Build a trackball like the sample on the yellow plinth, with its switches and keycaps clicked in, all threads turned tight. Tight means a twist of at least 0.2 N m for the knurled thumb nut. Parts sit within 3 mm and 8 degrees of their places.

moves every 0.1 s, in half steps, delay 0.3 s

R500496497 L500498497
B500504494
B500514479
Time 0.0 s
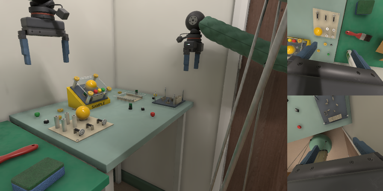C515 R557525466500600500562500579110e658515404 L421513397500600500438500421110e402461272

B501526461
B501532452
B501532453
L498498494 B501523466
B501511484
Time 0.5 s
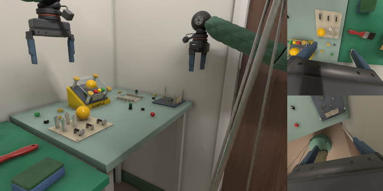C515 R565525462500600499568500574110e659515395 L424513403500600500432500426110e396461277

hold
hold
hold
hold
hold
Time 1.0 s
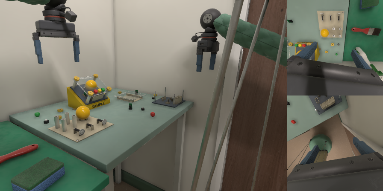C515 R571525456500600500573500568110e661515379 L426514408500600500427500432110e388461289

hold
hold
hold
hold
R502498499 L502496499
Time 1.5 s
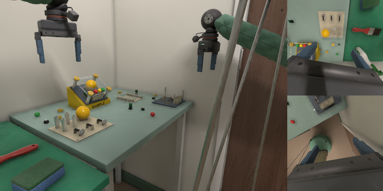C515 R572525456500600500573500568110e661515379 L427513408500600500427500432110e388461288

R494502492500500503500e499498508 L498496491
R484508482502502506500e509492508 L494498482
R460522462503504513500e528482506 L489498470
R433536441504506522500e542472508 L484498460
R409546419505508532500e526490477 L483496455
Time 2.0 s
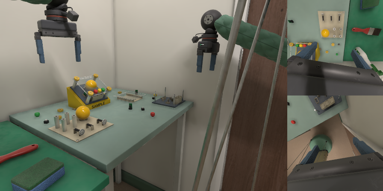C515 R571526455499600500573501568110e662515379 L427513408500600500427500432110e388461288

R395550405504508538500 L483498455
R389542394503504536500 L483498455
R386530391501498527500 L481498456
R390520388499494518500 L482498458
R389516384495490514500e427542453 L482498458
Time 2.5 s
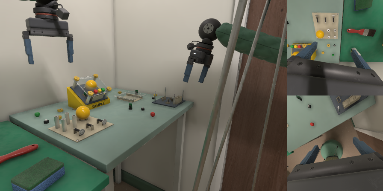C515 R550537437476597504575516564110e668513372 L423513398500600500427500432110e386459279

R392508379493488511500e422540459 L484498457
R398502379492486506500e421536468 L484498457
R401494377494484505500e419534472 L485498456
R405488376494484505500 L487496457
R416482380494484505500 L486496460
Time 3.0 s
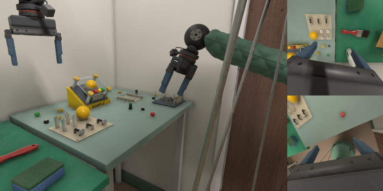C515 R522541408463593499567528568110e653523355 L418513387500600500427500432110e384457267

R424478387497484505500 L486496463
R440478407498488504500 L492496473
R457480429497492502500 L498496484
R474486454497494502500
R488492479
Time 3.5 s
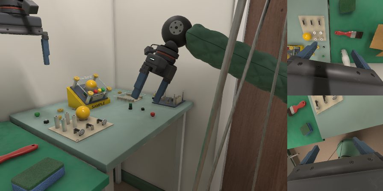C515 R498538378460591490556533576110e635530347 L413513377500600500427500432110e383453256

hold
R503498498
hold
hold
hold
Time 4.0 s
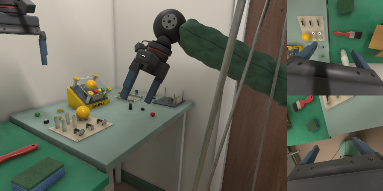C515 R493536369460591488553534577110e629531344 L413513376500600500427500432110e383453254

hold
R503496500 L504496499
hold
R506496501 L504494499
hold
hold
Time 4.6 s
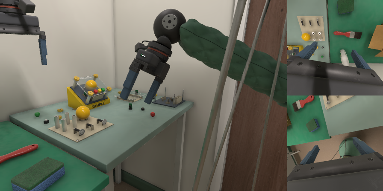C515 R493536369460591488553534577110e629531344 L413513375500600500427500432110e383453254

hold
B501499497
B502497489
L504498502 B505493477
B507490464
R504500505 B510486453
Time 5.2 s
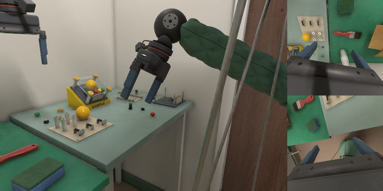C515 R494536369460591488554534577110e629531344 L413513376500600500427500432110e383452254

B512483442
B513481435
B514478426
B515476421
B516476421
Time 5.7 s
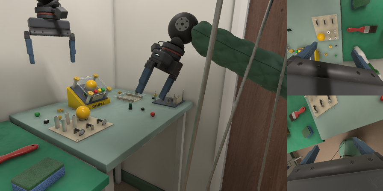C515 R506536386458591493564534569110e637531341 L427513403500600500418500443110e381453287

B516476419
B515476422
B514478427
B514480432
B513482438
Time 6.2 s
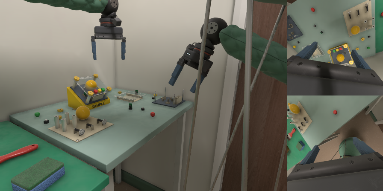C515 R538536412458591505580534549110e651531332 L467513450500600500405500468110e390453351

B510484449
B508488460
B505492472
B503496485
hold
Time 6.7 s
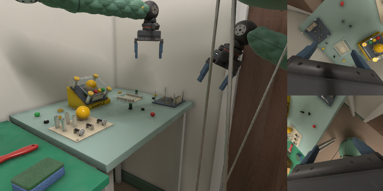C515 R569536426460591515589534529110e661531323 L509513480500600500400500491110e410452401

hold
hold
hold
hold
hold
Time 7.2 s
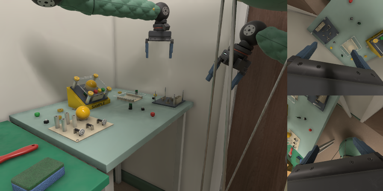C515 R576536428461591517591534524110e662531320 L519513485500600500400500496110e417452412

hold
hold
hold
L500494497
L500490497500496500460
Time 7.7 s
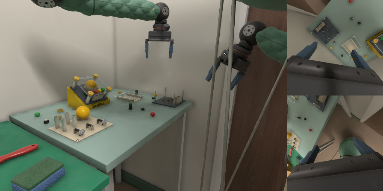C515 R576536428461591517591534524110e663531320 L519513485500600500400500496110e417453412

L498486494500482500460
L495482491500464500460
L493482488500442500460
L489482486500424500460
L486484485500410500460
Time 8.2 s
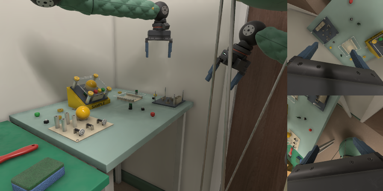C515 R576536428461591517591534524110e662531320 L518512485500600500400500490093e416452411

L485488484500404500460
L482490481500400500500
L478490479500400500500
L476492479500402500500
L473494475500400500500
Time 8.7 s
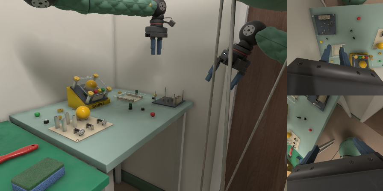C515 R576536428461591517591534524110e662531320 L515508482500600500429500430020e414454406

L471494472500400500500
L471494472500402500500
L471496472498400501500
L471496472498400501500
L473496475500400500500
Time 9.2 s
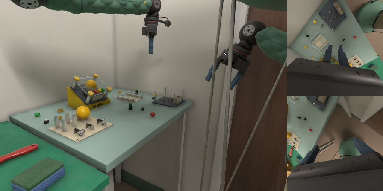C515 R576536428461591517591534524110e662531320 L508507476501600500510500400020e410456397

L478498479501402502500
L481500482501402502500
L484502482500402500500
L485502484500400500500
L486504485500400500500
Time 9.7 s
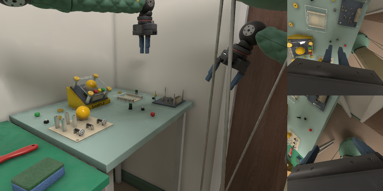C515 R576536428461591517591534524110e662531320 L500507470500600500584500446020e406457387

L486506485500402500500
L485508484500400500500
L486508485500402500500
L487510487500402500500
L485518484500410500500
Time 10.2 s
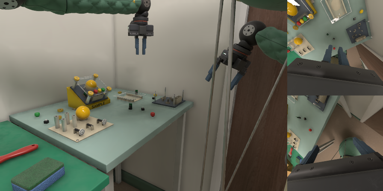C515 R576536428461591517591534524110e662531320 L495508466500600501595499532020e405461379

L482530481498424501500
L477548477498446501500
L476568476500466500500
L477588477500484500500
L482598481
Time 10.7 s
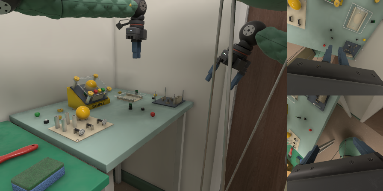C515 R576536428461591517591534524110e662531320 L490513463500600500542500591020e405465371

L489606489
L495606494
L500600497
L500588497
L500568497
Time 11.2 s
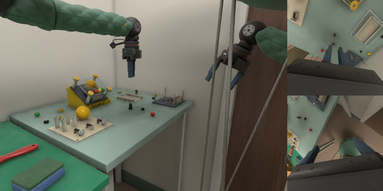C515 R576536428461591517591534524110e662531320 L485537458500600499527500596020e405469362

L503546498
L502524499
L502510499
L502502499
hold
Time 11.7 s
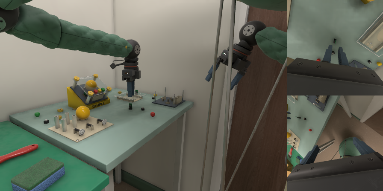C515 R576536428461591517591534524110e662531320 L484558458500600499527501596020e410477360

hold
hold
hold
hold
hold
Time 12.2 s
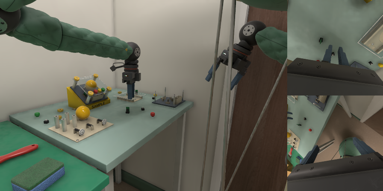C515 R576536428461591517591534524110e662531321 L484560458500600500527500596020e411478360

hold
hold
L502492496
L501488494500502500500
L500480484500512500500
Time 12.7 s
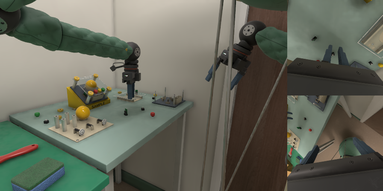C515 R576536428461591517591534524110e662531321 L484560458500600500527500596020e411478360

L497474470501524502500
L495474448501542502500
L493482432500556500500
L490496429500560500500
L491510436500554500500
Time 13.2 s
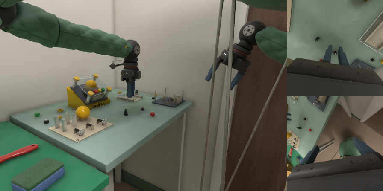C515 R576536428461591517591534524110e662531321 L484556455500600500535500594020e408474359

L496518452500538500500
L498520471500522500500
L500514487499510498500
L502508496
L502502499500500500500
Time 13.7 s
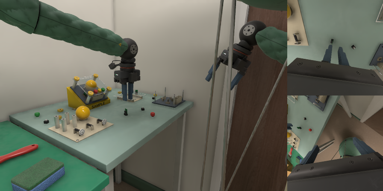C515 R576536428461591517591534524110e662531321 L481557440500600501573500569020e400462352

hold
L502496499
hold
hold
hold
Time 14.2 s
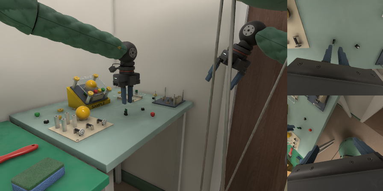C515 R576536428461591517591534524110e662531321 L481560438500600500576500565020e400462352

hold
L503496500
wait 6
L500500497
L500506497
L501516494
L499526493
L498530494
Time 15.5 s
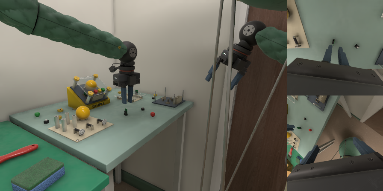C515 R576536428461591517591534524110e662531321 L481560438500600500576500565020e400463352

L499526496
L500516497
L503506498
hold
hold
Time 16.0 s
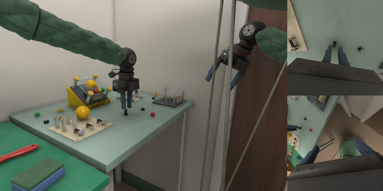C515 R576536428461591517591534524110e662531321 L480566438500600500576500565020e402465351

L502496499500500500480
hold
hold
hold
hold
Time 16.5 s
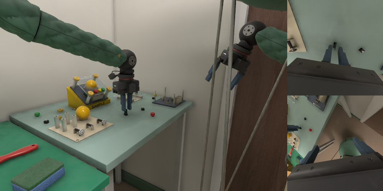C515 R576536428461591517591534524110e662531321 L481568437500600500576500565017e402466351

hold
L502492499
L503486500e496492508
L507472502501504502500
L512458506500510500500
L520450512500528500500
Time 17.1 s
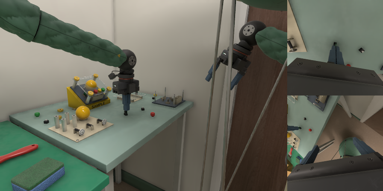C515 R576536428461591517591534524110e662531321 L481567438500600500576500565001e402466351

L526448520500546500500
L534456524500568500500
L541466529500584500500
L550476535501592502500
L556480540500596500500
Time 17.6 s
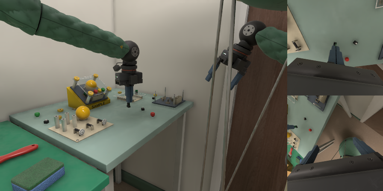C515 R576536428461591517591534524110e662531321 L484558440500600500587500550001e401463355

L565484548500600500500
L569488553500596500500
L578492558500598500500
L578496558500598500500e546524591
L580500559501598502500e548518594
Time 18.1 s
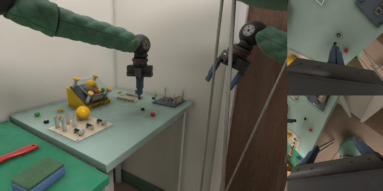C515 R576536428461591517591534524110e662531321 L497552450500600500596500471001e406467369

L577502559501598502500
L569504553500596500500
L561506546500598500500
L551510536500598500500
L543514529500592500500
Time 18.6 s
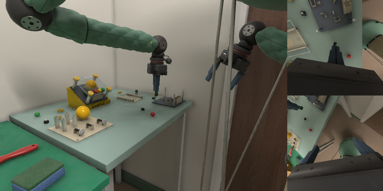C515 R576536428461591517591534524110e662531320 L517552466499600500538500408001e418473392

L533518522502574499500
L525522516502556499500
L515522509500534500500
L510520503500518500500
L504514499
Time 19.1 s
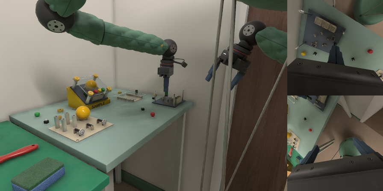C515 R576536428461591517591534524110e662531320 L530556476500600500458500409001e427473408

L502508499
L502502499500500500500
hold
hold
hold
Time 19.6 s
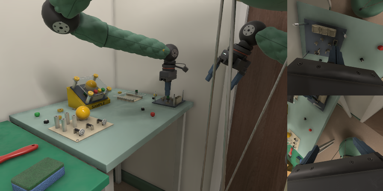C515 R576536428461591517591534524110e662531320 L532561477500600500444500417001e430474411

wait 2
L500500497
L500506497
L502514496
L502518496
L500516497
L502510499
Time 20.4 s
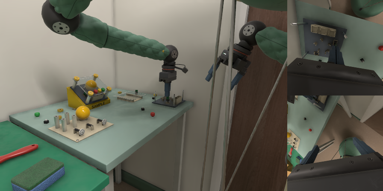C515 R576536428461591517591534524110e662531320 L531562477500600500443500418001e430474410

hold
hold
hold
L502512499
L502522499
L502528499
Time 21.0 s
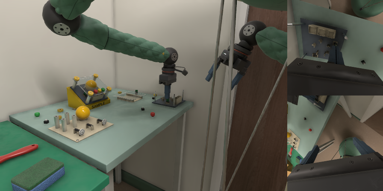C515 R576536428461591517591534524110e662531320 L531565477500600500444500417001e431475410

L500534497
L500534497
hold
hold
L500514497
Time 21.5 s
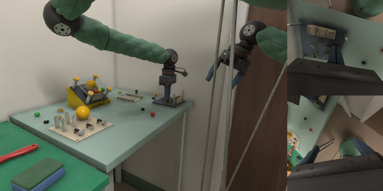C515 R576536428461591517591534524110e662531321 L531567477500600500444500417001e431476410

L500500497498500501512
L500496497
hold
hold
hold
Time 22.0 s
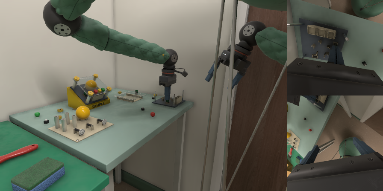C515 R576536428461591517591534524110e662532321 L531567477501600500443500417001e431476410

L503492498
L504484499
L506464501
L510446500500496500500
L514436502500482500500
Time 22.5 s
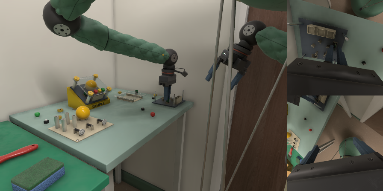C515 R576536428461591517591534524110e662531320 L531566477500600500443500418013e431476410

L520436500500466500519
L521448501500442500500
L524468501500422500500
L524486501500406500500
L527492502500400500500
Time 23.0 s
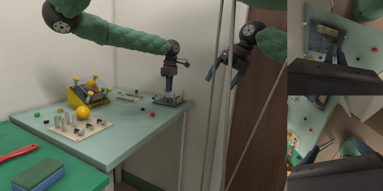C515 R576536428461591517591534524110e662531320 L534554478500600500454500411013e430473411

L527500502498398501500
L528502503500398500500
L525508503501408502500
L524514501501422502500
L518518501500444500500
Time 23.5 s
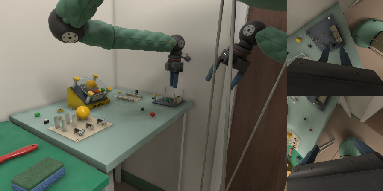C515 R576536428461591517591534524110e662531320 L540550478501600500533499406032e436483408

L514518499500466500500
L508514501
L504510499501496502500
hold
L503500498
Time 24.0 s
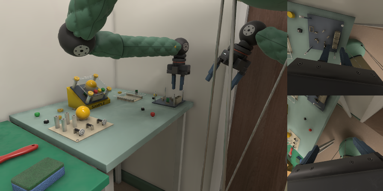C515 R576536428461591517591534524110e662531320 L545554479500600500582500442032e444493404

hold
hold
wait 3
L500502497
L502508499
L503522498
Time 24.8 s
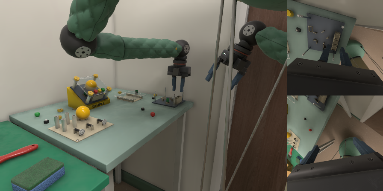C515 R576536428461591517591534524110e662531320 L545555479500600500583500444032e445494404

L503534498
L500542497e513518490
L502542499
L502538499
L502534499
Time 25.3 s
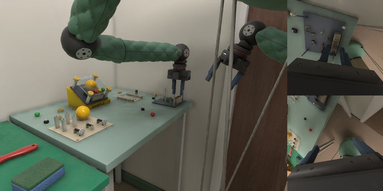C515 R576536428461591517591534524110e662531320 L545561479500600500583500443032e446495404

L502522499
L502512499
hold
L503498498
L503496498500500500468
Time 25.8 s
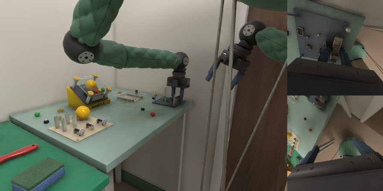C515 R576536428461591517591534524110e662532320 L545570479500600500583500444032e448498402

hold
hold
hold
hold
hold
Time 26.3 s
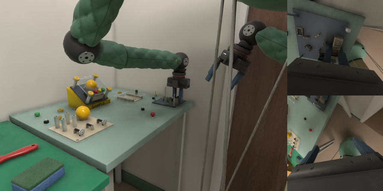C515 R576536428461591517591534524110e662532320 L545571479500600500583500444020e448498401

L502492499
L500486497
L495470494
L487454487
L470442475
L452436459
L433448443
L420464433
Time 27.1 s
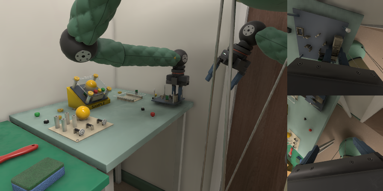C515 R576536428461591517591534524110e662532320 L544566477501600499583499444020e446497401

L413480428501500502500
L416484429
L413488428
L415492427
L411494425
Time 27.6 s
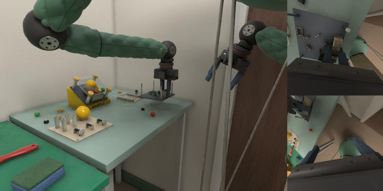C515 R576536428461591517591534524110e662532320 L524557462501600499583499444020e427487388

L414496425
L412500427
L416506429
L425512437
L433522443
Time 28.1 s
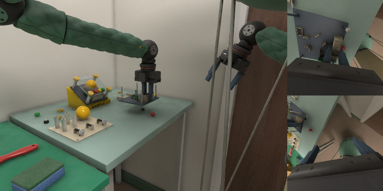C515 R576536428461591517591534524110e662531320 L502558443501600499582499443020e408472369

L449530458
L469532473
L487526487502500503500
L496518495
L500510497
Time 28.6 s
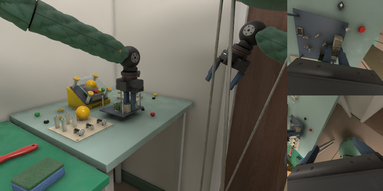C515 R576536428461591517591534524110e662531321 L484565429501600499583498444020e398457356

L502500499
L503494498
hold
hold
L503500498500500500510
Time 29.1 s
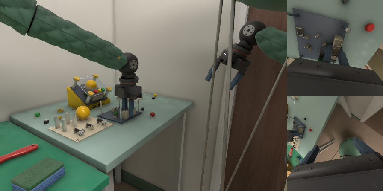C515 R576536428461591517591534524110e663531321 L483571429500600500583500444020e399459355

L502498499500500500509
hold
hold
hold
L502492496
L502478496
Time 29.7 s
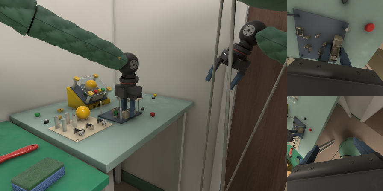C515 R576536428461591517591534524110e662531321 L483571429500600500583500444029e399459355

L502458499
L502434506500502500500
L502412519502504499500
L502408542502512499491
L506418566503522498500
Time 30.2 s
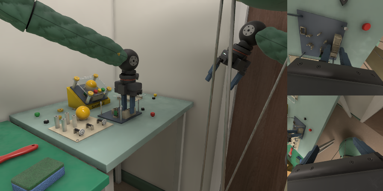C515 R576536428461591517591534524110e662532321 L483565429500600500582500443029e398457355

L508438595505532496500
L510462619506540495500
L510482632505544493500e528534572
L511490637505546493500
L511494634505544493500
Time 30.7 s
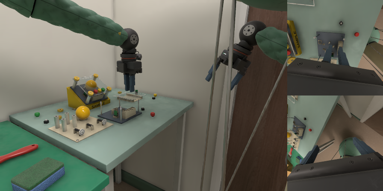C515 R576536428461591517591534524110e662532321 L484546445503600503571500429020e396451360

L511496634505544493500
L511496634505544493500
L511496637505546493500
L511496634502546493500
L511496634502546493500
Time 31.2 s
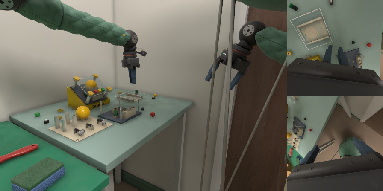C515 R576536428461591517591534524110e662531321 L486545481511599503537499407020e405461380

L510504627502544493500
L509518615502540493500
L508534595502534493500
L506546569502526496500
L503548543502516499500
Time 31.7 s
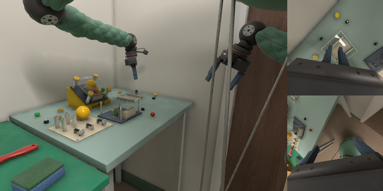C515 R576536428461591517591534524110e662531320 L489546516518598499497499400020e420467404

L503544520
L501532504
L502518499
L500504497
hold
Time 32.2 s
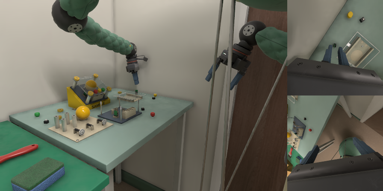C515 R576536428461591517591534524110e662531320 L490558531521598496480500402020e434472418

hold
hold
hold
hold
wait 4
L500496497
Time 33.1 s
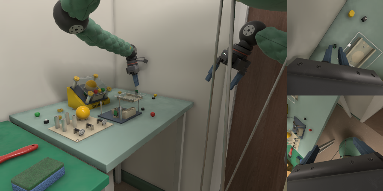C515 R576536428461591517591534524110e662531320 L490560531521598496481500402020e435473418

hold
hold
L503496498
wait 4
L502500499
L502504499
L500514497
L500524497
L500528497
L502524499
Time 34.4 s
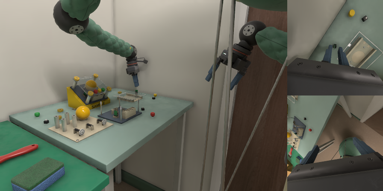C515 R576536428461591517591534524110e662531320 L490561531521598496481500402020e435473418

L502516499
hold
L502498499
L502496499501500502480
hold
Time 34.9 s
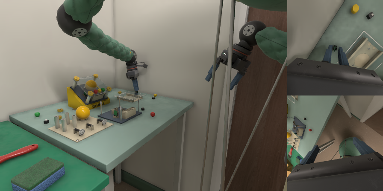C515 R576536428461591517591534524110e662531320 L490567530521598496481500402020e438475419

L502496499500500500500
hold
hold
hold
L500492497
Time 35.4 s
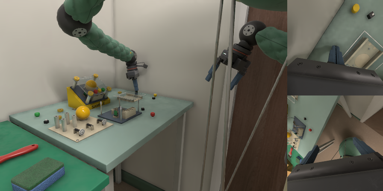C515 R576536428461591517591534524110e662531320 L490567530521598496481500402001e438475419

L500484497
L502466499
L503446498
L501420492500498500500
L497406480500494500500
L489410457500484500500
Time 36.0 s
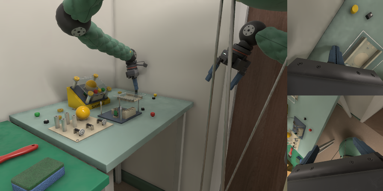C515 R576536428461591517591534524110e662531320 L490565530521598496481500402001e437474418

L484428431500472500500
L475454403500460500500
L470478384499454498500
L464492373499450498500
L466496372499448498500
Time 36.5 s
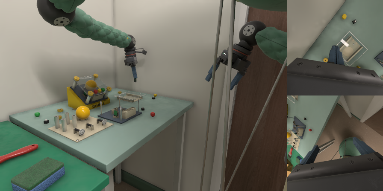C515 R576536428461591517591534524110e662531320 L487545523520598499492501400001e424466410

L464498370499446498500
L466500369500446500500
L465498368500446500500
L466498372499448498500
L465504378497450500500
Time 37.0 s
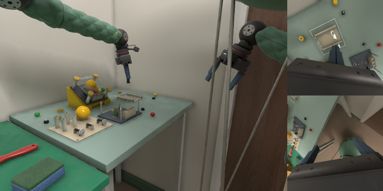C515 R576536428461591517591534524110e663531320 L478542491520598508536500407001e404458382

L469514389499454498500
L475532410500462500500
L482548435500472500500
L492562461497484500500
L496564482
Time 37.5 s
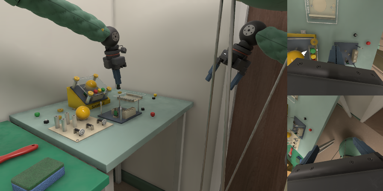C515 R576536428461591517591534524110e663531320 L468543459514598516574500433001e392441357

L501550494500498500500
L502534496
L502516496
L503506498
L502500499
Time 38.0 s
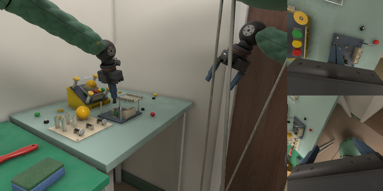C515 R576536428461591517591534524110e662531321 L466558450512598517583499444001e392443353

hold
hold
hold
hold
hold
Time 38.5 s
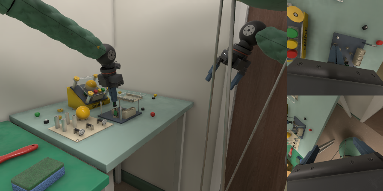C515 R576536428461591517591534524110e663531321 L466561450512598517583500444001e393445353

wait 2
L502500499
L503506500
L504514499
L504518499
L502514499
L502508499
hold
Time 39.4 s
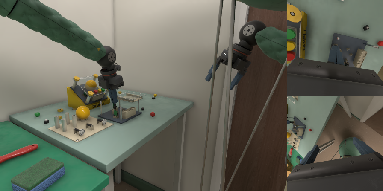C515 R576536428461591517591534524110e662531321 L466563450512598517583500444001e393446353

hold
hold
L500512497
L500520497
L500526497
L500534497
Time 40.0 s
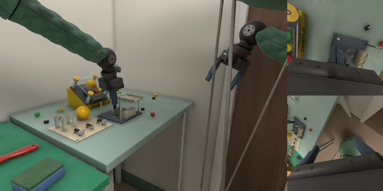C515 R576536428461591517591534524110e662531321 L466565450512598517583500444001e394448354

L500534497
hold
L500530497
hold
hold
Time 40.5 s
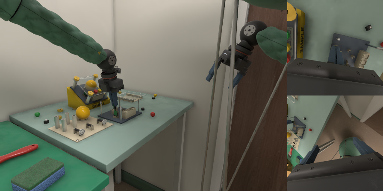C515 R576536428461591517591534524110e662531321 L466566450512598518583500444001e395449354

hold
L500514497
L500500497500500503512
L500496497
hold
hold
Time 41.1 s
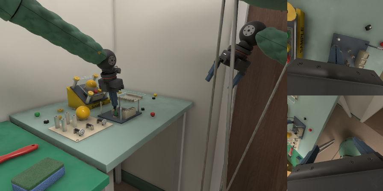C515 R576536428461591517591534524110e662532321 L466566450513598517583499444001e394449354

hold
L505492496
L503484498
L503466500
L510446503500504500519
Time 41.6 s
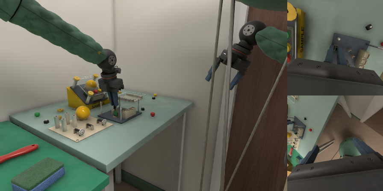C515 R576536428461591517591534524110e663531321 L466566450512598517583500444013e394449354

L530424502497514502500
L552418505494528505500
L580436508490548510500
L602460514487566515500
L610496513486572518500
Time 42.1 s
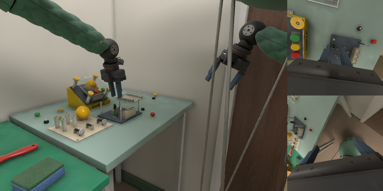C515 R576536428461591517591534524110e662531321 L470554450512598515579500438032e393444354

L595526514491564517500
L573552509494546512500e552572563
L548560506496526508500
L526558500498512504500
L512544499
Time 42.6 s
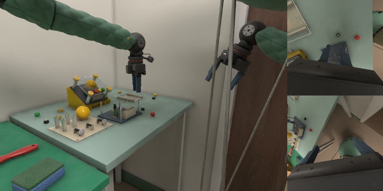C515 R576536428461591517591534524110e662531321 L494551454503600501535500406032e402460370

L503526498
L504512499
hold
hold
hold
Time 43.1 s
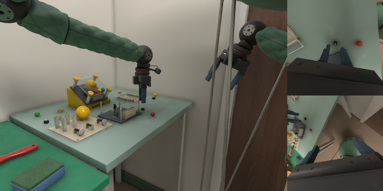C515 R576536428461591517591534524110e662531320 L498563455500600500527500404032e409469375

L500498497
hold
hold
hold
L502498499
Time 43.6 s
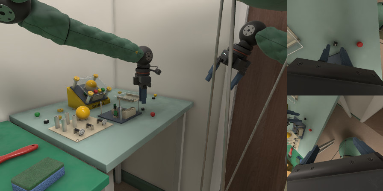C515 R576536428461591517591534524110e662531320 L498564455500600500527500404032e409470375

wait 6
L503500498
L503506498500502500500
L503518498500504500500
L504528499500506500500
L506532498
L503528498
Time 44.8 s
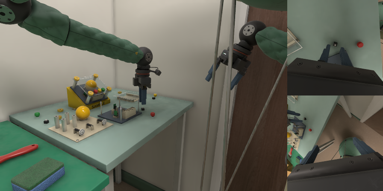C515 R576536428461591517591534524110e662531320 L498565455500600500526500404032e409470375

L500516497
L502506499
hold
hold
L502496499501500502468
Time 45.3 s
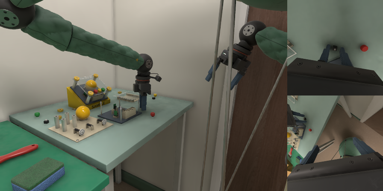C515 R576536428461591517591534524110e662531320 L499572454500600500524500403032e411473376

hold
L502498499
hold
hold
hold
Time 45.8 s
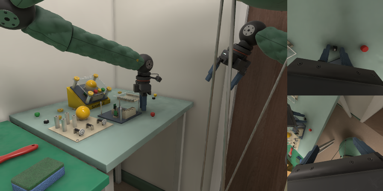C515 R576536428461591517591534524110e662531320 L499572454500600500524500403022e412474376

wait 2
L502492499
L502484499
L502464499
L500442497
L497418490500492500500
L491408479499482498500
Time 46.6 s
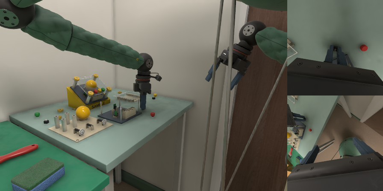C515 R576536428461591517591534524110e662531320 L499571455500600500524500403013e411473376

L481420459499462498500
L470442442500444500500
L462474428500428500500
L462504428500426500500
L470528442500438500500
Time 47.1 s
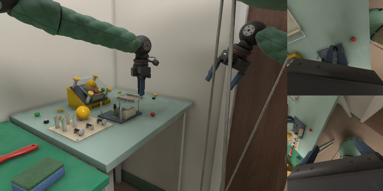C515 R576536428461591517591534524110e662531320 L496551449500600500543500410013e405464372

L481538459498458501500
L491540479498478501500
L498532491
L500522497
L500510497
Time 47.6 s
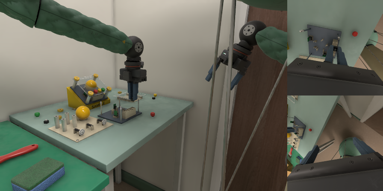C515 R576536428461591517591534524110e662531321 L488556435500600500582500442013e399457358

hold
hold
hold
hold
hold
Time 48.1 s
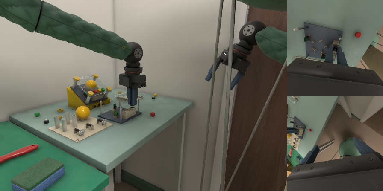C515 R576536428461591517591534524110e662531321 L487560435500600500582500443013e400460357

hold
hold
L504496499
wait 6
L502500499
L500504497
L500510497502498499500
L502514499
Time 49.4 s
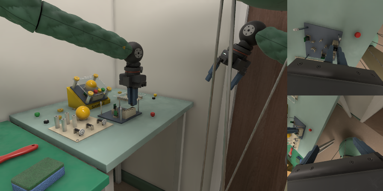C515 R576536428461591517591534524110e662531321 L487560435500600500582500443013e400460358

L502512499
L503506498
hold
hold
L502506499
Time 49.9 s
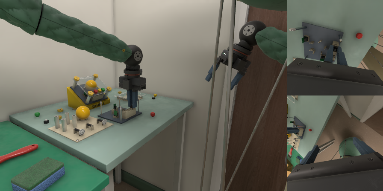C515 R576536428461591517591534524110e662531321 L487563435501600500583500444013e400461357

L502512499
L502518499
L502524499
hold
hold
hold
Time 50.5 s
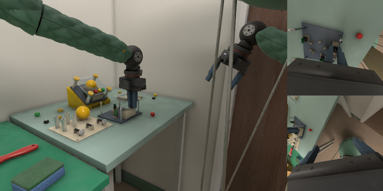C515 R576536428461591517591534524110e662531321 L487564435500600500583500444013e400461357

L502510499
L502500499500500500510
L502496499500500500508
R503496498
hold
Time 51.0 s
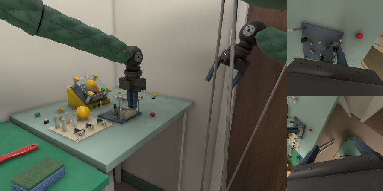C515 R576536428461591517591534524110e662531321 L487564435500600500583500444013e401462357

hold
L502492496
L502486499
L502470503e493484508
L507452509500498500511
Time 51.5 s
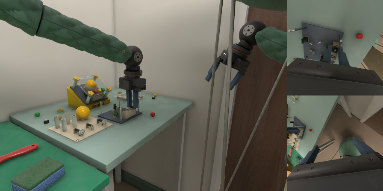C515 R576536428461591517591534524110e662531321 L487564435500600500583500444021e400462357

L514436527500488500500
L521430550500474500500
L534438575500456500500
L542456596500442500500
L549476611500436500500
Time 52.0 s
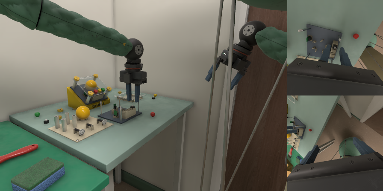C515 R576536428461591517591534524110e662531321 L488555437500600500585500447032e399459359

L551490620500432500500
L553496623500430500500
L552496622501432502500
L551500620501432502500
L549508614501432502500
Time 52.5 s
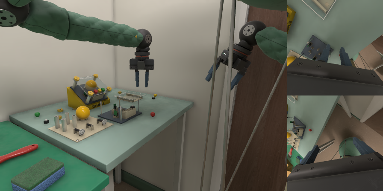C515 R576536428461591517591534524110e662531321 L499546463501600500600499495032e412475374

L545522602500440500500
L537538583501452502500
L526556559501466502500
L517564538503480500500
L506556518503492500500
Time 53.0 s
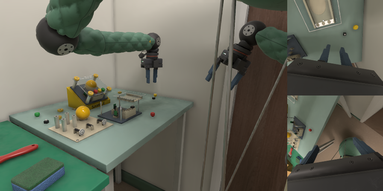C515 R576536428461591517591534524110e662531320 L512548494501600499585500552032e436492394

L504540505
L502524499
L502510499
L502502499
hold
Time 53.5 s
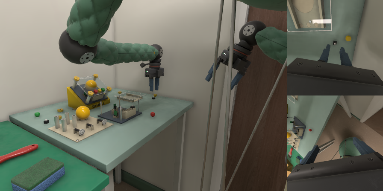C515 R576536428461591517591534524110e662531320 L516562504500600500575500566032e446498398

hold
hold
hold
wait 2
L502500499
L502506499
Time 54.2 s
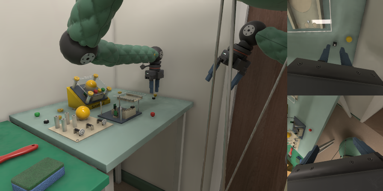C515 R576536428461591517591534524110e662531320 L516564504500600500575499566032e447499398

L500518497
L500528497500502500500
L500532497
L500526497
L500516497
L502508499
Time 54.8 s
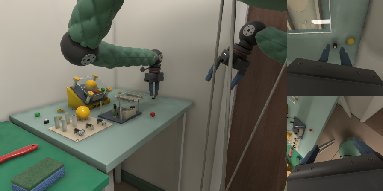C515 R576536428461591517591534524110e662531320 L516569504500600500576500565032e448500398

hold
hold
L500496497500500500468
hold
L502496499
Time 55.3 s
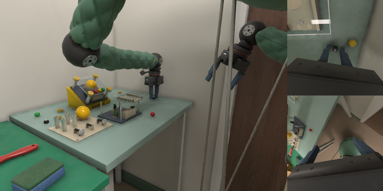C515 R576536428461591517591534524110e662531320 L516572504500600500576500565032e449501398

hold
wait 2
L502492499
L500486497
L499468493
L496448485500502500500
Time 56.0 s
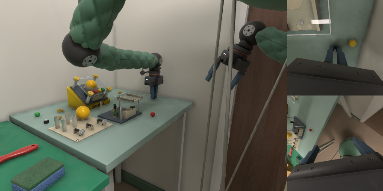C515 R576536428461591517591534524110e662531320 L516572504501600500576500565013e449501398

L490428467500512500500
L479418448500526500500
L468424421498542501500
L459438400498556501500
L454458383498562501500
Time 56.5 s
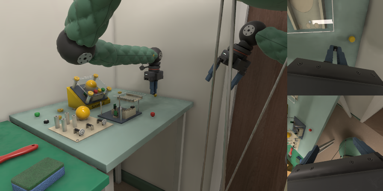C515 R576536428461591517591534524110e662531320 L514563501501600501578499563013e444498396

L451474376500564500500
L450490371499560498500
L449496370497558500500
L450502371498556501500
L450506374500556500500
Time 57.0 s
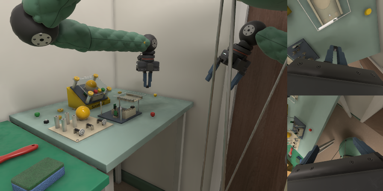C515 R576536428461591517591534524110e662531320 L503549475500600501598500520013e420482381

L453514382499556498500
L459520395497556500500
L469528418498548501500
L480532445500536500500
L490530467500522500500
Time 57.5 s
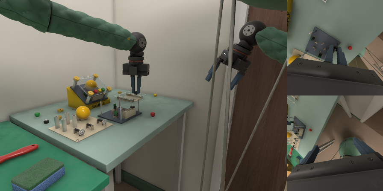C515 R576536428461591517591534524110e663531320 L490551443500600501595500470013e401461361

L495524484500510500500
L499516493
L500508497
hold
hold
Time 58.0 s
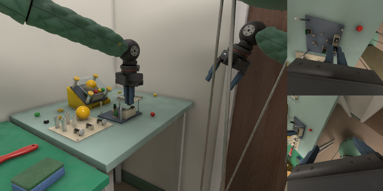C515 R576536428461591517591534524110e662531321 L484559430500600500583500444013e397454355

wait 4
L503500498
L503504498500502500500
L503510498
L502514499
L502512499
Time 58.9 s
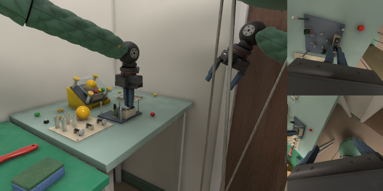C515 R576536428461591517591534524110e662531321 L484560430500600500583500444013e397455354

L502506499
L502500499
hold
hold
L502506499
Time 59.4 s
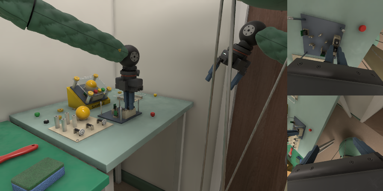C515 R576536428461591517591534524110e662531321 L484563430500600500582500443013e398457355

L502512499
L502518499
L502522499
L502524499
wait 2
L502510499
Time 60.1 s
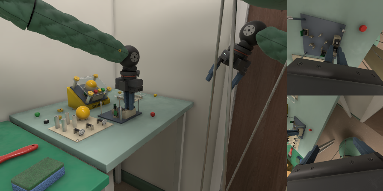C515 R576536428461591517591534524110e662531321 L484564430500600500582500443013e398457355

L502500499500500500510
L502498499500500500508
hold
hold
L505494496
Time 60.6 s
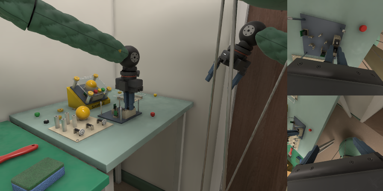C515 R576536428461591517591534524110e662531321 L484564430500600500582500443013e398457355

L503490498
L500486497
L493472498
L483456495500498500511
L463444491500492500500
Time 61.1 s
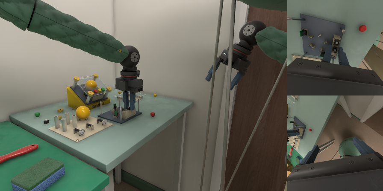C515 R576536428461591517591534524110e663531321 L484564430500600500582500443021e398457355

L439442484500488500500
L410452479500484500500
L387466476500480500500
L373484475500478500500
L368492474500476500500
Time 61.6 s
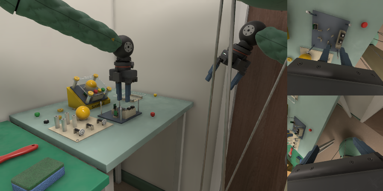C515 R576536428461591517591534524110e662531321 L476553428500600500585500447032e393444351

L369496476501476502500
L369496473501476502500
L368500471500476500500
L369502473500476500500
L379514475500478500500
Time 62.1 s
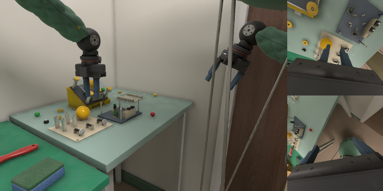C515 R576536428461591517591534524110e663531321 L444549423500600500594500465032e386415344

L393528477498482501500
L422542482498486501500
L446548489501490502500
L468548492501494502500
L487538493
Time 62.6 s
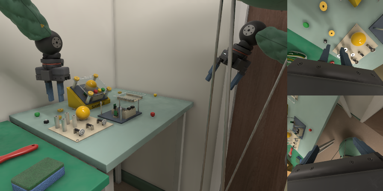C515 R576536428461591517591534524110e663531321 L411553416501600500599499484032e385400341

L499522496
L502508499
L504500499
hold
hold
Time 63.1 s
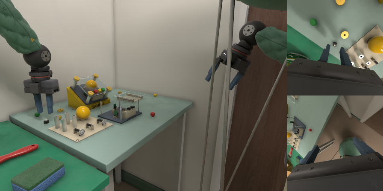C515 R576536428461591517591534524110e663531321 L403563415500600500599500489032e385407341

hold
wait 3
L500500497
L500506497
L500518497500498500500
L500528497
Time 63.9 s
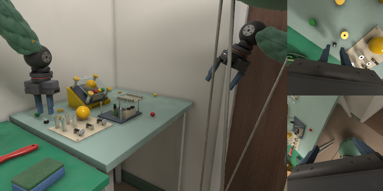C515 R576536428461591517591534524110e663531321 L403564415500600500599500489032e385408341

L499530496
L500526497
L502516499
L502506499
L503500498
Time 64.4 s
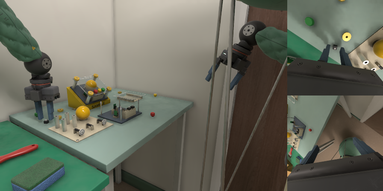C515 R576536428461591517591534524110e663531321 L403571415500600500599500490032e385413342

hold
L503496498500500500468
hold
hold
hold
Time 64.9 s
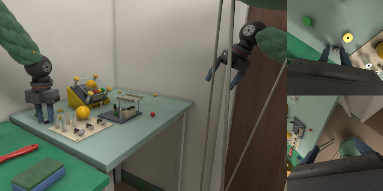C515 R576536428461591517591534524110e663531321 L403573415500600500599500490032e386415342

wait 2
L502492499
L503486500
L507470499
L514452499
L531430501500504500500
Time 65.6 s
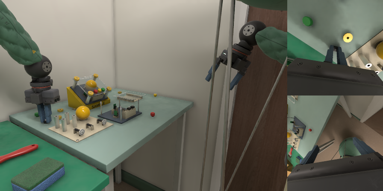C515 R576536428461591517591534524110e663531321 L402572415500600500599500490013e386415342

L555420505500508500500
L581422510500516500500
L605434511500520500500
L624454515500524500500
L629474516500524500500
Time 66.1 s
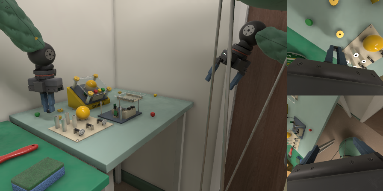C515 R576536428461591517591534524110e663531320 L408559415500600500599500487013e385405341

L632488516499522498500
L633494518502522499500
L632500516500520500500e512596521
L635504516500520500500
L625510517500522500500
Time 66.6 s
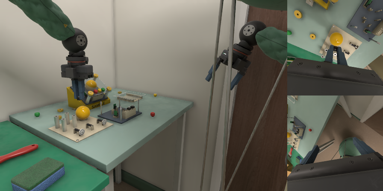C515 R576536428461591517591534524110e663531321 L439549419500600500595500467013e385411343

L614520512500522500500
L587528511502518499500
L563532506502514499500
L537530502500510500500
L519526498
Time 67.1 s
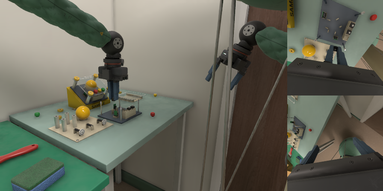C515 R576536428461591517591534524110e663531321 L471552424500600500587500450013e390438349

L506516498
L503506498
hold
L502498499
hold
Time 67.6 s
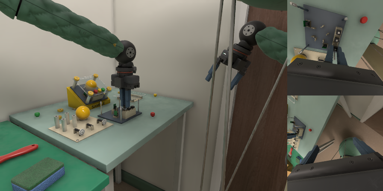C515 R576536428461591517591534524110e662531321 L480560425500600500583500444013e395450351

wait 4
L502500499
L502504499
L502510499
L502514499
L503512498
L503506498
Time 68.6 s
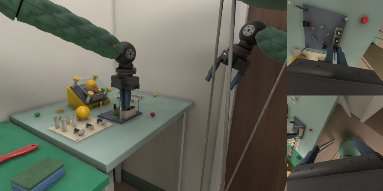C515 R576536428461591517591534524110e662531321 L480561425500600500583500444013e395450352

L502500499
hold
hold
L502506499
L502512499
L502518499
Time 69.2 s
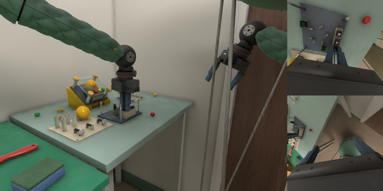C515 R576536428461591517591534524110e662531321 L481563425500600500583500444013e396452352

L502522499
L502524499
hold
hold
L502510499
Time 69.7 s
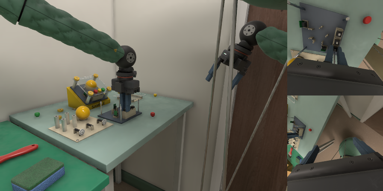C515 R576536428461591517591534524110e662531321 L481564425500600500583500444013e396453352

L502498499500500500510
L502496499500500500508
hold
hold
hold
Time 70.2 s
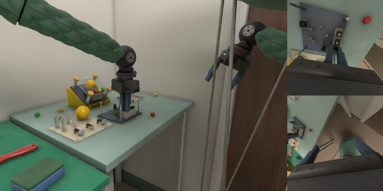C515 R576536428461591517591534524110e662531321 L481564425500600500583500444016e396453352

L502492496
L503486498
L500470497500502500500
L496452495500504500503
L486440485500516500500
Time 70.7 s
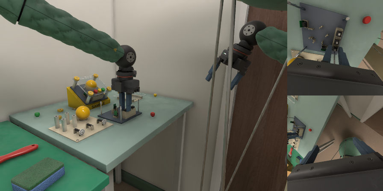C515 R576536428461591517591534524110e663531321 L481563425500600500583500444021e396452352

L475438471500534500500
L456452453500556500500
L440468440500574500500
L429482429500588500500
L425494424500594500500
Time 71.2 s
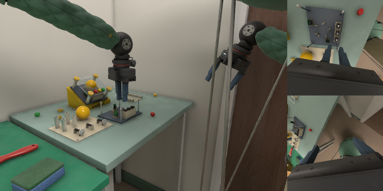C515 R576536428461591517591534524110e662531321 L476551421500600500572500430024e391441350

L422498424500596500500
L422500424500596500500
L429506429500590500500
L437514435500582500500
L451528450500564500500
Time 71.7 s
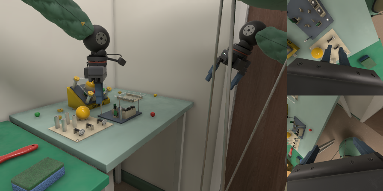C515 R576536428461591517591534524110e663531321 L457548403500600500500500400024e385413342

L466540466500544500500
L482542481500524500500
L493536491
L500520497500502503500
L503510498
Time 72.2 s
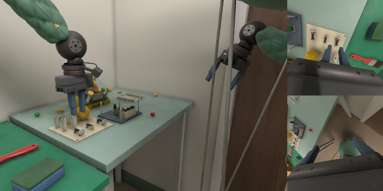C515 R576536428461591517591534524110e663531321 L443556390501600500444501417024e385400340

hold
hold
hold
hold
hold
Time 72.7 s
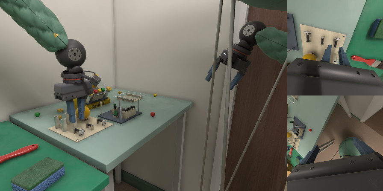C515 R576536428461591517591534524110e663531321 L443560390500600500443500418024e385405340

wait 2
L502502499
L502508499
L502520496502498499500
L501532494
L501536494
L502532496
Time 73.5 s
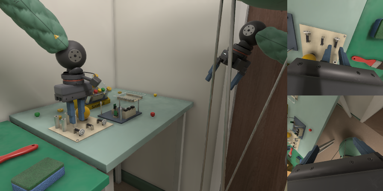C515 R576536428461591517591534524110e663531321 L443562390500600500443500418024e385406340

L502520499
L502510499
hold
hold
L503496498500500500476
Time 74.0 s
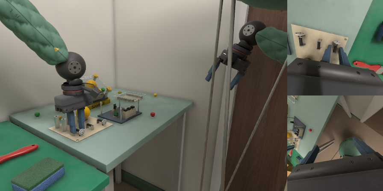C515 R576536428461591517591534524110e663531321 L442570389500600501444501417024e385414340

hold
L502498499
hold
hold
hold
L502494499
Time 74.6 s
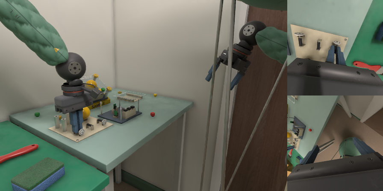C515 R576536428461591517591534524110e663531321 L442570389501600500444501417007e385414340

L502486499
L503464500
L507444505
L517430522
L529426543
L544442572
L558464597
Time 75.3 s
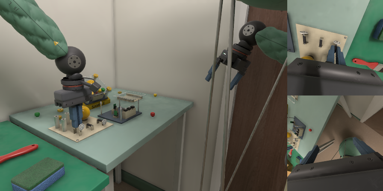C515 R576536428461591517591534524110e663531321 L443564390500600501444501417007e385409340

L570484615
L571494620
L568508612e521618547
L559520598
L545534574
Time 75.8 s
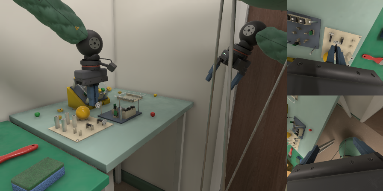C515 R576536428461591517591534524110e662531321 L455552410501600500444501417007e386416343

L529544543
L515544519
L505534503
L500520497
L502510499
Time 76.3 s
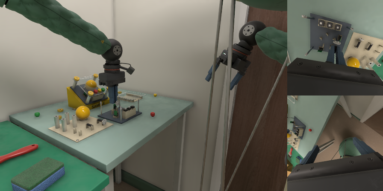C515 R576536428461591517591534524110e663531321 L468559433501600500444500417007e392442353

hold
hold
hold
hold
hold
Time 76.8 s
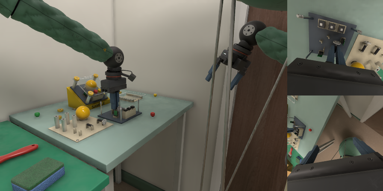C515 R576536428461591517591534524110e663531321 L468565434501600500444501417007e394447354

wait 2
L500502497
L500506497498500501500
L502512496
L503516498
L500514497
L502508499
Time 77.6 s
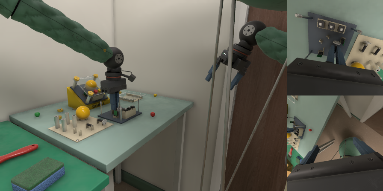C515 R576536428461591517591534524110e663531321 L468566434500600500444500417007e394447354

L502502499
hold
hold
L503500498500500500510
L503500498500500500508
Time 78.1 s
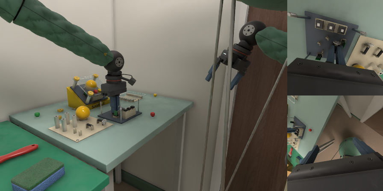C515 R576536428461591517591534524110e662531321 L468569434500600500444500417007e395449355

hold
L502498499
L502492499
L502488499
L501474494
L497454490
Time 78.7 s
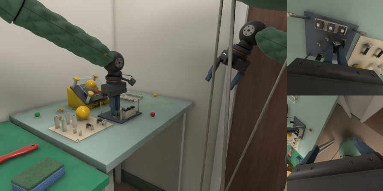C515 R576536428461591517591534524110e662531321 L468569433500600500444500417015e395450355

L486440473500500500509
L474438447
L459450418
L447472394
L442494388
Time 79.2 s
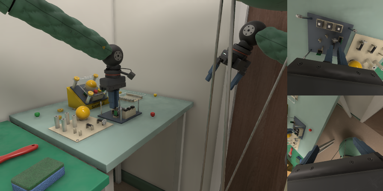C515 R576536428461591517591534524110e663531321 L467561431500600500444500417015e392443353

L447510397
L461520424
L479528453
L489526476
L497516490
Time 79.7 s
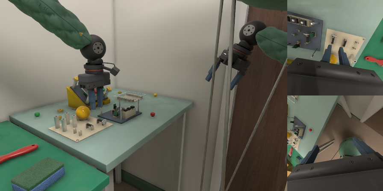C515 R576536428461591517591534524110e663531321 L453556407500600500444500417024e386417343

L502506496
hold
hold
hold
hold
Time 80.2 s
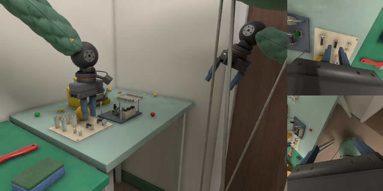C515 R576536428461591517591534524110e663531321 L450562400501600500444500417024e386416342

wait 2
L500500497
L500506497
L501518494
L501526494501502502500
L502528496
L502526499
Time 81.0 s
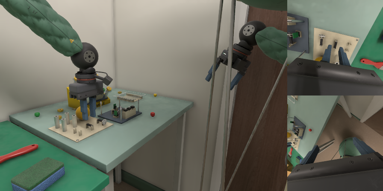C515 R576536428461591517591534524110e663531321 L450562400500600500444500417024e386417342

L502516499
L502506499
L502500499
hold
L502496499500500500476
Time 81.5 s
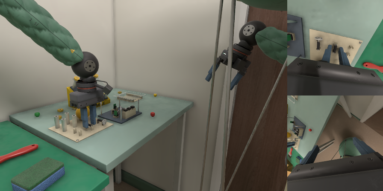C515 R576536428461591517591534524110e663531321 L450570400500600500443500418024e387423342

hold
hold
hold
hold
hold
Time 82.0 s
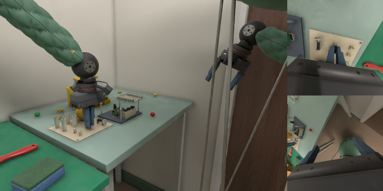C515 R576536428461591517591534524110e663531321 L450570400500600500443500418007e387423342

L502494496
L503488498
L503472500
L507454505500504500500
L519444521500514500500
L533444542500524500500
L549456569500538500500
L561472587500550500500
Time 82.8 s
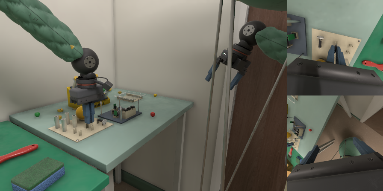C515 R576536428461591517591534524110e663531321 L450565400500600500442500418007e386419342

L573486600500558500500
L573494603500560500500
L568504594500554500500e530594558
L559512581501548502500
L548522561503538500500
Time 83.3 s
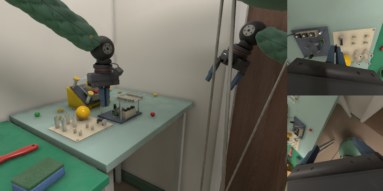C515 R576536428461591517591534524110e662531321 L463556419500600500417500445007e388430347

L531528539501524502500
L515528519500512500500
L508526507
L503516500
L503508498
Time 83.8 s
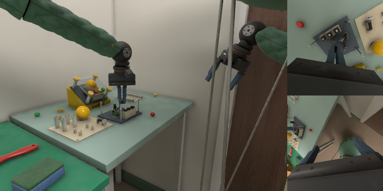C515 R576536428461591517591534524110e663531320 L476560438500600500402500480007e396450359

hold
L502498499
hold
hold
hold
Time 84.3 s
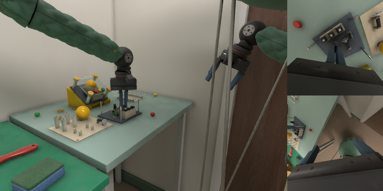C515 R576536428461591517591534524110e663531320 L477565439500600500402500482007e397453361

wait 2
L502500499
L502504499
L500512497
L500518497501500502500
L503514498
L503508498
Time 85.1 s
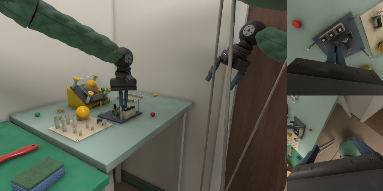C515 R576536428461591517591534524110e663531321 L477566439500600500402500482007e397454361

L502502499
hold
hold
L502498499500500500510
L502498499500500500508
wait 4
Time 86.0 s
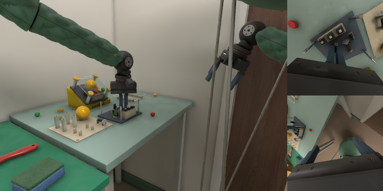C515 R576536428461591517591534524110e662531321 L477569439500600500402500482007e398455361

hold
hold
L503494498
L503490498
L499476496500498500500
L494456489500496500500
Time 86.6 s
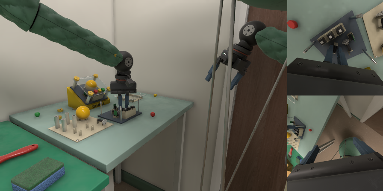C515 R576536428461591517591534524110e663531321 L477569439500600500402500482015e398456361

L482442471500484500509
L468436449500464500500
L453446427500446500500
L440464410500430500500
L440488407500428500500
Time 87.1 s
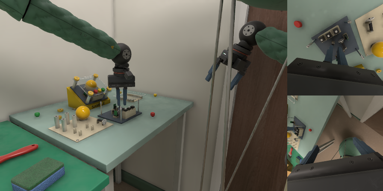C515 R576536428461591517591534524110e663531320 L474560435500600500404500474015e395449358

L445508416500432500500
L461520437500448500500
L476524463500468500500
L488520479500482500500
L498512491
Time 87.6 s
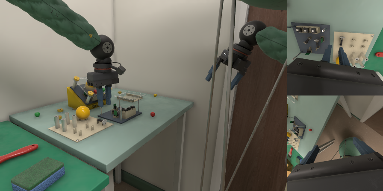C515 R576536428461591517591534524110e663531321 L460556414500600500434500425024e387427346

L502504496
hold
L500498497
hold
hold
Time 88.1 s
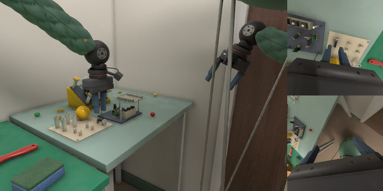C515 R576536428461591517591534524110e663531321 L457560411500600500443500418024e387425344

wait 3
L502502499
L503508498
L502520496
L502532496
L503536498
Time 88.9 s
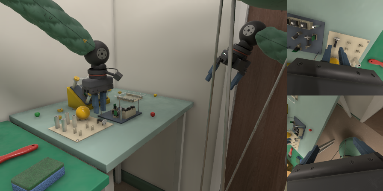C515 R576536428461591517591534524110e663531321 L457560411500600500443500418024e387425344

L503532498
L502520499
L502510499
hold
hold
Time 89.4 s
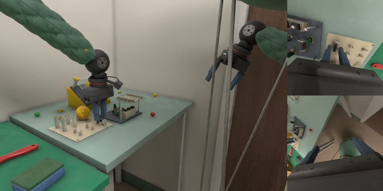C515 R576536428461591517591534524110e663531321 L457568410500600500443500418024e388431344

L502496499500498500476
hold
hold
hold
hold
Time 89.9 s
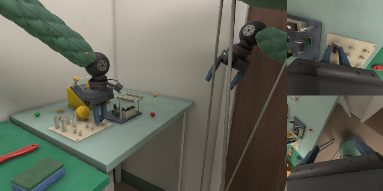C515 R576536428461591517591534524110e663531321 L457570411500600500444500417020e389433345

hold
L502492499
L502486499
L503472500
L505460503500494500500
L507450512500480500500
L509448524500464500500
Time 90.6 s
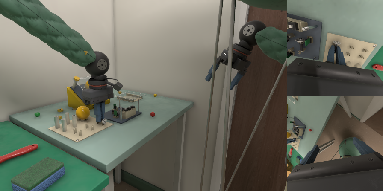C515 R576536428461591517591534524110e663531321 L457569411500600500444500417007e389432344

L514458537500444500500
L517472548500426500500
L520486555500414500500
L520492561500408500500
L521496562500408500500e516556523
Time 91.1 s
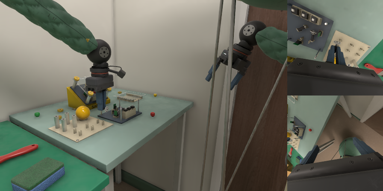C515 R576536428461591517591534524110e663531321 L459558416500600500466500406007e388428345

L521500560500410500500
L520504555501414502500
L518508549501420502500
L512518539501438502500
L511526527500456500500
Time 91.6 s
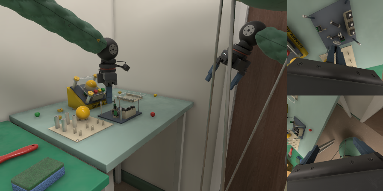C515 R576536428461591517591534524110e662532321 L464557432500600500544500410007e391440349

L508526517500476500500
L505522506501490502500
L501514502
L502506499
L502500499
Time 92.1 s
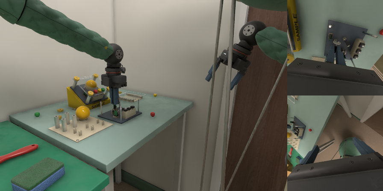C515 R576536428461591517591534524110e662531321 L467562441500600499582500443007e396453352

hold
hold
hold
hold
hold
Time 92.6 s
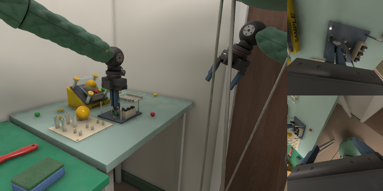C515 R576536428461591517591534524110e662531321 L467565442500600500583500444007e397455353

hold
L502500499
L502504499500500497500
L503512498
L503516498
L503514498
L502508499
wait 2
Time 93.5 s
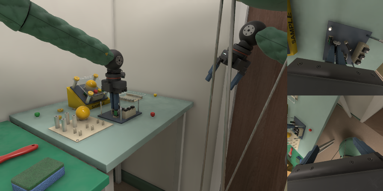C515 R576536428461591517591534524110e662532321 L467568442501600500583499444007e397457353

L502498499500500500510
L502498499500500500508
hold
hold
hold
L502492496
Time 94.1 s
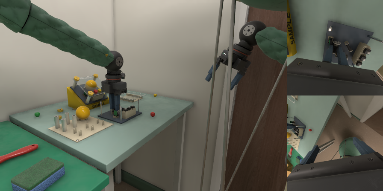C515 R576536428461591517591534524110e662532321 L467569442501600500583499444017e398458353

L500484497
L496464495
L489442489500500500515
L469424473
L448418457
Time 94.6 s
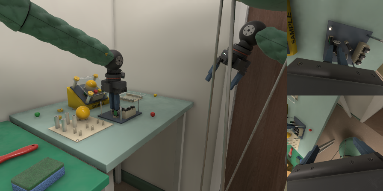C515 R576536428461591517591534524110e662531321 L467567441501600500583499444015e398457352

L423430438
L405448424
L397476418
L396494419
L406510426
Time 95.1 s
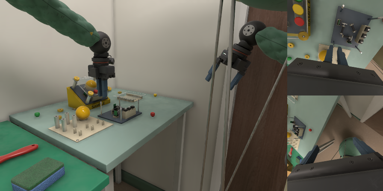C515 R576536428461591517591534524110e662531321 L453550431501600500583500444018e389433347

L418520437
L447526458
L468526472
L486518485
L498510494
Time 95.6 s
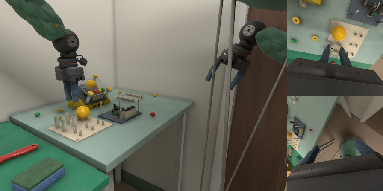C515 R576536428461591517591534524110e663532321 L429551413501600500583499444030e385403342

hold
hold
hold
hold
hold
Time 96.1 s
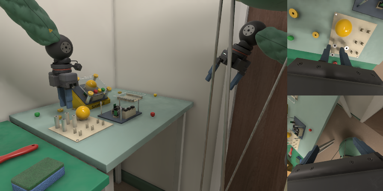C515 R576536428461591517591534524110e663531321 L426555411501600500583499444030e385403342

hold
L500502497
L500508497
L502522496501502502500
L502534496
L502540496
L500534497
L500522497
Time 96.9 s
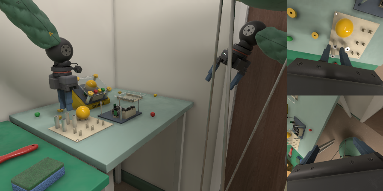C515 R576536428461591517591534524110e663531321 L425559411501600500582500443030e385406341

L502510499
hold
hold
L503496498498500501470
hold
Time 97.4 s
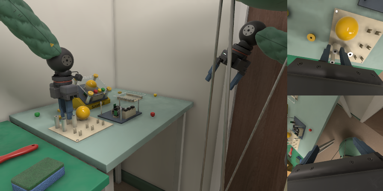C515 R576536428461591517591534524110e663531321 L425566411501600500582500443030e385414341

hold
hold
hold
hold
L502492499
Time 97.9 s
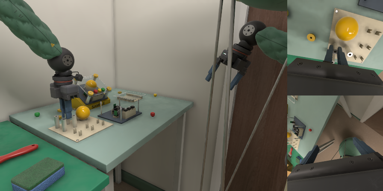C515 R576536428461591517591534524110e663531321 L425566411500600500582500443015e385414341

L502484499
L503466500
L506446501
L517420509
L529404518
L551406536
L572422553
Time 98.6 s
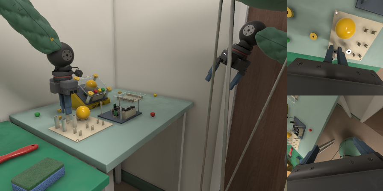C515 R576536428461591517591534524110e663531321 L426560411500600500582500443015e385408341

L586452565
L589480568500498500500
L581508558
L561522546
L538528526
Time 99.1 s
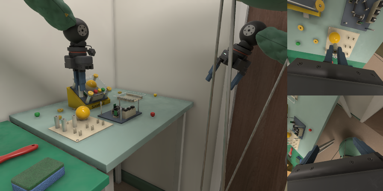C515 R576536428461591517591534524110e663532321 L440540422500600500582500443015e385405342

L521524511
L510516503
L504508499
hold
hold
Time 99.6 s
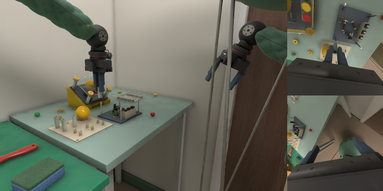C515 R576536428461591517591534524110e663531321 L453546432500600499583500444015e388428345

hold
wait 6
L503500498
L502506496
L500514497
L500520497
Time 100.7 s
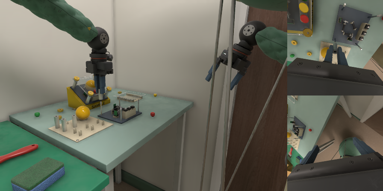C515 R576536428461591517591534524110e663531321 L454547432500600500583500444015e388429346

L503532498e505522506
L503542498
L503546500
L502548499
L502542499
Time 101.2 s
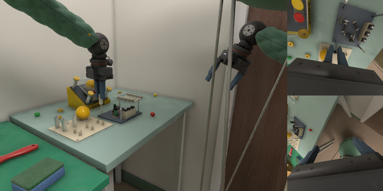C515 R576536428461591517591534524110e662531321 L453553432500600500583500444015e389433346

L502530499
L503518498
L502506499
L502500499
hold
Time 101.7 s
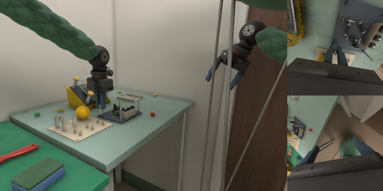C515 R576536428461591517591534524110e663531321 L454565432500600499583500444015e391441347

hold
L502498499502500499510
L502498499502500499509
hold
hold
L502494496
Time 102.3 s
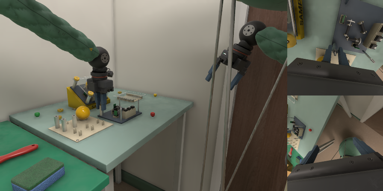C515 R576536428461591517591534524110e663531321 L454565432500600500583500444025e391442347

L502490496
L501478494
L498462491
L490444480501500502506
L478432462
L462434438
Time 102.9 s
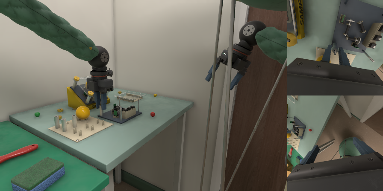C515 R576536428461591517591534524110e663531321 L453564432501600500583500444024e391440346

L447448417
L438470401
L433488395
L438506401
L447518417
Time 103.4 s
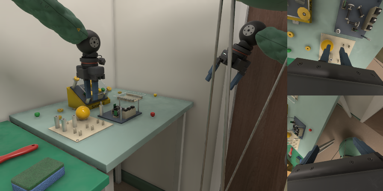C515 R576536428461591517591534524110e663531321 L445550420500600501583501444030e386415343

L466526443
L478526462
L490520480
L498510491
L502504496
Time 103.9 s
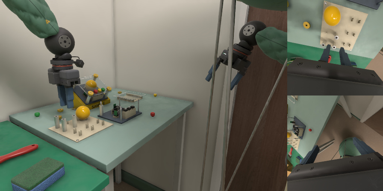C515 R576536428461591517591534524110e663531321 L431552398500600501583500444030e385394342

hold
hold
hold
hold
hold
hold
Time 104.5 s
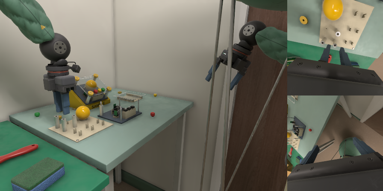C515 R576536428461591517591534524110e663531321 L429555396500600501583500444030e385396341

L503502498
L503508498
L502522499
L500534497499502498500
L500540497
L500536497500500500500
L500522497
L503508498
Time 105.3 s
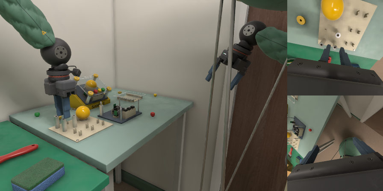C515 R576536428461591517591534524110e663531321 L429560396500600500582500443030e385401341

hold
hold
L502498499500500500470
L502498499
hold
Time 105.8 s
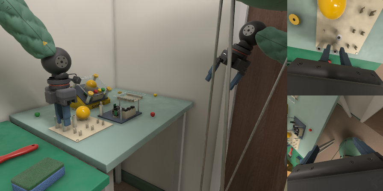C515 R576536428461591517591534524110e663531321 L429566396501600500582500443030e385407340

hold
hold
hold
L503492498
L503484498
L504466499
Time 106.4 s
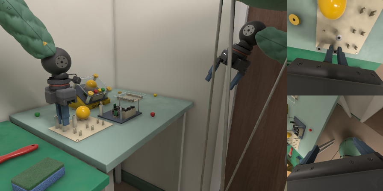C515 R576536428461591517591534524110e663531321 L429566396501600500582499443015e385407340

L508446501
L521420507
L538404513
L565406525
L588420535
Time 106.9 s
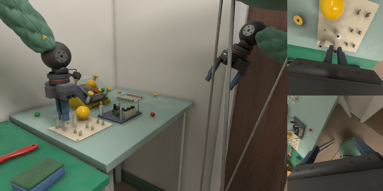C515 R576536428461591517591534524110e663531321 L429560396501600500582500443015e385401341

L609446544
L622468552
L622492552
L614508548
L598522540
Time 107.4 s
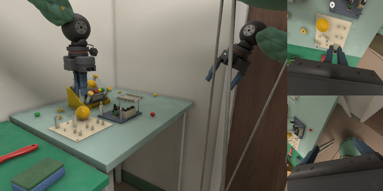C515 R576536428461591517591534524110e663531321 L447539404500600500582500443015e385395342

L575528530
L549530517
L526526507
L508516501
L504508499
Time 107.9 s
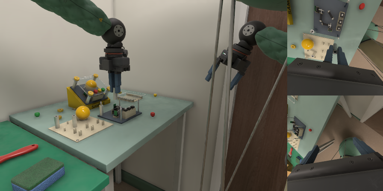C515 R576536428461591517591534524110e662531321 L474542415501600500582499443015e388430344

hold
hold
hold
hold
hold
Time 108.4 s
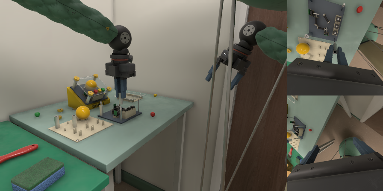C515 R576536428461591517591534524110e662531321 L477547416501600500582499443015e390437344

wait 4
L502502499
L502506499
L502512499
L500520497
L502532499
L503542498
L503548498
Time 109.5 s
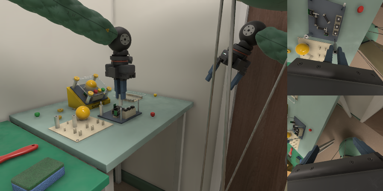C515 R576536428461591517591534524110e662531321 L477549417501600500582499443015e390439344

L502550496
L502544499
L502530499
L502516499
L502508499
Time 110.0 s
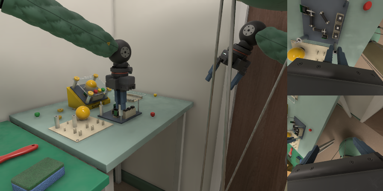C515 R576536428461591517591534524110e662531321 L477560416501600500582499443015e393447344

hold
hold
L502498499501500502510
L502498499501500502509
hold
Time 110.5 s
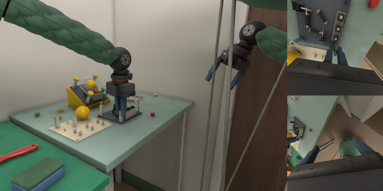C515 R576536428461591517591534524110e662531321 L477565416501600500582499443015e394450343

hold
hold
hold
hold
L500490497
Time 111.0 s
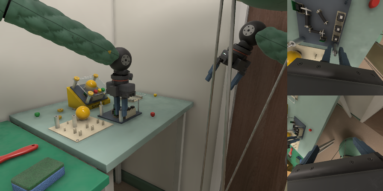C515 R576536428461591517591534524110e662531321 L477565417500600500582500443024e394450343

L500476497
L498454497
L485434494500500500506
L465418487
L437420478
L408436470
L389466465
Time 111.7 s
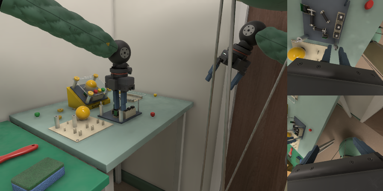C515 R576536428461591517591534524110e662531321 L475557416500600501582500443024e392443343

L378490461
L388514464
L407530472
L436538479
L462538487
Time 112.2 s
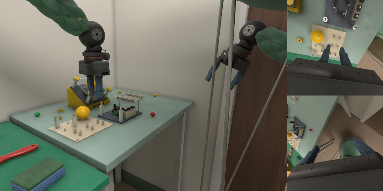C515 R576536428461591517591534524110e662531321 L451545409500600501582500443030e385407342

L485530491
L498518494
hold
hold
hold
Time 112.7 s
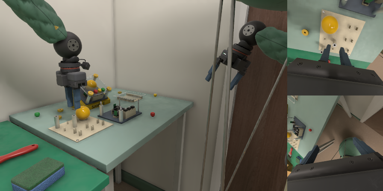C515 R576536428461591517591534524110e663531321 L435554405500600500582500443030e385402342

L502498499
hold
hold
hold
hold
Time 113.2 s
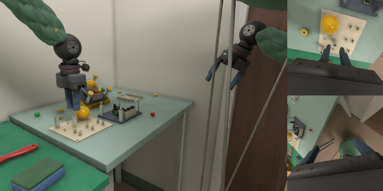C515 R576536428461591517591534524110e663531321 L435555404500600500582500443030e385403341

hold
L503502498
L503508498
L500522497
L500534497
L500540497
L500534497
L500522497498500501500
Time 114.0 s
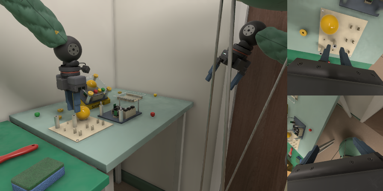C515 R576536428461591517591534524110e663531321 L435558404500600500582500443030e385406341

L502510499
hold
hold
L503496498500500500470
hold
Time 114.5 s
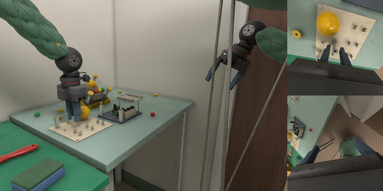C515 R576536428461591517591534524110e663531321 L435566404500600500582500443030e385414340

hold
hold
hold
hold
hold
hold
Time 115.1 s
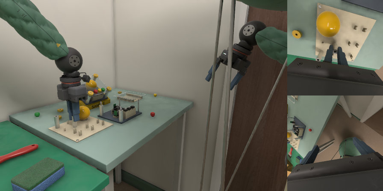C515 R576536428461591517591534524110e663531321 L435566404500600500582500443015e385415340

L502492499
L502486499
L503468500
L505448503
L514424515
L522410528
L538406552
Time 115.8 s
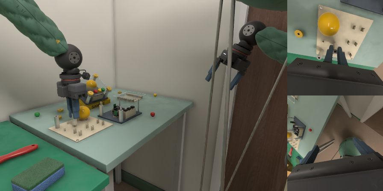C515 R576536428461591517591534524110e663531321 L435562405500600500582500443015e385412341

L552416573
L564438592
L571460604
L576480610e518644529
L576494610
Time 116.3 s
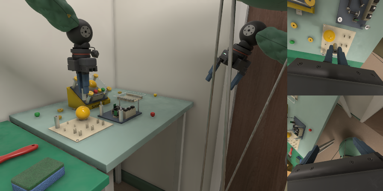C515 R576536428461591517591534524110e663531321 L444541417500600499582500443015e385403342

L576506610503498500500
L571516600
L555522576
L540528555
L527530532
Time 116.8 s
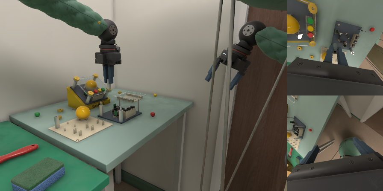C515 R576536428461591517591534524110e662531321 L463539446500600499583499444015e390438350

L514526515
L505516503
L502508499
hold
hold
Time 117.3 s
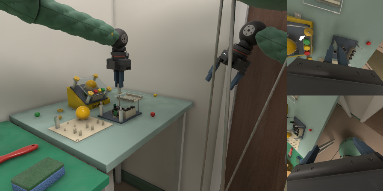C515 R576536428461591517591534524110e663531320 L471546457500600500583500444015e399457359

hold
hold
L502496499
hold
hold
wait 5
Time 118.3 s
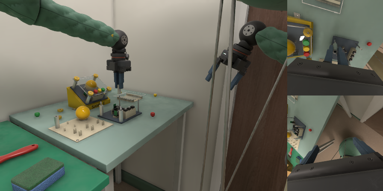C515 R576536428461591517591534524110e663531320 L470547457500600500583500444015e399458359

hold
L502500499
L503504498
L503512498
L503520498
L502532499
L502542499
L502548499
L502548499
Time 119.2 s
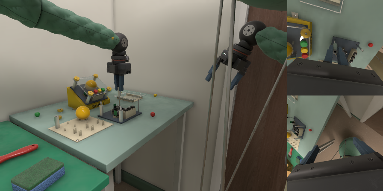C515 R576536428461591517591534524110e663531320 L471551457500600500583500444015e400459359

L503542498
L503530498
L502514499
L502506499
hold
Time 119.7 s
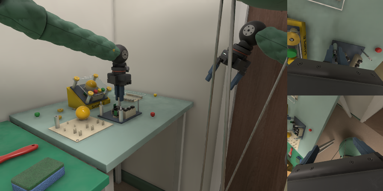C515 R576536428461591517591534524110e663531320 L471563457500600500583500444015e403466360

L502498499
hold
hold
L502498499500500500510
L502498499500500500509
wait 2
L502494499
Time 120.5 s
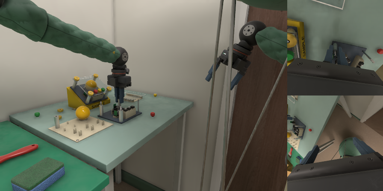C515 R576536428461591517591534524110e662531320 L471565457500600500583500444015e404467360

L502490499
L500476497
L497456492
L488436481501504502506
L472422464498508501500
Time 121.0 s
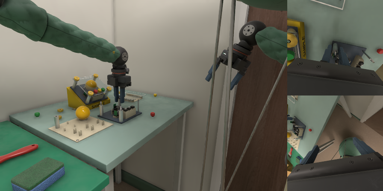C515 R576536428461591517591534524110e662531320 L471564457500600500583500444024e404467360

L452428441498516501500
L431446422500522500500
L419468406500526500500
L413484398499528498500
L410494398499528498500
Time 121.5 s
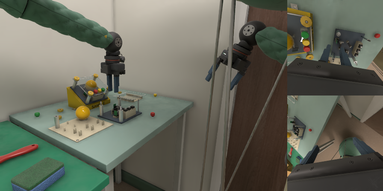C515 R576536428461591517591534524110e663531320 L462549448499600500578500437030e395451355

L407496398500528500500
L409500396500528500500
L414504400500528500500
L421512409500524500500
L436522425500520500500
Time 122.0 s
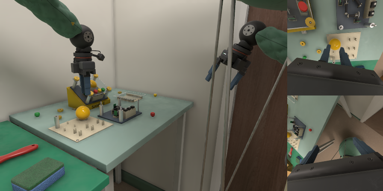C515 R576536428461591517591534524110e663531321 L438546422500600500560500420030e385413343

L454532445498514501500
L473534465498510501500
L488526484
L497514492
L502504496500500500500
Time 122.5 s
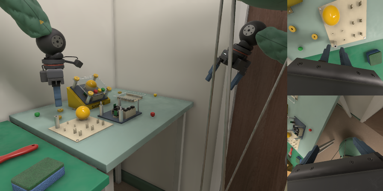C515 R576536428461591517591534524110e663531321 L421552404500600500544500410030e385393342

hold
hold
hold
hold
hold
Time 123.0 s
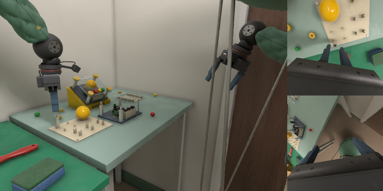C515 R576536428461591517591534524110e663531321 L420555402500600500543500410030e385395342

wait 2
L502502499
L502508499
L502524499
L500536497
L502538496
L500534497
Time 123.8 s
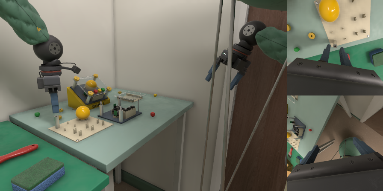C515 R576536428461591517591534524110e663531321 L420557402500600500543500410030e385397342

L502522499
L503510498
hold
L503498498
hold
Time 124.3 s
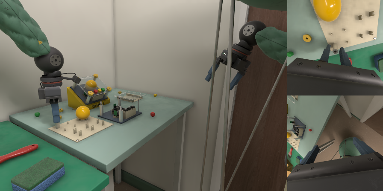C515 R576536428461591517591534524110e663531321 L419566402500600500543500410030e385406341

L502498499502500499470
hold
hold
hold
hold
hold
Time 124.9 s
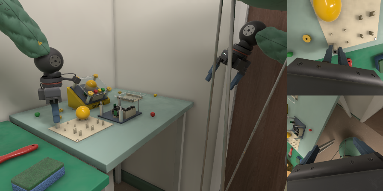C515 R576536428461591517591534524110e663531321 L419566402501600500543500410014e385406341

L502492499
L503484498
L504464499
L508442501
L523418510
L540402519
L566404532
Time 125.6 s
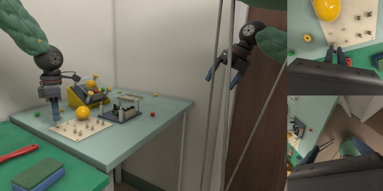C515 R576536428461591517591534524110e663531321 L419563402500600500543500410014e385403341

L587416543
L609438554
L619460561
L625480565500498500500
L629490567
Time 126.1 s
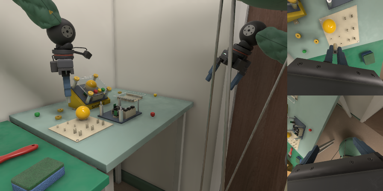C515 R576536428461591517591534524110e663531321 L432541409500600500543500410014e385390342

L631496567
L629502567
L626510564e548672551
L614518558
L594526548
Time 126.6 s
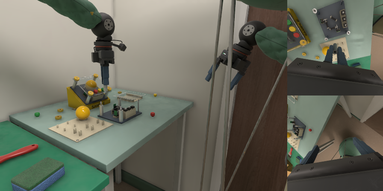C515 R576536428461591517591534524110e662531321 L464536426500600500544500410014e387424345

L573534534
L543534519
L522530508
L508518501
L503510498
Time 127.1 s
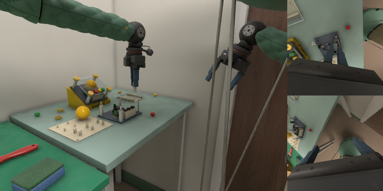C515 R576536428461591517591534524110e662531321 L491542440500600500544500410014e400461357

hold
hold
hold
hold
hold
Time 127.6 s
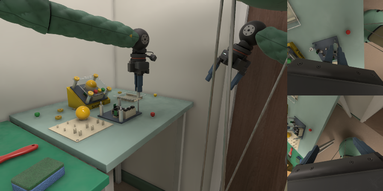C515 R576536428461591517591534524110e662531321 L494547441500600500543500410014e403466358

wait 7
L502500499
L502506499
L503514498
L503520498
L503532498
L502542499
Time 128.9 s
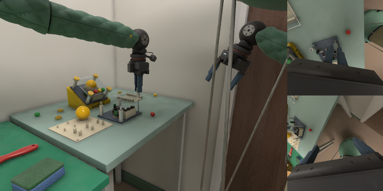C515 R576536428461591517591534524110e662531321 L494548442500600500544500410014e403466358

L502550499501500502500
L502548499
L502540499
L502530499
L502518499
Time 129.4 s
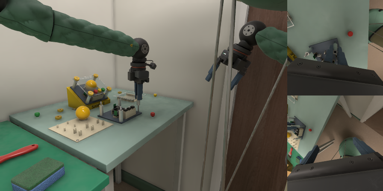C515 R576536428461591517591534524110e662531321 L494557441500600500544500410014e406471358

L502508499
hold
hold
hold
L502498499500500500510
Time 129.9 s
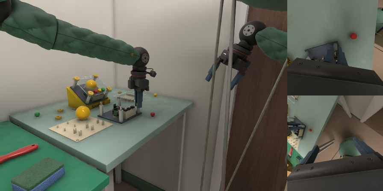C515 R576536428461591517591534524110e662531321 L494565442500600500543500410014e408474357

hold
hold
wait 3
L502494496
L502490496
L502476499
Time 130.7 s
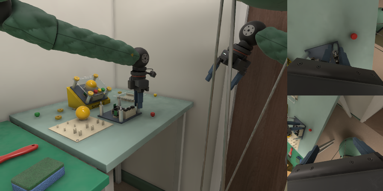C515 R576536428461591517591534524110e662531321 L494565442500600500543500410024e408474357

L501454502
L499432511500498500500
L493414526500496500500
L482412552500490500526
L472428581500482500500
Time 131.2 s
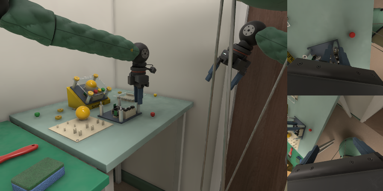C515 R576536428461591517591534524110e662531321 L493559442500600500544500410024e406472358

L466452606500476500500
L459474623500472500500
L458490627500472500500
L454494630500472500500
L454498630500472500500
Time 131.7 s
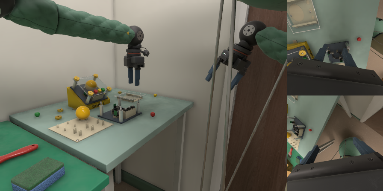C515 R576536428461591517591534524110e662531321 L487542461500600500556500417050e406468366

L456502626501472502500
L460516618501472502500
L466536603501476502500e556536565
L474556577501484502500
L484570548502490503500
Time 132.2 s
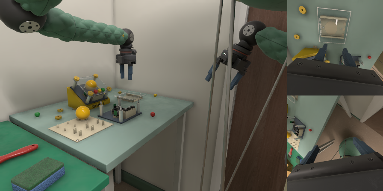C515 R576536428461591517591534524110e662531320 L475542496501600499575499434050e415475383

L491568527
L497556510
L500538500503500500500
L502518496
L500506497
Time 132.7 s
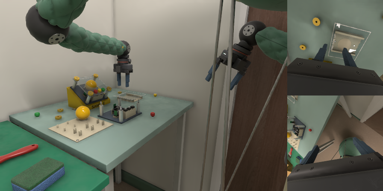C515 R576536428461591517591534524110e663531320 L470558511500600499582500443050e426483394

L502500499
hold
hold
hold
hold
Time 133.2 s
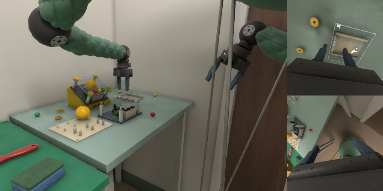C515 R576536428461591517591534524110e663531320 L470562511500600500582500443050e428484394

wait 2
L502498499
L500504497
L500516497
L499526496
L500530497
L500526497
L502516499
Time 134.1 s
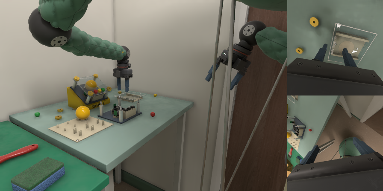C515 R576536428461591517591534524110e662531320 L469564511500600500582500443050e428485394

L502506499
L503500498500500500500
hold
L503496498500500500460
L502496499500500500460
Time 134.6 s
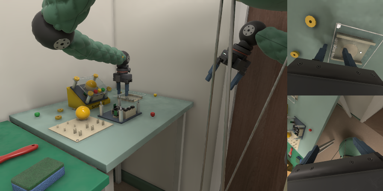C515 R576536428461591517591534524110e662531320 L469570511500600500582500443050e430487394

L502496499500500500460
L502496499500500500462
hold
hold
hold
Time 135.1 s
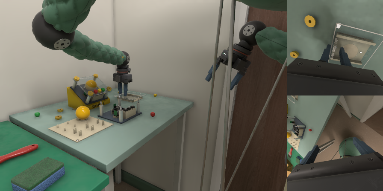C515 R576536428461591517591534524110e662531320 L469571511500600500582500443029e430487394

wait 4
L502492496
L502484496
L502466499
L502444499e492490503
L501418492e483482498
L498398478
L495396455
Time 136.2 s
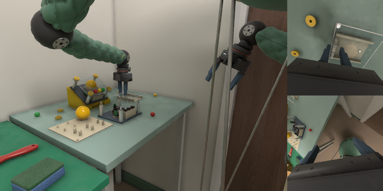C515 R576536428461591517591534524110e663531320 L469568511500600500582500443029e429486394

L496410430
L493438401
L490460381
L489482366
L491492365e446454405
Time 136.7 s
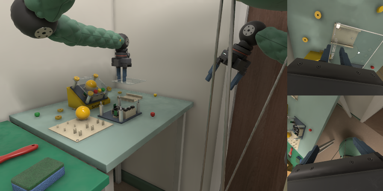C515 R576536428461591517591534524110e663531320 L468546503500600501582500443029e419477387

L489500359
L489506363
L490516373
L493530391
L497542421
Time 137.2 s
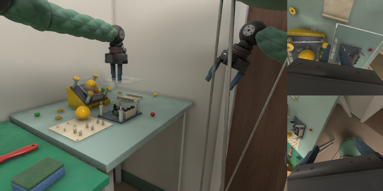C515 R576536428461591517591534524110e663531320 L465541470500600501582500443029e403464363

L498548446
L499542473
L500532487
L502516496
L502506496
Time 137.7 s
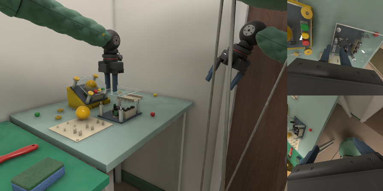C515 R576536428461591517591534524110e662531321 L463549446500600500582500443029e395452349

hold
L502498499
hold
hold
hold
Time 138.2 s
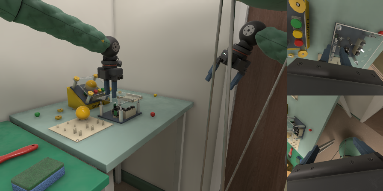C515 R576536428461591517591534524110e663531321 L462555444500600500582500443029e396454348

L503496498
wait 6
L502500499
L500506500
L500514500
L502518499
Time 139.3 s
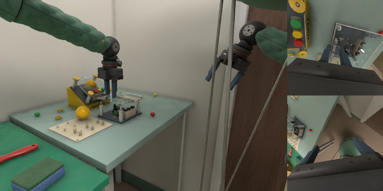C515 R576536428461591517591534524110e663531321 L463555444500600500582500443029e396454348

L503522498
L503520498
L502516499
L502508499
hold
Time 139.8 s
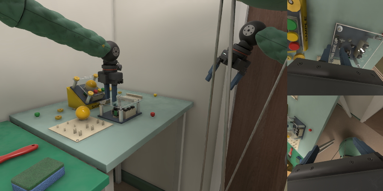C515 R576536428461591517591534524110e663531321 L462560445500600500582500443029e397457348

hold
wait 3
L502500499500498500512
hold
hold
hold
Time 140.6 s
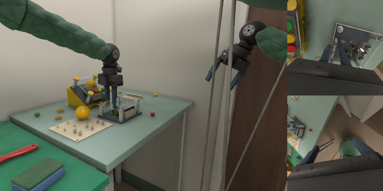C515 R576536428461591517591534524110e662531321 L462562445500600500582500443029e398458348

L503492498
L502488496
L500474497
L499452496
L488434484500502500537
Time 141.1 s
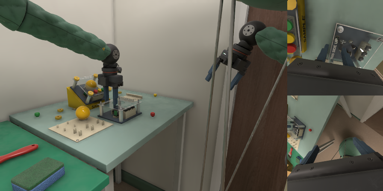C515 R576536428461591517591534524110e662531321 L462562445500600500583500444041e398459348

L468430466500504500500
L444440445500504500500
L422460426500506500500
L419486419500506500500
L422506424500506500500
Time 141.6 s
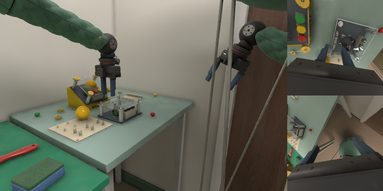C515 R576536428461591517591534524110e663531321 L459550441500600500582500443041e393446346

L443520443
L463526466500504500500
L484524482
L495516491498500501500
hold
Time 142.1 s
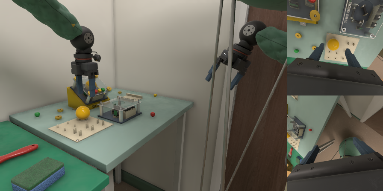C515 R576536428461591517591534524110e663531321 L440548424500600500579500439078e385414342

hold
L503496498
hold
hold
hold
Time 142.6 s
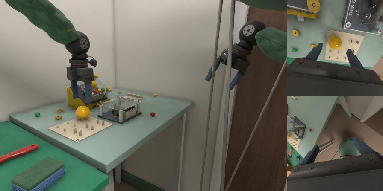C515 R576536428461591517591534524110e663531321 L437552422500600500579500439078e385415341

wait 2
L502502499
L500512497
L501528494
L499540496
L500542497
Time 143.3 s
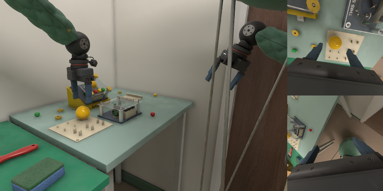C515 R576536428461591517591534524110e663531321 L437553422500600500579500439078e386415341

L502540499
L503526498
L503514498
hold
hold
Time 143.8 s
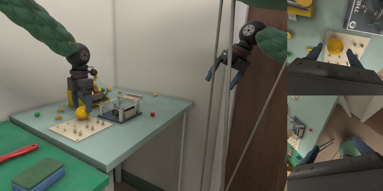C515 R576536428461591517591534524110e663531321 L437563421500600500579500439078e387425340

L502496499502500499460
L502496499502500499460
L502496499500500500460
L503496498500500500460
L502498499500500500490
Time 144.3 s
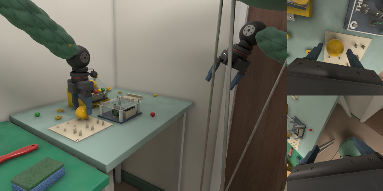C515 R576536428461591517591534524110e663531321 L437564421501600500579500439075e387427340

L502496499500500500490
L502496499501500502490
hold
hold
hold
hold
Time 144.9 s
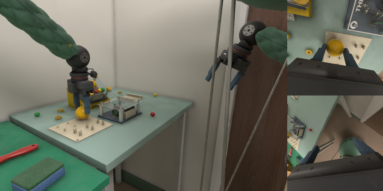C515 R576536428461591517591534524110e663531321 L437564421500600500579500439055e387427340

hold
L502492499
L503486498
L504466499
L510444503
L524422511500498500500
L546412520
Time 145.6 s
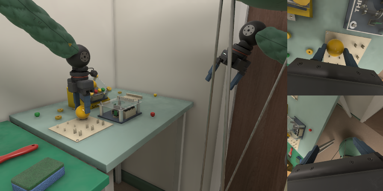C515 R576536428461591517591534524110e663531321 L437563421500600500579500439055e387426340

L572420533500498500500
L592436542500496500500
L602468549500494500500
L605490550500494500500
L588514541500496500500
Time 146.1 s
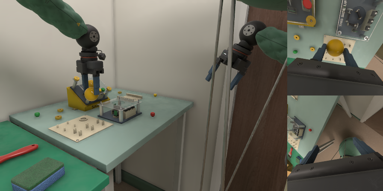C515 R576536428461591517591534524110e663531321 L448544427500600500580500440055e386418342

L569524533
L542526518500498500500
L521522507
L508516501
hold
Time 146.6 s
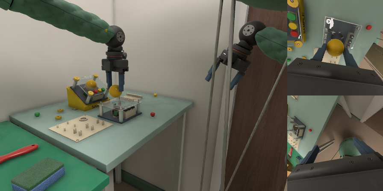C515 R576536428461591517591534524110e662531321 L470546438500600500582500443055e394448345

L502500499
hold
hold
hold
hold
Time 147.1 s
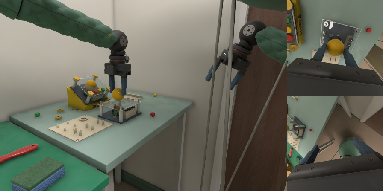C515 R576536428461591517591534524110e663531321 L471549438500600500582500443055e396454346

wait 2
L502500499
L502508499
L502518496
L502526496
L502532499
L502534499
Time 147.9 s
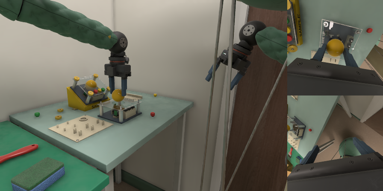C515 R576536428461591517591534524110e662531321 L471551438500600500582500443055e396455346

L502524499
L503512498
L503502498
hold
hold
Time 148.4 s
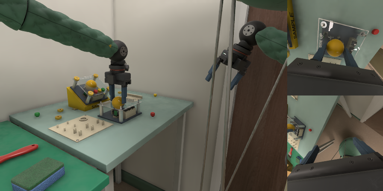C515 R576536428461591517591534524110e662531321 L471559438500600500582500443055e399460346

L500498497500500500510
hold
hold
L502498499
L502496499
L502492499
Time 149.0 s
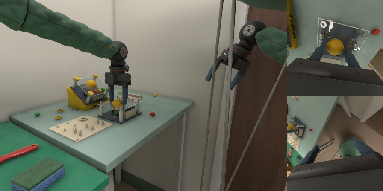C515 R576536428461591517591534524110e662531321 L471559438500600500582500443065e399460346

L502478499
L500458497
L491440495500492500477
L473430491500480500500
L445436485500462500500
L416452480500440500500
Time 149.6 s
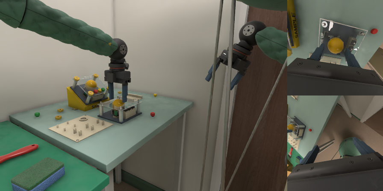C515 R576536428461591517591534524110e662531321 L471556438500600500582500443065e398458346

L392470473500424500500
L378486471500414500500
L370494470500410500500
L371496469500410500500
L377500469500414500500
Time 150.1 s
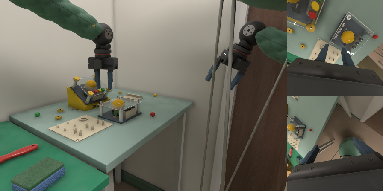C515 R576536428461591517591534524110e662531321 L454543434500600500598500481042e389433342

L384508472500418500500
L405526476500430500500
L431546480500450500500
L459566486498470501500
L481574492500486503500
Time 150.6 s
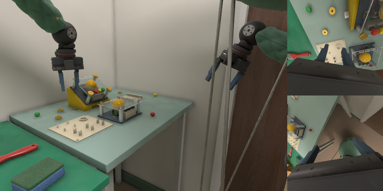C515 R576536428461591517591534524110e663531321 L421543427501600500583499556042e385401344

L496570495501496502500
L500554497
L504532499
L504514499
hold
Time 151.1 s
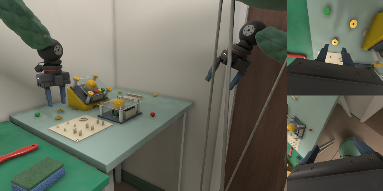C515 R576536428461591517591534524110e663531321 L410560425501600500565499576042e385414341

L502498499
hold
hold
hold
hold
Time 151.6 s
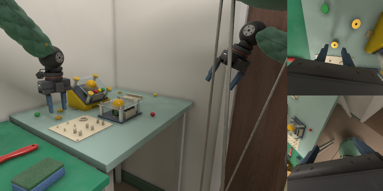C515 R576536428461591517591534524110e663531321 L410565425500600500566499576042e386420339

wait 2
L503500498
L500504497
L500516497
L498524497
L500528497
L500524497
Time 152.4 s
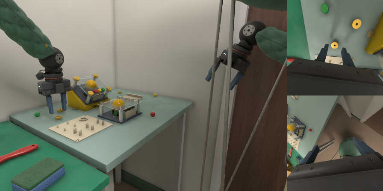C515 R576536428461591517591534524110e663531321 L410566425500600500566499576042e386421339

L502516499498500501500
L503506498
hold
hold
L502496499500500500460
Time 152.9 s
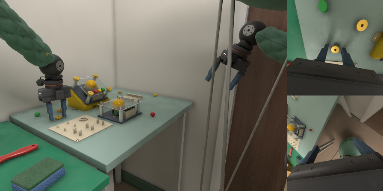C515 R576536428461591517591534524110e663531321 L410573425500600500566500576042e388429338

L502496499500500500460
L502496499500500500460
hold
L502496499501500502475
hold
hold
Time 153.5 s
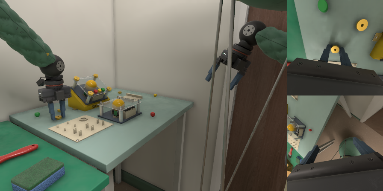C515 R576536428461591517591534524110e663531321 L410573425500600499566500576025e388429338

hold
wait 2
L503492498
L503482498
L504462499
L510438500
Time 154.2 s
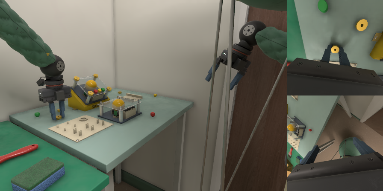C515 R576536428461591517591534524110e663531321 L410573425500600500566500576025e388429337

L521412501499494498500
L537398504499484498500
L559404507500464500500
L578420512500444500500
L594450516500426500500
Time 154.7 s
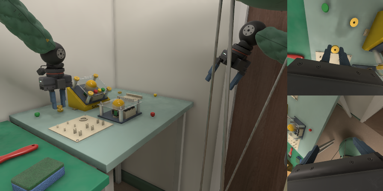C515 R576536428461591517591534524110e663531321 L413559425500600500563500577025e386417340

L604474515499416498500
L609494516500414500500
L609504519500414500500
L591516515502426499500
L570524511502442499500
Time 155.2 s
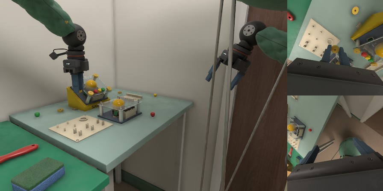C515 R576536428461591517591534524110e663531321 L435544429500600499509501600025e385411342

L543528507500462500500
L524526501500480500500
L509518498501492502500
L502508499
L502502499
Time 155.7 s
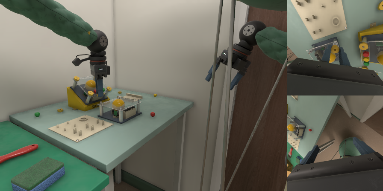C515 R576536428461591517591534524110e663531321 L453550432501600500458501591025e390439338

hold
hold
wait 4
L502500499
L502504499
L503512498
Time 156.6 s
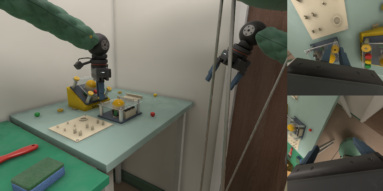C515 R576536428461591517591534524110e663531321 L454553432500600500457500590025e392443338

L503518498
L502514499
L499510498
hold
hold
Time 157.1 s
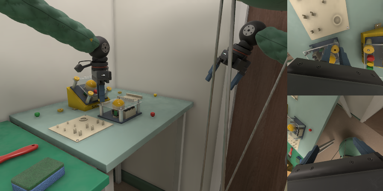C515 R576536428461591517591534524110e663531321 L454555432500600500457500590025e393445337

hold
hold
L503498498500500500500
L503502498500508500500
L503502498500548500500
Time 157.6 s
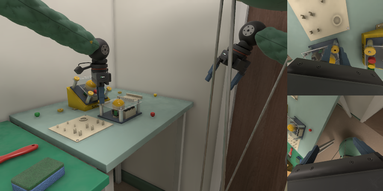C515 R576536428461591517591534524110e662531321 L454557432500600500457500590025e393447337

L503498498500590500500
L503498498500612500500
L503498498500620500500
L503498498500618500500
L503498498500618500500
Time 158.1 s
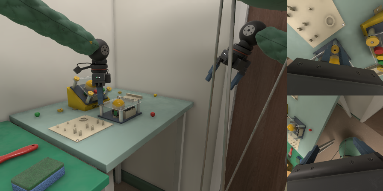C515 R576536428461591517591534524110e663531321 L454558432500600500498500600025e393445339

L503500498502618499500
L503500498502618499500
L503500498500620500500
L503500498500620500500
L503500498502618499500
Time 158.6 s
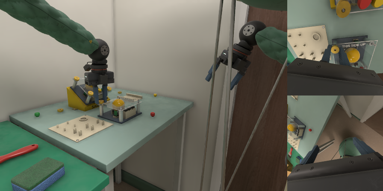C515 R576536428461591517591534524110e662531321 L454558432500600500586500550025e391441343

L503500498502620499500
L503500498500614500500
L503500498500614500500
L503500498500614500500
L503500498500614500500
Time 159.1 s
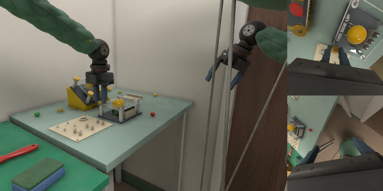C515 R576536428461591517591534524110e662531321 L454558432500600500586500449025e390438346

L503500498500612500500
L503500498500614500500
L503500498500612500500
L503500498500614500500
L503500498500614500500
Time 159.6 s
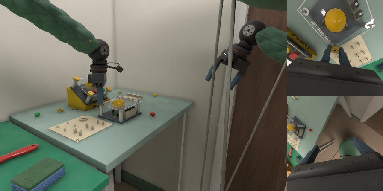C515 R576536428461591517591534524110e662531321 L454558432500600500501500400025e390436348

L503500498500614500500
L503500498500614500500
L503500498500612500500
L503500498500614500500
L503500498500614500500
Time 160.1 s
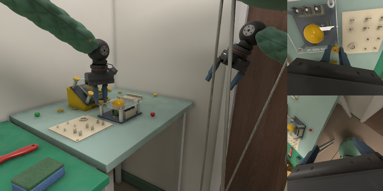C515 R576536428461591517591534524110e663531321 L454558432500600500415500447025e389434349

L503500498500596500500
L503500498500556500500
hold
hold
L503498498500498500510
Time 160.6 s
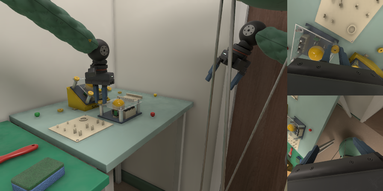C515 R576536428461591517591534524110e663531321 L454558432500600500407500536025e389432351

L502496499500488500508
L500494497500450500500
L502494499500410500500
L503496498500390500500e500502500
L502498496500386500500
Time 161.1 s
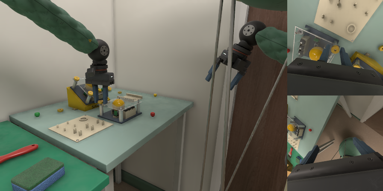C515 R576536428461591517591534524110e663531321 L454558432500600500405500532033e389432351

L500496500500386500500
L502498499500384500500
L502496499500384500500
L502496496500384500500
L502496499500384500500
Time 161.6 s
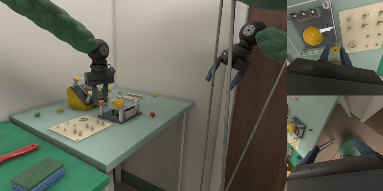C515 R576536428461591517591534524110e663531321 L453558432500600500421500439033e389433350

L503498498500386500500
L503498498500386500500
L503496498500384500500
L502496499500384500500
L502498499500384500500
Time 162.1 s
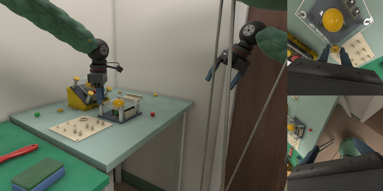C515 R576536428461591517591534524110e663531321 L453558432500600500512500401033e389434348

L502498499498386501500
L502496499498386501500
L502496499500384500500
L502496499501384502500
L503498498501386502500e503512495
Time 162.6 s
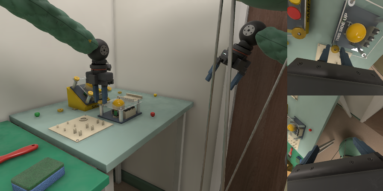C515 R576536428461591517591534524110e663531321 L453558432501600499592499460033e390437346

L503498498500386500500
L502496499500384500500
L502496499498384501500
L503498498498386501500
L502498499500394500467
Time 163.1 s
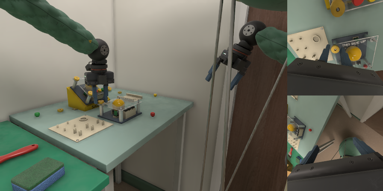C515 R576536428461591517591534524110e662532321 L453558432500600500581500559033e390439344

L502496499500430500500
L503496498500478500500
L503496498500540500500
L503496498500590500500
L503496498500614500500
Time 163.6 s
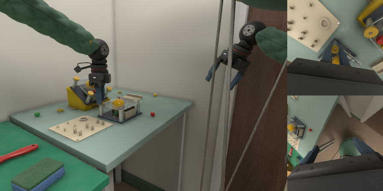C515 R576536428461591517591534524110e662532321 L453558432500600499512501599024e392443341

L503498498502620499500
L503498498502620499500
L502498499500620500500
L502496499500618500500
L502498499500620500500
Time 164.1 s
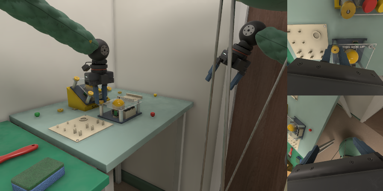C515 R576536428461591517591534524110e663532321 L453558432500600500582500557024e391440343

L502498499502616499500
L502498499502614499500
L500498497500612500500
L500498497500612500500
L502498499500614500500
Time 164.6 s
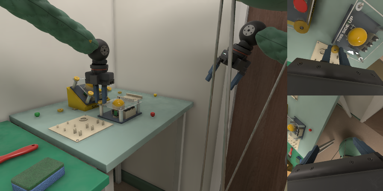C515 R576536428461591517591534524110e662532321 L454558432501600500590499457024e390438346

L502498499500612500500
L502498499502614499500
L502498499502614499500
L502498499501612502500
L502498499501614502500
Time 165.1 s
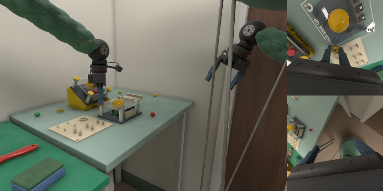C515 R576536428461591517591534524110e662532321 L454558432500600499511499401024e390436348

L502498499500614500500
L502498499500616500500
L502498499502612499500
L502498499500612500500
L502498499500614500500
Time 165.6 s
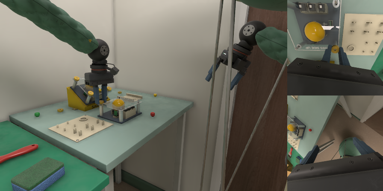C515 R576536428461591517591534524110e662532321 L454558432500600499421500439023e389434349

L502498499502612499500
L502498499502598499500
L502498499500558500500
L502498499500522500500
hold
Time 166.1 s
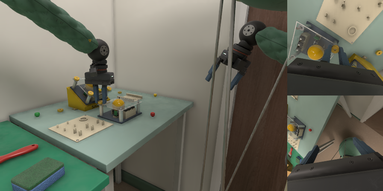C515 R576536428461591517591534524110e662532321 L454558432500600500406500534023e389432351

hold
L502498499500498500510
L502498499500488500500e501498507
L502498499500450500500
L502496499500410500500
L502496496500386500500
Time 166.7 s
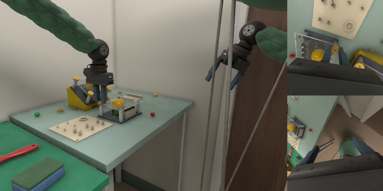C515 R576536428461591517591534524110e662532321 L454558432500600500413501549023e389432351

L503494498500382500500
L503496498498384501500
L502498499498382501500
L502498499500382500500
L502496499501384502500
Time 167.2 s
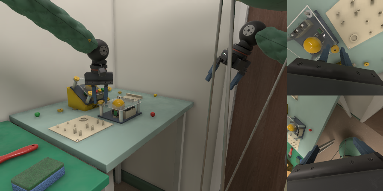C515 R576536428461591517591534524110e663531321 L453558432501600500403501476033e389432351

L503496498501384502500
L503498498500384500500
L503498498500382500500
L503498498500384500500
L502496499500384500500
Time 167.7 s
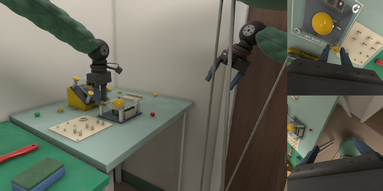C515 R576536428461591517591534524110e663531321 L453558432500600500472500404033e389434349

L502496499500382500500
L502496499500384500500
L503498498500382500500
L502496499501384502500
L502496499498382501500e502510496
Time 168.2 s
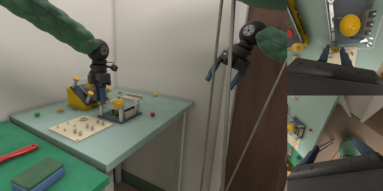C515 R576536428461591517591534524110e663531321 L453558432501600500569499428033e390436347

L500496497498384501500
L502496499500384500500
L503498498500382500500
L503498498500382500500
L502498499498382501500
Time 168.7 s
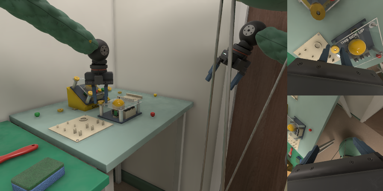C515 R576536428461591517591534524110e662532321 L453558432500600499597500524033e390439345

L502496499498382501500
L502496499501382502500
L503496498501390502467
L503498498500428500500
L502498499500478500500
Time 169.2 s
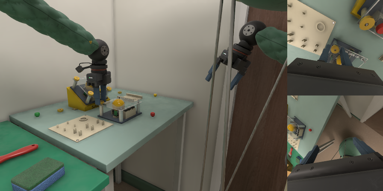C515 R576536428461591517591534524110e662532321 L453558432501600499527501596033e391443341

L502498499500540500500
L502498499500590500500
L502498499500616500500
L502498499501616502500
L500498500501616502500
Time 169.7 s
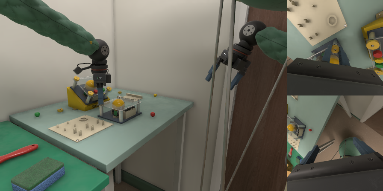C515 R576536428461591517591534524110e662532321 L454558432501600500485500599023e392445339

L500498500500616500500
L500498500500616500500
L502498499502618499500
L502498499502618499500
L502498499502620499500
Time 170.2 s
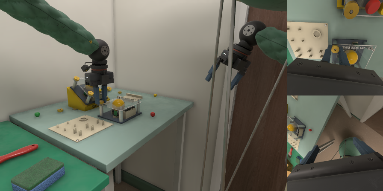C515 R576536428461591517591534524110e662532321 L454558432500600499578500563023e391441343

L503498500502616499500
L503498500502616499500
L503498500502618499500
L503498500502616499500
L503498500500620500500
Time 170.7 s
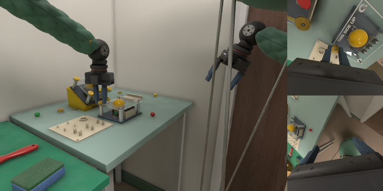C515 R576536428461591517591534524110e662532321 L453558432500600499593500463023e390438346

L503498500500616500500
L503498500500618500500
L502498499500620500500
L503498498500618500500
L503498498500618500500
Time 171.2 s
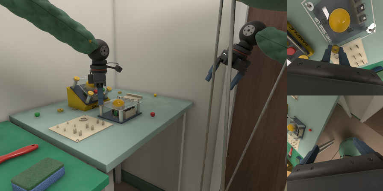C515 R576536428461591517591534524110e662532321 L453558432500600500514500401023e389436348

L503498498500618500500
L503498498500618500500
L503498498500616500500
L503498498500618500500
L503498498500620500500e500492513
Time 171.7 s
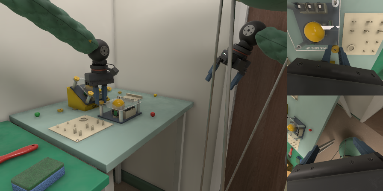C515 R576536428461591517591534524110e662532321 L453558432500600500420500440023e389434350

L502498499500608500500
L502498499500572500500
hold
hold
hold
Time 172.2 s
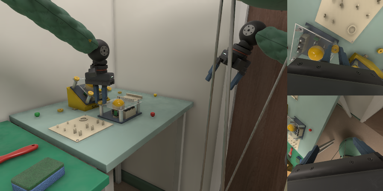C515 R576536428461591517591534524110e663531321 L454558432500600500408500538023e389432352

L500498497500498500510
L500498497500488500500
L502498499500450500500
L503496498500410500500
L503496498500388500500
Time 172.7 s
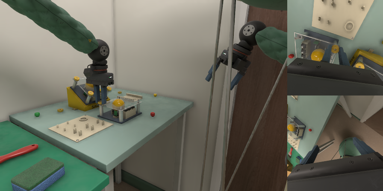C515 R576536428461591517591534524110e663531321 L453558432500600500412500548032e389431352

L502496499500384500500
L502498499500382500500
L502498499500384500500
L503498498500384500500
L503496498500382500500
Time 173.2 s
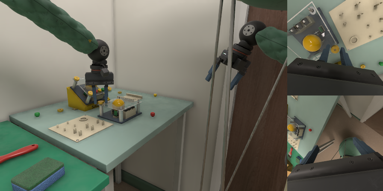C515 R576536428461591517591534524110e663531320 L453558432500600500406500466033e389433351

L502496499500384500500
L502496499500384500500
L502496499500384500500
L503498498500382500500
L503498498500382500500
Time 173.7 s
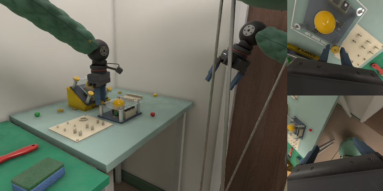C515 R576536428461591517591534524110e663531321 L453558432500600500482500402033e389434349

L502496499501384502500
L502496499500384503500e502508499
L503498498498382501500
L502496499500382500500
L502496499500382500500
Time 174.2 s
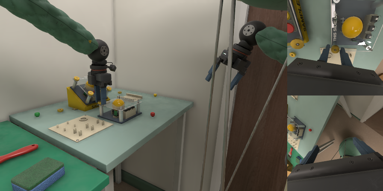C515 R576536428461591517591534524110e663531321 L453558432500600500576500436033e390437347

L500498497500384500500
L502498499500384500500
L503496498501386502500
L503496498500382500500
L503496498500382500500
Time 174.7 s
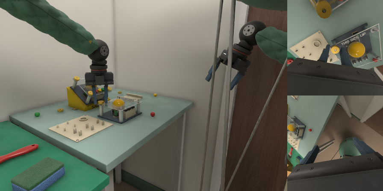C515 R576536428461591517591534524110e663531321 L453558432501600500594500535033e390439345

L502498499498382501500
L502498499498384501500
L502498499500390500467
L502496499500428500500
L502496499501476502500
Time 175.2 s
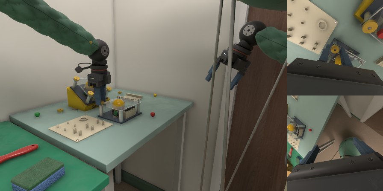C515 R576536428461591517591534524110e663531321 L454558432500600500516500599033e392443341

L502496499501542502500
L502496499500590500500
L502496499500612500500
L502496499500618500500
L502496499500616500500
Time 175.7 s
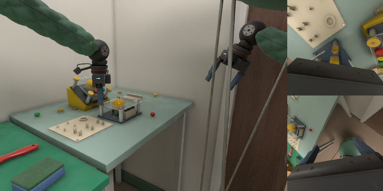C515 R576536428461591517591534524110e663531321 L454558432500600500495500600023e392445339

L502496499500618500500
L502496499500620500500
L502496499502616499500
L502496499502616499500
L502496499502618499500
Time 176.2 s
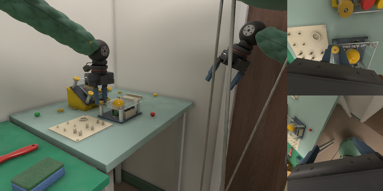C515 R576536428461591517591534524110e663531321 L454559432500600499584500554023e391441343

L502496499502618499500
L502496499502618499500
L502496499500616500500
L502496499500618500500
L502496499500618500500
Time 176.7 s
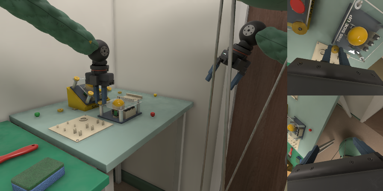C515 R576536428461591517591534524110e663531321 L454559432500600500589500453023e390438346

L502496499500618500500
L502496499500618500500
L502496499500616500500
L502496499502618499500
L502496499502620499500
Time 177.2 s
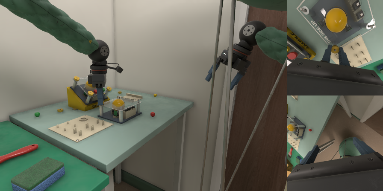C515 R576536428461591517591534524110e663531321 L453559432500600500503500400023e390436348

L502496499500618500500
L502496499500618500500
L502496499500618500500
L502498499500618500500
L502498499500616500500
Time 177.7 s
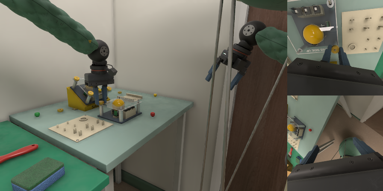C515 R576536428461591517591534524110e663531321 L453559432500600500415500448023e389434350

L502498499502608499500e499492511
L502498499502572499500
L502496499500530500500
hold
hold
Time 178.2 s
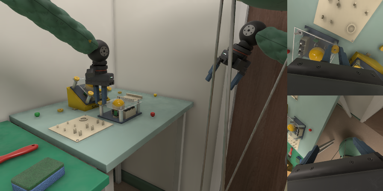C515 R576536428461591517591534524110e663531321 L454559432500600500410500544023e389432352

L502496499500498500510
L502494499500488500500
L502494499500450500500
L503496498500410500500
L503498498500388500500
L502496499500382500500
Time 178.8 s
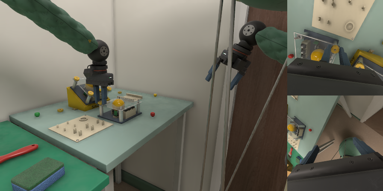C515 R576536428461591517591534524110e662531321 L453558432500600500411500547033e389432352

L500496497500384500500
L502496499500382500500
L503498498498384501500
L503496498498384501500
L503498498500384500500
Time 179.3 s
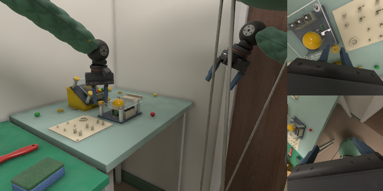C515 R576536428461591517591534524110e663531321 L453558432501600500410500456033e389433350

L502496499501382502500
L502498499501382502500
L503496498500384500500
L503498498500382500500
L502496499500382500500
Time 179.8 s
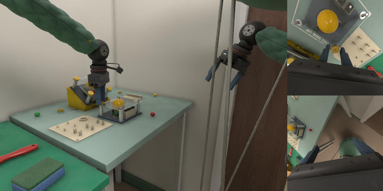C515 R576536428461591517591534524110e663531321 L453558432500600500494500400033e389435349

L502498499500384500500
L502496499500384500500e502506496
L502496499500384500500
L500496497498384501500
L502498496498382501500
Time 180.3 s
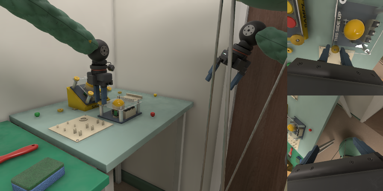C515 R576536428461591517591534524110e663531321 L453558432501600500583499445033e390437346

L502496499501382502500
L503496498501384502500
L503498498500384500500
L503498498500384500500
L502498499500384500500
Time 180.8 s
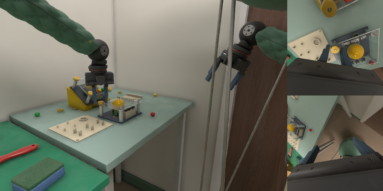C515 R576536428461591517591534524110e663531321 L453558432500600500589500545033e390439344

L502496499498384501500e505518491
L502496499498390501467
L503496500500426500500
L503498498500476500500
L502498499500536500500
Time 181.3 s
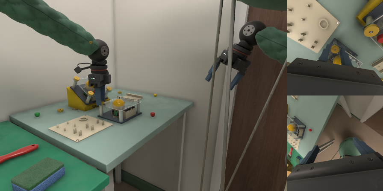C515 R576536428461591517591534524110e663531321 L453558432500600500507500600033e392443341

L502498499500584500500
L502498499500606500500
L502498499502612499500
L502498499502610499500
L502498499502612499500
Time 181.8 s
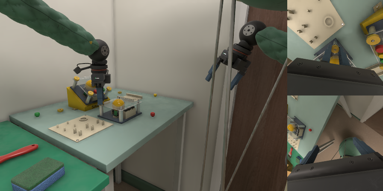C515 R576536428461591517591534524110e662531321 L454558432500600499502501600023e392443341

L502498499502612499500
L502498499502610499500
L502498499502608499500
L502498499502612499500
L502498499502610499500
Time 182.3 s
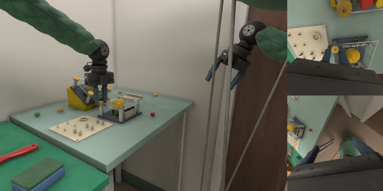C515 R576536428461591517591534524110e662531321 L454558432500600499586500552023e391440344

L502498499502610499500
L502498499502610499500
L502498499502612499500
L502498499500610500500
L502498499500608500500
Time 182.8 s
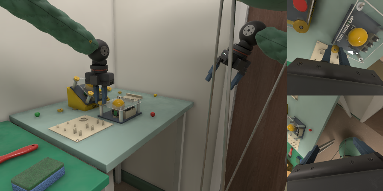C515 R576536428461591517591534524110e662531321 L453558432500600499591500458023e390437346

L502498499500612500500
L502498499500604500500
L502498499500568500500
L502498499500526500500
hold
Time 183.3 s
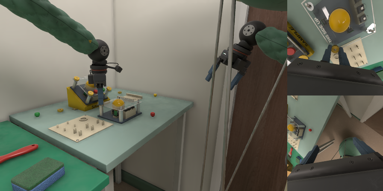C515 R576536428461591517591534524110e662531321 L453558432500600500515499401023e389435348

hold
L502498499500526500500
L502498499500550500500
L502498499500562500500
L502498499502560499500
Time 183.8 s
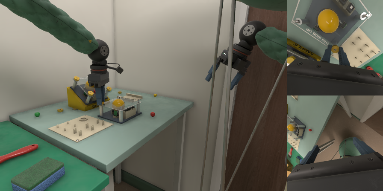C515 R576536428461591517591534524110e662531321 L453558432500600499485499401023e389435349

L503498498502538499500
L503498498501516502500
hold
L503498498500502500500
hold
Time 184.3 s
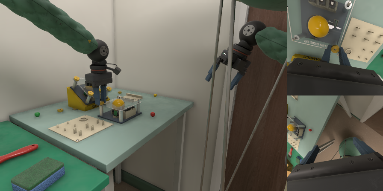C515 R576536428461591517591534524110e662531321 L453558432501600500446500416025e389434349

hold
L503498498500502500510
L503498498500502500508
hold
L502496499500500500500
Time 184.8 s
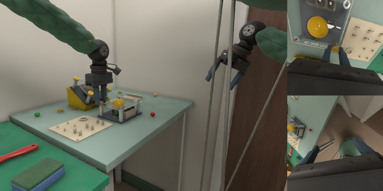C515 R576536428461591517591534524110e663531321 L453558432500600500444500417025e389434349

hold
L502492499
L502486499
L499470498500498500500
L493454501500492500509
L480444503500476500500
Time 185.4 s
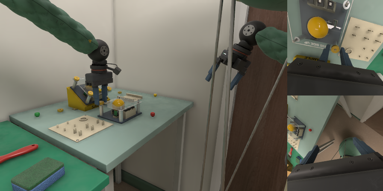C515 R576536428461591517591534524110e663531321 L454558432500600500444500417033e389434349

L466446509500458500500
L450462514500436500500
L437478517500418500500
L428490518500408500500
L424496519500402500500
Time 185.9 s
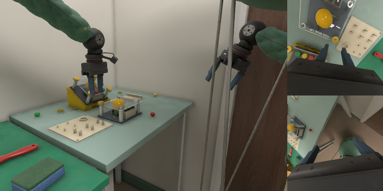C515 R576536428461591517591534524110e663531321 L448547434500600500464500407042e387425348

L422496520498402501500
L422496520498402501500
L422496520501400502500
L425496521501402502500
L425498521501402502500
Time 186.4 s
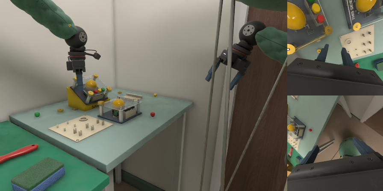C515 R576536428461591517591534524110e662531321 L428546439501600499546499411042e386418346

L430506517500408500500
L440522514500422500500
L451540513500438503500e506540518
L471558508500460503500e509554518
L485564504501482502500
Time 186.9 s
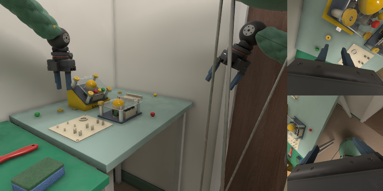C515 R576536428461591517591534524110e663531321 L409547445501600500597499476042e386417346

L498562497500494500500
L500542497
L503524498
L502510499501500502500
hold
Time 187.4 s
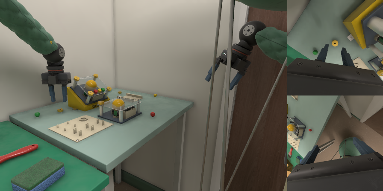C515 R576536428461591517591534524110e663531321 L403562447501600499600499501042e388428349

hold
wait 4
L503498498
L502504499
L502516499
L500524497
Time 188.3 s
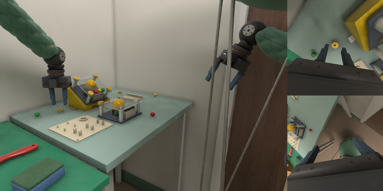C515 R576536428461591517591534524110e663531321 L403565447500600500600500501042e388431349

L500528497
L500524497
L503516498
L502504499
hold
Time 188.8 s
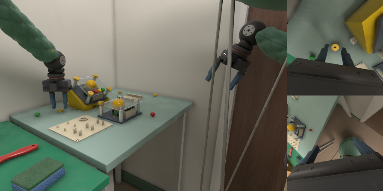C515 R576536428461591517591534524110e663531321 L402570447500600500600500501042e389434350

L502496499500500500460
L502496499500500500460
L502496499500500500461
hold
hold
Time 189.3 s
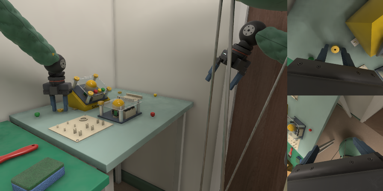C515 R576536428461591517591534524110e663531320 L402573447500600500600500501039e390437350

hold
L502492499
L502484499
L502466499
L503442498
L505412496
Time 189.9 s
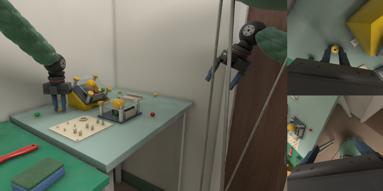C515 R576536428461591517591534524110e663531321 L402572447500600500600500501024e390437350

L506388498500498500500
L520380502500490500500
L539384505500480500500
L569408510500462500500
L593434511500444500500
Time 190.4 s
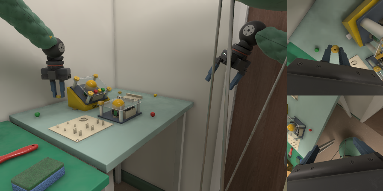C515 R576536428461591517591534524110e663531320 L403553447500600500600500503024e387424348

L615464517500428500500
L624482519499420498500
L634492519499414498500
L634496519500414500500
L633502518500414500500
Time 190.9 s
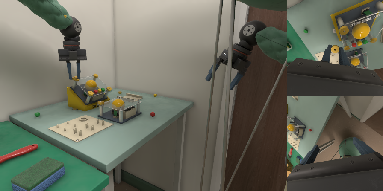C515 R576536428461591517591534524110e663531321 L425535450500600500588500547024e386416347

L630510517500416500500e531600542
L611524515500428500500
L592540514500440500500
L563554506500462500500
L538558503502480499500
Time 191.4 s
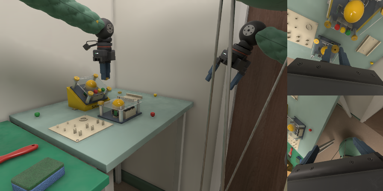C515 R576536428461591517591534524110e663531321 L458536455500600500532500595024e391439355

L518550501503492500500
L509536498
L503520498
L502508499500500500500
hold
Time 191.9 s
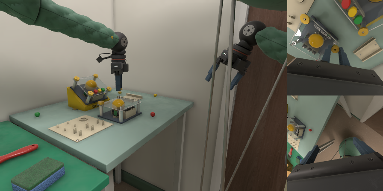C515 R576536428461591517591534524110e663531320 L471550457500600500507500600024e399457360

L503498498
hold
hold
L502496499
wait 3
L502500499
L500506497
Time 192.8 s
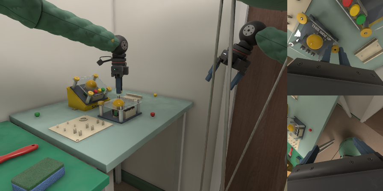C515 R576536428461591517591534524110e663531320 L471553457500600500507500600024e400459361

L502512496
L503516498
L502514499
L502508499
hold
hold
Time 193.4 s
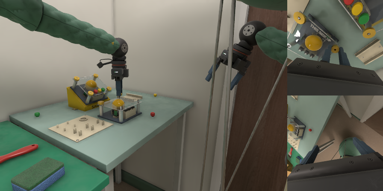C515 R576536428461591517591534524110e663531320 L471556457500600500508500600024e400460360

hold
L500500497
L500504497500508500500
L502502499500546500500
L502502499498590501500
L503502498500612500500
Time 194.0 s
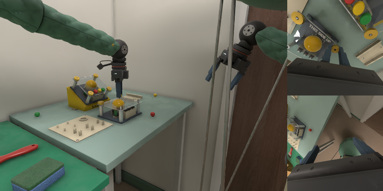C515 R576536428461591517591534524110e663531320 L470557457500600500508500600023e401461360

L503502498500618500500
L502502496500622500500e492476522
L500502497500622500500
L500502497500622500500
L500502497500618500500
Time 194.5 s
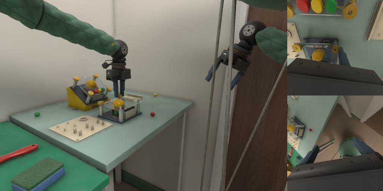C515 R576536428461591517591534524110e662531321 L470557457500600500579500562023e399457364

L500502497500618500500
L500502497500620500500
L502502499500620500500
L502502499500620500500
L502502499500620500500
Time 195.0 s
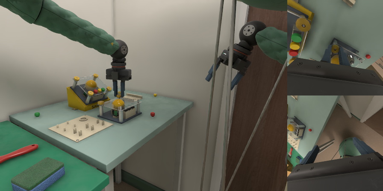C515 R576536428461591517591534524110e662531321 L470557457500600500592500460023e398452368

L502502499500620500500e497484515
L502502499500618500500
L502502499500620500500
L502502499500622500500
L502502499500620500500
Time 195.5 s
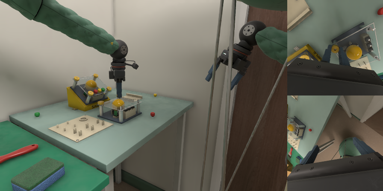C515 R576536428461591517591534524110e662531321 L470557457500600500511500401023e397448371

L502502499500618500500
L502502499500620500500
L502502499500618500500e499486518
L502502499500618500500
L502502499500620500500
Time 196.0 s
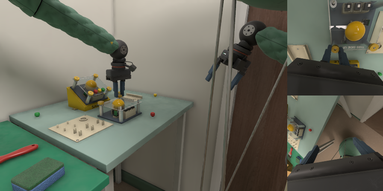C515 R576536428461591517591534524110e662531321 L470558457500600500418500443023e396444374

L502502499500614500500
L502502499500574500500
hold
L502502499500506500500
hold
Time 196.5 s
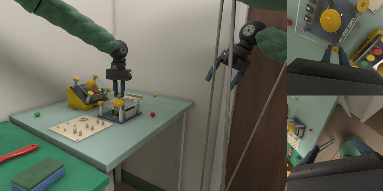C515 R576536428461591517591534524110e662532321 L470558457500600500408500539023e396441377

hold
L500500497500498500510
L500498497500488500500
L500498497500450500500
L503496498500410500500
L505496496500390500500
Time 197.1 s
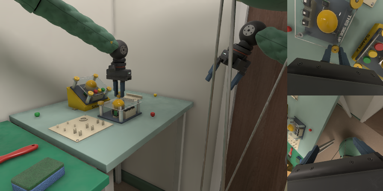C515 R576536428461591517591534524110e662532321 L470558457500600500410500543023e396441377

L503496498500384500500
L503498498500382500500e503512495
L502498499500384500500
L502496499500386500500
L502498496500386500500
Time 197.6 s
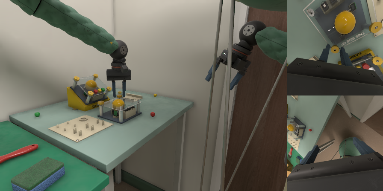C515 R576536428461591517591534524110e663531320 L470558457500600500405500470033e396443375

L502496499500384500500
L502496499500384500500
L502496499501384502500e503514495
L503498498501384502500
L503498498500386500500
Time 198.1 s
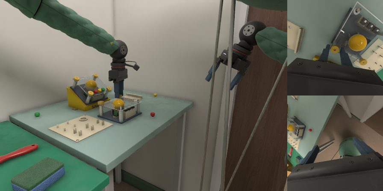C515 R576536428461591517591534524110e663531320 L470558457500600500479500402033e396446372

L502498499500382500500
L502496499500382500500
L502496499500384500500
L502496499500384500500e507516492
L503498498500386500500
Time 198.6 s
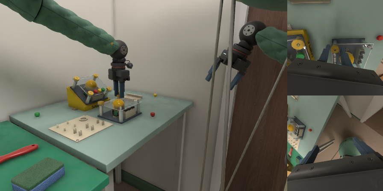C515 R576536428461591517591534524110e662531321 L470558457500600500574500433033e397450369

L503496498501382502500
L502498496500384500500
L502498499500386500500
L502498499498384501500e508522491
L502496499498384501500
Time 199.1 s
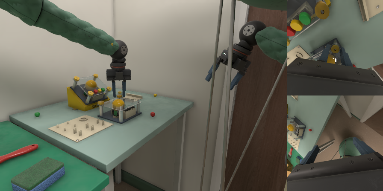C515 R576536428461591517591534524110e663531320 L470558457500600500595500532033e398454365

L502496499500384500500
L503498498501386502500
L503498498501390502467
L502496499500426500500
L502496499500476500500
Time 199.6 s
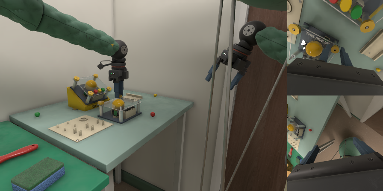C515 R576536428461591517591534524110e663531320 L470558457500600500521500598033e400460361

L502496499500542500500
L502496499500592500500e492478522
L502496499500614500500
L502496499500622500500
L502498499500622500500
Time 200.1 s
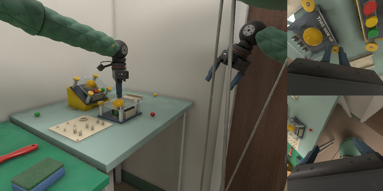C515 R576536428461591517591534524110e663531320 L470558457500600500481500598023e402463359

L502498499500622500500
L503498498500620500500
L502498496500616500500e493478521
L500498497500612500500
L500498497500616500500
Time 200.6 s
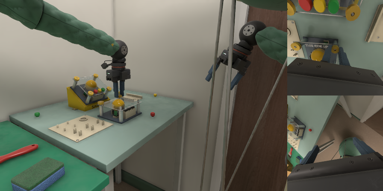C515 R576536428461591517591534524110e663531321 L470558457500600500576500565023e399457364

L500498497500616500500
L500498497500614500500
L500498497500616500500
L500498497500614500500
L500498497500616500500
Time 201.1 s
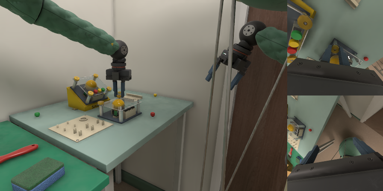C515 R576536428461591517591534524110e662531321 L470558457500600500595500468023e398452368

L500498497500614500500
L500498497500614500500e498482517
L500498497500612500500
L500498497500614500500
L500498497500616500500
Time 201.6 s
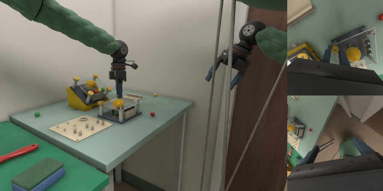C515 R576536428461591517591534524110e662531321 L470558457500600500520500402023e397448371

L500498497500616500500
L502498499500614500500
L502498499500614500500
L502498499500614500500
L502498499500614500500
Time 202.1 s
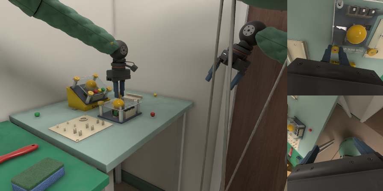C515 R576536428461591517591534524110e663531320 L470558457500600500427500432023e396444374

L502498499500616500500e499484518
L502498499500606500500
L502498499500568500500
L502498499500528500500
hold
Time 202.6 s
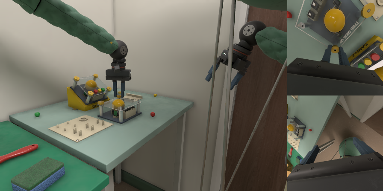C515 R576536428461591517591534524110e663531320 L470558457500600500404500528023e396441377

hold
L502498499500496500510
L502498499500488500500
L502498499500450500500
L502498499500410500500
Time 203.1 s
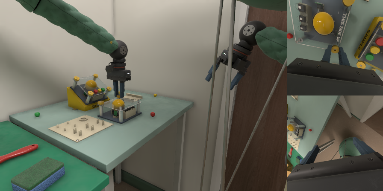C515 R576536428461591517591534524110e663531320 L470558457500600500417500556023e396440378

L503496498500388500500
L503496498500384500500
L503496498500382500500
L503496498500384500500
L502496499500382500500
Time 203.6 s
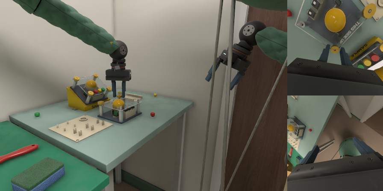C515 R576536428461591517591534524110e663531320 L470558457500600500400500505033e396441376

L502498499500382500500
L502498499500384500500e503512495
L503498498500384500500
L502496499501384502500
L503498498500382500500
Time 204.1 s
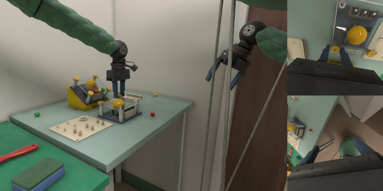C515 R576536428461591517591534524110e663531320 L470558457500600500447500415033e396445373

L502496499500382500500
L500496497500384500500
L500496497500384500500e503512495
L502496499500382500500
L502496499498382501500
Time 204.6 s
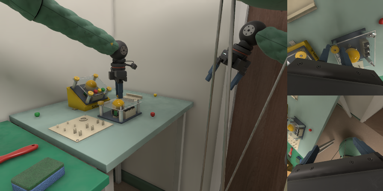C515 R576536428461591517591534524110e663531320 L470558457500600500547500412033e397449370

L503498498498384501500
L503498498501384502500
L502498499501384502500
L502496499500382500500
L502496499500382500500
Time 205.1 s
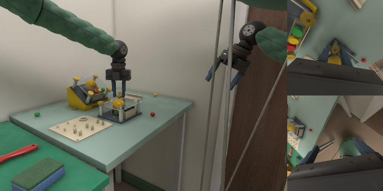C515 R576536428461591517591534524110e663531320 L470558457500600499600500497033e398453367

L502496499500382500500e509522488
L502498499500384500500
L503498498500384500500
L503498498498392501467
L502496499500428503500
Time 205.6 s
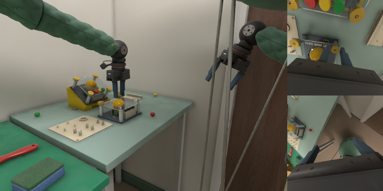C515 R576536428461591517591534524110e663531320 L470558457500600500552500585033e400458363

L502496499501478502500
L502498499500540500500
L502498499500588500500e490476520
L503498498500612500500
L503498498500616500500
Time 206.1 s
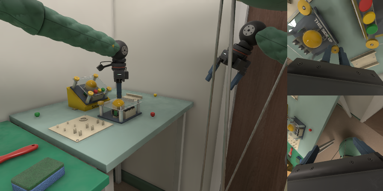C515 R576536428461591517591534524110e663531321 L470558457500600500483500598023e402463360

L503498498500618500500
L503498498500618500500
L502498496500620500500
L502498496500618500500
L502498496500618500500
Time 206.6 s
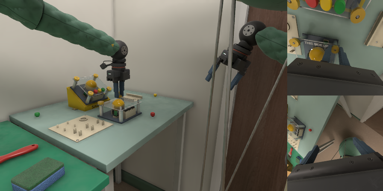C515 R576536428461591517591534524110e662531321 L470558457500600500568500573023e399457364

L502498496500618500500
L502498496500618500500e496482518
L500498497500616500500
L500498497500620500500
L500498497500618500500
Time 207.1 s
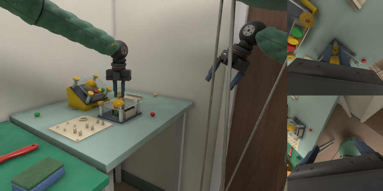C515 R576536428461591517591534524110e663531320 L470558457500600500597500476023e398452368

L500498497500616500500
L500498497500618500500
L500498497500620500500
L500498497500616500500e498484517
L500498497500618500500
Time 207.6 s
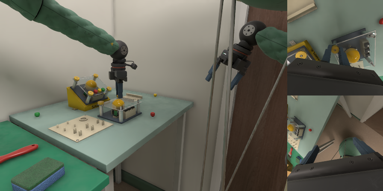C515 R576536428461591517591534524110e663531320 L470558457500600500528500404023e397448371

L500498497500618500500
L502498499500620500500
L502498499500618500500
L502498499500616500500
L502498499500618500500
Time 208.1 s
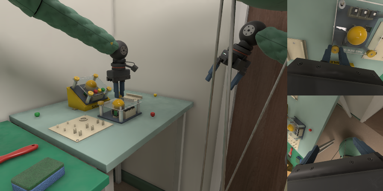C515 R576536428461591517591534524110e662531320 L470558457500600500430500429023e396444374

L502498499500618500500
L502498499500612500500e501486517
L502498499500570500500
L502498499500530500500
hold
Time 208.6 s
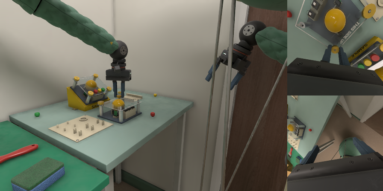C515 R576536428461591517591534524110e662531321 L470558457500600500404500527023e396441376

hold
L502498499500496500510
L502498499500488500500
L502498499500450500500
L502498499500410500500
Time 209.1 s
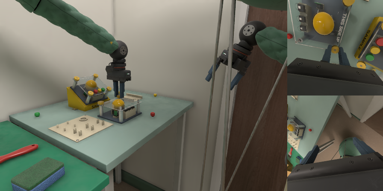C515 R576536428461591517591534524110e663531320 L470558457500600500417500556023e396440378

L503496498500388500500
L503496498500386500500
L503496498500384500500
L502498499501384502500
L502498499501380502500
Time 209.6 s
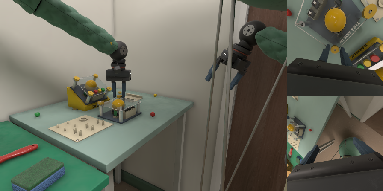C515 R576536428461591517591534524110e663531320 L470558457500600500400500504033e396442376

L502496499500382500500e502510496
L502496499500384500500
L502496499500384500500
L503498498500382500500
L502496499501384502500
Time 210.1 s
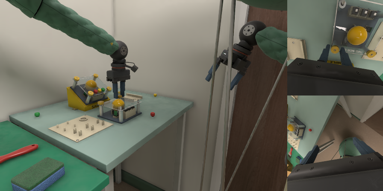C515 R576536428461591517591534524110e663531320 L470558457500600500447500415033e396445373

L503496498501384502500
L502496499500384500500
L502498499500382500500
L502498499500384500500e504514492
L503498498501384502500
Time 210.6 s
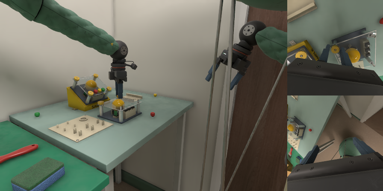C515 R576536428461591517591534524110e663531320 L470558457500600500547500412033e397449370

L502496499501382502500
L503496498500384500500
L502496499500384500500
L502498499500384500500
L500498497500386500500e507520489
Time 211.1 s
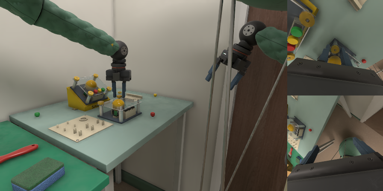C515 R576536428461591517591534524110e663531320 L470558457500600500600500497033e398453367

L500496497500384500500
L502496499501382502500
L503498498500382500500
L503498498500392500467
L502496499500426500500
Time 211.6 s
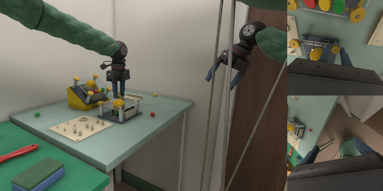C515 R576536428461591517591534524110e662531321 L470558457501600500553500585033e399458363

L502496499498478501500
L502496499498540501500e497488515
L503498498500590500500
L503498498500612500500
L503498498500618500500
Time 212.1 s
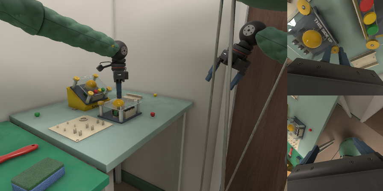C515 R576536428461591517591534524110e662531321 L470558457500600500482500598023e402463360

L503498498500616500500
L503498498500618500500
L503498498500618500500
L502498496500620500500
L502498496500616500500e494478518
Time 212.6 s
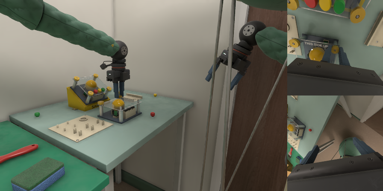C515 R576536428461591517591534524110e663531321 L470558457500600500569500573023e399457364

L502498496500616500500
L502498496500620500500
L500498497500620500500
L500498497500620500500
L500498497500618500500
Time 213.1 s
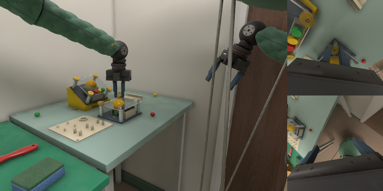C515 R576536428461591517591534524110e663531320 L470558457500600500597500477023e398452368

L500498497500616500500
L500498497500616500500
L500498497500618500500
L500498497500616500500e498484517
L500498497500618500500
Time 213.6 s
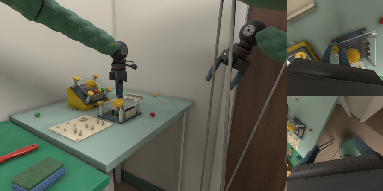C515 R576536428461591517591534524110e663531320 L470558457500600500527500404023e397448371

L499498498500616500500
L500498500500618500500
L500498500500618500500
L502498499500620500500
L502498499500616500500
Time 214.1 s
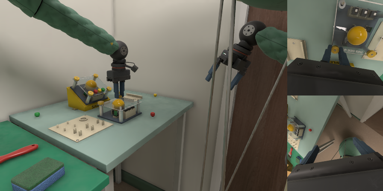C515 R576536428461591517591534524110e662531320 L470558457500600500430500429023e396444374

L502498499500616500500
L502498499500610500500e501488517
L502498499500572500500
hold
L502498499500504500500
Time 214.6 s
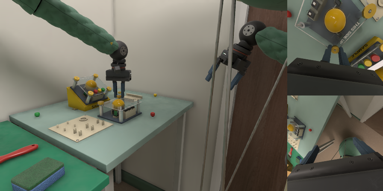C515 R576536428461591517591534524110e662531321 L470559457500600500404500526023e396441377

hold
L502498499500500500510
L502498499500498500500
L502496499500488500500
L502496499500450500500
L503496498500410500500
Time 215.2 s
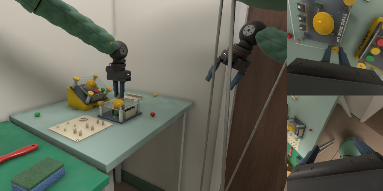C515 R576536428461591517591534524110e662531320 L470559457500600500417500555023e396440378

L503496498500388500500
L503496498500384500500
L502496499500384500500
L502498499500384500500e503512495
L502498499500382500500
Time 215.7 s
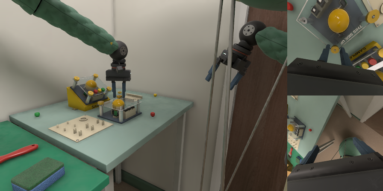C515 R576536428461591517591534524110e663531320 L470558457500600500400500493033e396442376

L503496500501384502500
L503496498501384502500
L502496499500384500500
L500498497500382500500
L502498499500386500500e503514495
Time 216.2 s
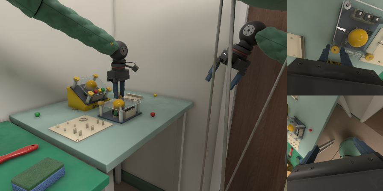C515 R576536428461591517591534524110e663531320 L470558457500600500456500410033e396445373

L502496499500382500500
L502496499500384500500
L502496496501382502500
L503498498501384502500
L503498498500384500500
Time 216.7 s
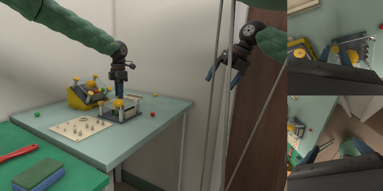C515 R576536428461591517591534524110e663531320 L470558457500600500556499417033e397449371

L502496499500384500500e505516493
L502496499500384500500
L503496500500384500500
L503498498500382500500
L500498497500382500500
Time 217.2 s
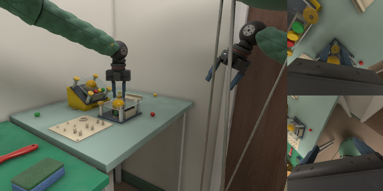C515 R576536428461591517591534524110e663531320 L470558457500600500600500507033e398453367

L500496497500384500500
L502496499498384501500
L503498498498382501500e511524489
L503498498500392500467
L502496499501428502500
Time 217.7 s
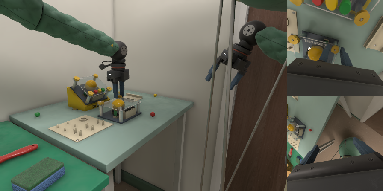C515 R576536428461591517591534524110e662531321 L470558457501600500543500590033e399458363

L502498499501478502500
L502496499500540500500
L502498499500588500500
L502498499500612500500
L502498499500618500500
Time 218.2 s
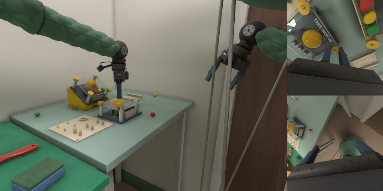C515 R576536428461591517591534524110e663531320 L470558457500600500486500599023e401462360

L502498499500616500500
L502498499501618502500e492476522
L502498499500616500500
L502498499500618500500
L502498499500616500500
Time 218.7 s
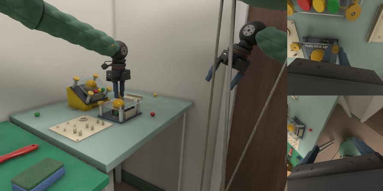C515 R576536428461591517591534524110e663531320 L470558457500600500575500566023e400457364

L502498499500618500500
L502498499502618499500
L502498499502620499500
L502498499500618500500
L502498499500614500500
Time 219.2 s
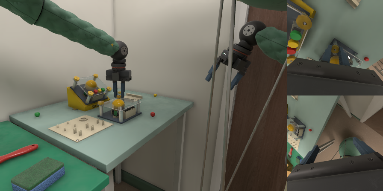C515 R576536428461591517591534524110e662531321 L470559457500600499595500468023e398452368

L502498499500618500500
L502498499500620500500e496482518
L502498499500602500500
L502498499500560500500
hold
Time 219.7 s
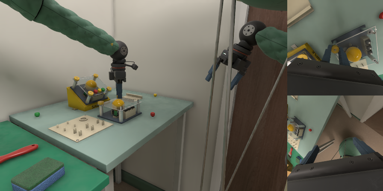C515 R576536428461591517591534524110e662531321 L470559457500600500518500402023e397448371

hold
L502498499500526500500
L502498499500550500500
L502498499500560500500
L502498499500558500500
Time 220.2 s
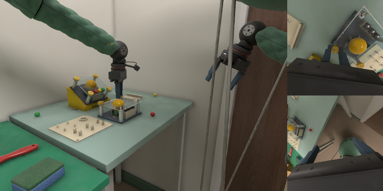C515 R576536428461591517591534524110e662531321 L470559457500600500480500402023e397446373

L502498499500540500500
hold
hold
hold
L503496498501502502510
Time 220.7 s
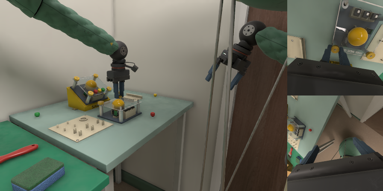C515 R576536428461591517591534524110e662531321 L470559457500600499442500419025e396445374

L503496498501502502508
hold
L503496498500500500500
hold
hold
L502496499
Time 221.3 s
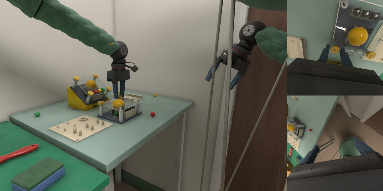C515 R576536428461591517591534524110e662531320 L470559457500600500441500419032e396445374

L502490499
L501476502
L501456504500496500500
L500442523500486500509
L495438549500470500500
L491448583500450500500
L488468611500434500500
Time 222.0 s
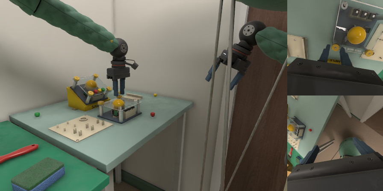C515 R576536428461591517591534524110e662531320 L470554458500600500442500418032e396443373

L487484632500422500500e538538574
L486492641500416500500
L484494645501414502500
L486498641501414502500
L486496638501416502500
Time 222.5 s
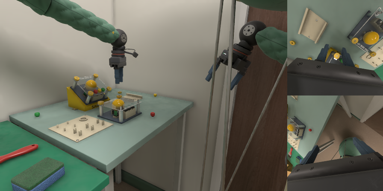C515 R576536428461591517591534524110e662531321 L468544481500600499486499401041e400446384

L485500634501418502500
L487512622501426502500
L489532600502440503500
L493554569502458503500
L496570537501478502500
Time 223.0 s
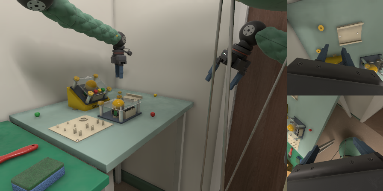C515 R576536428461591517591534524110e663531320 L463544518501600499558499419041e415457405

L497574512501490502500
L500560500
L500540497
L503520498
L502506499
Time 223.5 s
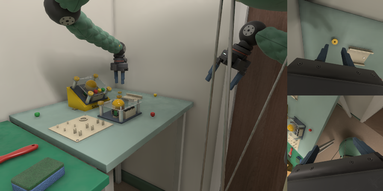C515 R576536428461591517591534524110e663531320 L462559534501600499582499443041e430466418

hold
hold
hold
hold
hold
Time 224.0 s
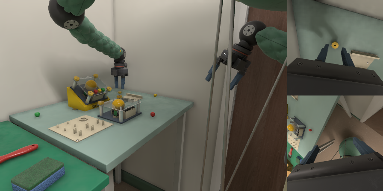C515 R576536428461591517591534524110e663531320 L462565535500600499582500443041e432469418

L502496496
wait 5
L500494497
hold
hold
hold
hold
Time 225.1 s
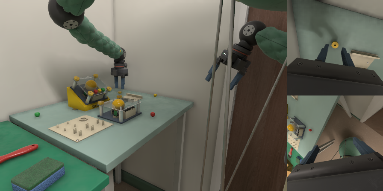C515 R576536428461591517591534524110e663531320 L461565534500600499582500443041e432468418

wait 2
L503500498
L503504498
L503516500502500499500
L503524500
L502528499
L502524499
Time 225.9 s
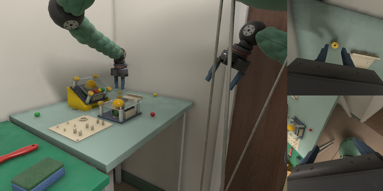C515 R576536428461591517591534524110e663531320 L461566534500600500582500443041e432469418

L504516499
L503506498
L502498499
L500496497501500502460
L502494499500500500460
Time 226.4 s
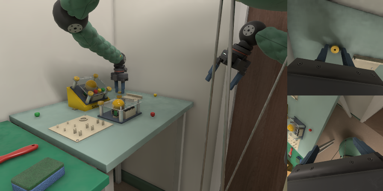C515 R576536428461591517591534524110e663531320 L462573534501600500582500443041e435472419

L502496499500500500460
L502496499500500500473
hold
hold
hold
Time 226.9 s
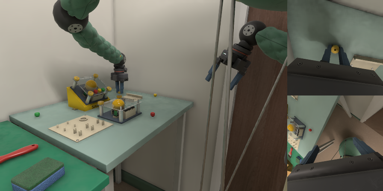C515 R576536428461591517591534524110e663531320 L462573534500600500582500443024e435472419

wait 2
L502490499
L503482498
L503464495
L505442491
L507416479500496500500
L512402463500488500500
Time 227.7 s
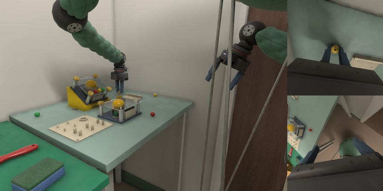C515 R576536428461591517591534524110e663531320 L462571534500600500582500443024e434471419

L520400444500470500500
L529410427499452498500
L534432410499430498500
L536454400499416498500
L540472390499408498500
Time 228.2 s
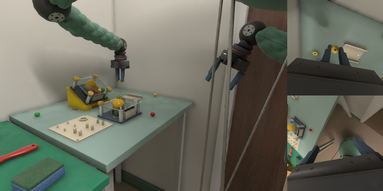C515 R576536428461591517591534524110e663531320 L465550526500600501589501455024e423464412

L543482383499408498500
L545492376499406498500
L547496372499406498500
L547498369497408500500
L547500369497414500500
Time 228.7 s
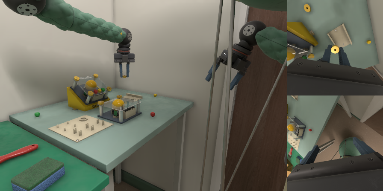C515 R576536428461591517591534524110e663531320 L474541498500600501596499529024e411462393

L547504369499416498500
L549510368499416498500
L545514379499414498500
L540520395499418498500
L530528418498428501500
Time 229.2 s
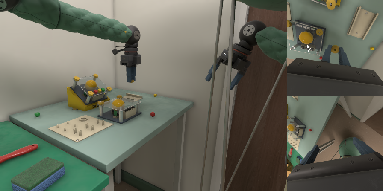C515 R576536428461591517591534524110e663531320 L485541465500600501545499589024e404463374

L522536440498444501500
L514534466500466500500e506516482
L508530481500482500500
L504520492
L503512498
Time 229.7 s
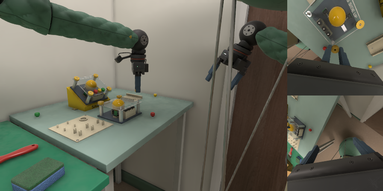C515 R576536428461591517591534524110e662531321 L493549443500600501485500599024e404467359

hold
hold
hold
hold
hold
hold
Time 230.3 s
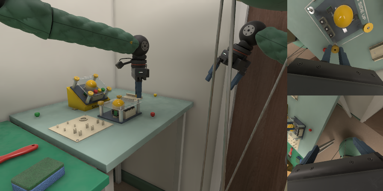C515 R576536428461591517591534524110e662531321 L494553441500600500481500598024e405469358

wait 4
L503500498
L503506498
L502512499
L502516499
L502514499
L502508499
hold
hold
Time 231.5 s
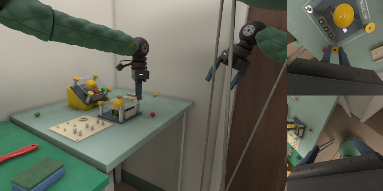C515 R576536428461591517591534524110e662531321 L494556442500600500481500598024e405470358

hold
L503502498
L503504498500508500500
L502502499500546500500
L502500499500590500500
L502500499500612500500
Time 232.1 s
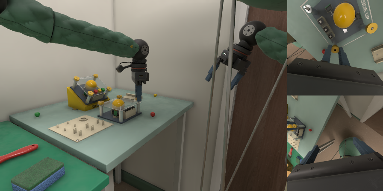C515 R576536428461591517591534524110e662531321 L494557441500600500481500598023e406471358

L502500499500620500500e488468533
L503500498500620500500
L502500499500618500500
L502500499500620500500
L502500499500618500500
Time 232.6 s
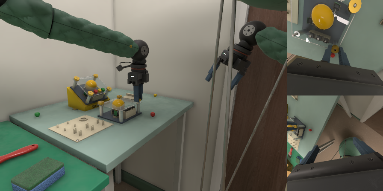C515 R576536428461591517591534524110e662531321 L494558441500600500553500585023e403465363

L502502499503620500500e493474526
L502502499503622500500
L502502499500622500500
L502502499500622500500
L502502499500620500500
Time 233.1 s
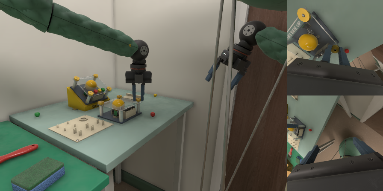C515 R576536428461591517591534524110e662531321 L494558441500600500600500497023e401459369

L502502499500618500500
L502502499502618499500e497478522
L502502499502618499500
L502502499500620500500
L502502499501620502500
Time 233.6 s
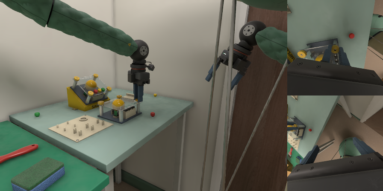C515 R576536428461591517591534524110e662531321 L493558441500600500544499410023e400454374

L503502498503618500500
L503502498502620499500
L503502498500622500500e500480526
L503502498500618500500
L503502498500620500500
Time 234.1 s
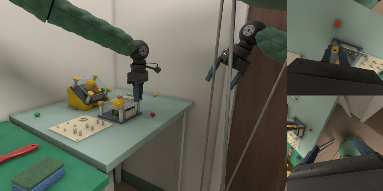C515 R576536428461591517591534524110e662531321 L493558441500600500444500417023e399449379

L503502498502620499500
L503502498502618499500
L503502498501610502500e501482524
L503502498500572500500
L503502498500530500500
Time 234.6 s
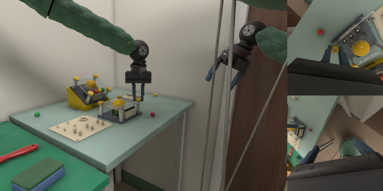C515 R576536428461591517591534524110e662531321 L493558441500600500400500510023e399444384

hold
hold
L503498498500498500510
L503496498500488500500
L503496498500450500500
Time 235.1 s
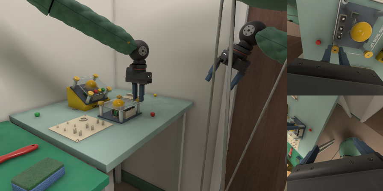C515 R576536428461591517591534524110e662531321 L494558441500600500419500559023e399441387

L502496499500410500500
L502496499500388500500
L502496499500382500500
L502498499500386500500
L502498499500384500500e502516486
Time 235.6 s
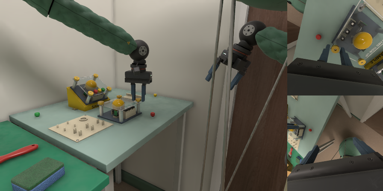C515 R576536428461591517591534524110e662531320 L494558442500600500402500518033e399443385

L502498499500384500500
L502496499501382502500
L503498498500382500500
L503498498500384500500
L502498499500382500500e503516488
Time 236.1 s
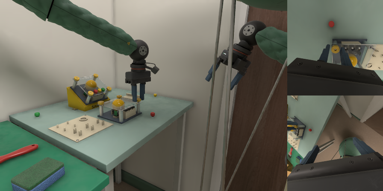C515 R576536428461591517591534524110e662531320 L494558442501600500435500424033e399447380

L502496499500384500500
L502496499500386500500
L503498498500382500500
L503498498500384500500
L502498496500384500500
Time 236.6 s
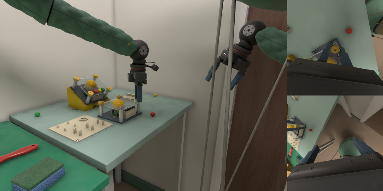C515 R576536428461591517591534524110e662531321 L494558442501600500534500406033e400452376

L502498499498384501500e505518486
L502498499498382501500
L502496499500386500500
L502498496501382502500
L502498499501382502500
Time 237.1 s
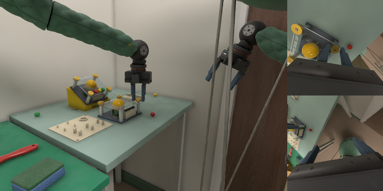C515 R576536428461591517591534524110e662531321 L494558442501600500598499482033e401457370

L503498498500382500500e509524483
L503496498500382500500
L502496499500384500500
L502498499500382500500
L502498499500388500467
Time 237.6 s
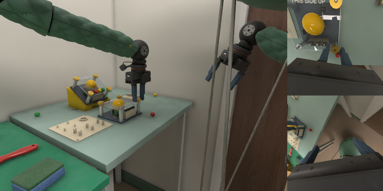C515 R576536428461591517591534524110e662531321 L494558441500600500565500576033e403463364

L503498498500426500500
L502498499500478500500
L502498499500542500500e494484518
L502498499500594500500
L502498499501618502500
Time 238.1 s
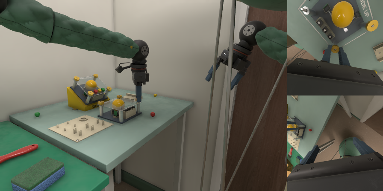C515 R576536428461591517591534524110e662531321 L494558441501600500485500599023e406471358

L502498499501622502500
L502498499501622502500
L502498499500620500500e489470529
L502498499500618500500
L503498500503618500500
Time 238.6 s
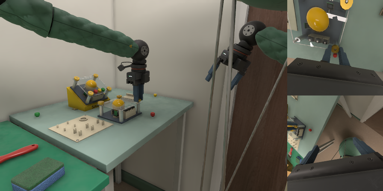C515 R576536428461591517591534524110e662531321 L494558441500600500566500575023e403465363

L503498500502618499500
L503498500502618499500
L503498500502618499500e494476525
L503498500502616499500
L503498500502618499500
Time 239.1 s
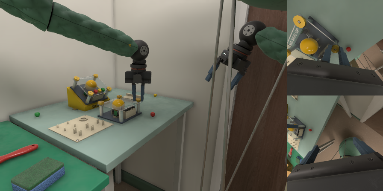C515 R576536428461591517591534524110e662531321 L493558441500600499598500479023e401458369

L504498499502618499500
L504498499502620499500
L504498499502618499500e496478521
L504498499502618499500
L504498499502616499500
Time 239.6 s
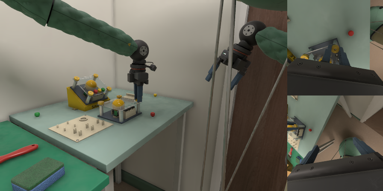C515 R576536428461591517591534524110e662531321 L493558441500600500531500405023e400453375

L504498499502616499500
L504498499500616500500
L503498498500618500500e500480523
L503498498502618499500
L503498498500618500500
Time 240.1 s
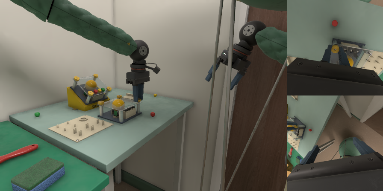C515 R576536428461591517591534524110e662531321 L493558442500600500432500426023e399448379

L503498498500616500500
L503498498500614500500
L503498498500618500500e501480524
L503498498500612500500
L503498498500574500500
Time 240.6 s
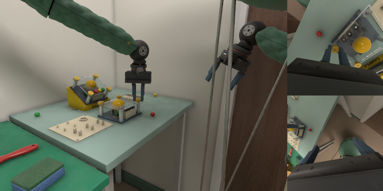C515 R576536428461591517591534524110e663531320 L494558442500600500403500523023e399443384

hold
L500498497500506500500
hold
hold
L502498499500498500510
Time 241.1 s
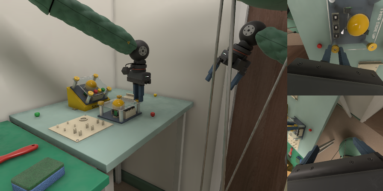C515 R576536428461591517591534524110e663531320 L494558442500600500436500577023e399440388

L502498499500488500500
L503498498500450500500
L503498498500410500500
L502498499500388500500
L502496499500386500500e499514486
L502496499500384500500
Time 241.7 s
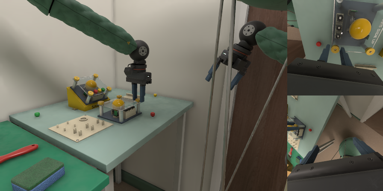C515 R576536428461591517591534524110e662531320 L494558442500600500420500560033e399441387

L502496499500384500500
L502498499500384500500
L502498499500386500500
L503498498500384500500
L503498498500384500500e502514486
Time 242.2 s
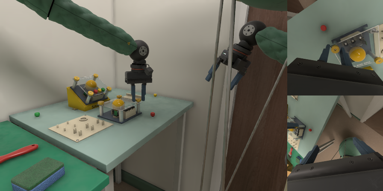C515 R576536428461591517591534524110e662531320 L494558442500600499408500461033e399445383

L502498499501382502500
L502496499501386502500
L503498498500384500500
L503496498500382500500
L502498499500384500500e503518485
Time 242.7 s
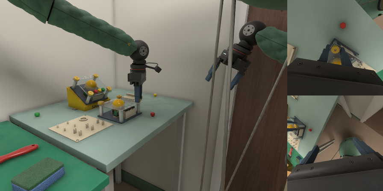C515 R576536428461591517591534524110e663531320 L494558442500600500488500401033e400450378

L502498499500386500500
L502498499500384500500
L502496499500384500500
L502496499500384500500e505520483
L500496497500382500500
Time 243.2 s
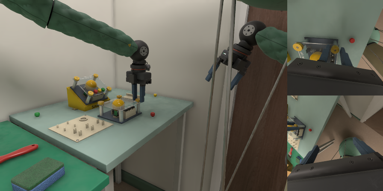C515 R576536428461591517591534524110e663531320 L494558442501600500580499440033e400455373

L502498499501384502500
L503498498498384501500
L503498498498384501500e509524483
L502496499500382500500
L502496499500384500500
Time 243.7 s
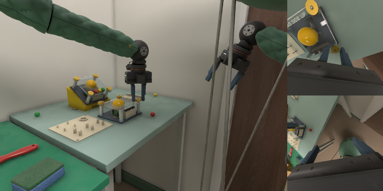C515 R576536428461591517591534524110e662532321 L494558442500600500592499539033e402461367

L503498498500390500467
L500498497500428500500
L502498499501478502500
L502498499501540502500
L502498499500588500500e491476527
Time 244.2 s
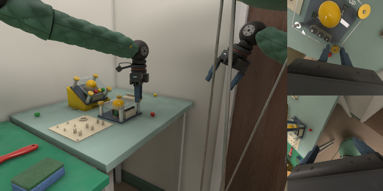C515 R576536428461591517591534524110e662531321 L494558441501600500516500599030e404467361

L502498499500612500500
L502498499501618502500
L502498499501618502500
L502498499501616502500
L502498499500618500500e492472529
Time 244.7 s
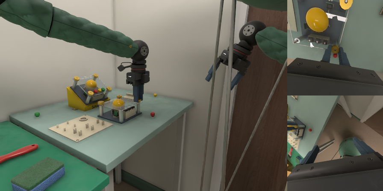C515 R576536428461591517591534524110e662531321 L494558441501600500567500574023e403465364

L502498499502620499500
L503498500502618499500
L503498500502618499500
L503498500502616499500
L503498500502618499500
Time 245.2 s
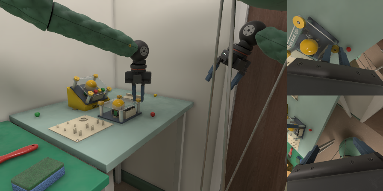C515 R576536428461591517591534524110e662531321 L494558441500600500598500478023e401458370

L504498499502618499500e496478524
L504498499502618499500
L504498499502616499500
L504498499502618499500
L504498499502616499500
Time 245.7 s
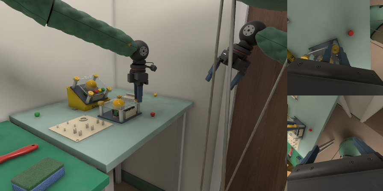C515 R576536428461591517591534524110e662531321 L493558441500600500529500404023e400453375

L503498498502616499500e498478520
L503498498502618499500
L503498498502616499500
L503498498502616499500
L503498498502618499500
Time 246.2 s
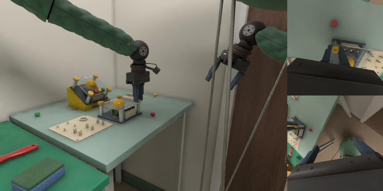C515 R576536428461591517591534524110e662531321 L493558442500600500431500428023e399448380

L503498498500620500500e501480524
L503498498500618500500
L503498498500618500500
L503498498500610500500
L503498498500570500500
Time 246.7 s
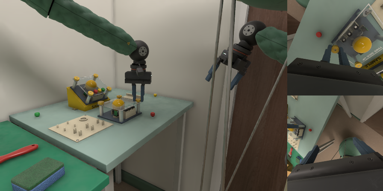C515 R576536428461591517591534524110e663531320 L494558442500600500403500524023e399443385

hold
hold
hold
L503498498500498500510
L503496498500488500500
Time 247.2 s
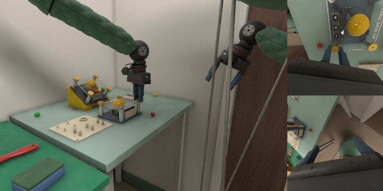C515 R576536428461591517591534524110e663531320 L494558442500600500436500577023e399440388

L503496498500450500500
L502496499500410500500e499512488
L502498499500388500500
L500496500500384500500
L500498497500384500500
L500498497500384500500
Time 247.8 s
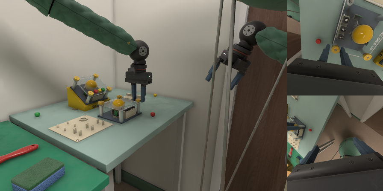C515 R576536428461591517591534524110e663531320 L494558441500600500410500543033e399442386

L503498498500384500500e502516486
L502496499500382500500
L503496500500384500500
L502498499500382500500
L502498499500384500500
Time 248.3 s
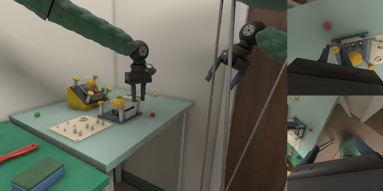C515 R576536428461591517591534524110e662531321 L494558441501600500418500443033e399446381

L502498496500384500500e503514488
L502498496498386501500
L502496499498384501500
L502498499500382500500
L502498499501384502500
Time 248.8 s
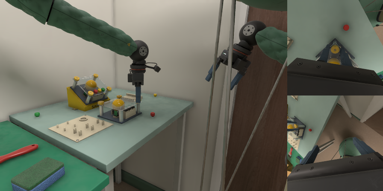C515 R576536428461591517591534524110e662531321 L494558441501600500508500400033e399451377

L503498498500382500500
L503496498500382500500
L502496499500382500500e506518485
L502498499500384500500
L502498499500384500500
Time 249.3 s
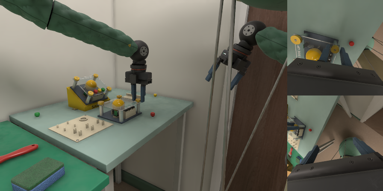C515 R576536428461591517591534524110e662531320 L494558442501600500591499459033e401456372

L502498499498386501500
L502496499498384501500
L503496498500382500500e510526480
L503498498501382502500
L502498499498390501467
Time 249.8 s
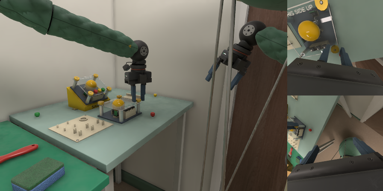C515 R576536428461591517591534524110e662531321 L494558442501600500582500558033e402462366

L502498499500428500500
L502496499500478500500
L502498499501540502500
L502498499501590502500e490474526
L502498499500614500500
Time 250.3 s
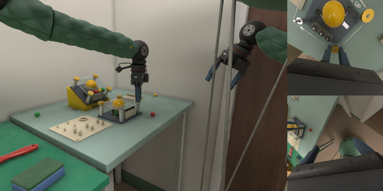C515 R576536428461591517591534524110e662532321 L494558442501600500511500599023e404468360

L502498499500618500500
L502498499500616500500
L502498499500618500500
L502498499502618499500e493474526
L502498499502618499500
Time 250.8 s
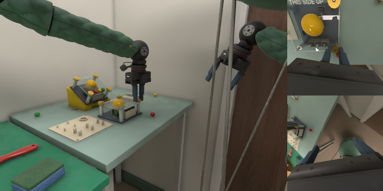C515 R576536428461591517591534524110e662531321 L494558442500600500581500559023e403463365

L502498499502618499500
L503498498502618499500
L503498498502618499500e496476524
L503498498502618499500
L503498498500620500500
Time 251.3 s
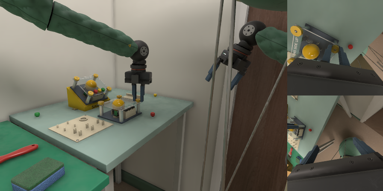C515 R576536428461591517591534524110e662532321 L494558442500600500591500459023e401457371

L503498498500616500500
L503498498502618499500
L503498498502616499500
L503498498501616502500e499480524
L503498498501618502500
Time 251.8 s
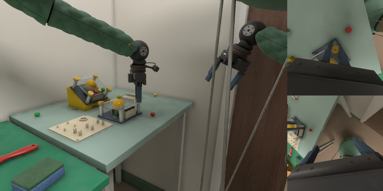C515 R576536428461591517591534524110e662531321 L494558442500600500508500400023e400452376

L503498498500616500500
L503498498500618500500
L503498498500616500500
L503498498500620500500
L503498498500618500500e501480524
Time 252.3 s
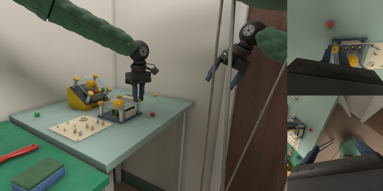C515 R576536428461591517591534524110e662531321 L494558442500600500418500443023e399447381

L503498498500616500500
L503498498500616500500
L503498498500610500500
L503498498500570500500
L503498498500530500500
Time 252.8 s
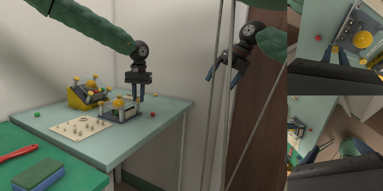C515 R576536428461591517591534524110e662531320 L494558442500600500411500545023e399442386

hold
hold
L503498498500498500510
L503498498500488500500
L503498498500450500500
L502498499500408500500e500512490
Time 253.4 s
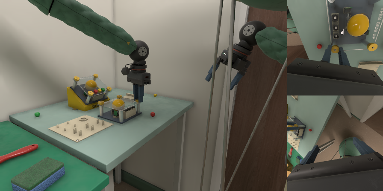C515 R576536428461591517591534524110e662531320 L494558442500600500437500577023e399440388

L502496499500386500500
L502496499500382500500
L502498499500384500500
L502498499500384500500
L502498499500382500500
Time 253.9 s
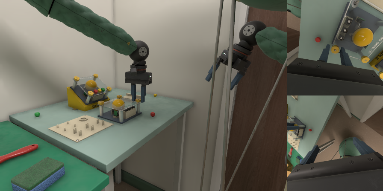C515 R576536428461591517591534524110e662532320 L494558442500600500406500533033e399442386

L502496499500382500500e502514486
L502496499500382500500
L502498499500384500500
L503498498500382500500
L502496499501384502500
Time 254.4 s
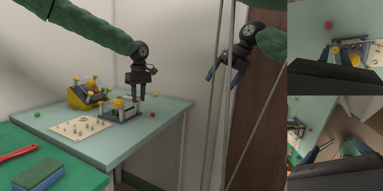C515 R576536428461591517591534524110e662531321 L494559442500600500425500434033e399447381

L502496499500382500500e503518485
L502498499500384500500
L502498499500382500500
L503498498500382500500
L503498498500384500500e506518485
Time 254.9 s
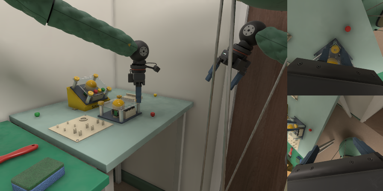C515 R576536428461591517591534524110e662531320 L494558441500600500519500402033e400452376

L503496498500386500500
L502496499500384500500
L502498499498382501500
L502498499498384501500
L502498499501384502500e506522482
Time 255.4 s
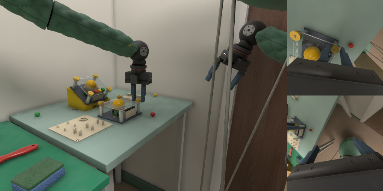C515 R576536428461591517591534524110e662531320 L494558442501600500595499468033e401457371

L500498497501384502500
L502496499500386500500
L503496498500384500500
L503498498500388500467
L502498499500426500500
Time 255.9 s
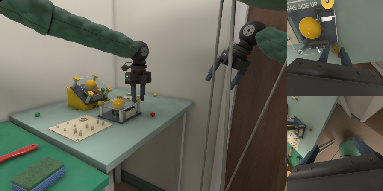C515 R576536428461591517591534524110e662531321 L494559442500600500575500566033e402463365

L502496499500478500500
L502496499500540500500e495486517
L502496499500590500500
L502498499501614502500
L502498499501618502500
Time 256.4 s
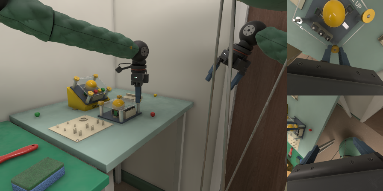C515 R576536428461591517591534524110e662531321 L494559441501600500512500599023e405469360

L502498499500618500500e491472530
L502498499500620500500
L502498499500616500500
L502498499501618502500
L502498499502616499500
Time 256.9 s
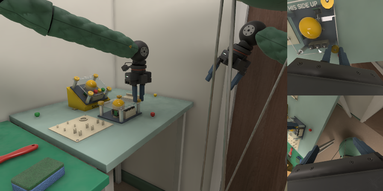C515 R576536428461591517591534524110e662531321 L494559441500600500587500549023e402462366

L502498499502616499500e496476524
L502498499502620499500
L503498500500618500500
L504498499501620502500
L504498499502610499500
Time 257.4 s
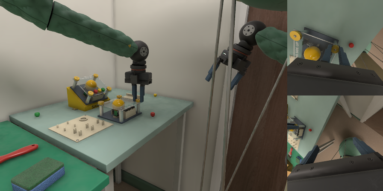C515 R576536428461591517591534524110e662531321 L494559441500600500586499448023e401456372

L503498498502574499500
hold
hold
hold
L503496498500526500500
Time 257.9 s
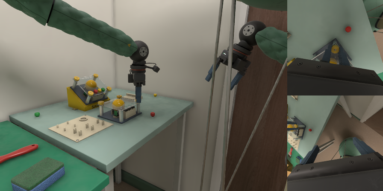C515 R576536428461591517591534524110e662531321 L493559441500600500509500400023e400452376

L503496498500550500500e500488516
L504496499500560500500
L503496498500558500500
L503496498500538500500
L502496499500516500500
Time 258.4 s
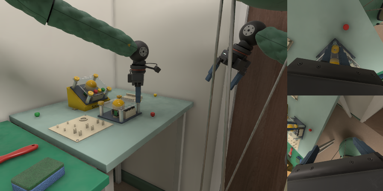C515 R576536428461591517591534524110e662531320 L493559442500600500491500400023e400451377

hold
hold
L502496499500526500500
L502496499501550502500
L502496499503560500500
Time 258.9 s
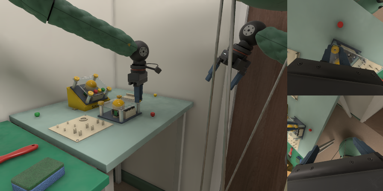C515 R576536428461591517591534524110e662531320 L494559441500600499465500406024e400449379

L502496499500556500500
L502496499500538500500
hold
hold
hold
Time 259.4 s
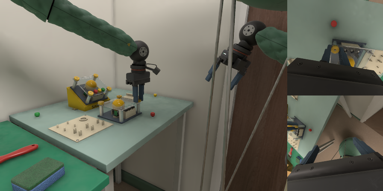C515 R576536428461591517591534524110e662531321 L494559441500600500433500426025e399448380

L502496499500524500500
L502496499500548500500
L502496499500560500500
L503496498500556500500e501488514
L503496498500538500500
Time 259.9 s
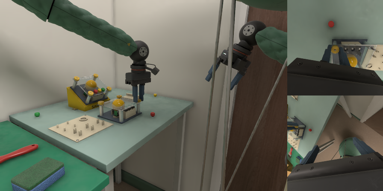C515 R576536428461591517591534524110e662531320 L494559441500600500424500435024e399447381

hold
hold
hold
L502496499500502500510
L502496499500502500508
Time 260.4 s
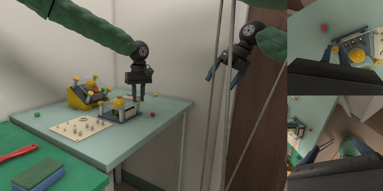C515 R576536428461591517591534524110e663531320 L494559441500600499406500466025e399445383

hold
hold
L503496498
L503490498
L498476501502498499500
L493456508500496500500
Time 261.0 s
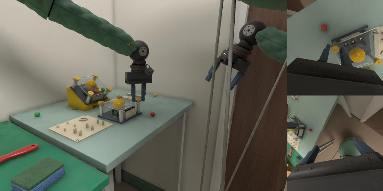C515 R576536428461591517591534524110e663531320 L494558442500600499406500467033e399445383

L480442523501484502509
L465434546501466502500
L446444568500444500500
L429462591500426500500
L419480604500416500500
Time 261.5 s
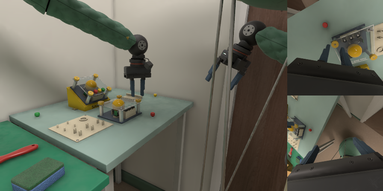C515 R576536428461591517591534524110e663531320 L492551444500600500407500463033e397441381

L412490612500410500500e506500521
L414496611500412500500e509504528
L411498613500410500500e514510534
L413496609501412502500
L410496612501410502500
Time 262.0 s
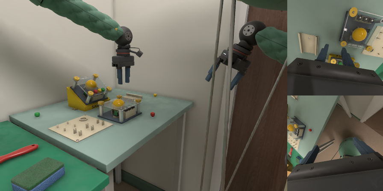C515 R576536428461591517591534524110e662531320 L473543468501600500449500414042e396437382

L414498611501412502500
L416504607501412502500
L424518598501418502500
L436538583501432502500
L453558563501452502500
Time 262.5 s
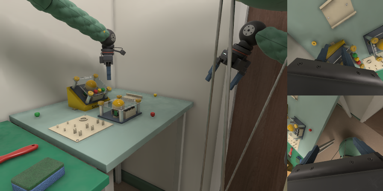C515 R576536428461591517591534524110e663531320 L450543497501600500527499404042e401441391

L472572535501474502500
L485572517501488502500
L495560504
L502540499
L503520498
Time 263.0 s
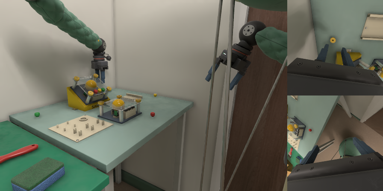C515 R576536428461591517591534524110e663531320 L434555517501600499572499431042e410450403

hold
L503500498
hold
hold
hold
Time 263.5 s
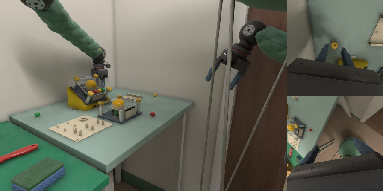C515 R576536428461591517591534524110e663531320 L434565518501600500573499432042e414455405

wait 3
L502498499
L502504499
L500514497500498500500
L499524498
L499526498
L500522497
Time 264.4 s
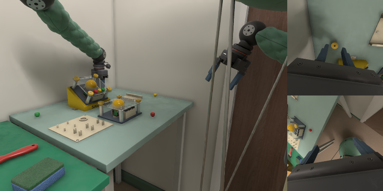C515 R576536428461591517591534524110e663531320 L434566518501600500573500432042e414455405

L503514498
L502506499
hold
hold
L502494499501500502460
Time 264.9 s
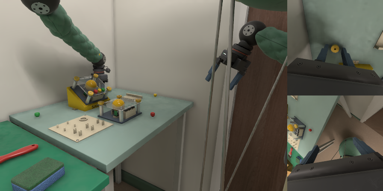C515 R576536428461591517591534524110e663531320 L433572518501600500574499433042e417459406

L502496499501500502460
L503496498500500500460
L503496498500500500476
hold
hold
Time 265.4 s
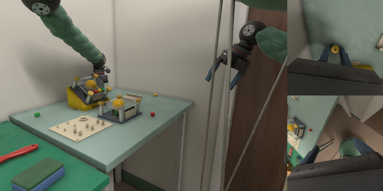C515 R576536428461591517591534524110e663531320 L433573518500600500574500433024e417459406

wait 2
L502492499
L502484499
L502464499
L500442497
L502414496e478462497
L502392496
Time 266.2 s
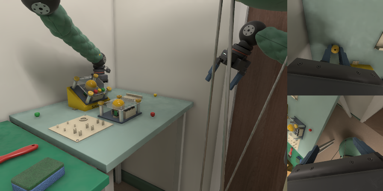C515 R576536428461591517591534524110e663531320 L433572518500600500574500432024e416458406

L505372493500496500500
L510372480499492498500
L518386461499478498500
L527408438499460498500
L539438414500438500500
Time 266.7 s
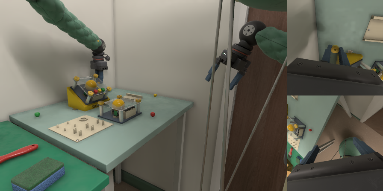C515 R576536428461591517591534524110e663531320 L433550517500600501574500433024e408447402

L547462395498422501500
L554484381497414500500
L556492377499410498500
L557498372499408498500e474472434
L559500368499408498500
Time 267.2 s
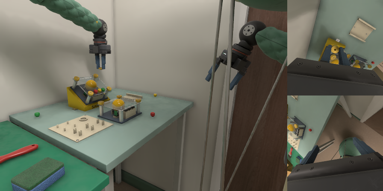C515 R576536428461591517591534524110e663531320 L441529500500600501595501470024e398436387

L558498370499410498500
L558500373499410498500
L558498370500408500500
L560498369500408500500
L558500373499410498500
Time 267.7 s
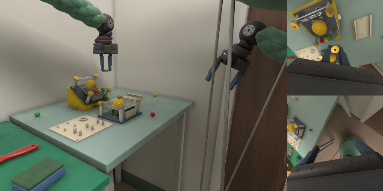C515 R576536428461591517591534524110e663531320 L455529468500600500588500548024e391429369

L556504377499410498500
L551516386499416498500
L545530401499426498500
L535550424497444500500
L524564446498464501500
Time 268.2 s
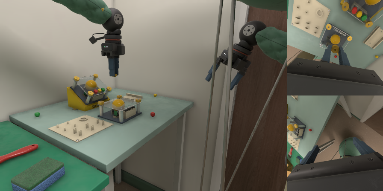C515 R576536428461591517591534524110e663531320 L469529435500600501525499597024e387422355

L515572470500482500500e507536512
L508568484
L503550495
L503534495
L503518498
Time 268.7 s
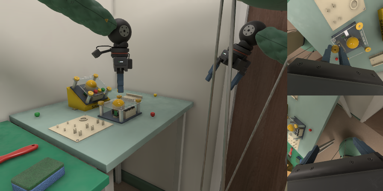C515 R576536428461591517591534524110e662531321 L477544417500600500481500598024e388427353

L503508498
hold
L502498499
hold
hold
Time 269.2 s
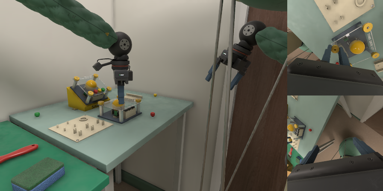C515 R576536428461591517591534524110e662532321 L477553417500600500481500598024e389433355

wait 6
L502500499
L503506498
L503514498
L503518498
L502514499
L502506499
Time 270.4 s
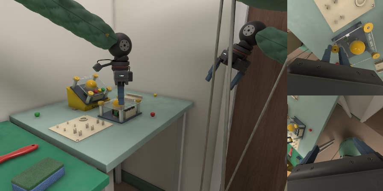C515 R576536428461591517591534524110e662532321 L477554417500600500481500598024e389433355

hold
hold
hold
L502502499
L502504499500508500500
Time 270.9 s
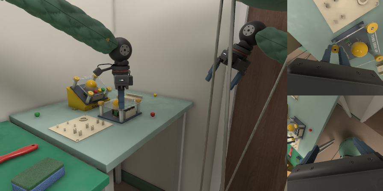C515 R576536428461591517591534524110e662532321 L477557417500600500481500598023e390435356

L502504499500546500500
L502502499501588502500
L502502499501612502500
L502502499500618500500e501494514
L502502499500618500500
L502502499500618500500
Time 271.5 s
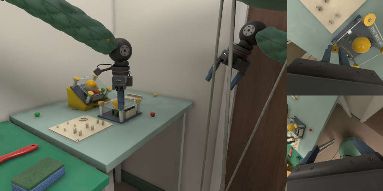C515 R576536428461591517591534524110e662532321 L477557417500600500511500599023e390435356

L502502499500616500500
L502502499500618500500e500494513
L502502499500618500500
L502502499500616500500
L502502499502616499500
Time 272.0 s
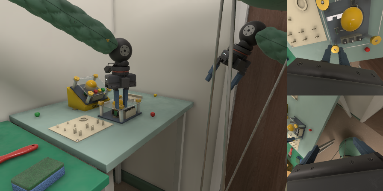C515 R576536428461591517591534524110e662531321 L477558416500600500591500541023e390434358

L502502499502618499500
L502502499500618500500e500492516
L502502499500620500500
L502502499500616500500
L502502499500618500500
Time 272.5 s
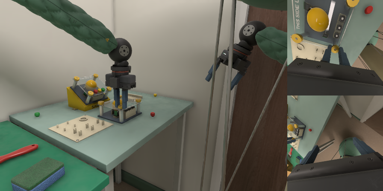C515 R576536428461591517591534524110e662531321 L477558416500600500582500442023e390432360

L502502499500618500500
L502502499500620500500e501494514
L502502499500618500500
L502502499500616500500
L503502498500616500500
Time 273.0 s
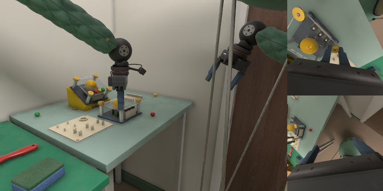C515 R576536428461591517591534524110e662531321 L477558417500600500491500400023e390430363

L503502498500620500500e502496516
L503502498500616500500
L503502498500618500500
L503502498500616500500
L503502498500618500500e502492519
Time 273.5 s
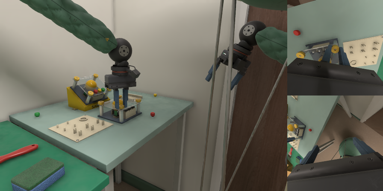C515 R576536428461591517591534524110e662531321 L477558417500600500409500458023e390428366

L503502498500618500500
L503502498500584500500
L502502499500540500500
hold
hold
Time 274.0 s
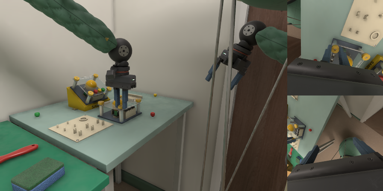C515 R576536428461591517591534524110e662531321 L477558417500600500418500557023e390426369

L502500499500498500510
L502498499500490500500
L503498498500452500500
L502496496500410500500
L502496496500388500500e499504493
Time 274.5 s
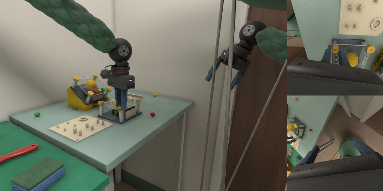C515 R576536428461591517591534524110e662531321 L477558417500600500429500570026e390426369

L503496498500384500500
L504496499500384500500
L503498498500384500500
L502498499501382502500
L500498500501384502500
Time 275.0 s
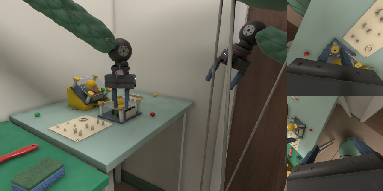C515 R576536428461591517591534524110e663531321 L477558417500600500400500503033e390427367

L500498497500386500500e500502497
L500498497500384500500
L502496499500384500500
L503498498500382500500
L503496498500382500500
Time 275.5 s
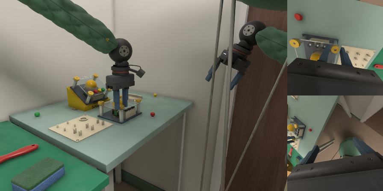C515 R576536428461591517591534524110e662531321 L477558416500600500447500415033e390429365

L502498499501382502500
L502498499501384502500
L502498499500386500500e499502496
L502496499500386500500
L502496499501384502500
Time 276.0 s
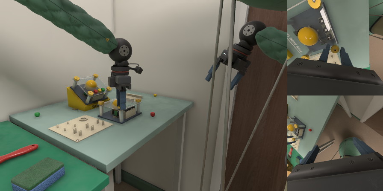C515 R576536428461591517591534524110e662531321 L477558417500600500549500413033e390431362

L502498496501382502500
L502498496500384500500
L503498498500384500500e501506494
L502496499500382500500
L503496500500384500500
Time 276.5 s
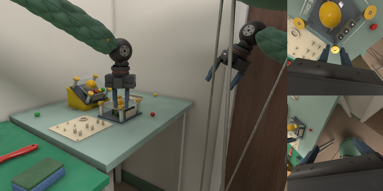C515 R576536428461591517591534524110e662531321 L477558417500600500600500498033e390433360

L502498499500382500500
L503498498501384502500e500504497
L500498497501392502467
L502496499500428500500
L503498498500478500500
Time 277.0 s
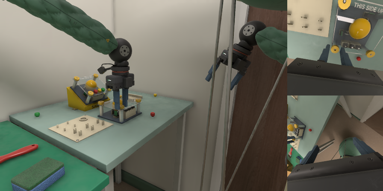C515 R576536428461591517591534524110e662531321 L477558417500600500551500586033e390435357

L502496499500538500500
L502496499500586500500
L502498499500610500500
L502498499500616500500
L502498499500616500500e501494514
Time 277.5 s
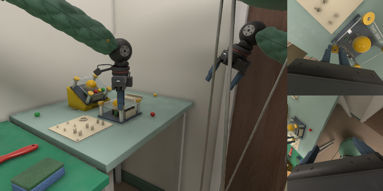C515 R576536428461591517591534524110e663531321 L477558417500600500512500599023e390435357

L502498499500616500500
L502498499500614500500
L502498499500614500500
L502498499500616500500
L502498499500614500500e500490516
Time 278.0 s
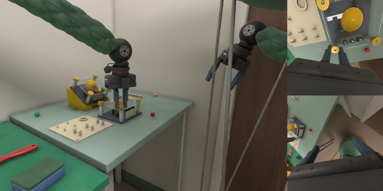C515 R576536428461591517591534524110e662531321 L477558417500600500591500542023e390434359

L502498499500616500500
L502498499500616500500
L502498499500614500500
L502498499500614500500
L502498499500612500500
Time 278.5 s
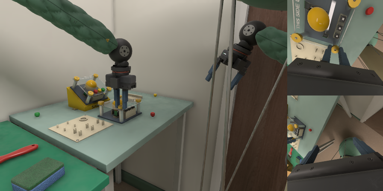C515 R576536428461591517591534524110e662531321 L477558417500600500583500444023e390432361

L502498499500614500500e500492513
L502498499500614500500
L502498499500616500500
L502498499500616500500
L502498499500614500500e501492514
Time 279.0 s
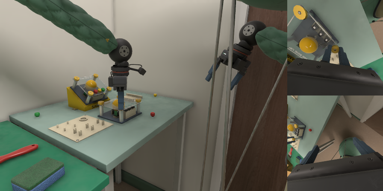C515 R576536428461591517591534524110e662531321 L477558417500600500496500400023e390430363

L502498499500614500500
L502498499500616500500
L502498499500614500500
L502498499500614500500
L502498499500612500500e502492516
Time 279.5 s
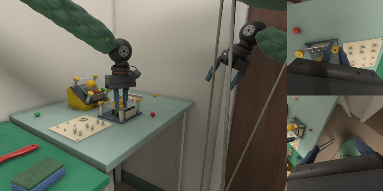C515 R576536428461591517591534524110e662531321 L477558417500600500412500453023e390428366

L502498499500614500500
L502498499500614500500
L502498499500584500500
L502498499500540500500
hold
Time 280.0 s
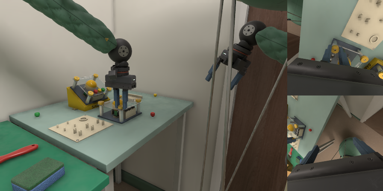C515 R576536428461591517591534524110e662531321 L477558417500600500414500550023e390426369

hold
L503498498500496500510
L503498498500488500500
L502498499500450500500
L502498499500410500500e500504497
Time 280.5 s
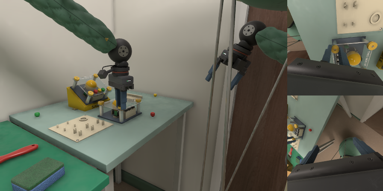C515 R576536428461591517591534524110e662531321 L477558417500600500439500579023e390426369

L502496496500388500500
L504496499500382500500
L503498498500384500500
L502498499500382500500
L502496499500382500500e499504493
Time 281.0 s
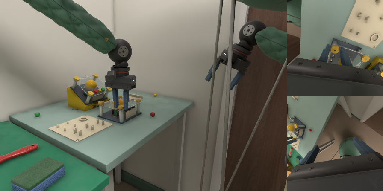C515 R576536428461591517591534524110e662531321 L477558417500600500406500535033e390427368

L502496499500382500500
L502498499500382500500
L500498497500384500500
L502496499500386500500
L503496498500382500500e499504493
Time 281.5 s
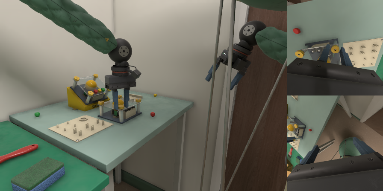C515 R576536428461591517591534524110e662531321 L477558417500600500423500436033e390429365

L503498498500382500500
L502498499501384502500
L502498499501384502500
L502496499500384500500e501504494
L503496498500384500500
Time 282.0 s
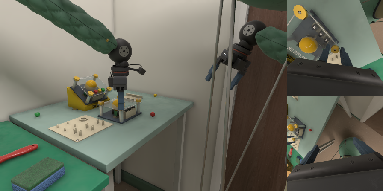C515 R576536428461591517591534524110e663531321 L477558416500600500518500402033e390431363

L502496499500382500500
L502498496500384500500
L500498497500384500500e499502496
L502498499500382500500
L503496500500382500500
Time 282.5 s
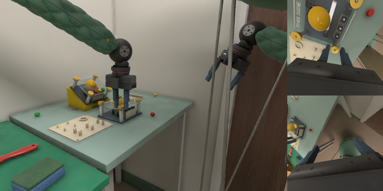C515 R576536428461591517591534524110e663531321 L477558417500600500594500466033e390433360

L503498498500384500500
L503498498500384500500
L502498499500384500500
L502496499500390500467e500502497
L502496499500428500500
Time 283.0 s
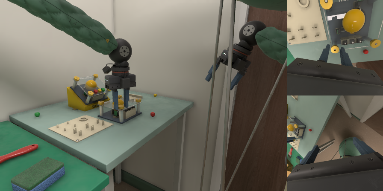C515 R576536428461591517591534524110e663531321 L477558417500600500576500565033e390434358

L502496499500476500500
L502498499500540500500
L502498499501590502500
L502498499501612502500
L502498499500616500500
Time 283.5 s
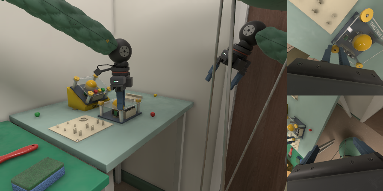C515 R576536428461591517591534524110e663531321 L477558417500600500514500599023e390435357

L502498499500618500500
L502498499500618500500e498490514
L502498499500620500500
L502498499500620500500
L502498499501618502500
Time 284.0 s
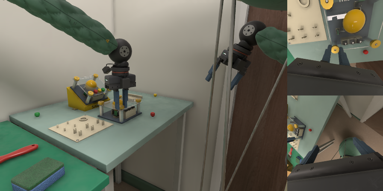C515 R576536428461591517591534524110e662531321 L477558417500600500587500549023e390434358

L502498499501618502500
L502498499500616500500
L502498499500620500500e500492513
L502498499500616500500
L502498499500620500500
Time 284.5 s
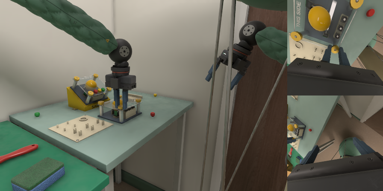C515 R576536428461591517591534524110e662531321 L477558417500600500585500448023e390432361

L502498499500618500500e500492513
L502498499500616500500
L502498499500618500500
L502498499500616500500
L502498499500616500500e499490511
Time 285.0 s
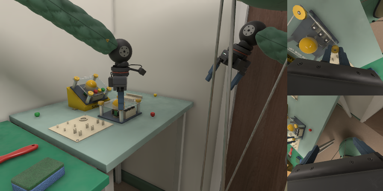C515 R576536428461591517591534524110e662531321 L477558417500600500496500400023e390430363

L502498499500618500500
L502498499500618500500
L502498499500620500500
L502498499500620500500e501492514
L502498499500616500500
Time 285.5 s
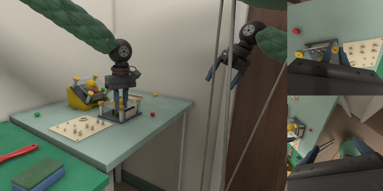C515 R576536428461591517591534524110e662531321 L477558417500600500411500454023e390429366

L502498499500618500500
L502498499500608500500e502492516
L502498499500570500500
hold
L502498499500504500500
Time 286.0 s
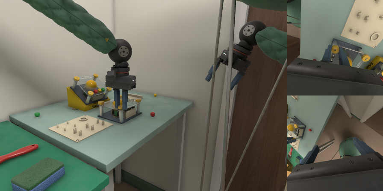C515 R576536428461591517591534524110e662531321 L477558417500600500417500556023e390427369

hold
hold
L502498499500498500510
L502498499500488500500
L502498499500450500500
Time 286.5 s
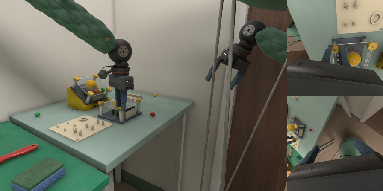C515 R576536428461591517591534524110e662531321 L477558417500600500438500579023e390426370

L503498498500408500500
L503496498500386500500
L503496498500382500500
L503498498500386500500e501506494
L503498498500382500500
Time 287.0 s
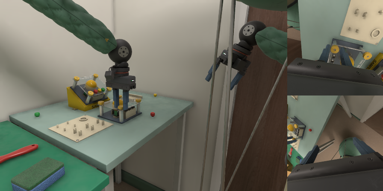C515 R576536428461591517591534524110e662531321 L477558417500600500410500544033e390427369

L502498499500382500500
L502498496500382500500
L503496498500382500500
L502496499501382502500e499506493
L502498499501384502500
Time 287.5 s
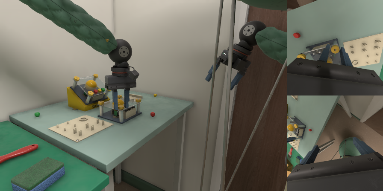C515 R576536428461591517591534524110e663531321 L477559417500600500417500445033e390429366

L502498499500382500500
L503496498500382500500
L502496499500384500500e499502496
L500498497500384500500
L502498499501384502500
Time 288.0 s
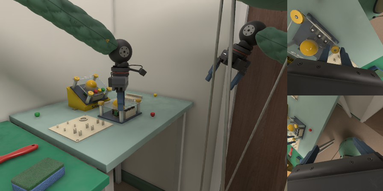C515 R576536428461591517591534524110e663531321 L477558417500600500507500400033e390431363

L503498498501384502500
L503496498500386500500
L500496497500384500500e499502493
L500498497500384500500
L502498499500382500500
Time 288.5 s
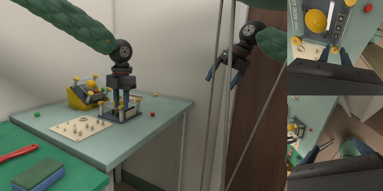C515 R576536428461591517591534524110e662531321 L477558417500600500590500456033e390433361

L503498498500382500500
L502496499501382502500
L502496499501382502500e500504497
L502498499500382500500
L503498500500388500467
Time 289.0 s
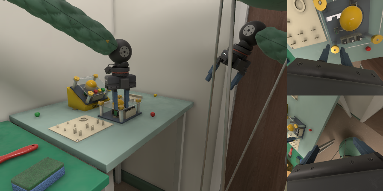C515 R576536428461591517591534524110e663531321 L477558417500600500583500556033e390434358

L503498498500430500500
L503496498500476500500
L502496499500540500500
L502496499500588500500
L502496499500612500500
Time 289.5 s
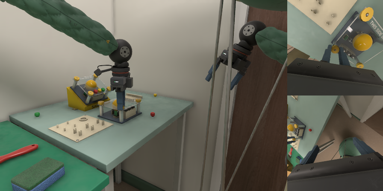C515 R576536428461591517591534524110e662531321 L477559417500600500514500599023e390436357

L502496499500618500500e499490511
L502496499500618500500
L502496499500620500500
L502496499500618500500
L502496499500616500500e498488514
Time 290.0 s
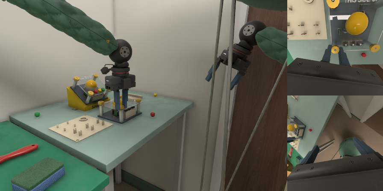C515 R576536428461591517591534524110e662531321 L477559416500600500582500558023e390435358

L502496499500620500500
L502496499500618500500
L502496499500616500500
L502496499500618500500
L502496499500618500500
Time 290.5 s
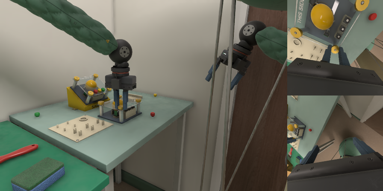C515 R576536428461591517591534524110e662531321 L477559416500600500590500457023e390433361

L502496499500616500500e500490513
L503496498500618500500
L503496498500618500500
L503498498500618500500
L503498498500616500500e501492514
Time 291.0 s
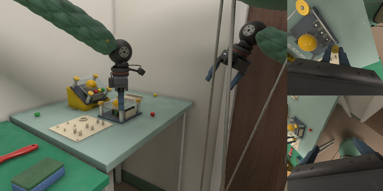C515 R576536428461591517591534524110e663531321 L477559417500600500506500400023e390431363

L503498498500616500500
L503498498500618500500
L503498498500616500500
L503498498500616500500
L503498498500620500500e501490517
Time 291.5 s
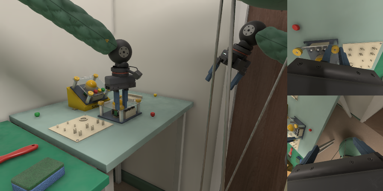C515 R576536428461591517591534524110e663531320 L477559417500600500416500446023e390429366

L503498498500616500500
L503498498500618500500
L502498499500610500500
L502498499500572500500
L502498499500528500500
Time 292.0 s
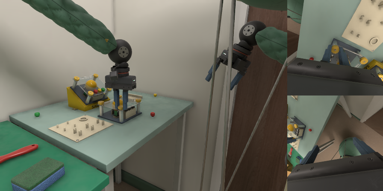C515 R576536428461591517591534524110e663531320 L477559417500600500411500546023e390427369

hold
hold
L502496499500498500510
L502494499500490500500
L502494499500450500500
L503494498500408500500e499502496
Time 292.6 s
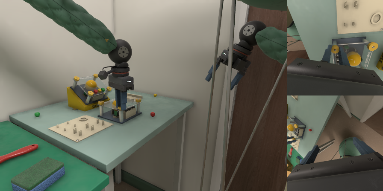C515 R576536428461591517591534524110e663531321 L477559417500600500438500578023e390426370

L502498496500386500500
L502498499500384500500
L500498497500382500500
L502496499500382500500
L503496498500380500500e501506494
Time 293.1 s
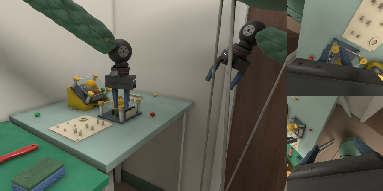C515 R576536428461591517591534524110e663531321 L477558417500600500403500524033e390427368

L503496498500380500500
L502498499500382500500
L502498499500384500500
L502498499500382500500
L502496499500380500500e502508493
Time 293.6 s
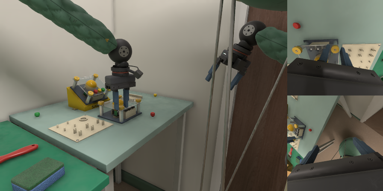C515 R576536428461591517591534524110e662531321 L477558416500600500432500427033e390429365

L502496499500382500500
L502496499500384500500
L503498498500384500500e501506494
L502498499501382502500
L502498499501380502500
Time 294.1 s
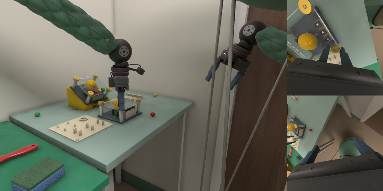C515 R576536428461591517591534524110e662531321 L477558417500600500531500405033e390431363

L503496498500384500500
L503496498500380500500e502506496
L502498499500380500500
L502498499500382500500
L502498496500390500467
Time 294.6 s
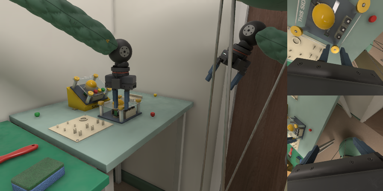C515 R576536428461591517591534524110e662531321 L477558416500600500598500480033e390433360

L502496499500426500500
L502496499500474500500
L502496499500538500500
L502498499501588502500e501494514
L502498499501614502500
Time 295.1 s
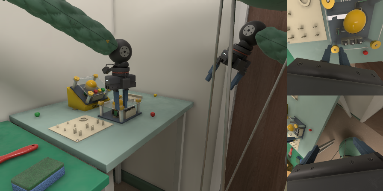C515 R576536428461591517591534524110e662531321 L477558417500600500580500560024e390434358

L502498499500620500500
L502498499500616500500
L502498499500618500500
L502498499500616500500e500492513
L502498499500616500500
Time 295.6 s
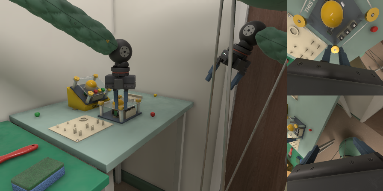C515 R576536428461591517591534524110e663531321 L477558417500600500598500482024e390433360

L502498499500618500500
L502498499500618500500
L502498499500616500500
L502498499500618500500e501490517
L502498499500618500500
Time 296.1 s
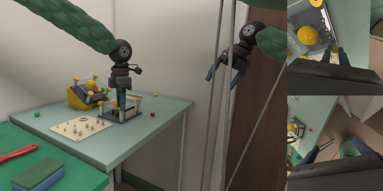C515 R576536428461591517591534524110e662531321 L477558417500600500534500406024e390431362

L502498499500610500500
L502498499500568500500
L502498499500528500500
hold
hold
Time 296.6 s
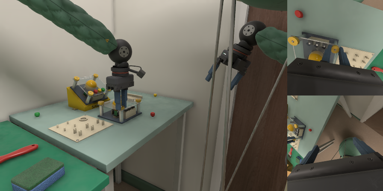C515 R576536428461591517591534524110e662531321 L477559417500600500439500421024e390429365

L502498499501524502500
L502498499501548502500
L502498499500560500500
L502498499500556500500
L502498499500538500500
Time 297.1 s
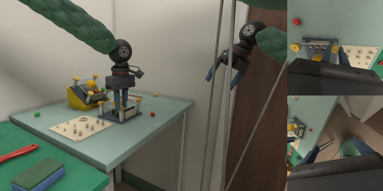C515 R576536428461591517591534524110e662531321 L477559417500600500427500432024e390429365

L503498498500518500500
hold
hold
L503496498500524500500
L503496498500550500500
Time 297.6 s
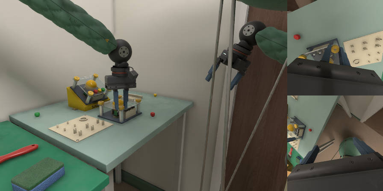C515 R576536428461591517591534524110e662531321 L477559417500600500409500458025e390429366

L502498499500562500500e501492514
L502498499500562500500
L502498499500562500500
L503496498500556500500
L502496496501538502500
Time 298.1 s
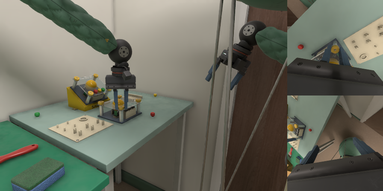C515 R576536428461591517591534524110e663531321 L477559417500600500400500491025e390428367

hold
hold
L502496499500502500500
hold
L502496499500502500510
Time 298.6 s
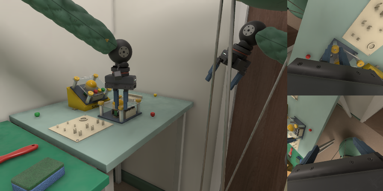C515 R576536428461591517591534524110e662531321 L477559416500600500403500523024e390427368

L502496499500502500509
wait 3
L503494498
L504486499
L510468503
L519450508500498500505
L542436521500496500500
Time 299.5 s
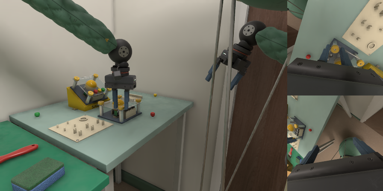C515 R576536428461591517591534524110e662531321 L477558417500600500403500524033e390427368

L564438533500494500500
L591454551500492500500
L604482558500490500500e540550603
L603514557500490500500e551560610
L588542548500492500500
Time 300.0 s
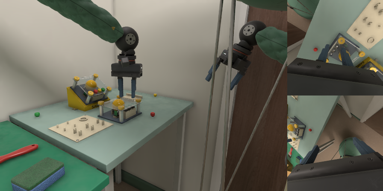C515 R576536428461591517591534524110e663531321 L485546421500600500402500521038e390426371

L562564530
L538570516502498499500
L517562505
L507548499
L502526499
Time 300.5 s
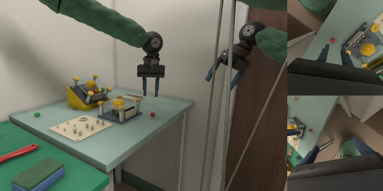C515 R576536428461591517591534524110e662531321 L508552434500600499401500514038e403442395

L503512500
L503502500
hold
hold
hold
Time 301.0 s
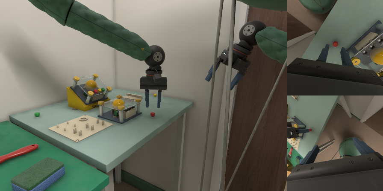C515 R576536428461591517591534524110e662531320 L510563435500600500401500514038e407448398

hold
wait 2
L502500499
L500506497
L499518496
L499528496
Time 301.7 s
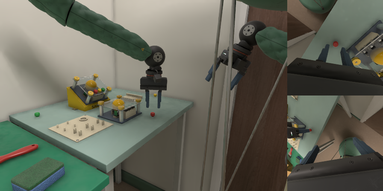C515 R576536428461591517591534524110e662531320 L510564435501600500401500514038e407448398

L499530496
L500526497500500503500
L502518499
L503508498500500500500
hold
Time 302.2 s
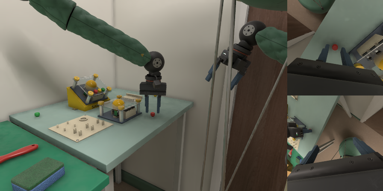C515 R576536428461591517591534524110e662531320 L509570435500600500401500514038e408451398

hold
hold
L502498499500500500462
hold
hold
hold
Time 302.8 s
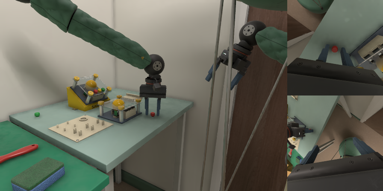C515 R576536428461591517591534524110e662531320 L509572435500600500401500514038e409452398

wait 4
L502492499
L502486499
L502470499e494482505
L498450497
L485426494500496500500
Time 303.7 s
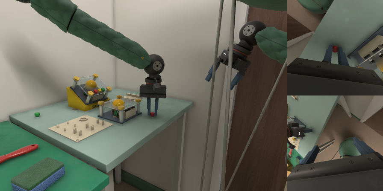C515 R576536428461591517591534524110e662531320 L509572435500600500401500514018e409452398

L470414485500492500500
L447414478500484500500
L427428471498476501500
L413458467500470500500
L413486467501466502500
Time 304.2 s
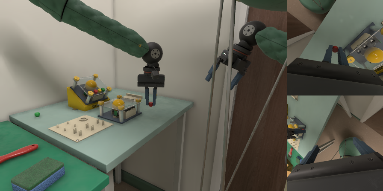C515 R576536428461591517591534524110e662531320 L506558434500600500401500511018e403443394

L427510471501470502500
L447522481498480501500
L469526489498488501500
L488522494500494500500
L496514495
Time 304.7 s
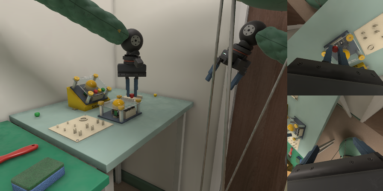C515 R576536428461591517591534524110e662531321 L485549426500600500401500486018e392430374

L502506496
hold
L503498498
hold
hold
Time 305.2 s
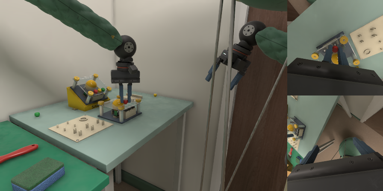C515 R576536428461591517591534524110e662531321 L481555425500600500402500480018e391430371

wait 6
L502500499
L502506499e502500509
L502514499e504504512
L502516499
L502514496
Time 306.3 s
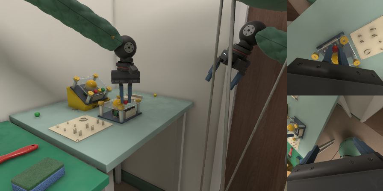C515 R576536428461591517591534524110e662531321 L481555425500600500402500480018e391430371

L500508497
L502502499
hold
hold
L502506499
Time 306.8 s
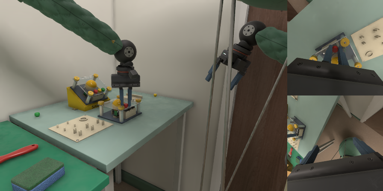C515 R576536428461591517591534524110e663531320 L481559425500600500402500480018e392432373

L502514499
L502518499
L502524499
hold
L502522499
hold
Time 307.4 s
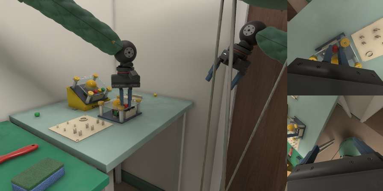C515 R576536428461591517591534524110e662531321 L481559425500600500402500480019e392432373

hold
hold
L502510499
L502498499500500500510
L502496499500500500509
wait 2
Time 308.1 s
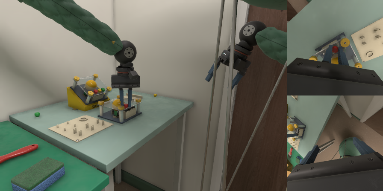C515 R576536428461591517591534524110e662531321 L481559425500600500402500480019e392432373

hold
L503492498
L502484499
L497464500
L489446499500500500510
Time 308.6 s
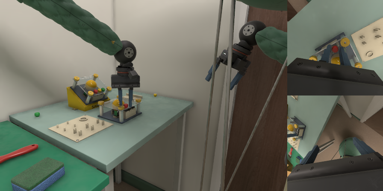C515 R576536428461591517591534524110e663531320 L481559425500600500402500480028e392432373

L464436500500498500500
L437438501500496500500
L403456502500494500500
L375472506500492500500
L363490506500492500500
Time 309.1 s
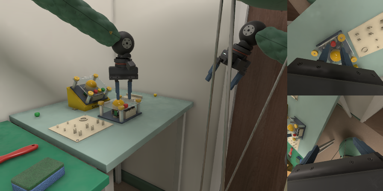C515 R576536428461591517591534524110e663531320 L477549425500600500402500480038e390426367

L358496507501492502500
L359498509501492502500
L359496509500492500500
L358496507500492500500
L355496507500492503500
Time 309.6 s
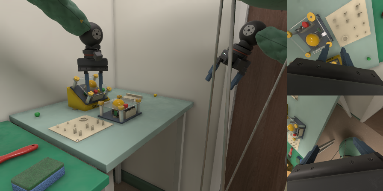C515 R576536428461591517591534524110e663531321 L445544427500600500404500473038e385411349

L357498505500492503500
L365502507500492500500
L378518507500494500500
L404538504501496502500
L436560502501496502500
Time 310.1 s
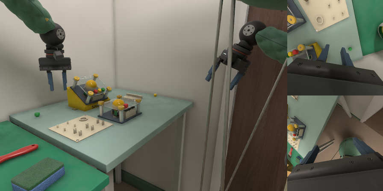C515 R576536428461591517591534524110e663531321 L408544430500600500406500466038e385404339

L467570500
L489566499
L499550498
L503526498e501516527
L503510498
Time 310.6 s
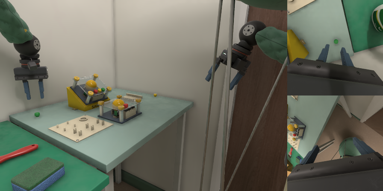C515 R576536428461591517591534524110e663531321 L385555431501600500407501462038e385408344

hold
L503498498
hold
hold
hold
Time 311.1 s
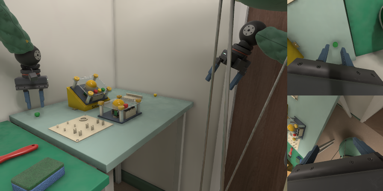C515 R576536428461591517591534524110e663531321 L385563431500600500407500462038e385412349

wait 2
L502500499
L502506499
L502516499
L500526497
L500530497
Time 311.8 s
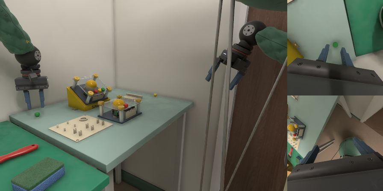C515 R576536428461591517591534524110e663531321 L385564431500600500407500462038e385412349

L500526497
L503516500
L502506499
hold
hold
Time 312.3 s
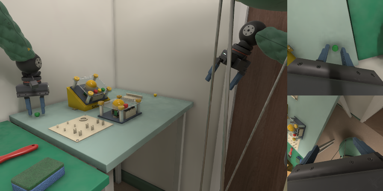C515 R576536428461591517591534524110e663531321 L384571431500600500407500463038e386416353

L503496498500500500462
hold
L502496499
hold
hold
hold
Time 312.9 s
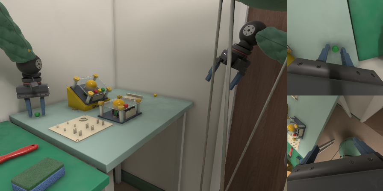C515 R576536428461591517591534524110e663531321 L384572431500600500407500463030e386416354

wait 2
L503492498
L503484498
L504466499
L509446498
L524422499500496500500
L543406499500490500500
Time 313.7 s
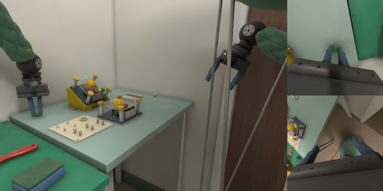C515 R576536428461591517591534524110e663531321 L384571431500600500407500463018e386416353

L570406501500476500500
L594418503500464500500
L615438504500454500500
L629456506500446500500
L633476505499444498500
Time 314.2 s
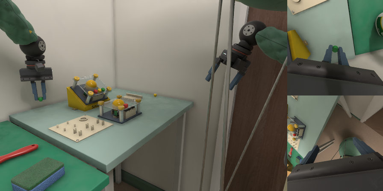C515 R576536428461591517591534524110e663531320 L393552432500600500411500455018e385407343

L639488505499446498500
L638494504500448500500
L638496501500448500500
L639498503502448499500e508536565
L638500504502452499500
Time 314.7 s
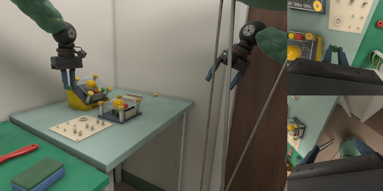C515 R576536428461591517591534524110e663532321 L425542433500600500440500420018e385407344

L636502505500454500500
L635508503499454498500
L625516504500452500500
L608524502500454500500
L586532499500460500500
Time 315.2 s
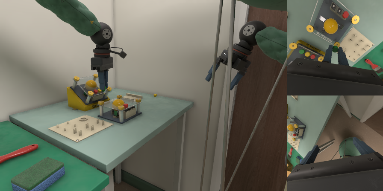C515 R576536428461591517591534524110e663531321 L460543434500600500480500402018e387418361

L558536500502470499500
L533534500502484499500
L516526498500492500500e513520523
L506514498e508508517
L504506499
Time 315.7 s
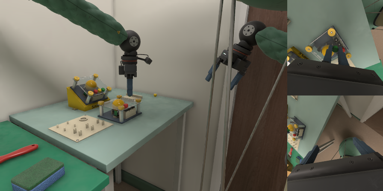C515 R576536428461591517591534524110e662531320 L485550435500600500517500401018e393433377

L502502499
hold
hold
hold
hold
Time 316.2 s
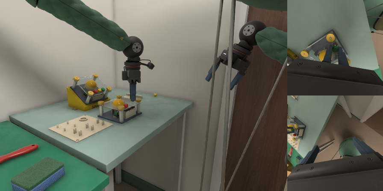C515 R576536428461591517591534524110e662531320 L488555435500600500520500402018e395435380

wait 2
L502500499
L500506497
L500512497
L500516497
L503514498
L503508498
L502504499
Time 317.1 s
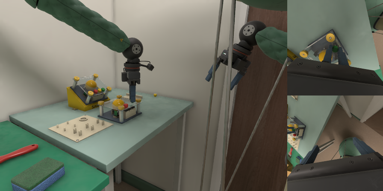C515 R576536428461591517591534524110e662531320 L487557435500600499520499402018e395436380

hold
hold
L502506499
L502512499
L502520499
L500524497
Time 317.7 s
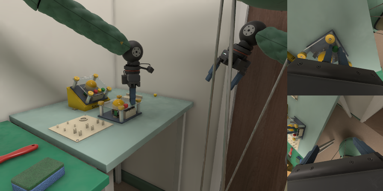C515 R576536428461591517591534524110e662531320 L487559435500600500520500402018e396437381

L500524497
L500522497500500500500
hold
hold
L500510497
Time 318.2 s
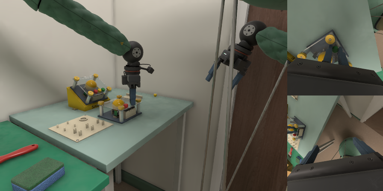C515 R576536428461591517591534524110e662531321 L487559435500600500520500402019e396438381

L500500497500500500510
L500496497
hold
hold
hold
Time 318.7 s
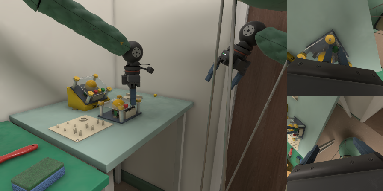C515 R576536428461591517591534524110e662532321 L487559435500600500520500402019e396438381

L505488496
L503478498
L502476499
L502478499
hold
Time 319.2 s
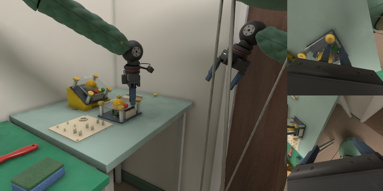C515 R576536428461591517591534524110e663531320 L487558435500600500520500402029e396437380

L502494499
hold
L502498499500500500471
hold
hold
L503496498
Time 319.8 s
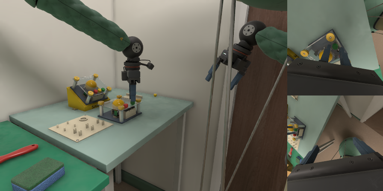C515 R576536428461591517591534524110e662531321 L487555435500600500520500402029e395436379

L503502498
L502512499
L502522499
L502526499
L503532498e508514514
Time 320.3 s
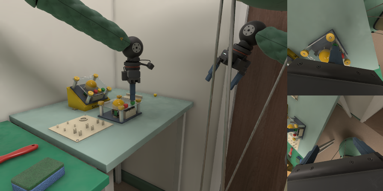C515 R576536428461591517591534524110e662531320 L487555435500600500520500402000e395436379

L503538498e508516514
L503540498e509520511
Le507520509
hold
hold
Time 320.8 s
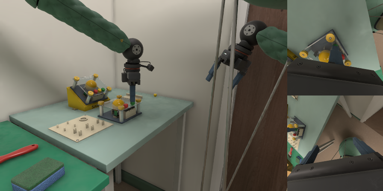C515 R576536427461591517591534524110e662531321 L487557435500600500520500402000e396436380

hold
L503516498
L503494498
L504488499
L504482502502498499538
L510476510503492498500
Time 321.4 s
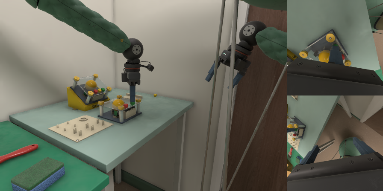C515 R576536428461591517591534524110e662532321 L487557435500600500520500402000e396436381

L517468525503482495500
L527466550504470489500
L535468577505460486500
L542476602507454487500e521516547
L549482617507452487500e528524559
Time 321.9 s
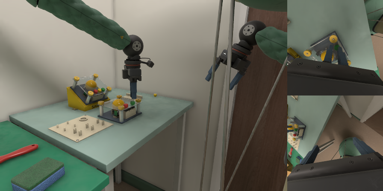C515 R576536428461591517591534524110e663532320 L489552438502600501526500404027e395435380

L552486627510452487500e535532564
L552492625511454489500e538538562
L550494626514454489500e544542562
L550498626514452489500e549546563
L548504623515450490500e555552561
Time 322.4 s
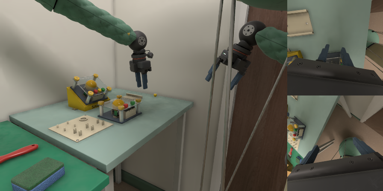C515 R576536428461591517591534524110e662531321 L499547465512599509562500422038e401440392

L546510624517450492500e560556560
L544522618518448494500e567564557
L537532603516452495500e567564547
L529542579515460496500e561560536
L520548555512472499500
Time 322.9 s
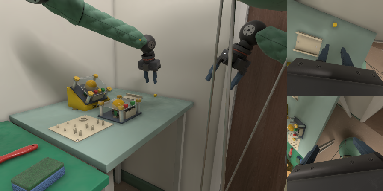C515 R576536428461591517591534524110e662531320 L512548498514595527590500456038e414452408

L512546531508484501500
L507534515
L502520503
L502510499
L500502497
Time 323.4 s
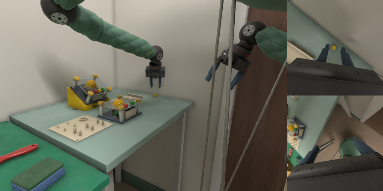C515 R576536428461591517591534524110e662531320 L519559518506592540599500485038e428466416

hold
hold
hold
hold
hold
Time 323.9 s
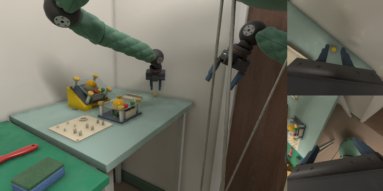C515 R576536428461591517591534524110e662531320 L519562518506591540599500486038e429468416

hold
L502500499
L502506499
L502518499500498500500
L500528497
L500530497
L502526496
L503516498
L503506498
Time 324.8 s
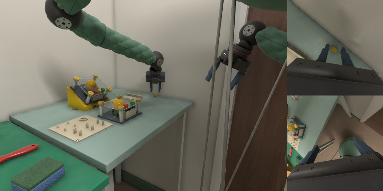C515 R576536428461591517591534524110e662531320 L519566518505591540599500486038e430470416

L502500499
hold
L502496499500500500462
hold
hold
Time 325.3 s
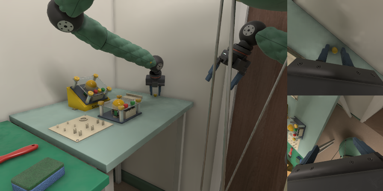C515 R576536428461591517591534524110e662531320 L519571518506591540599500486038e432472415

hold
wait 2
L503492498
L503484498e499490508
L500462497
L499438496
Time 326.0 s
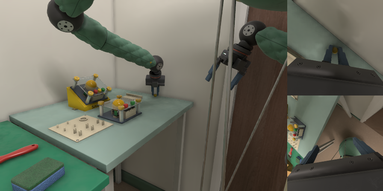C515 R576536428461591517591534524110e662531320 L519571518506591540599500486018e432472415

L496414485500502500500
L492396473500504500500
L481400446500508500500e445446472
L472420415498512501500e435444452
L459450390500516500500e429448432
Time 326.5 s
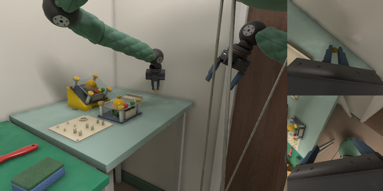C515 R576536428461591517591534524110e662531320 L518559517506591541599500486018e427466415

L455476375499518498500e429454416
L451492366499520498500e430452407
L452498365498520501500
L451500363498520501500
L452498365500520500500
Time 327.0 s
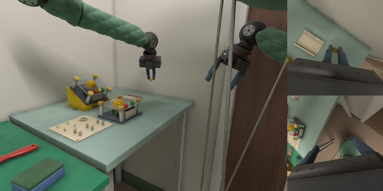C515 R576536428461591517591534524110e662531320 L510542495510591540597500475018e409452400

L449500364500520500500e450434404
L452502365500520500500
L454508371499520498500
L460518384499518498500
L467532406498514501500
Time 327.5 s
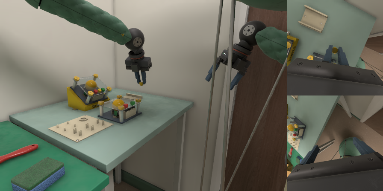C515 R576536428461591517591534524110e663531320 L496542460517591537591500458018e394438374

L477542432498510501500
L489540463
L494534482500502500500
L499522493
L502510496
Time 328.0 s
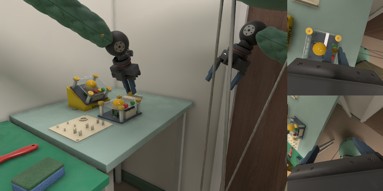C515 R576536428461591517591534524110e662531321 L486548433522591534584500446018e388427357

hold
hold
L502496499
hold
hold
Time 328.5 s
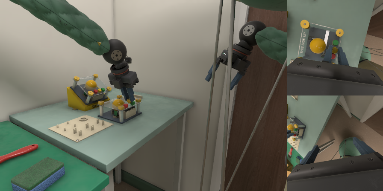C515 R576536428461591517591534524110e662531321 L485554431523591534583500445018e389429356

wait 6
L502502499
L502506499
L503512498
L503516498
L503514498
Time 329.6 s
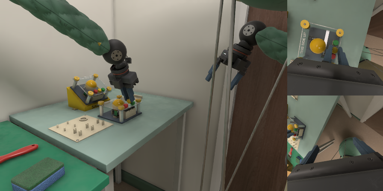C515 R576536428461591517591534524110e662531321 L485554431523591534583500445018e389429356

L502508499
hold
hold
L502502499500500500510
hold
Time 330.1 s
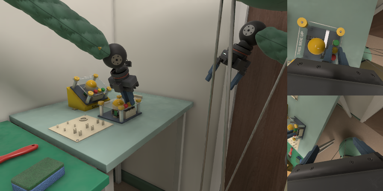C515 R576536428461591517591534524110e662531321 L485558431523591534583500445018e389431357

hold
hold
L503492498
L503486498
L500482497492500506500e502492516
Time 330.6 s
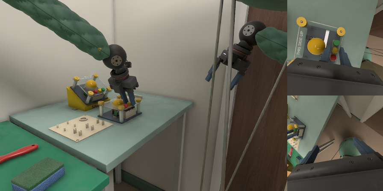C515 R576536428461591517591534524110e662532321 L485558431523591534583500445028e389432357

L499482496475500517500
L499486496463500524500
L501494494455500530500
L499496493460500526500
L502496493475500517500
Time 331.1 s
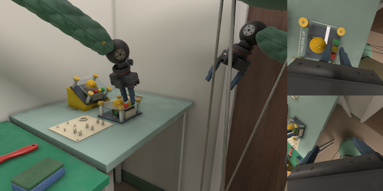C515 R576536428461591517591534524110e663531321 L485555431516596524583500445028e390431360

L501496494488500507472
hold
hold
hold
L503502500
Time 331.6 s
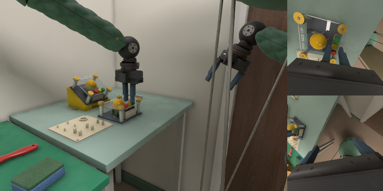C515 R576536428461591517591534524110e662531321 L484555430501600500584499445012e393436371

L503512500
L502522499
L502526499
L502532499
L502538499
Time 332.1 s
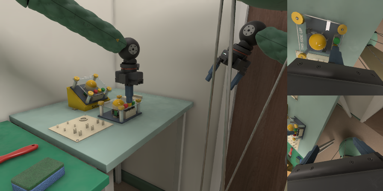C515 R576536428461591517591534524110e663531321 L484557430501600500583499445000e393437372

L502540499500500500500
hold
hold
hold
hold
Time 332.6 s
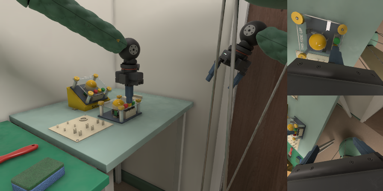C515 R576536428461591517591534524110e662531321 L484557430500600500583500445000e394438372

L500516497
L500494497
L501488494
L497486490
L493488475
L488490469
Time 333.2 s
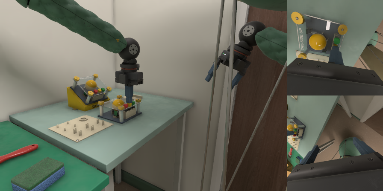C515 R576536428461591517591534524110e662532321 L484556430500600500583500445000e393438372

L487494474
L493498485
L498510494
L502522499e504508512
L503528500
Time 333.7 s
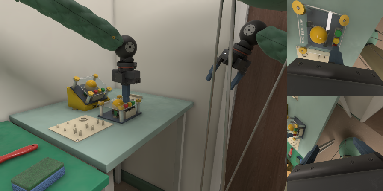C515 R576535428461591517591534524110e663531320 L481555425500600500583500445000e392434367

L503528500
L502534499
L502540499
hold
hold
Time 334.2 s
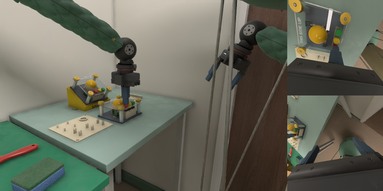C515 R576536428461591517591534524110e662531321 L481557425500600500583500445000e392434368

hold
hold
hold
L502516499
L502494499
L503484500
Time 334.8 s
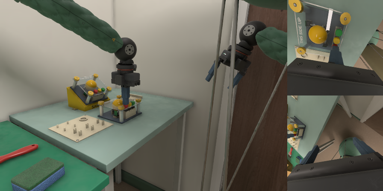C515 R576536428461591517591534524110e662531321 L481557425500600500583500445000e392435368

L503474500
L503452495
L503430490501500502540
L497412480500500500540
L488408466500500500540
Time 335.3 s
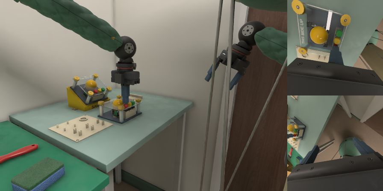C515 R576536429461591517591534524110e662532321 L481555426500600500583500445000e391433367

L478416446500500500540
L473432433500500500540
L473452433500500500540
L480466445500500500537
L487480464
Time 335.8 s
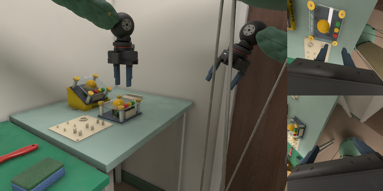C515 R576536428461591517591534524110e663531321 L478534419500600500583500445052e387420356

L495490481
L499496493
hold
hold
hold
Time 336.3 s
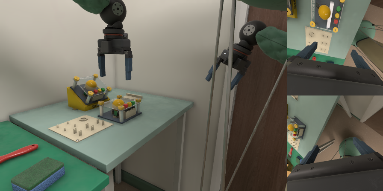C515 R576536428461591517591534524110e662531321 L473526407500600501583500445109e385408344

hold
hold
L503500498
L503500498
hold
hold
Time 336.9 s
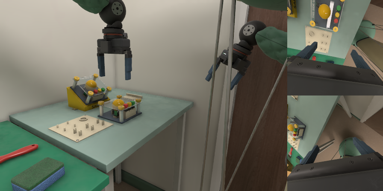C515 R576536428461591517591534524110e662531321 L473526407500600500583500445109e385408343

hold
hold
hold
hold
hold
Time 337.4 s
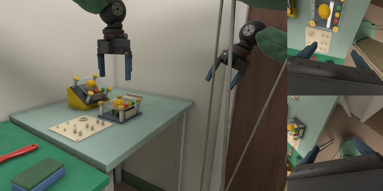C515 R576536428461591517591534524110e662531321 L473527407500600500583500445109e385408344

hold
hold
hold
hold
hold
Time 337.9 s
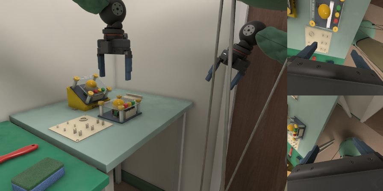C515 R576536428461591517591534524110e662531321 L473527407500600500583500445109e385408344

done
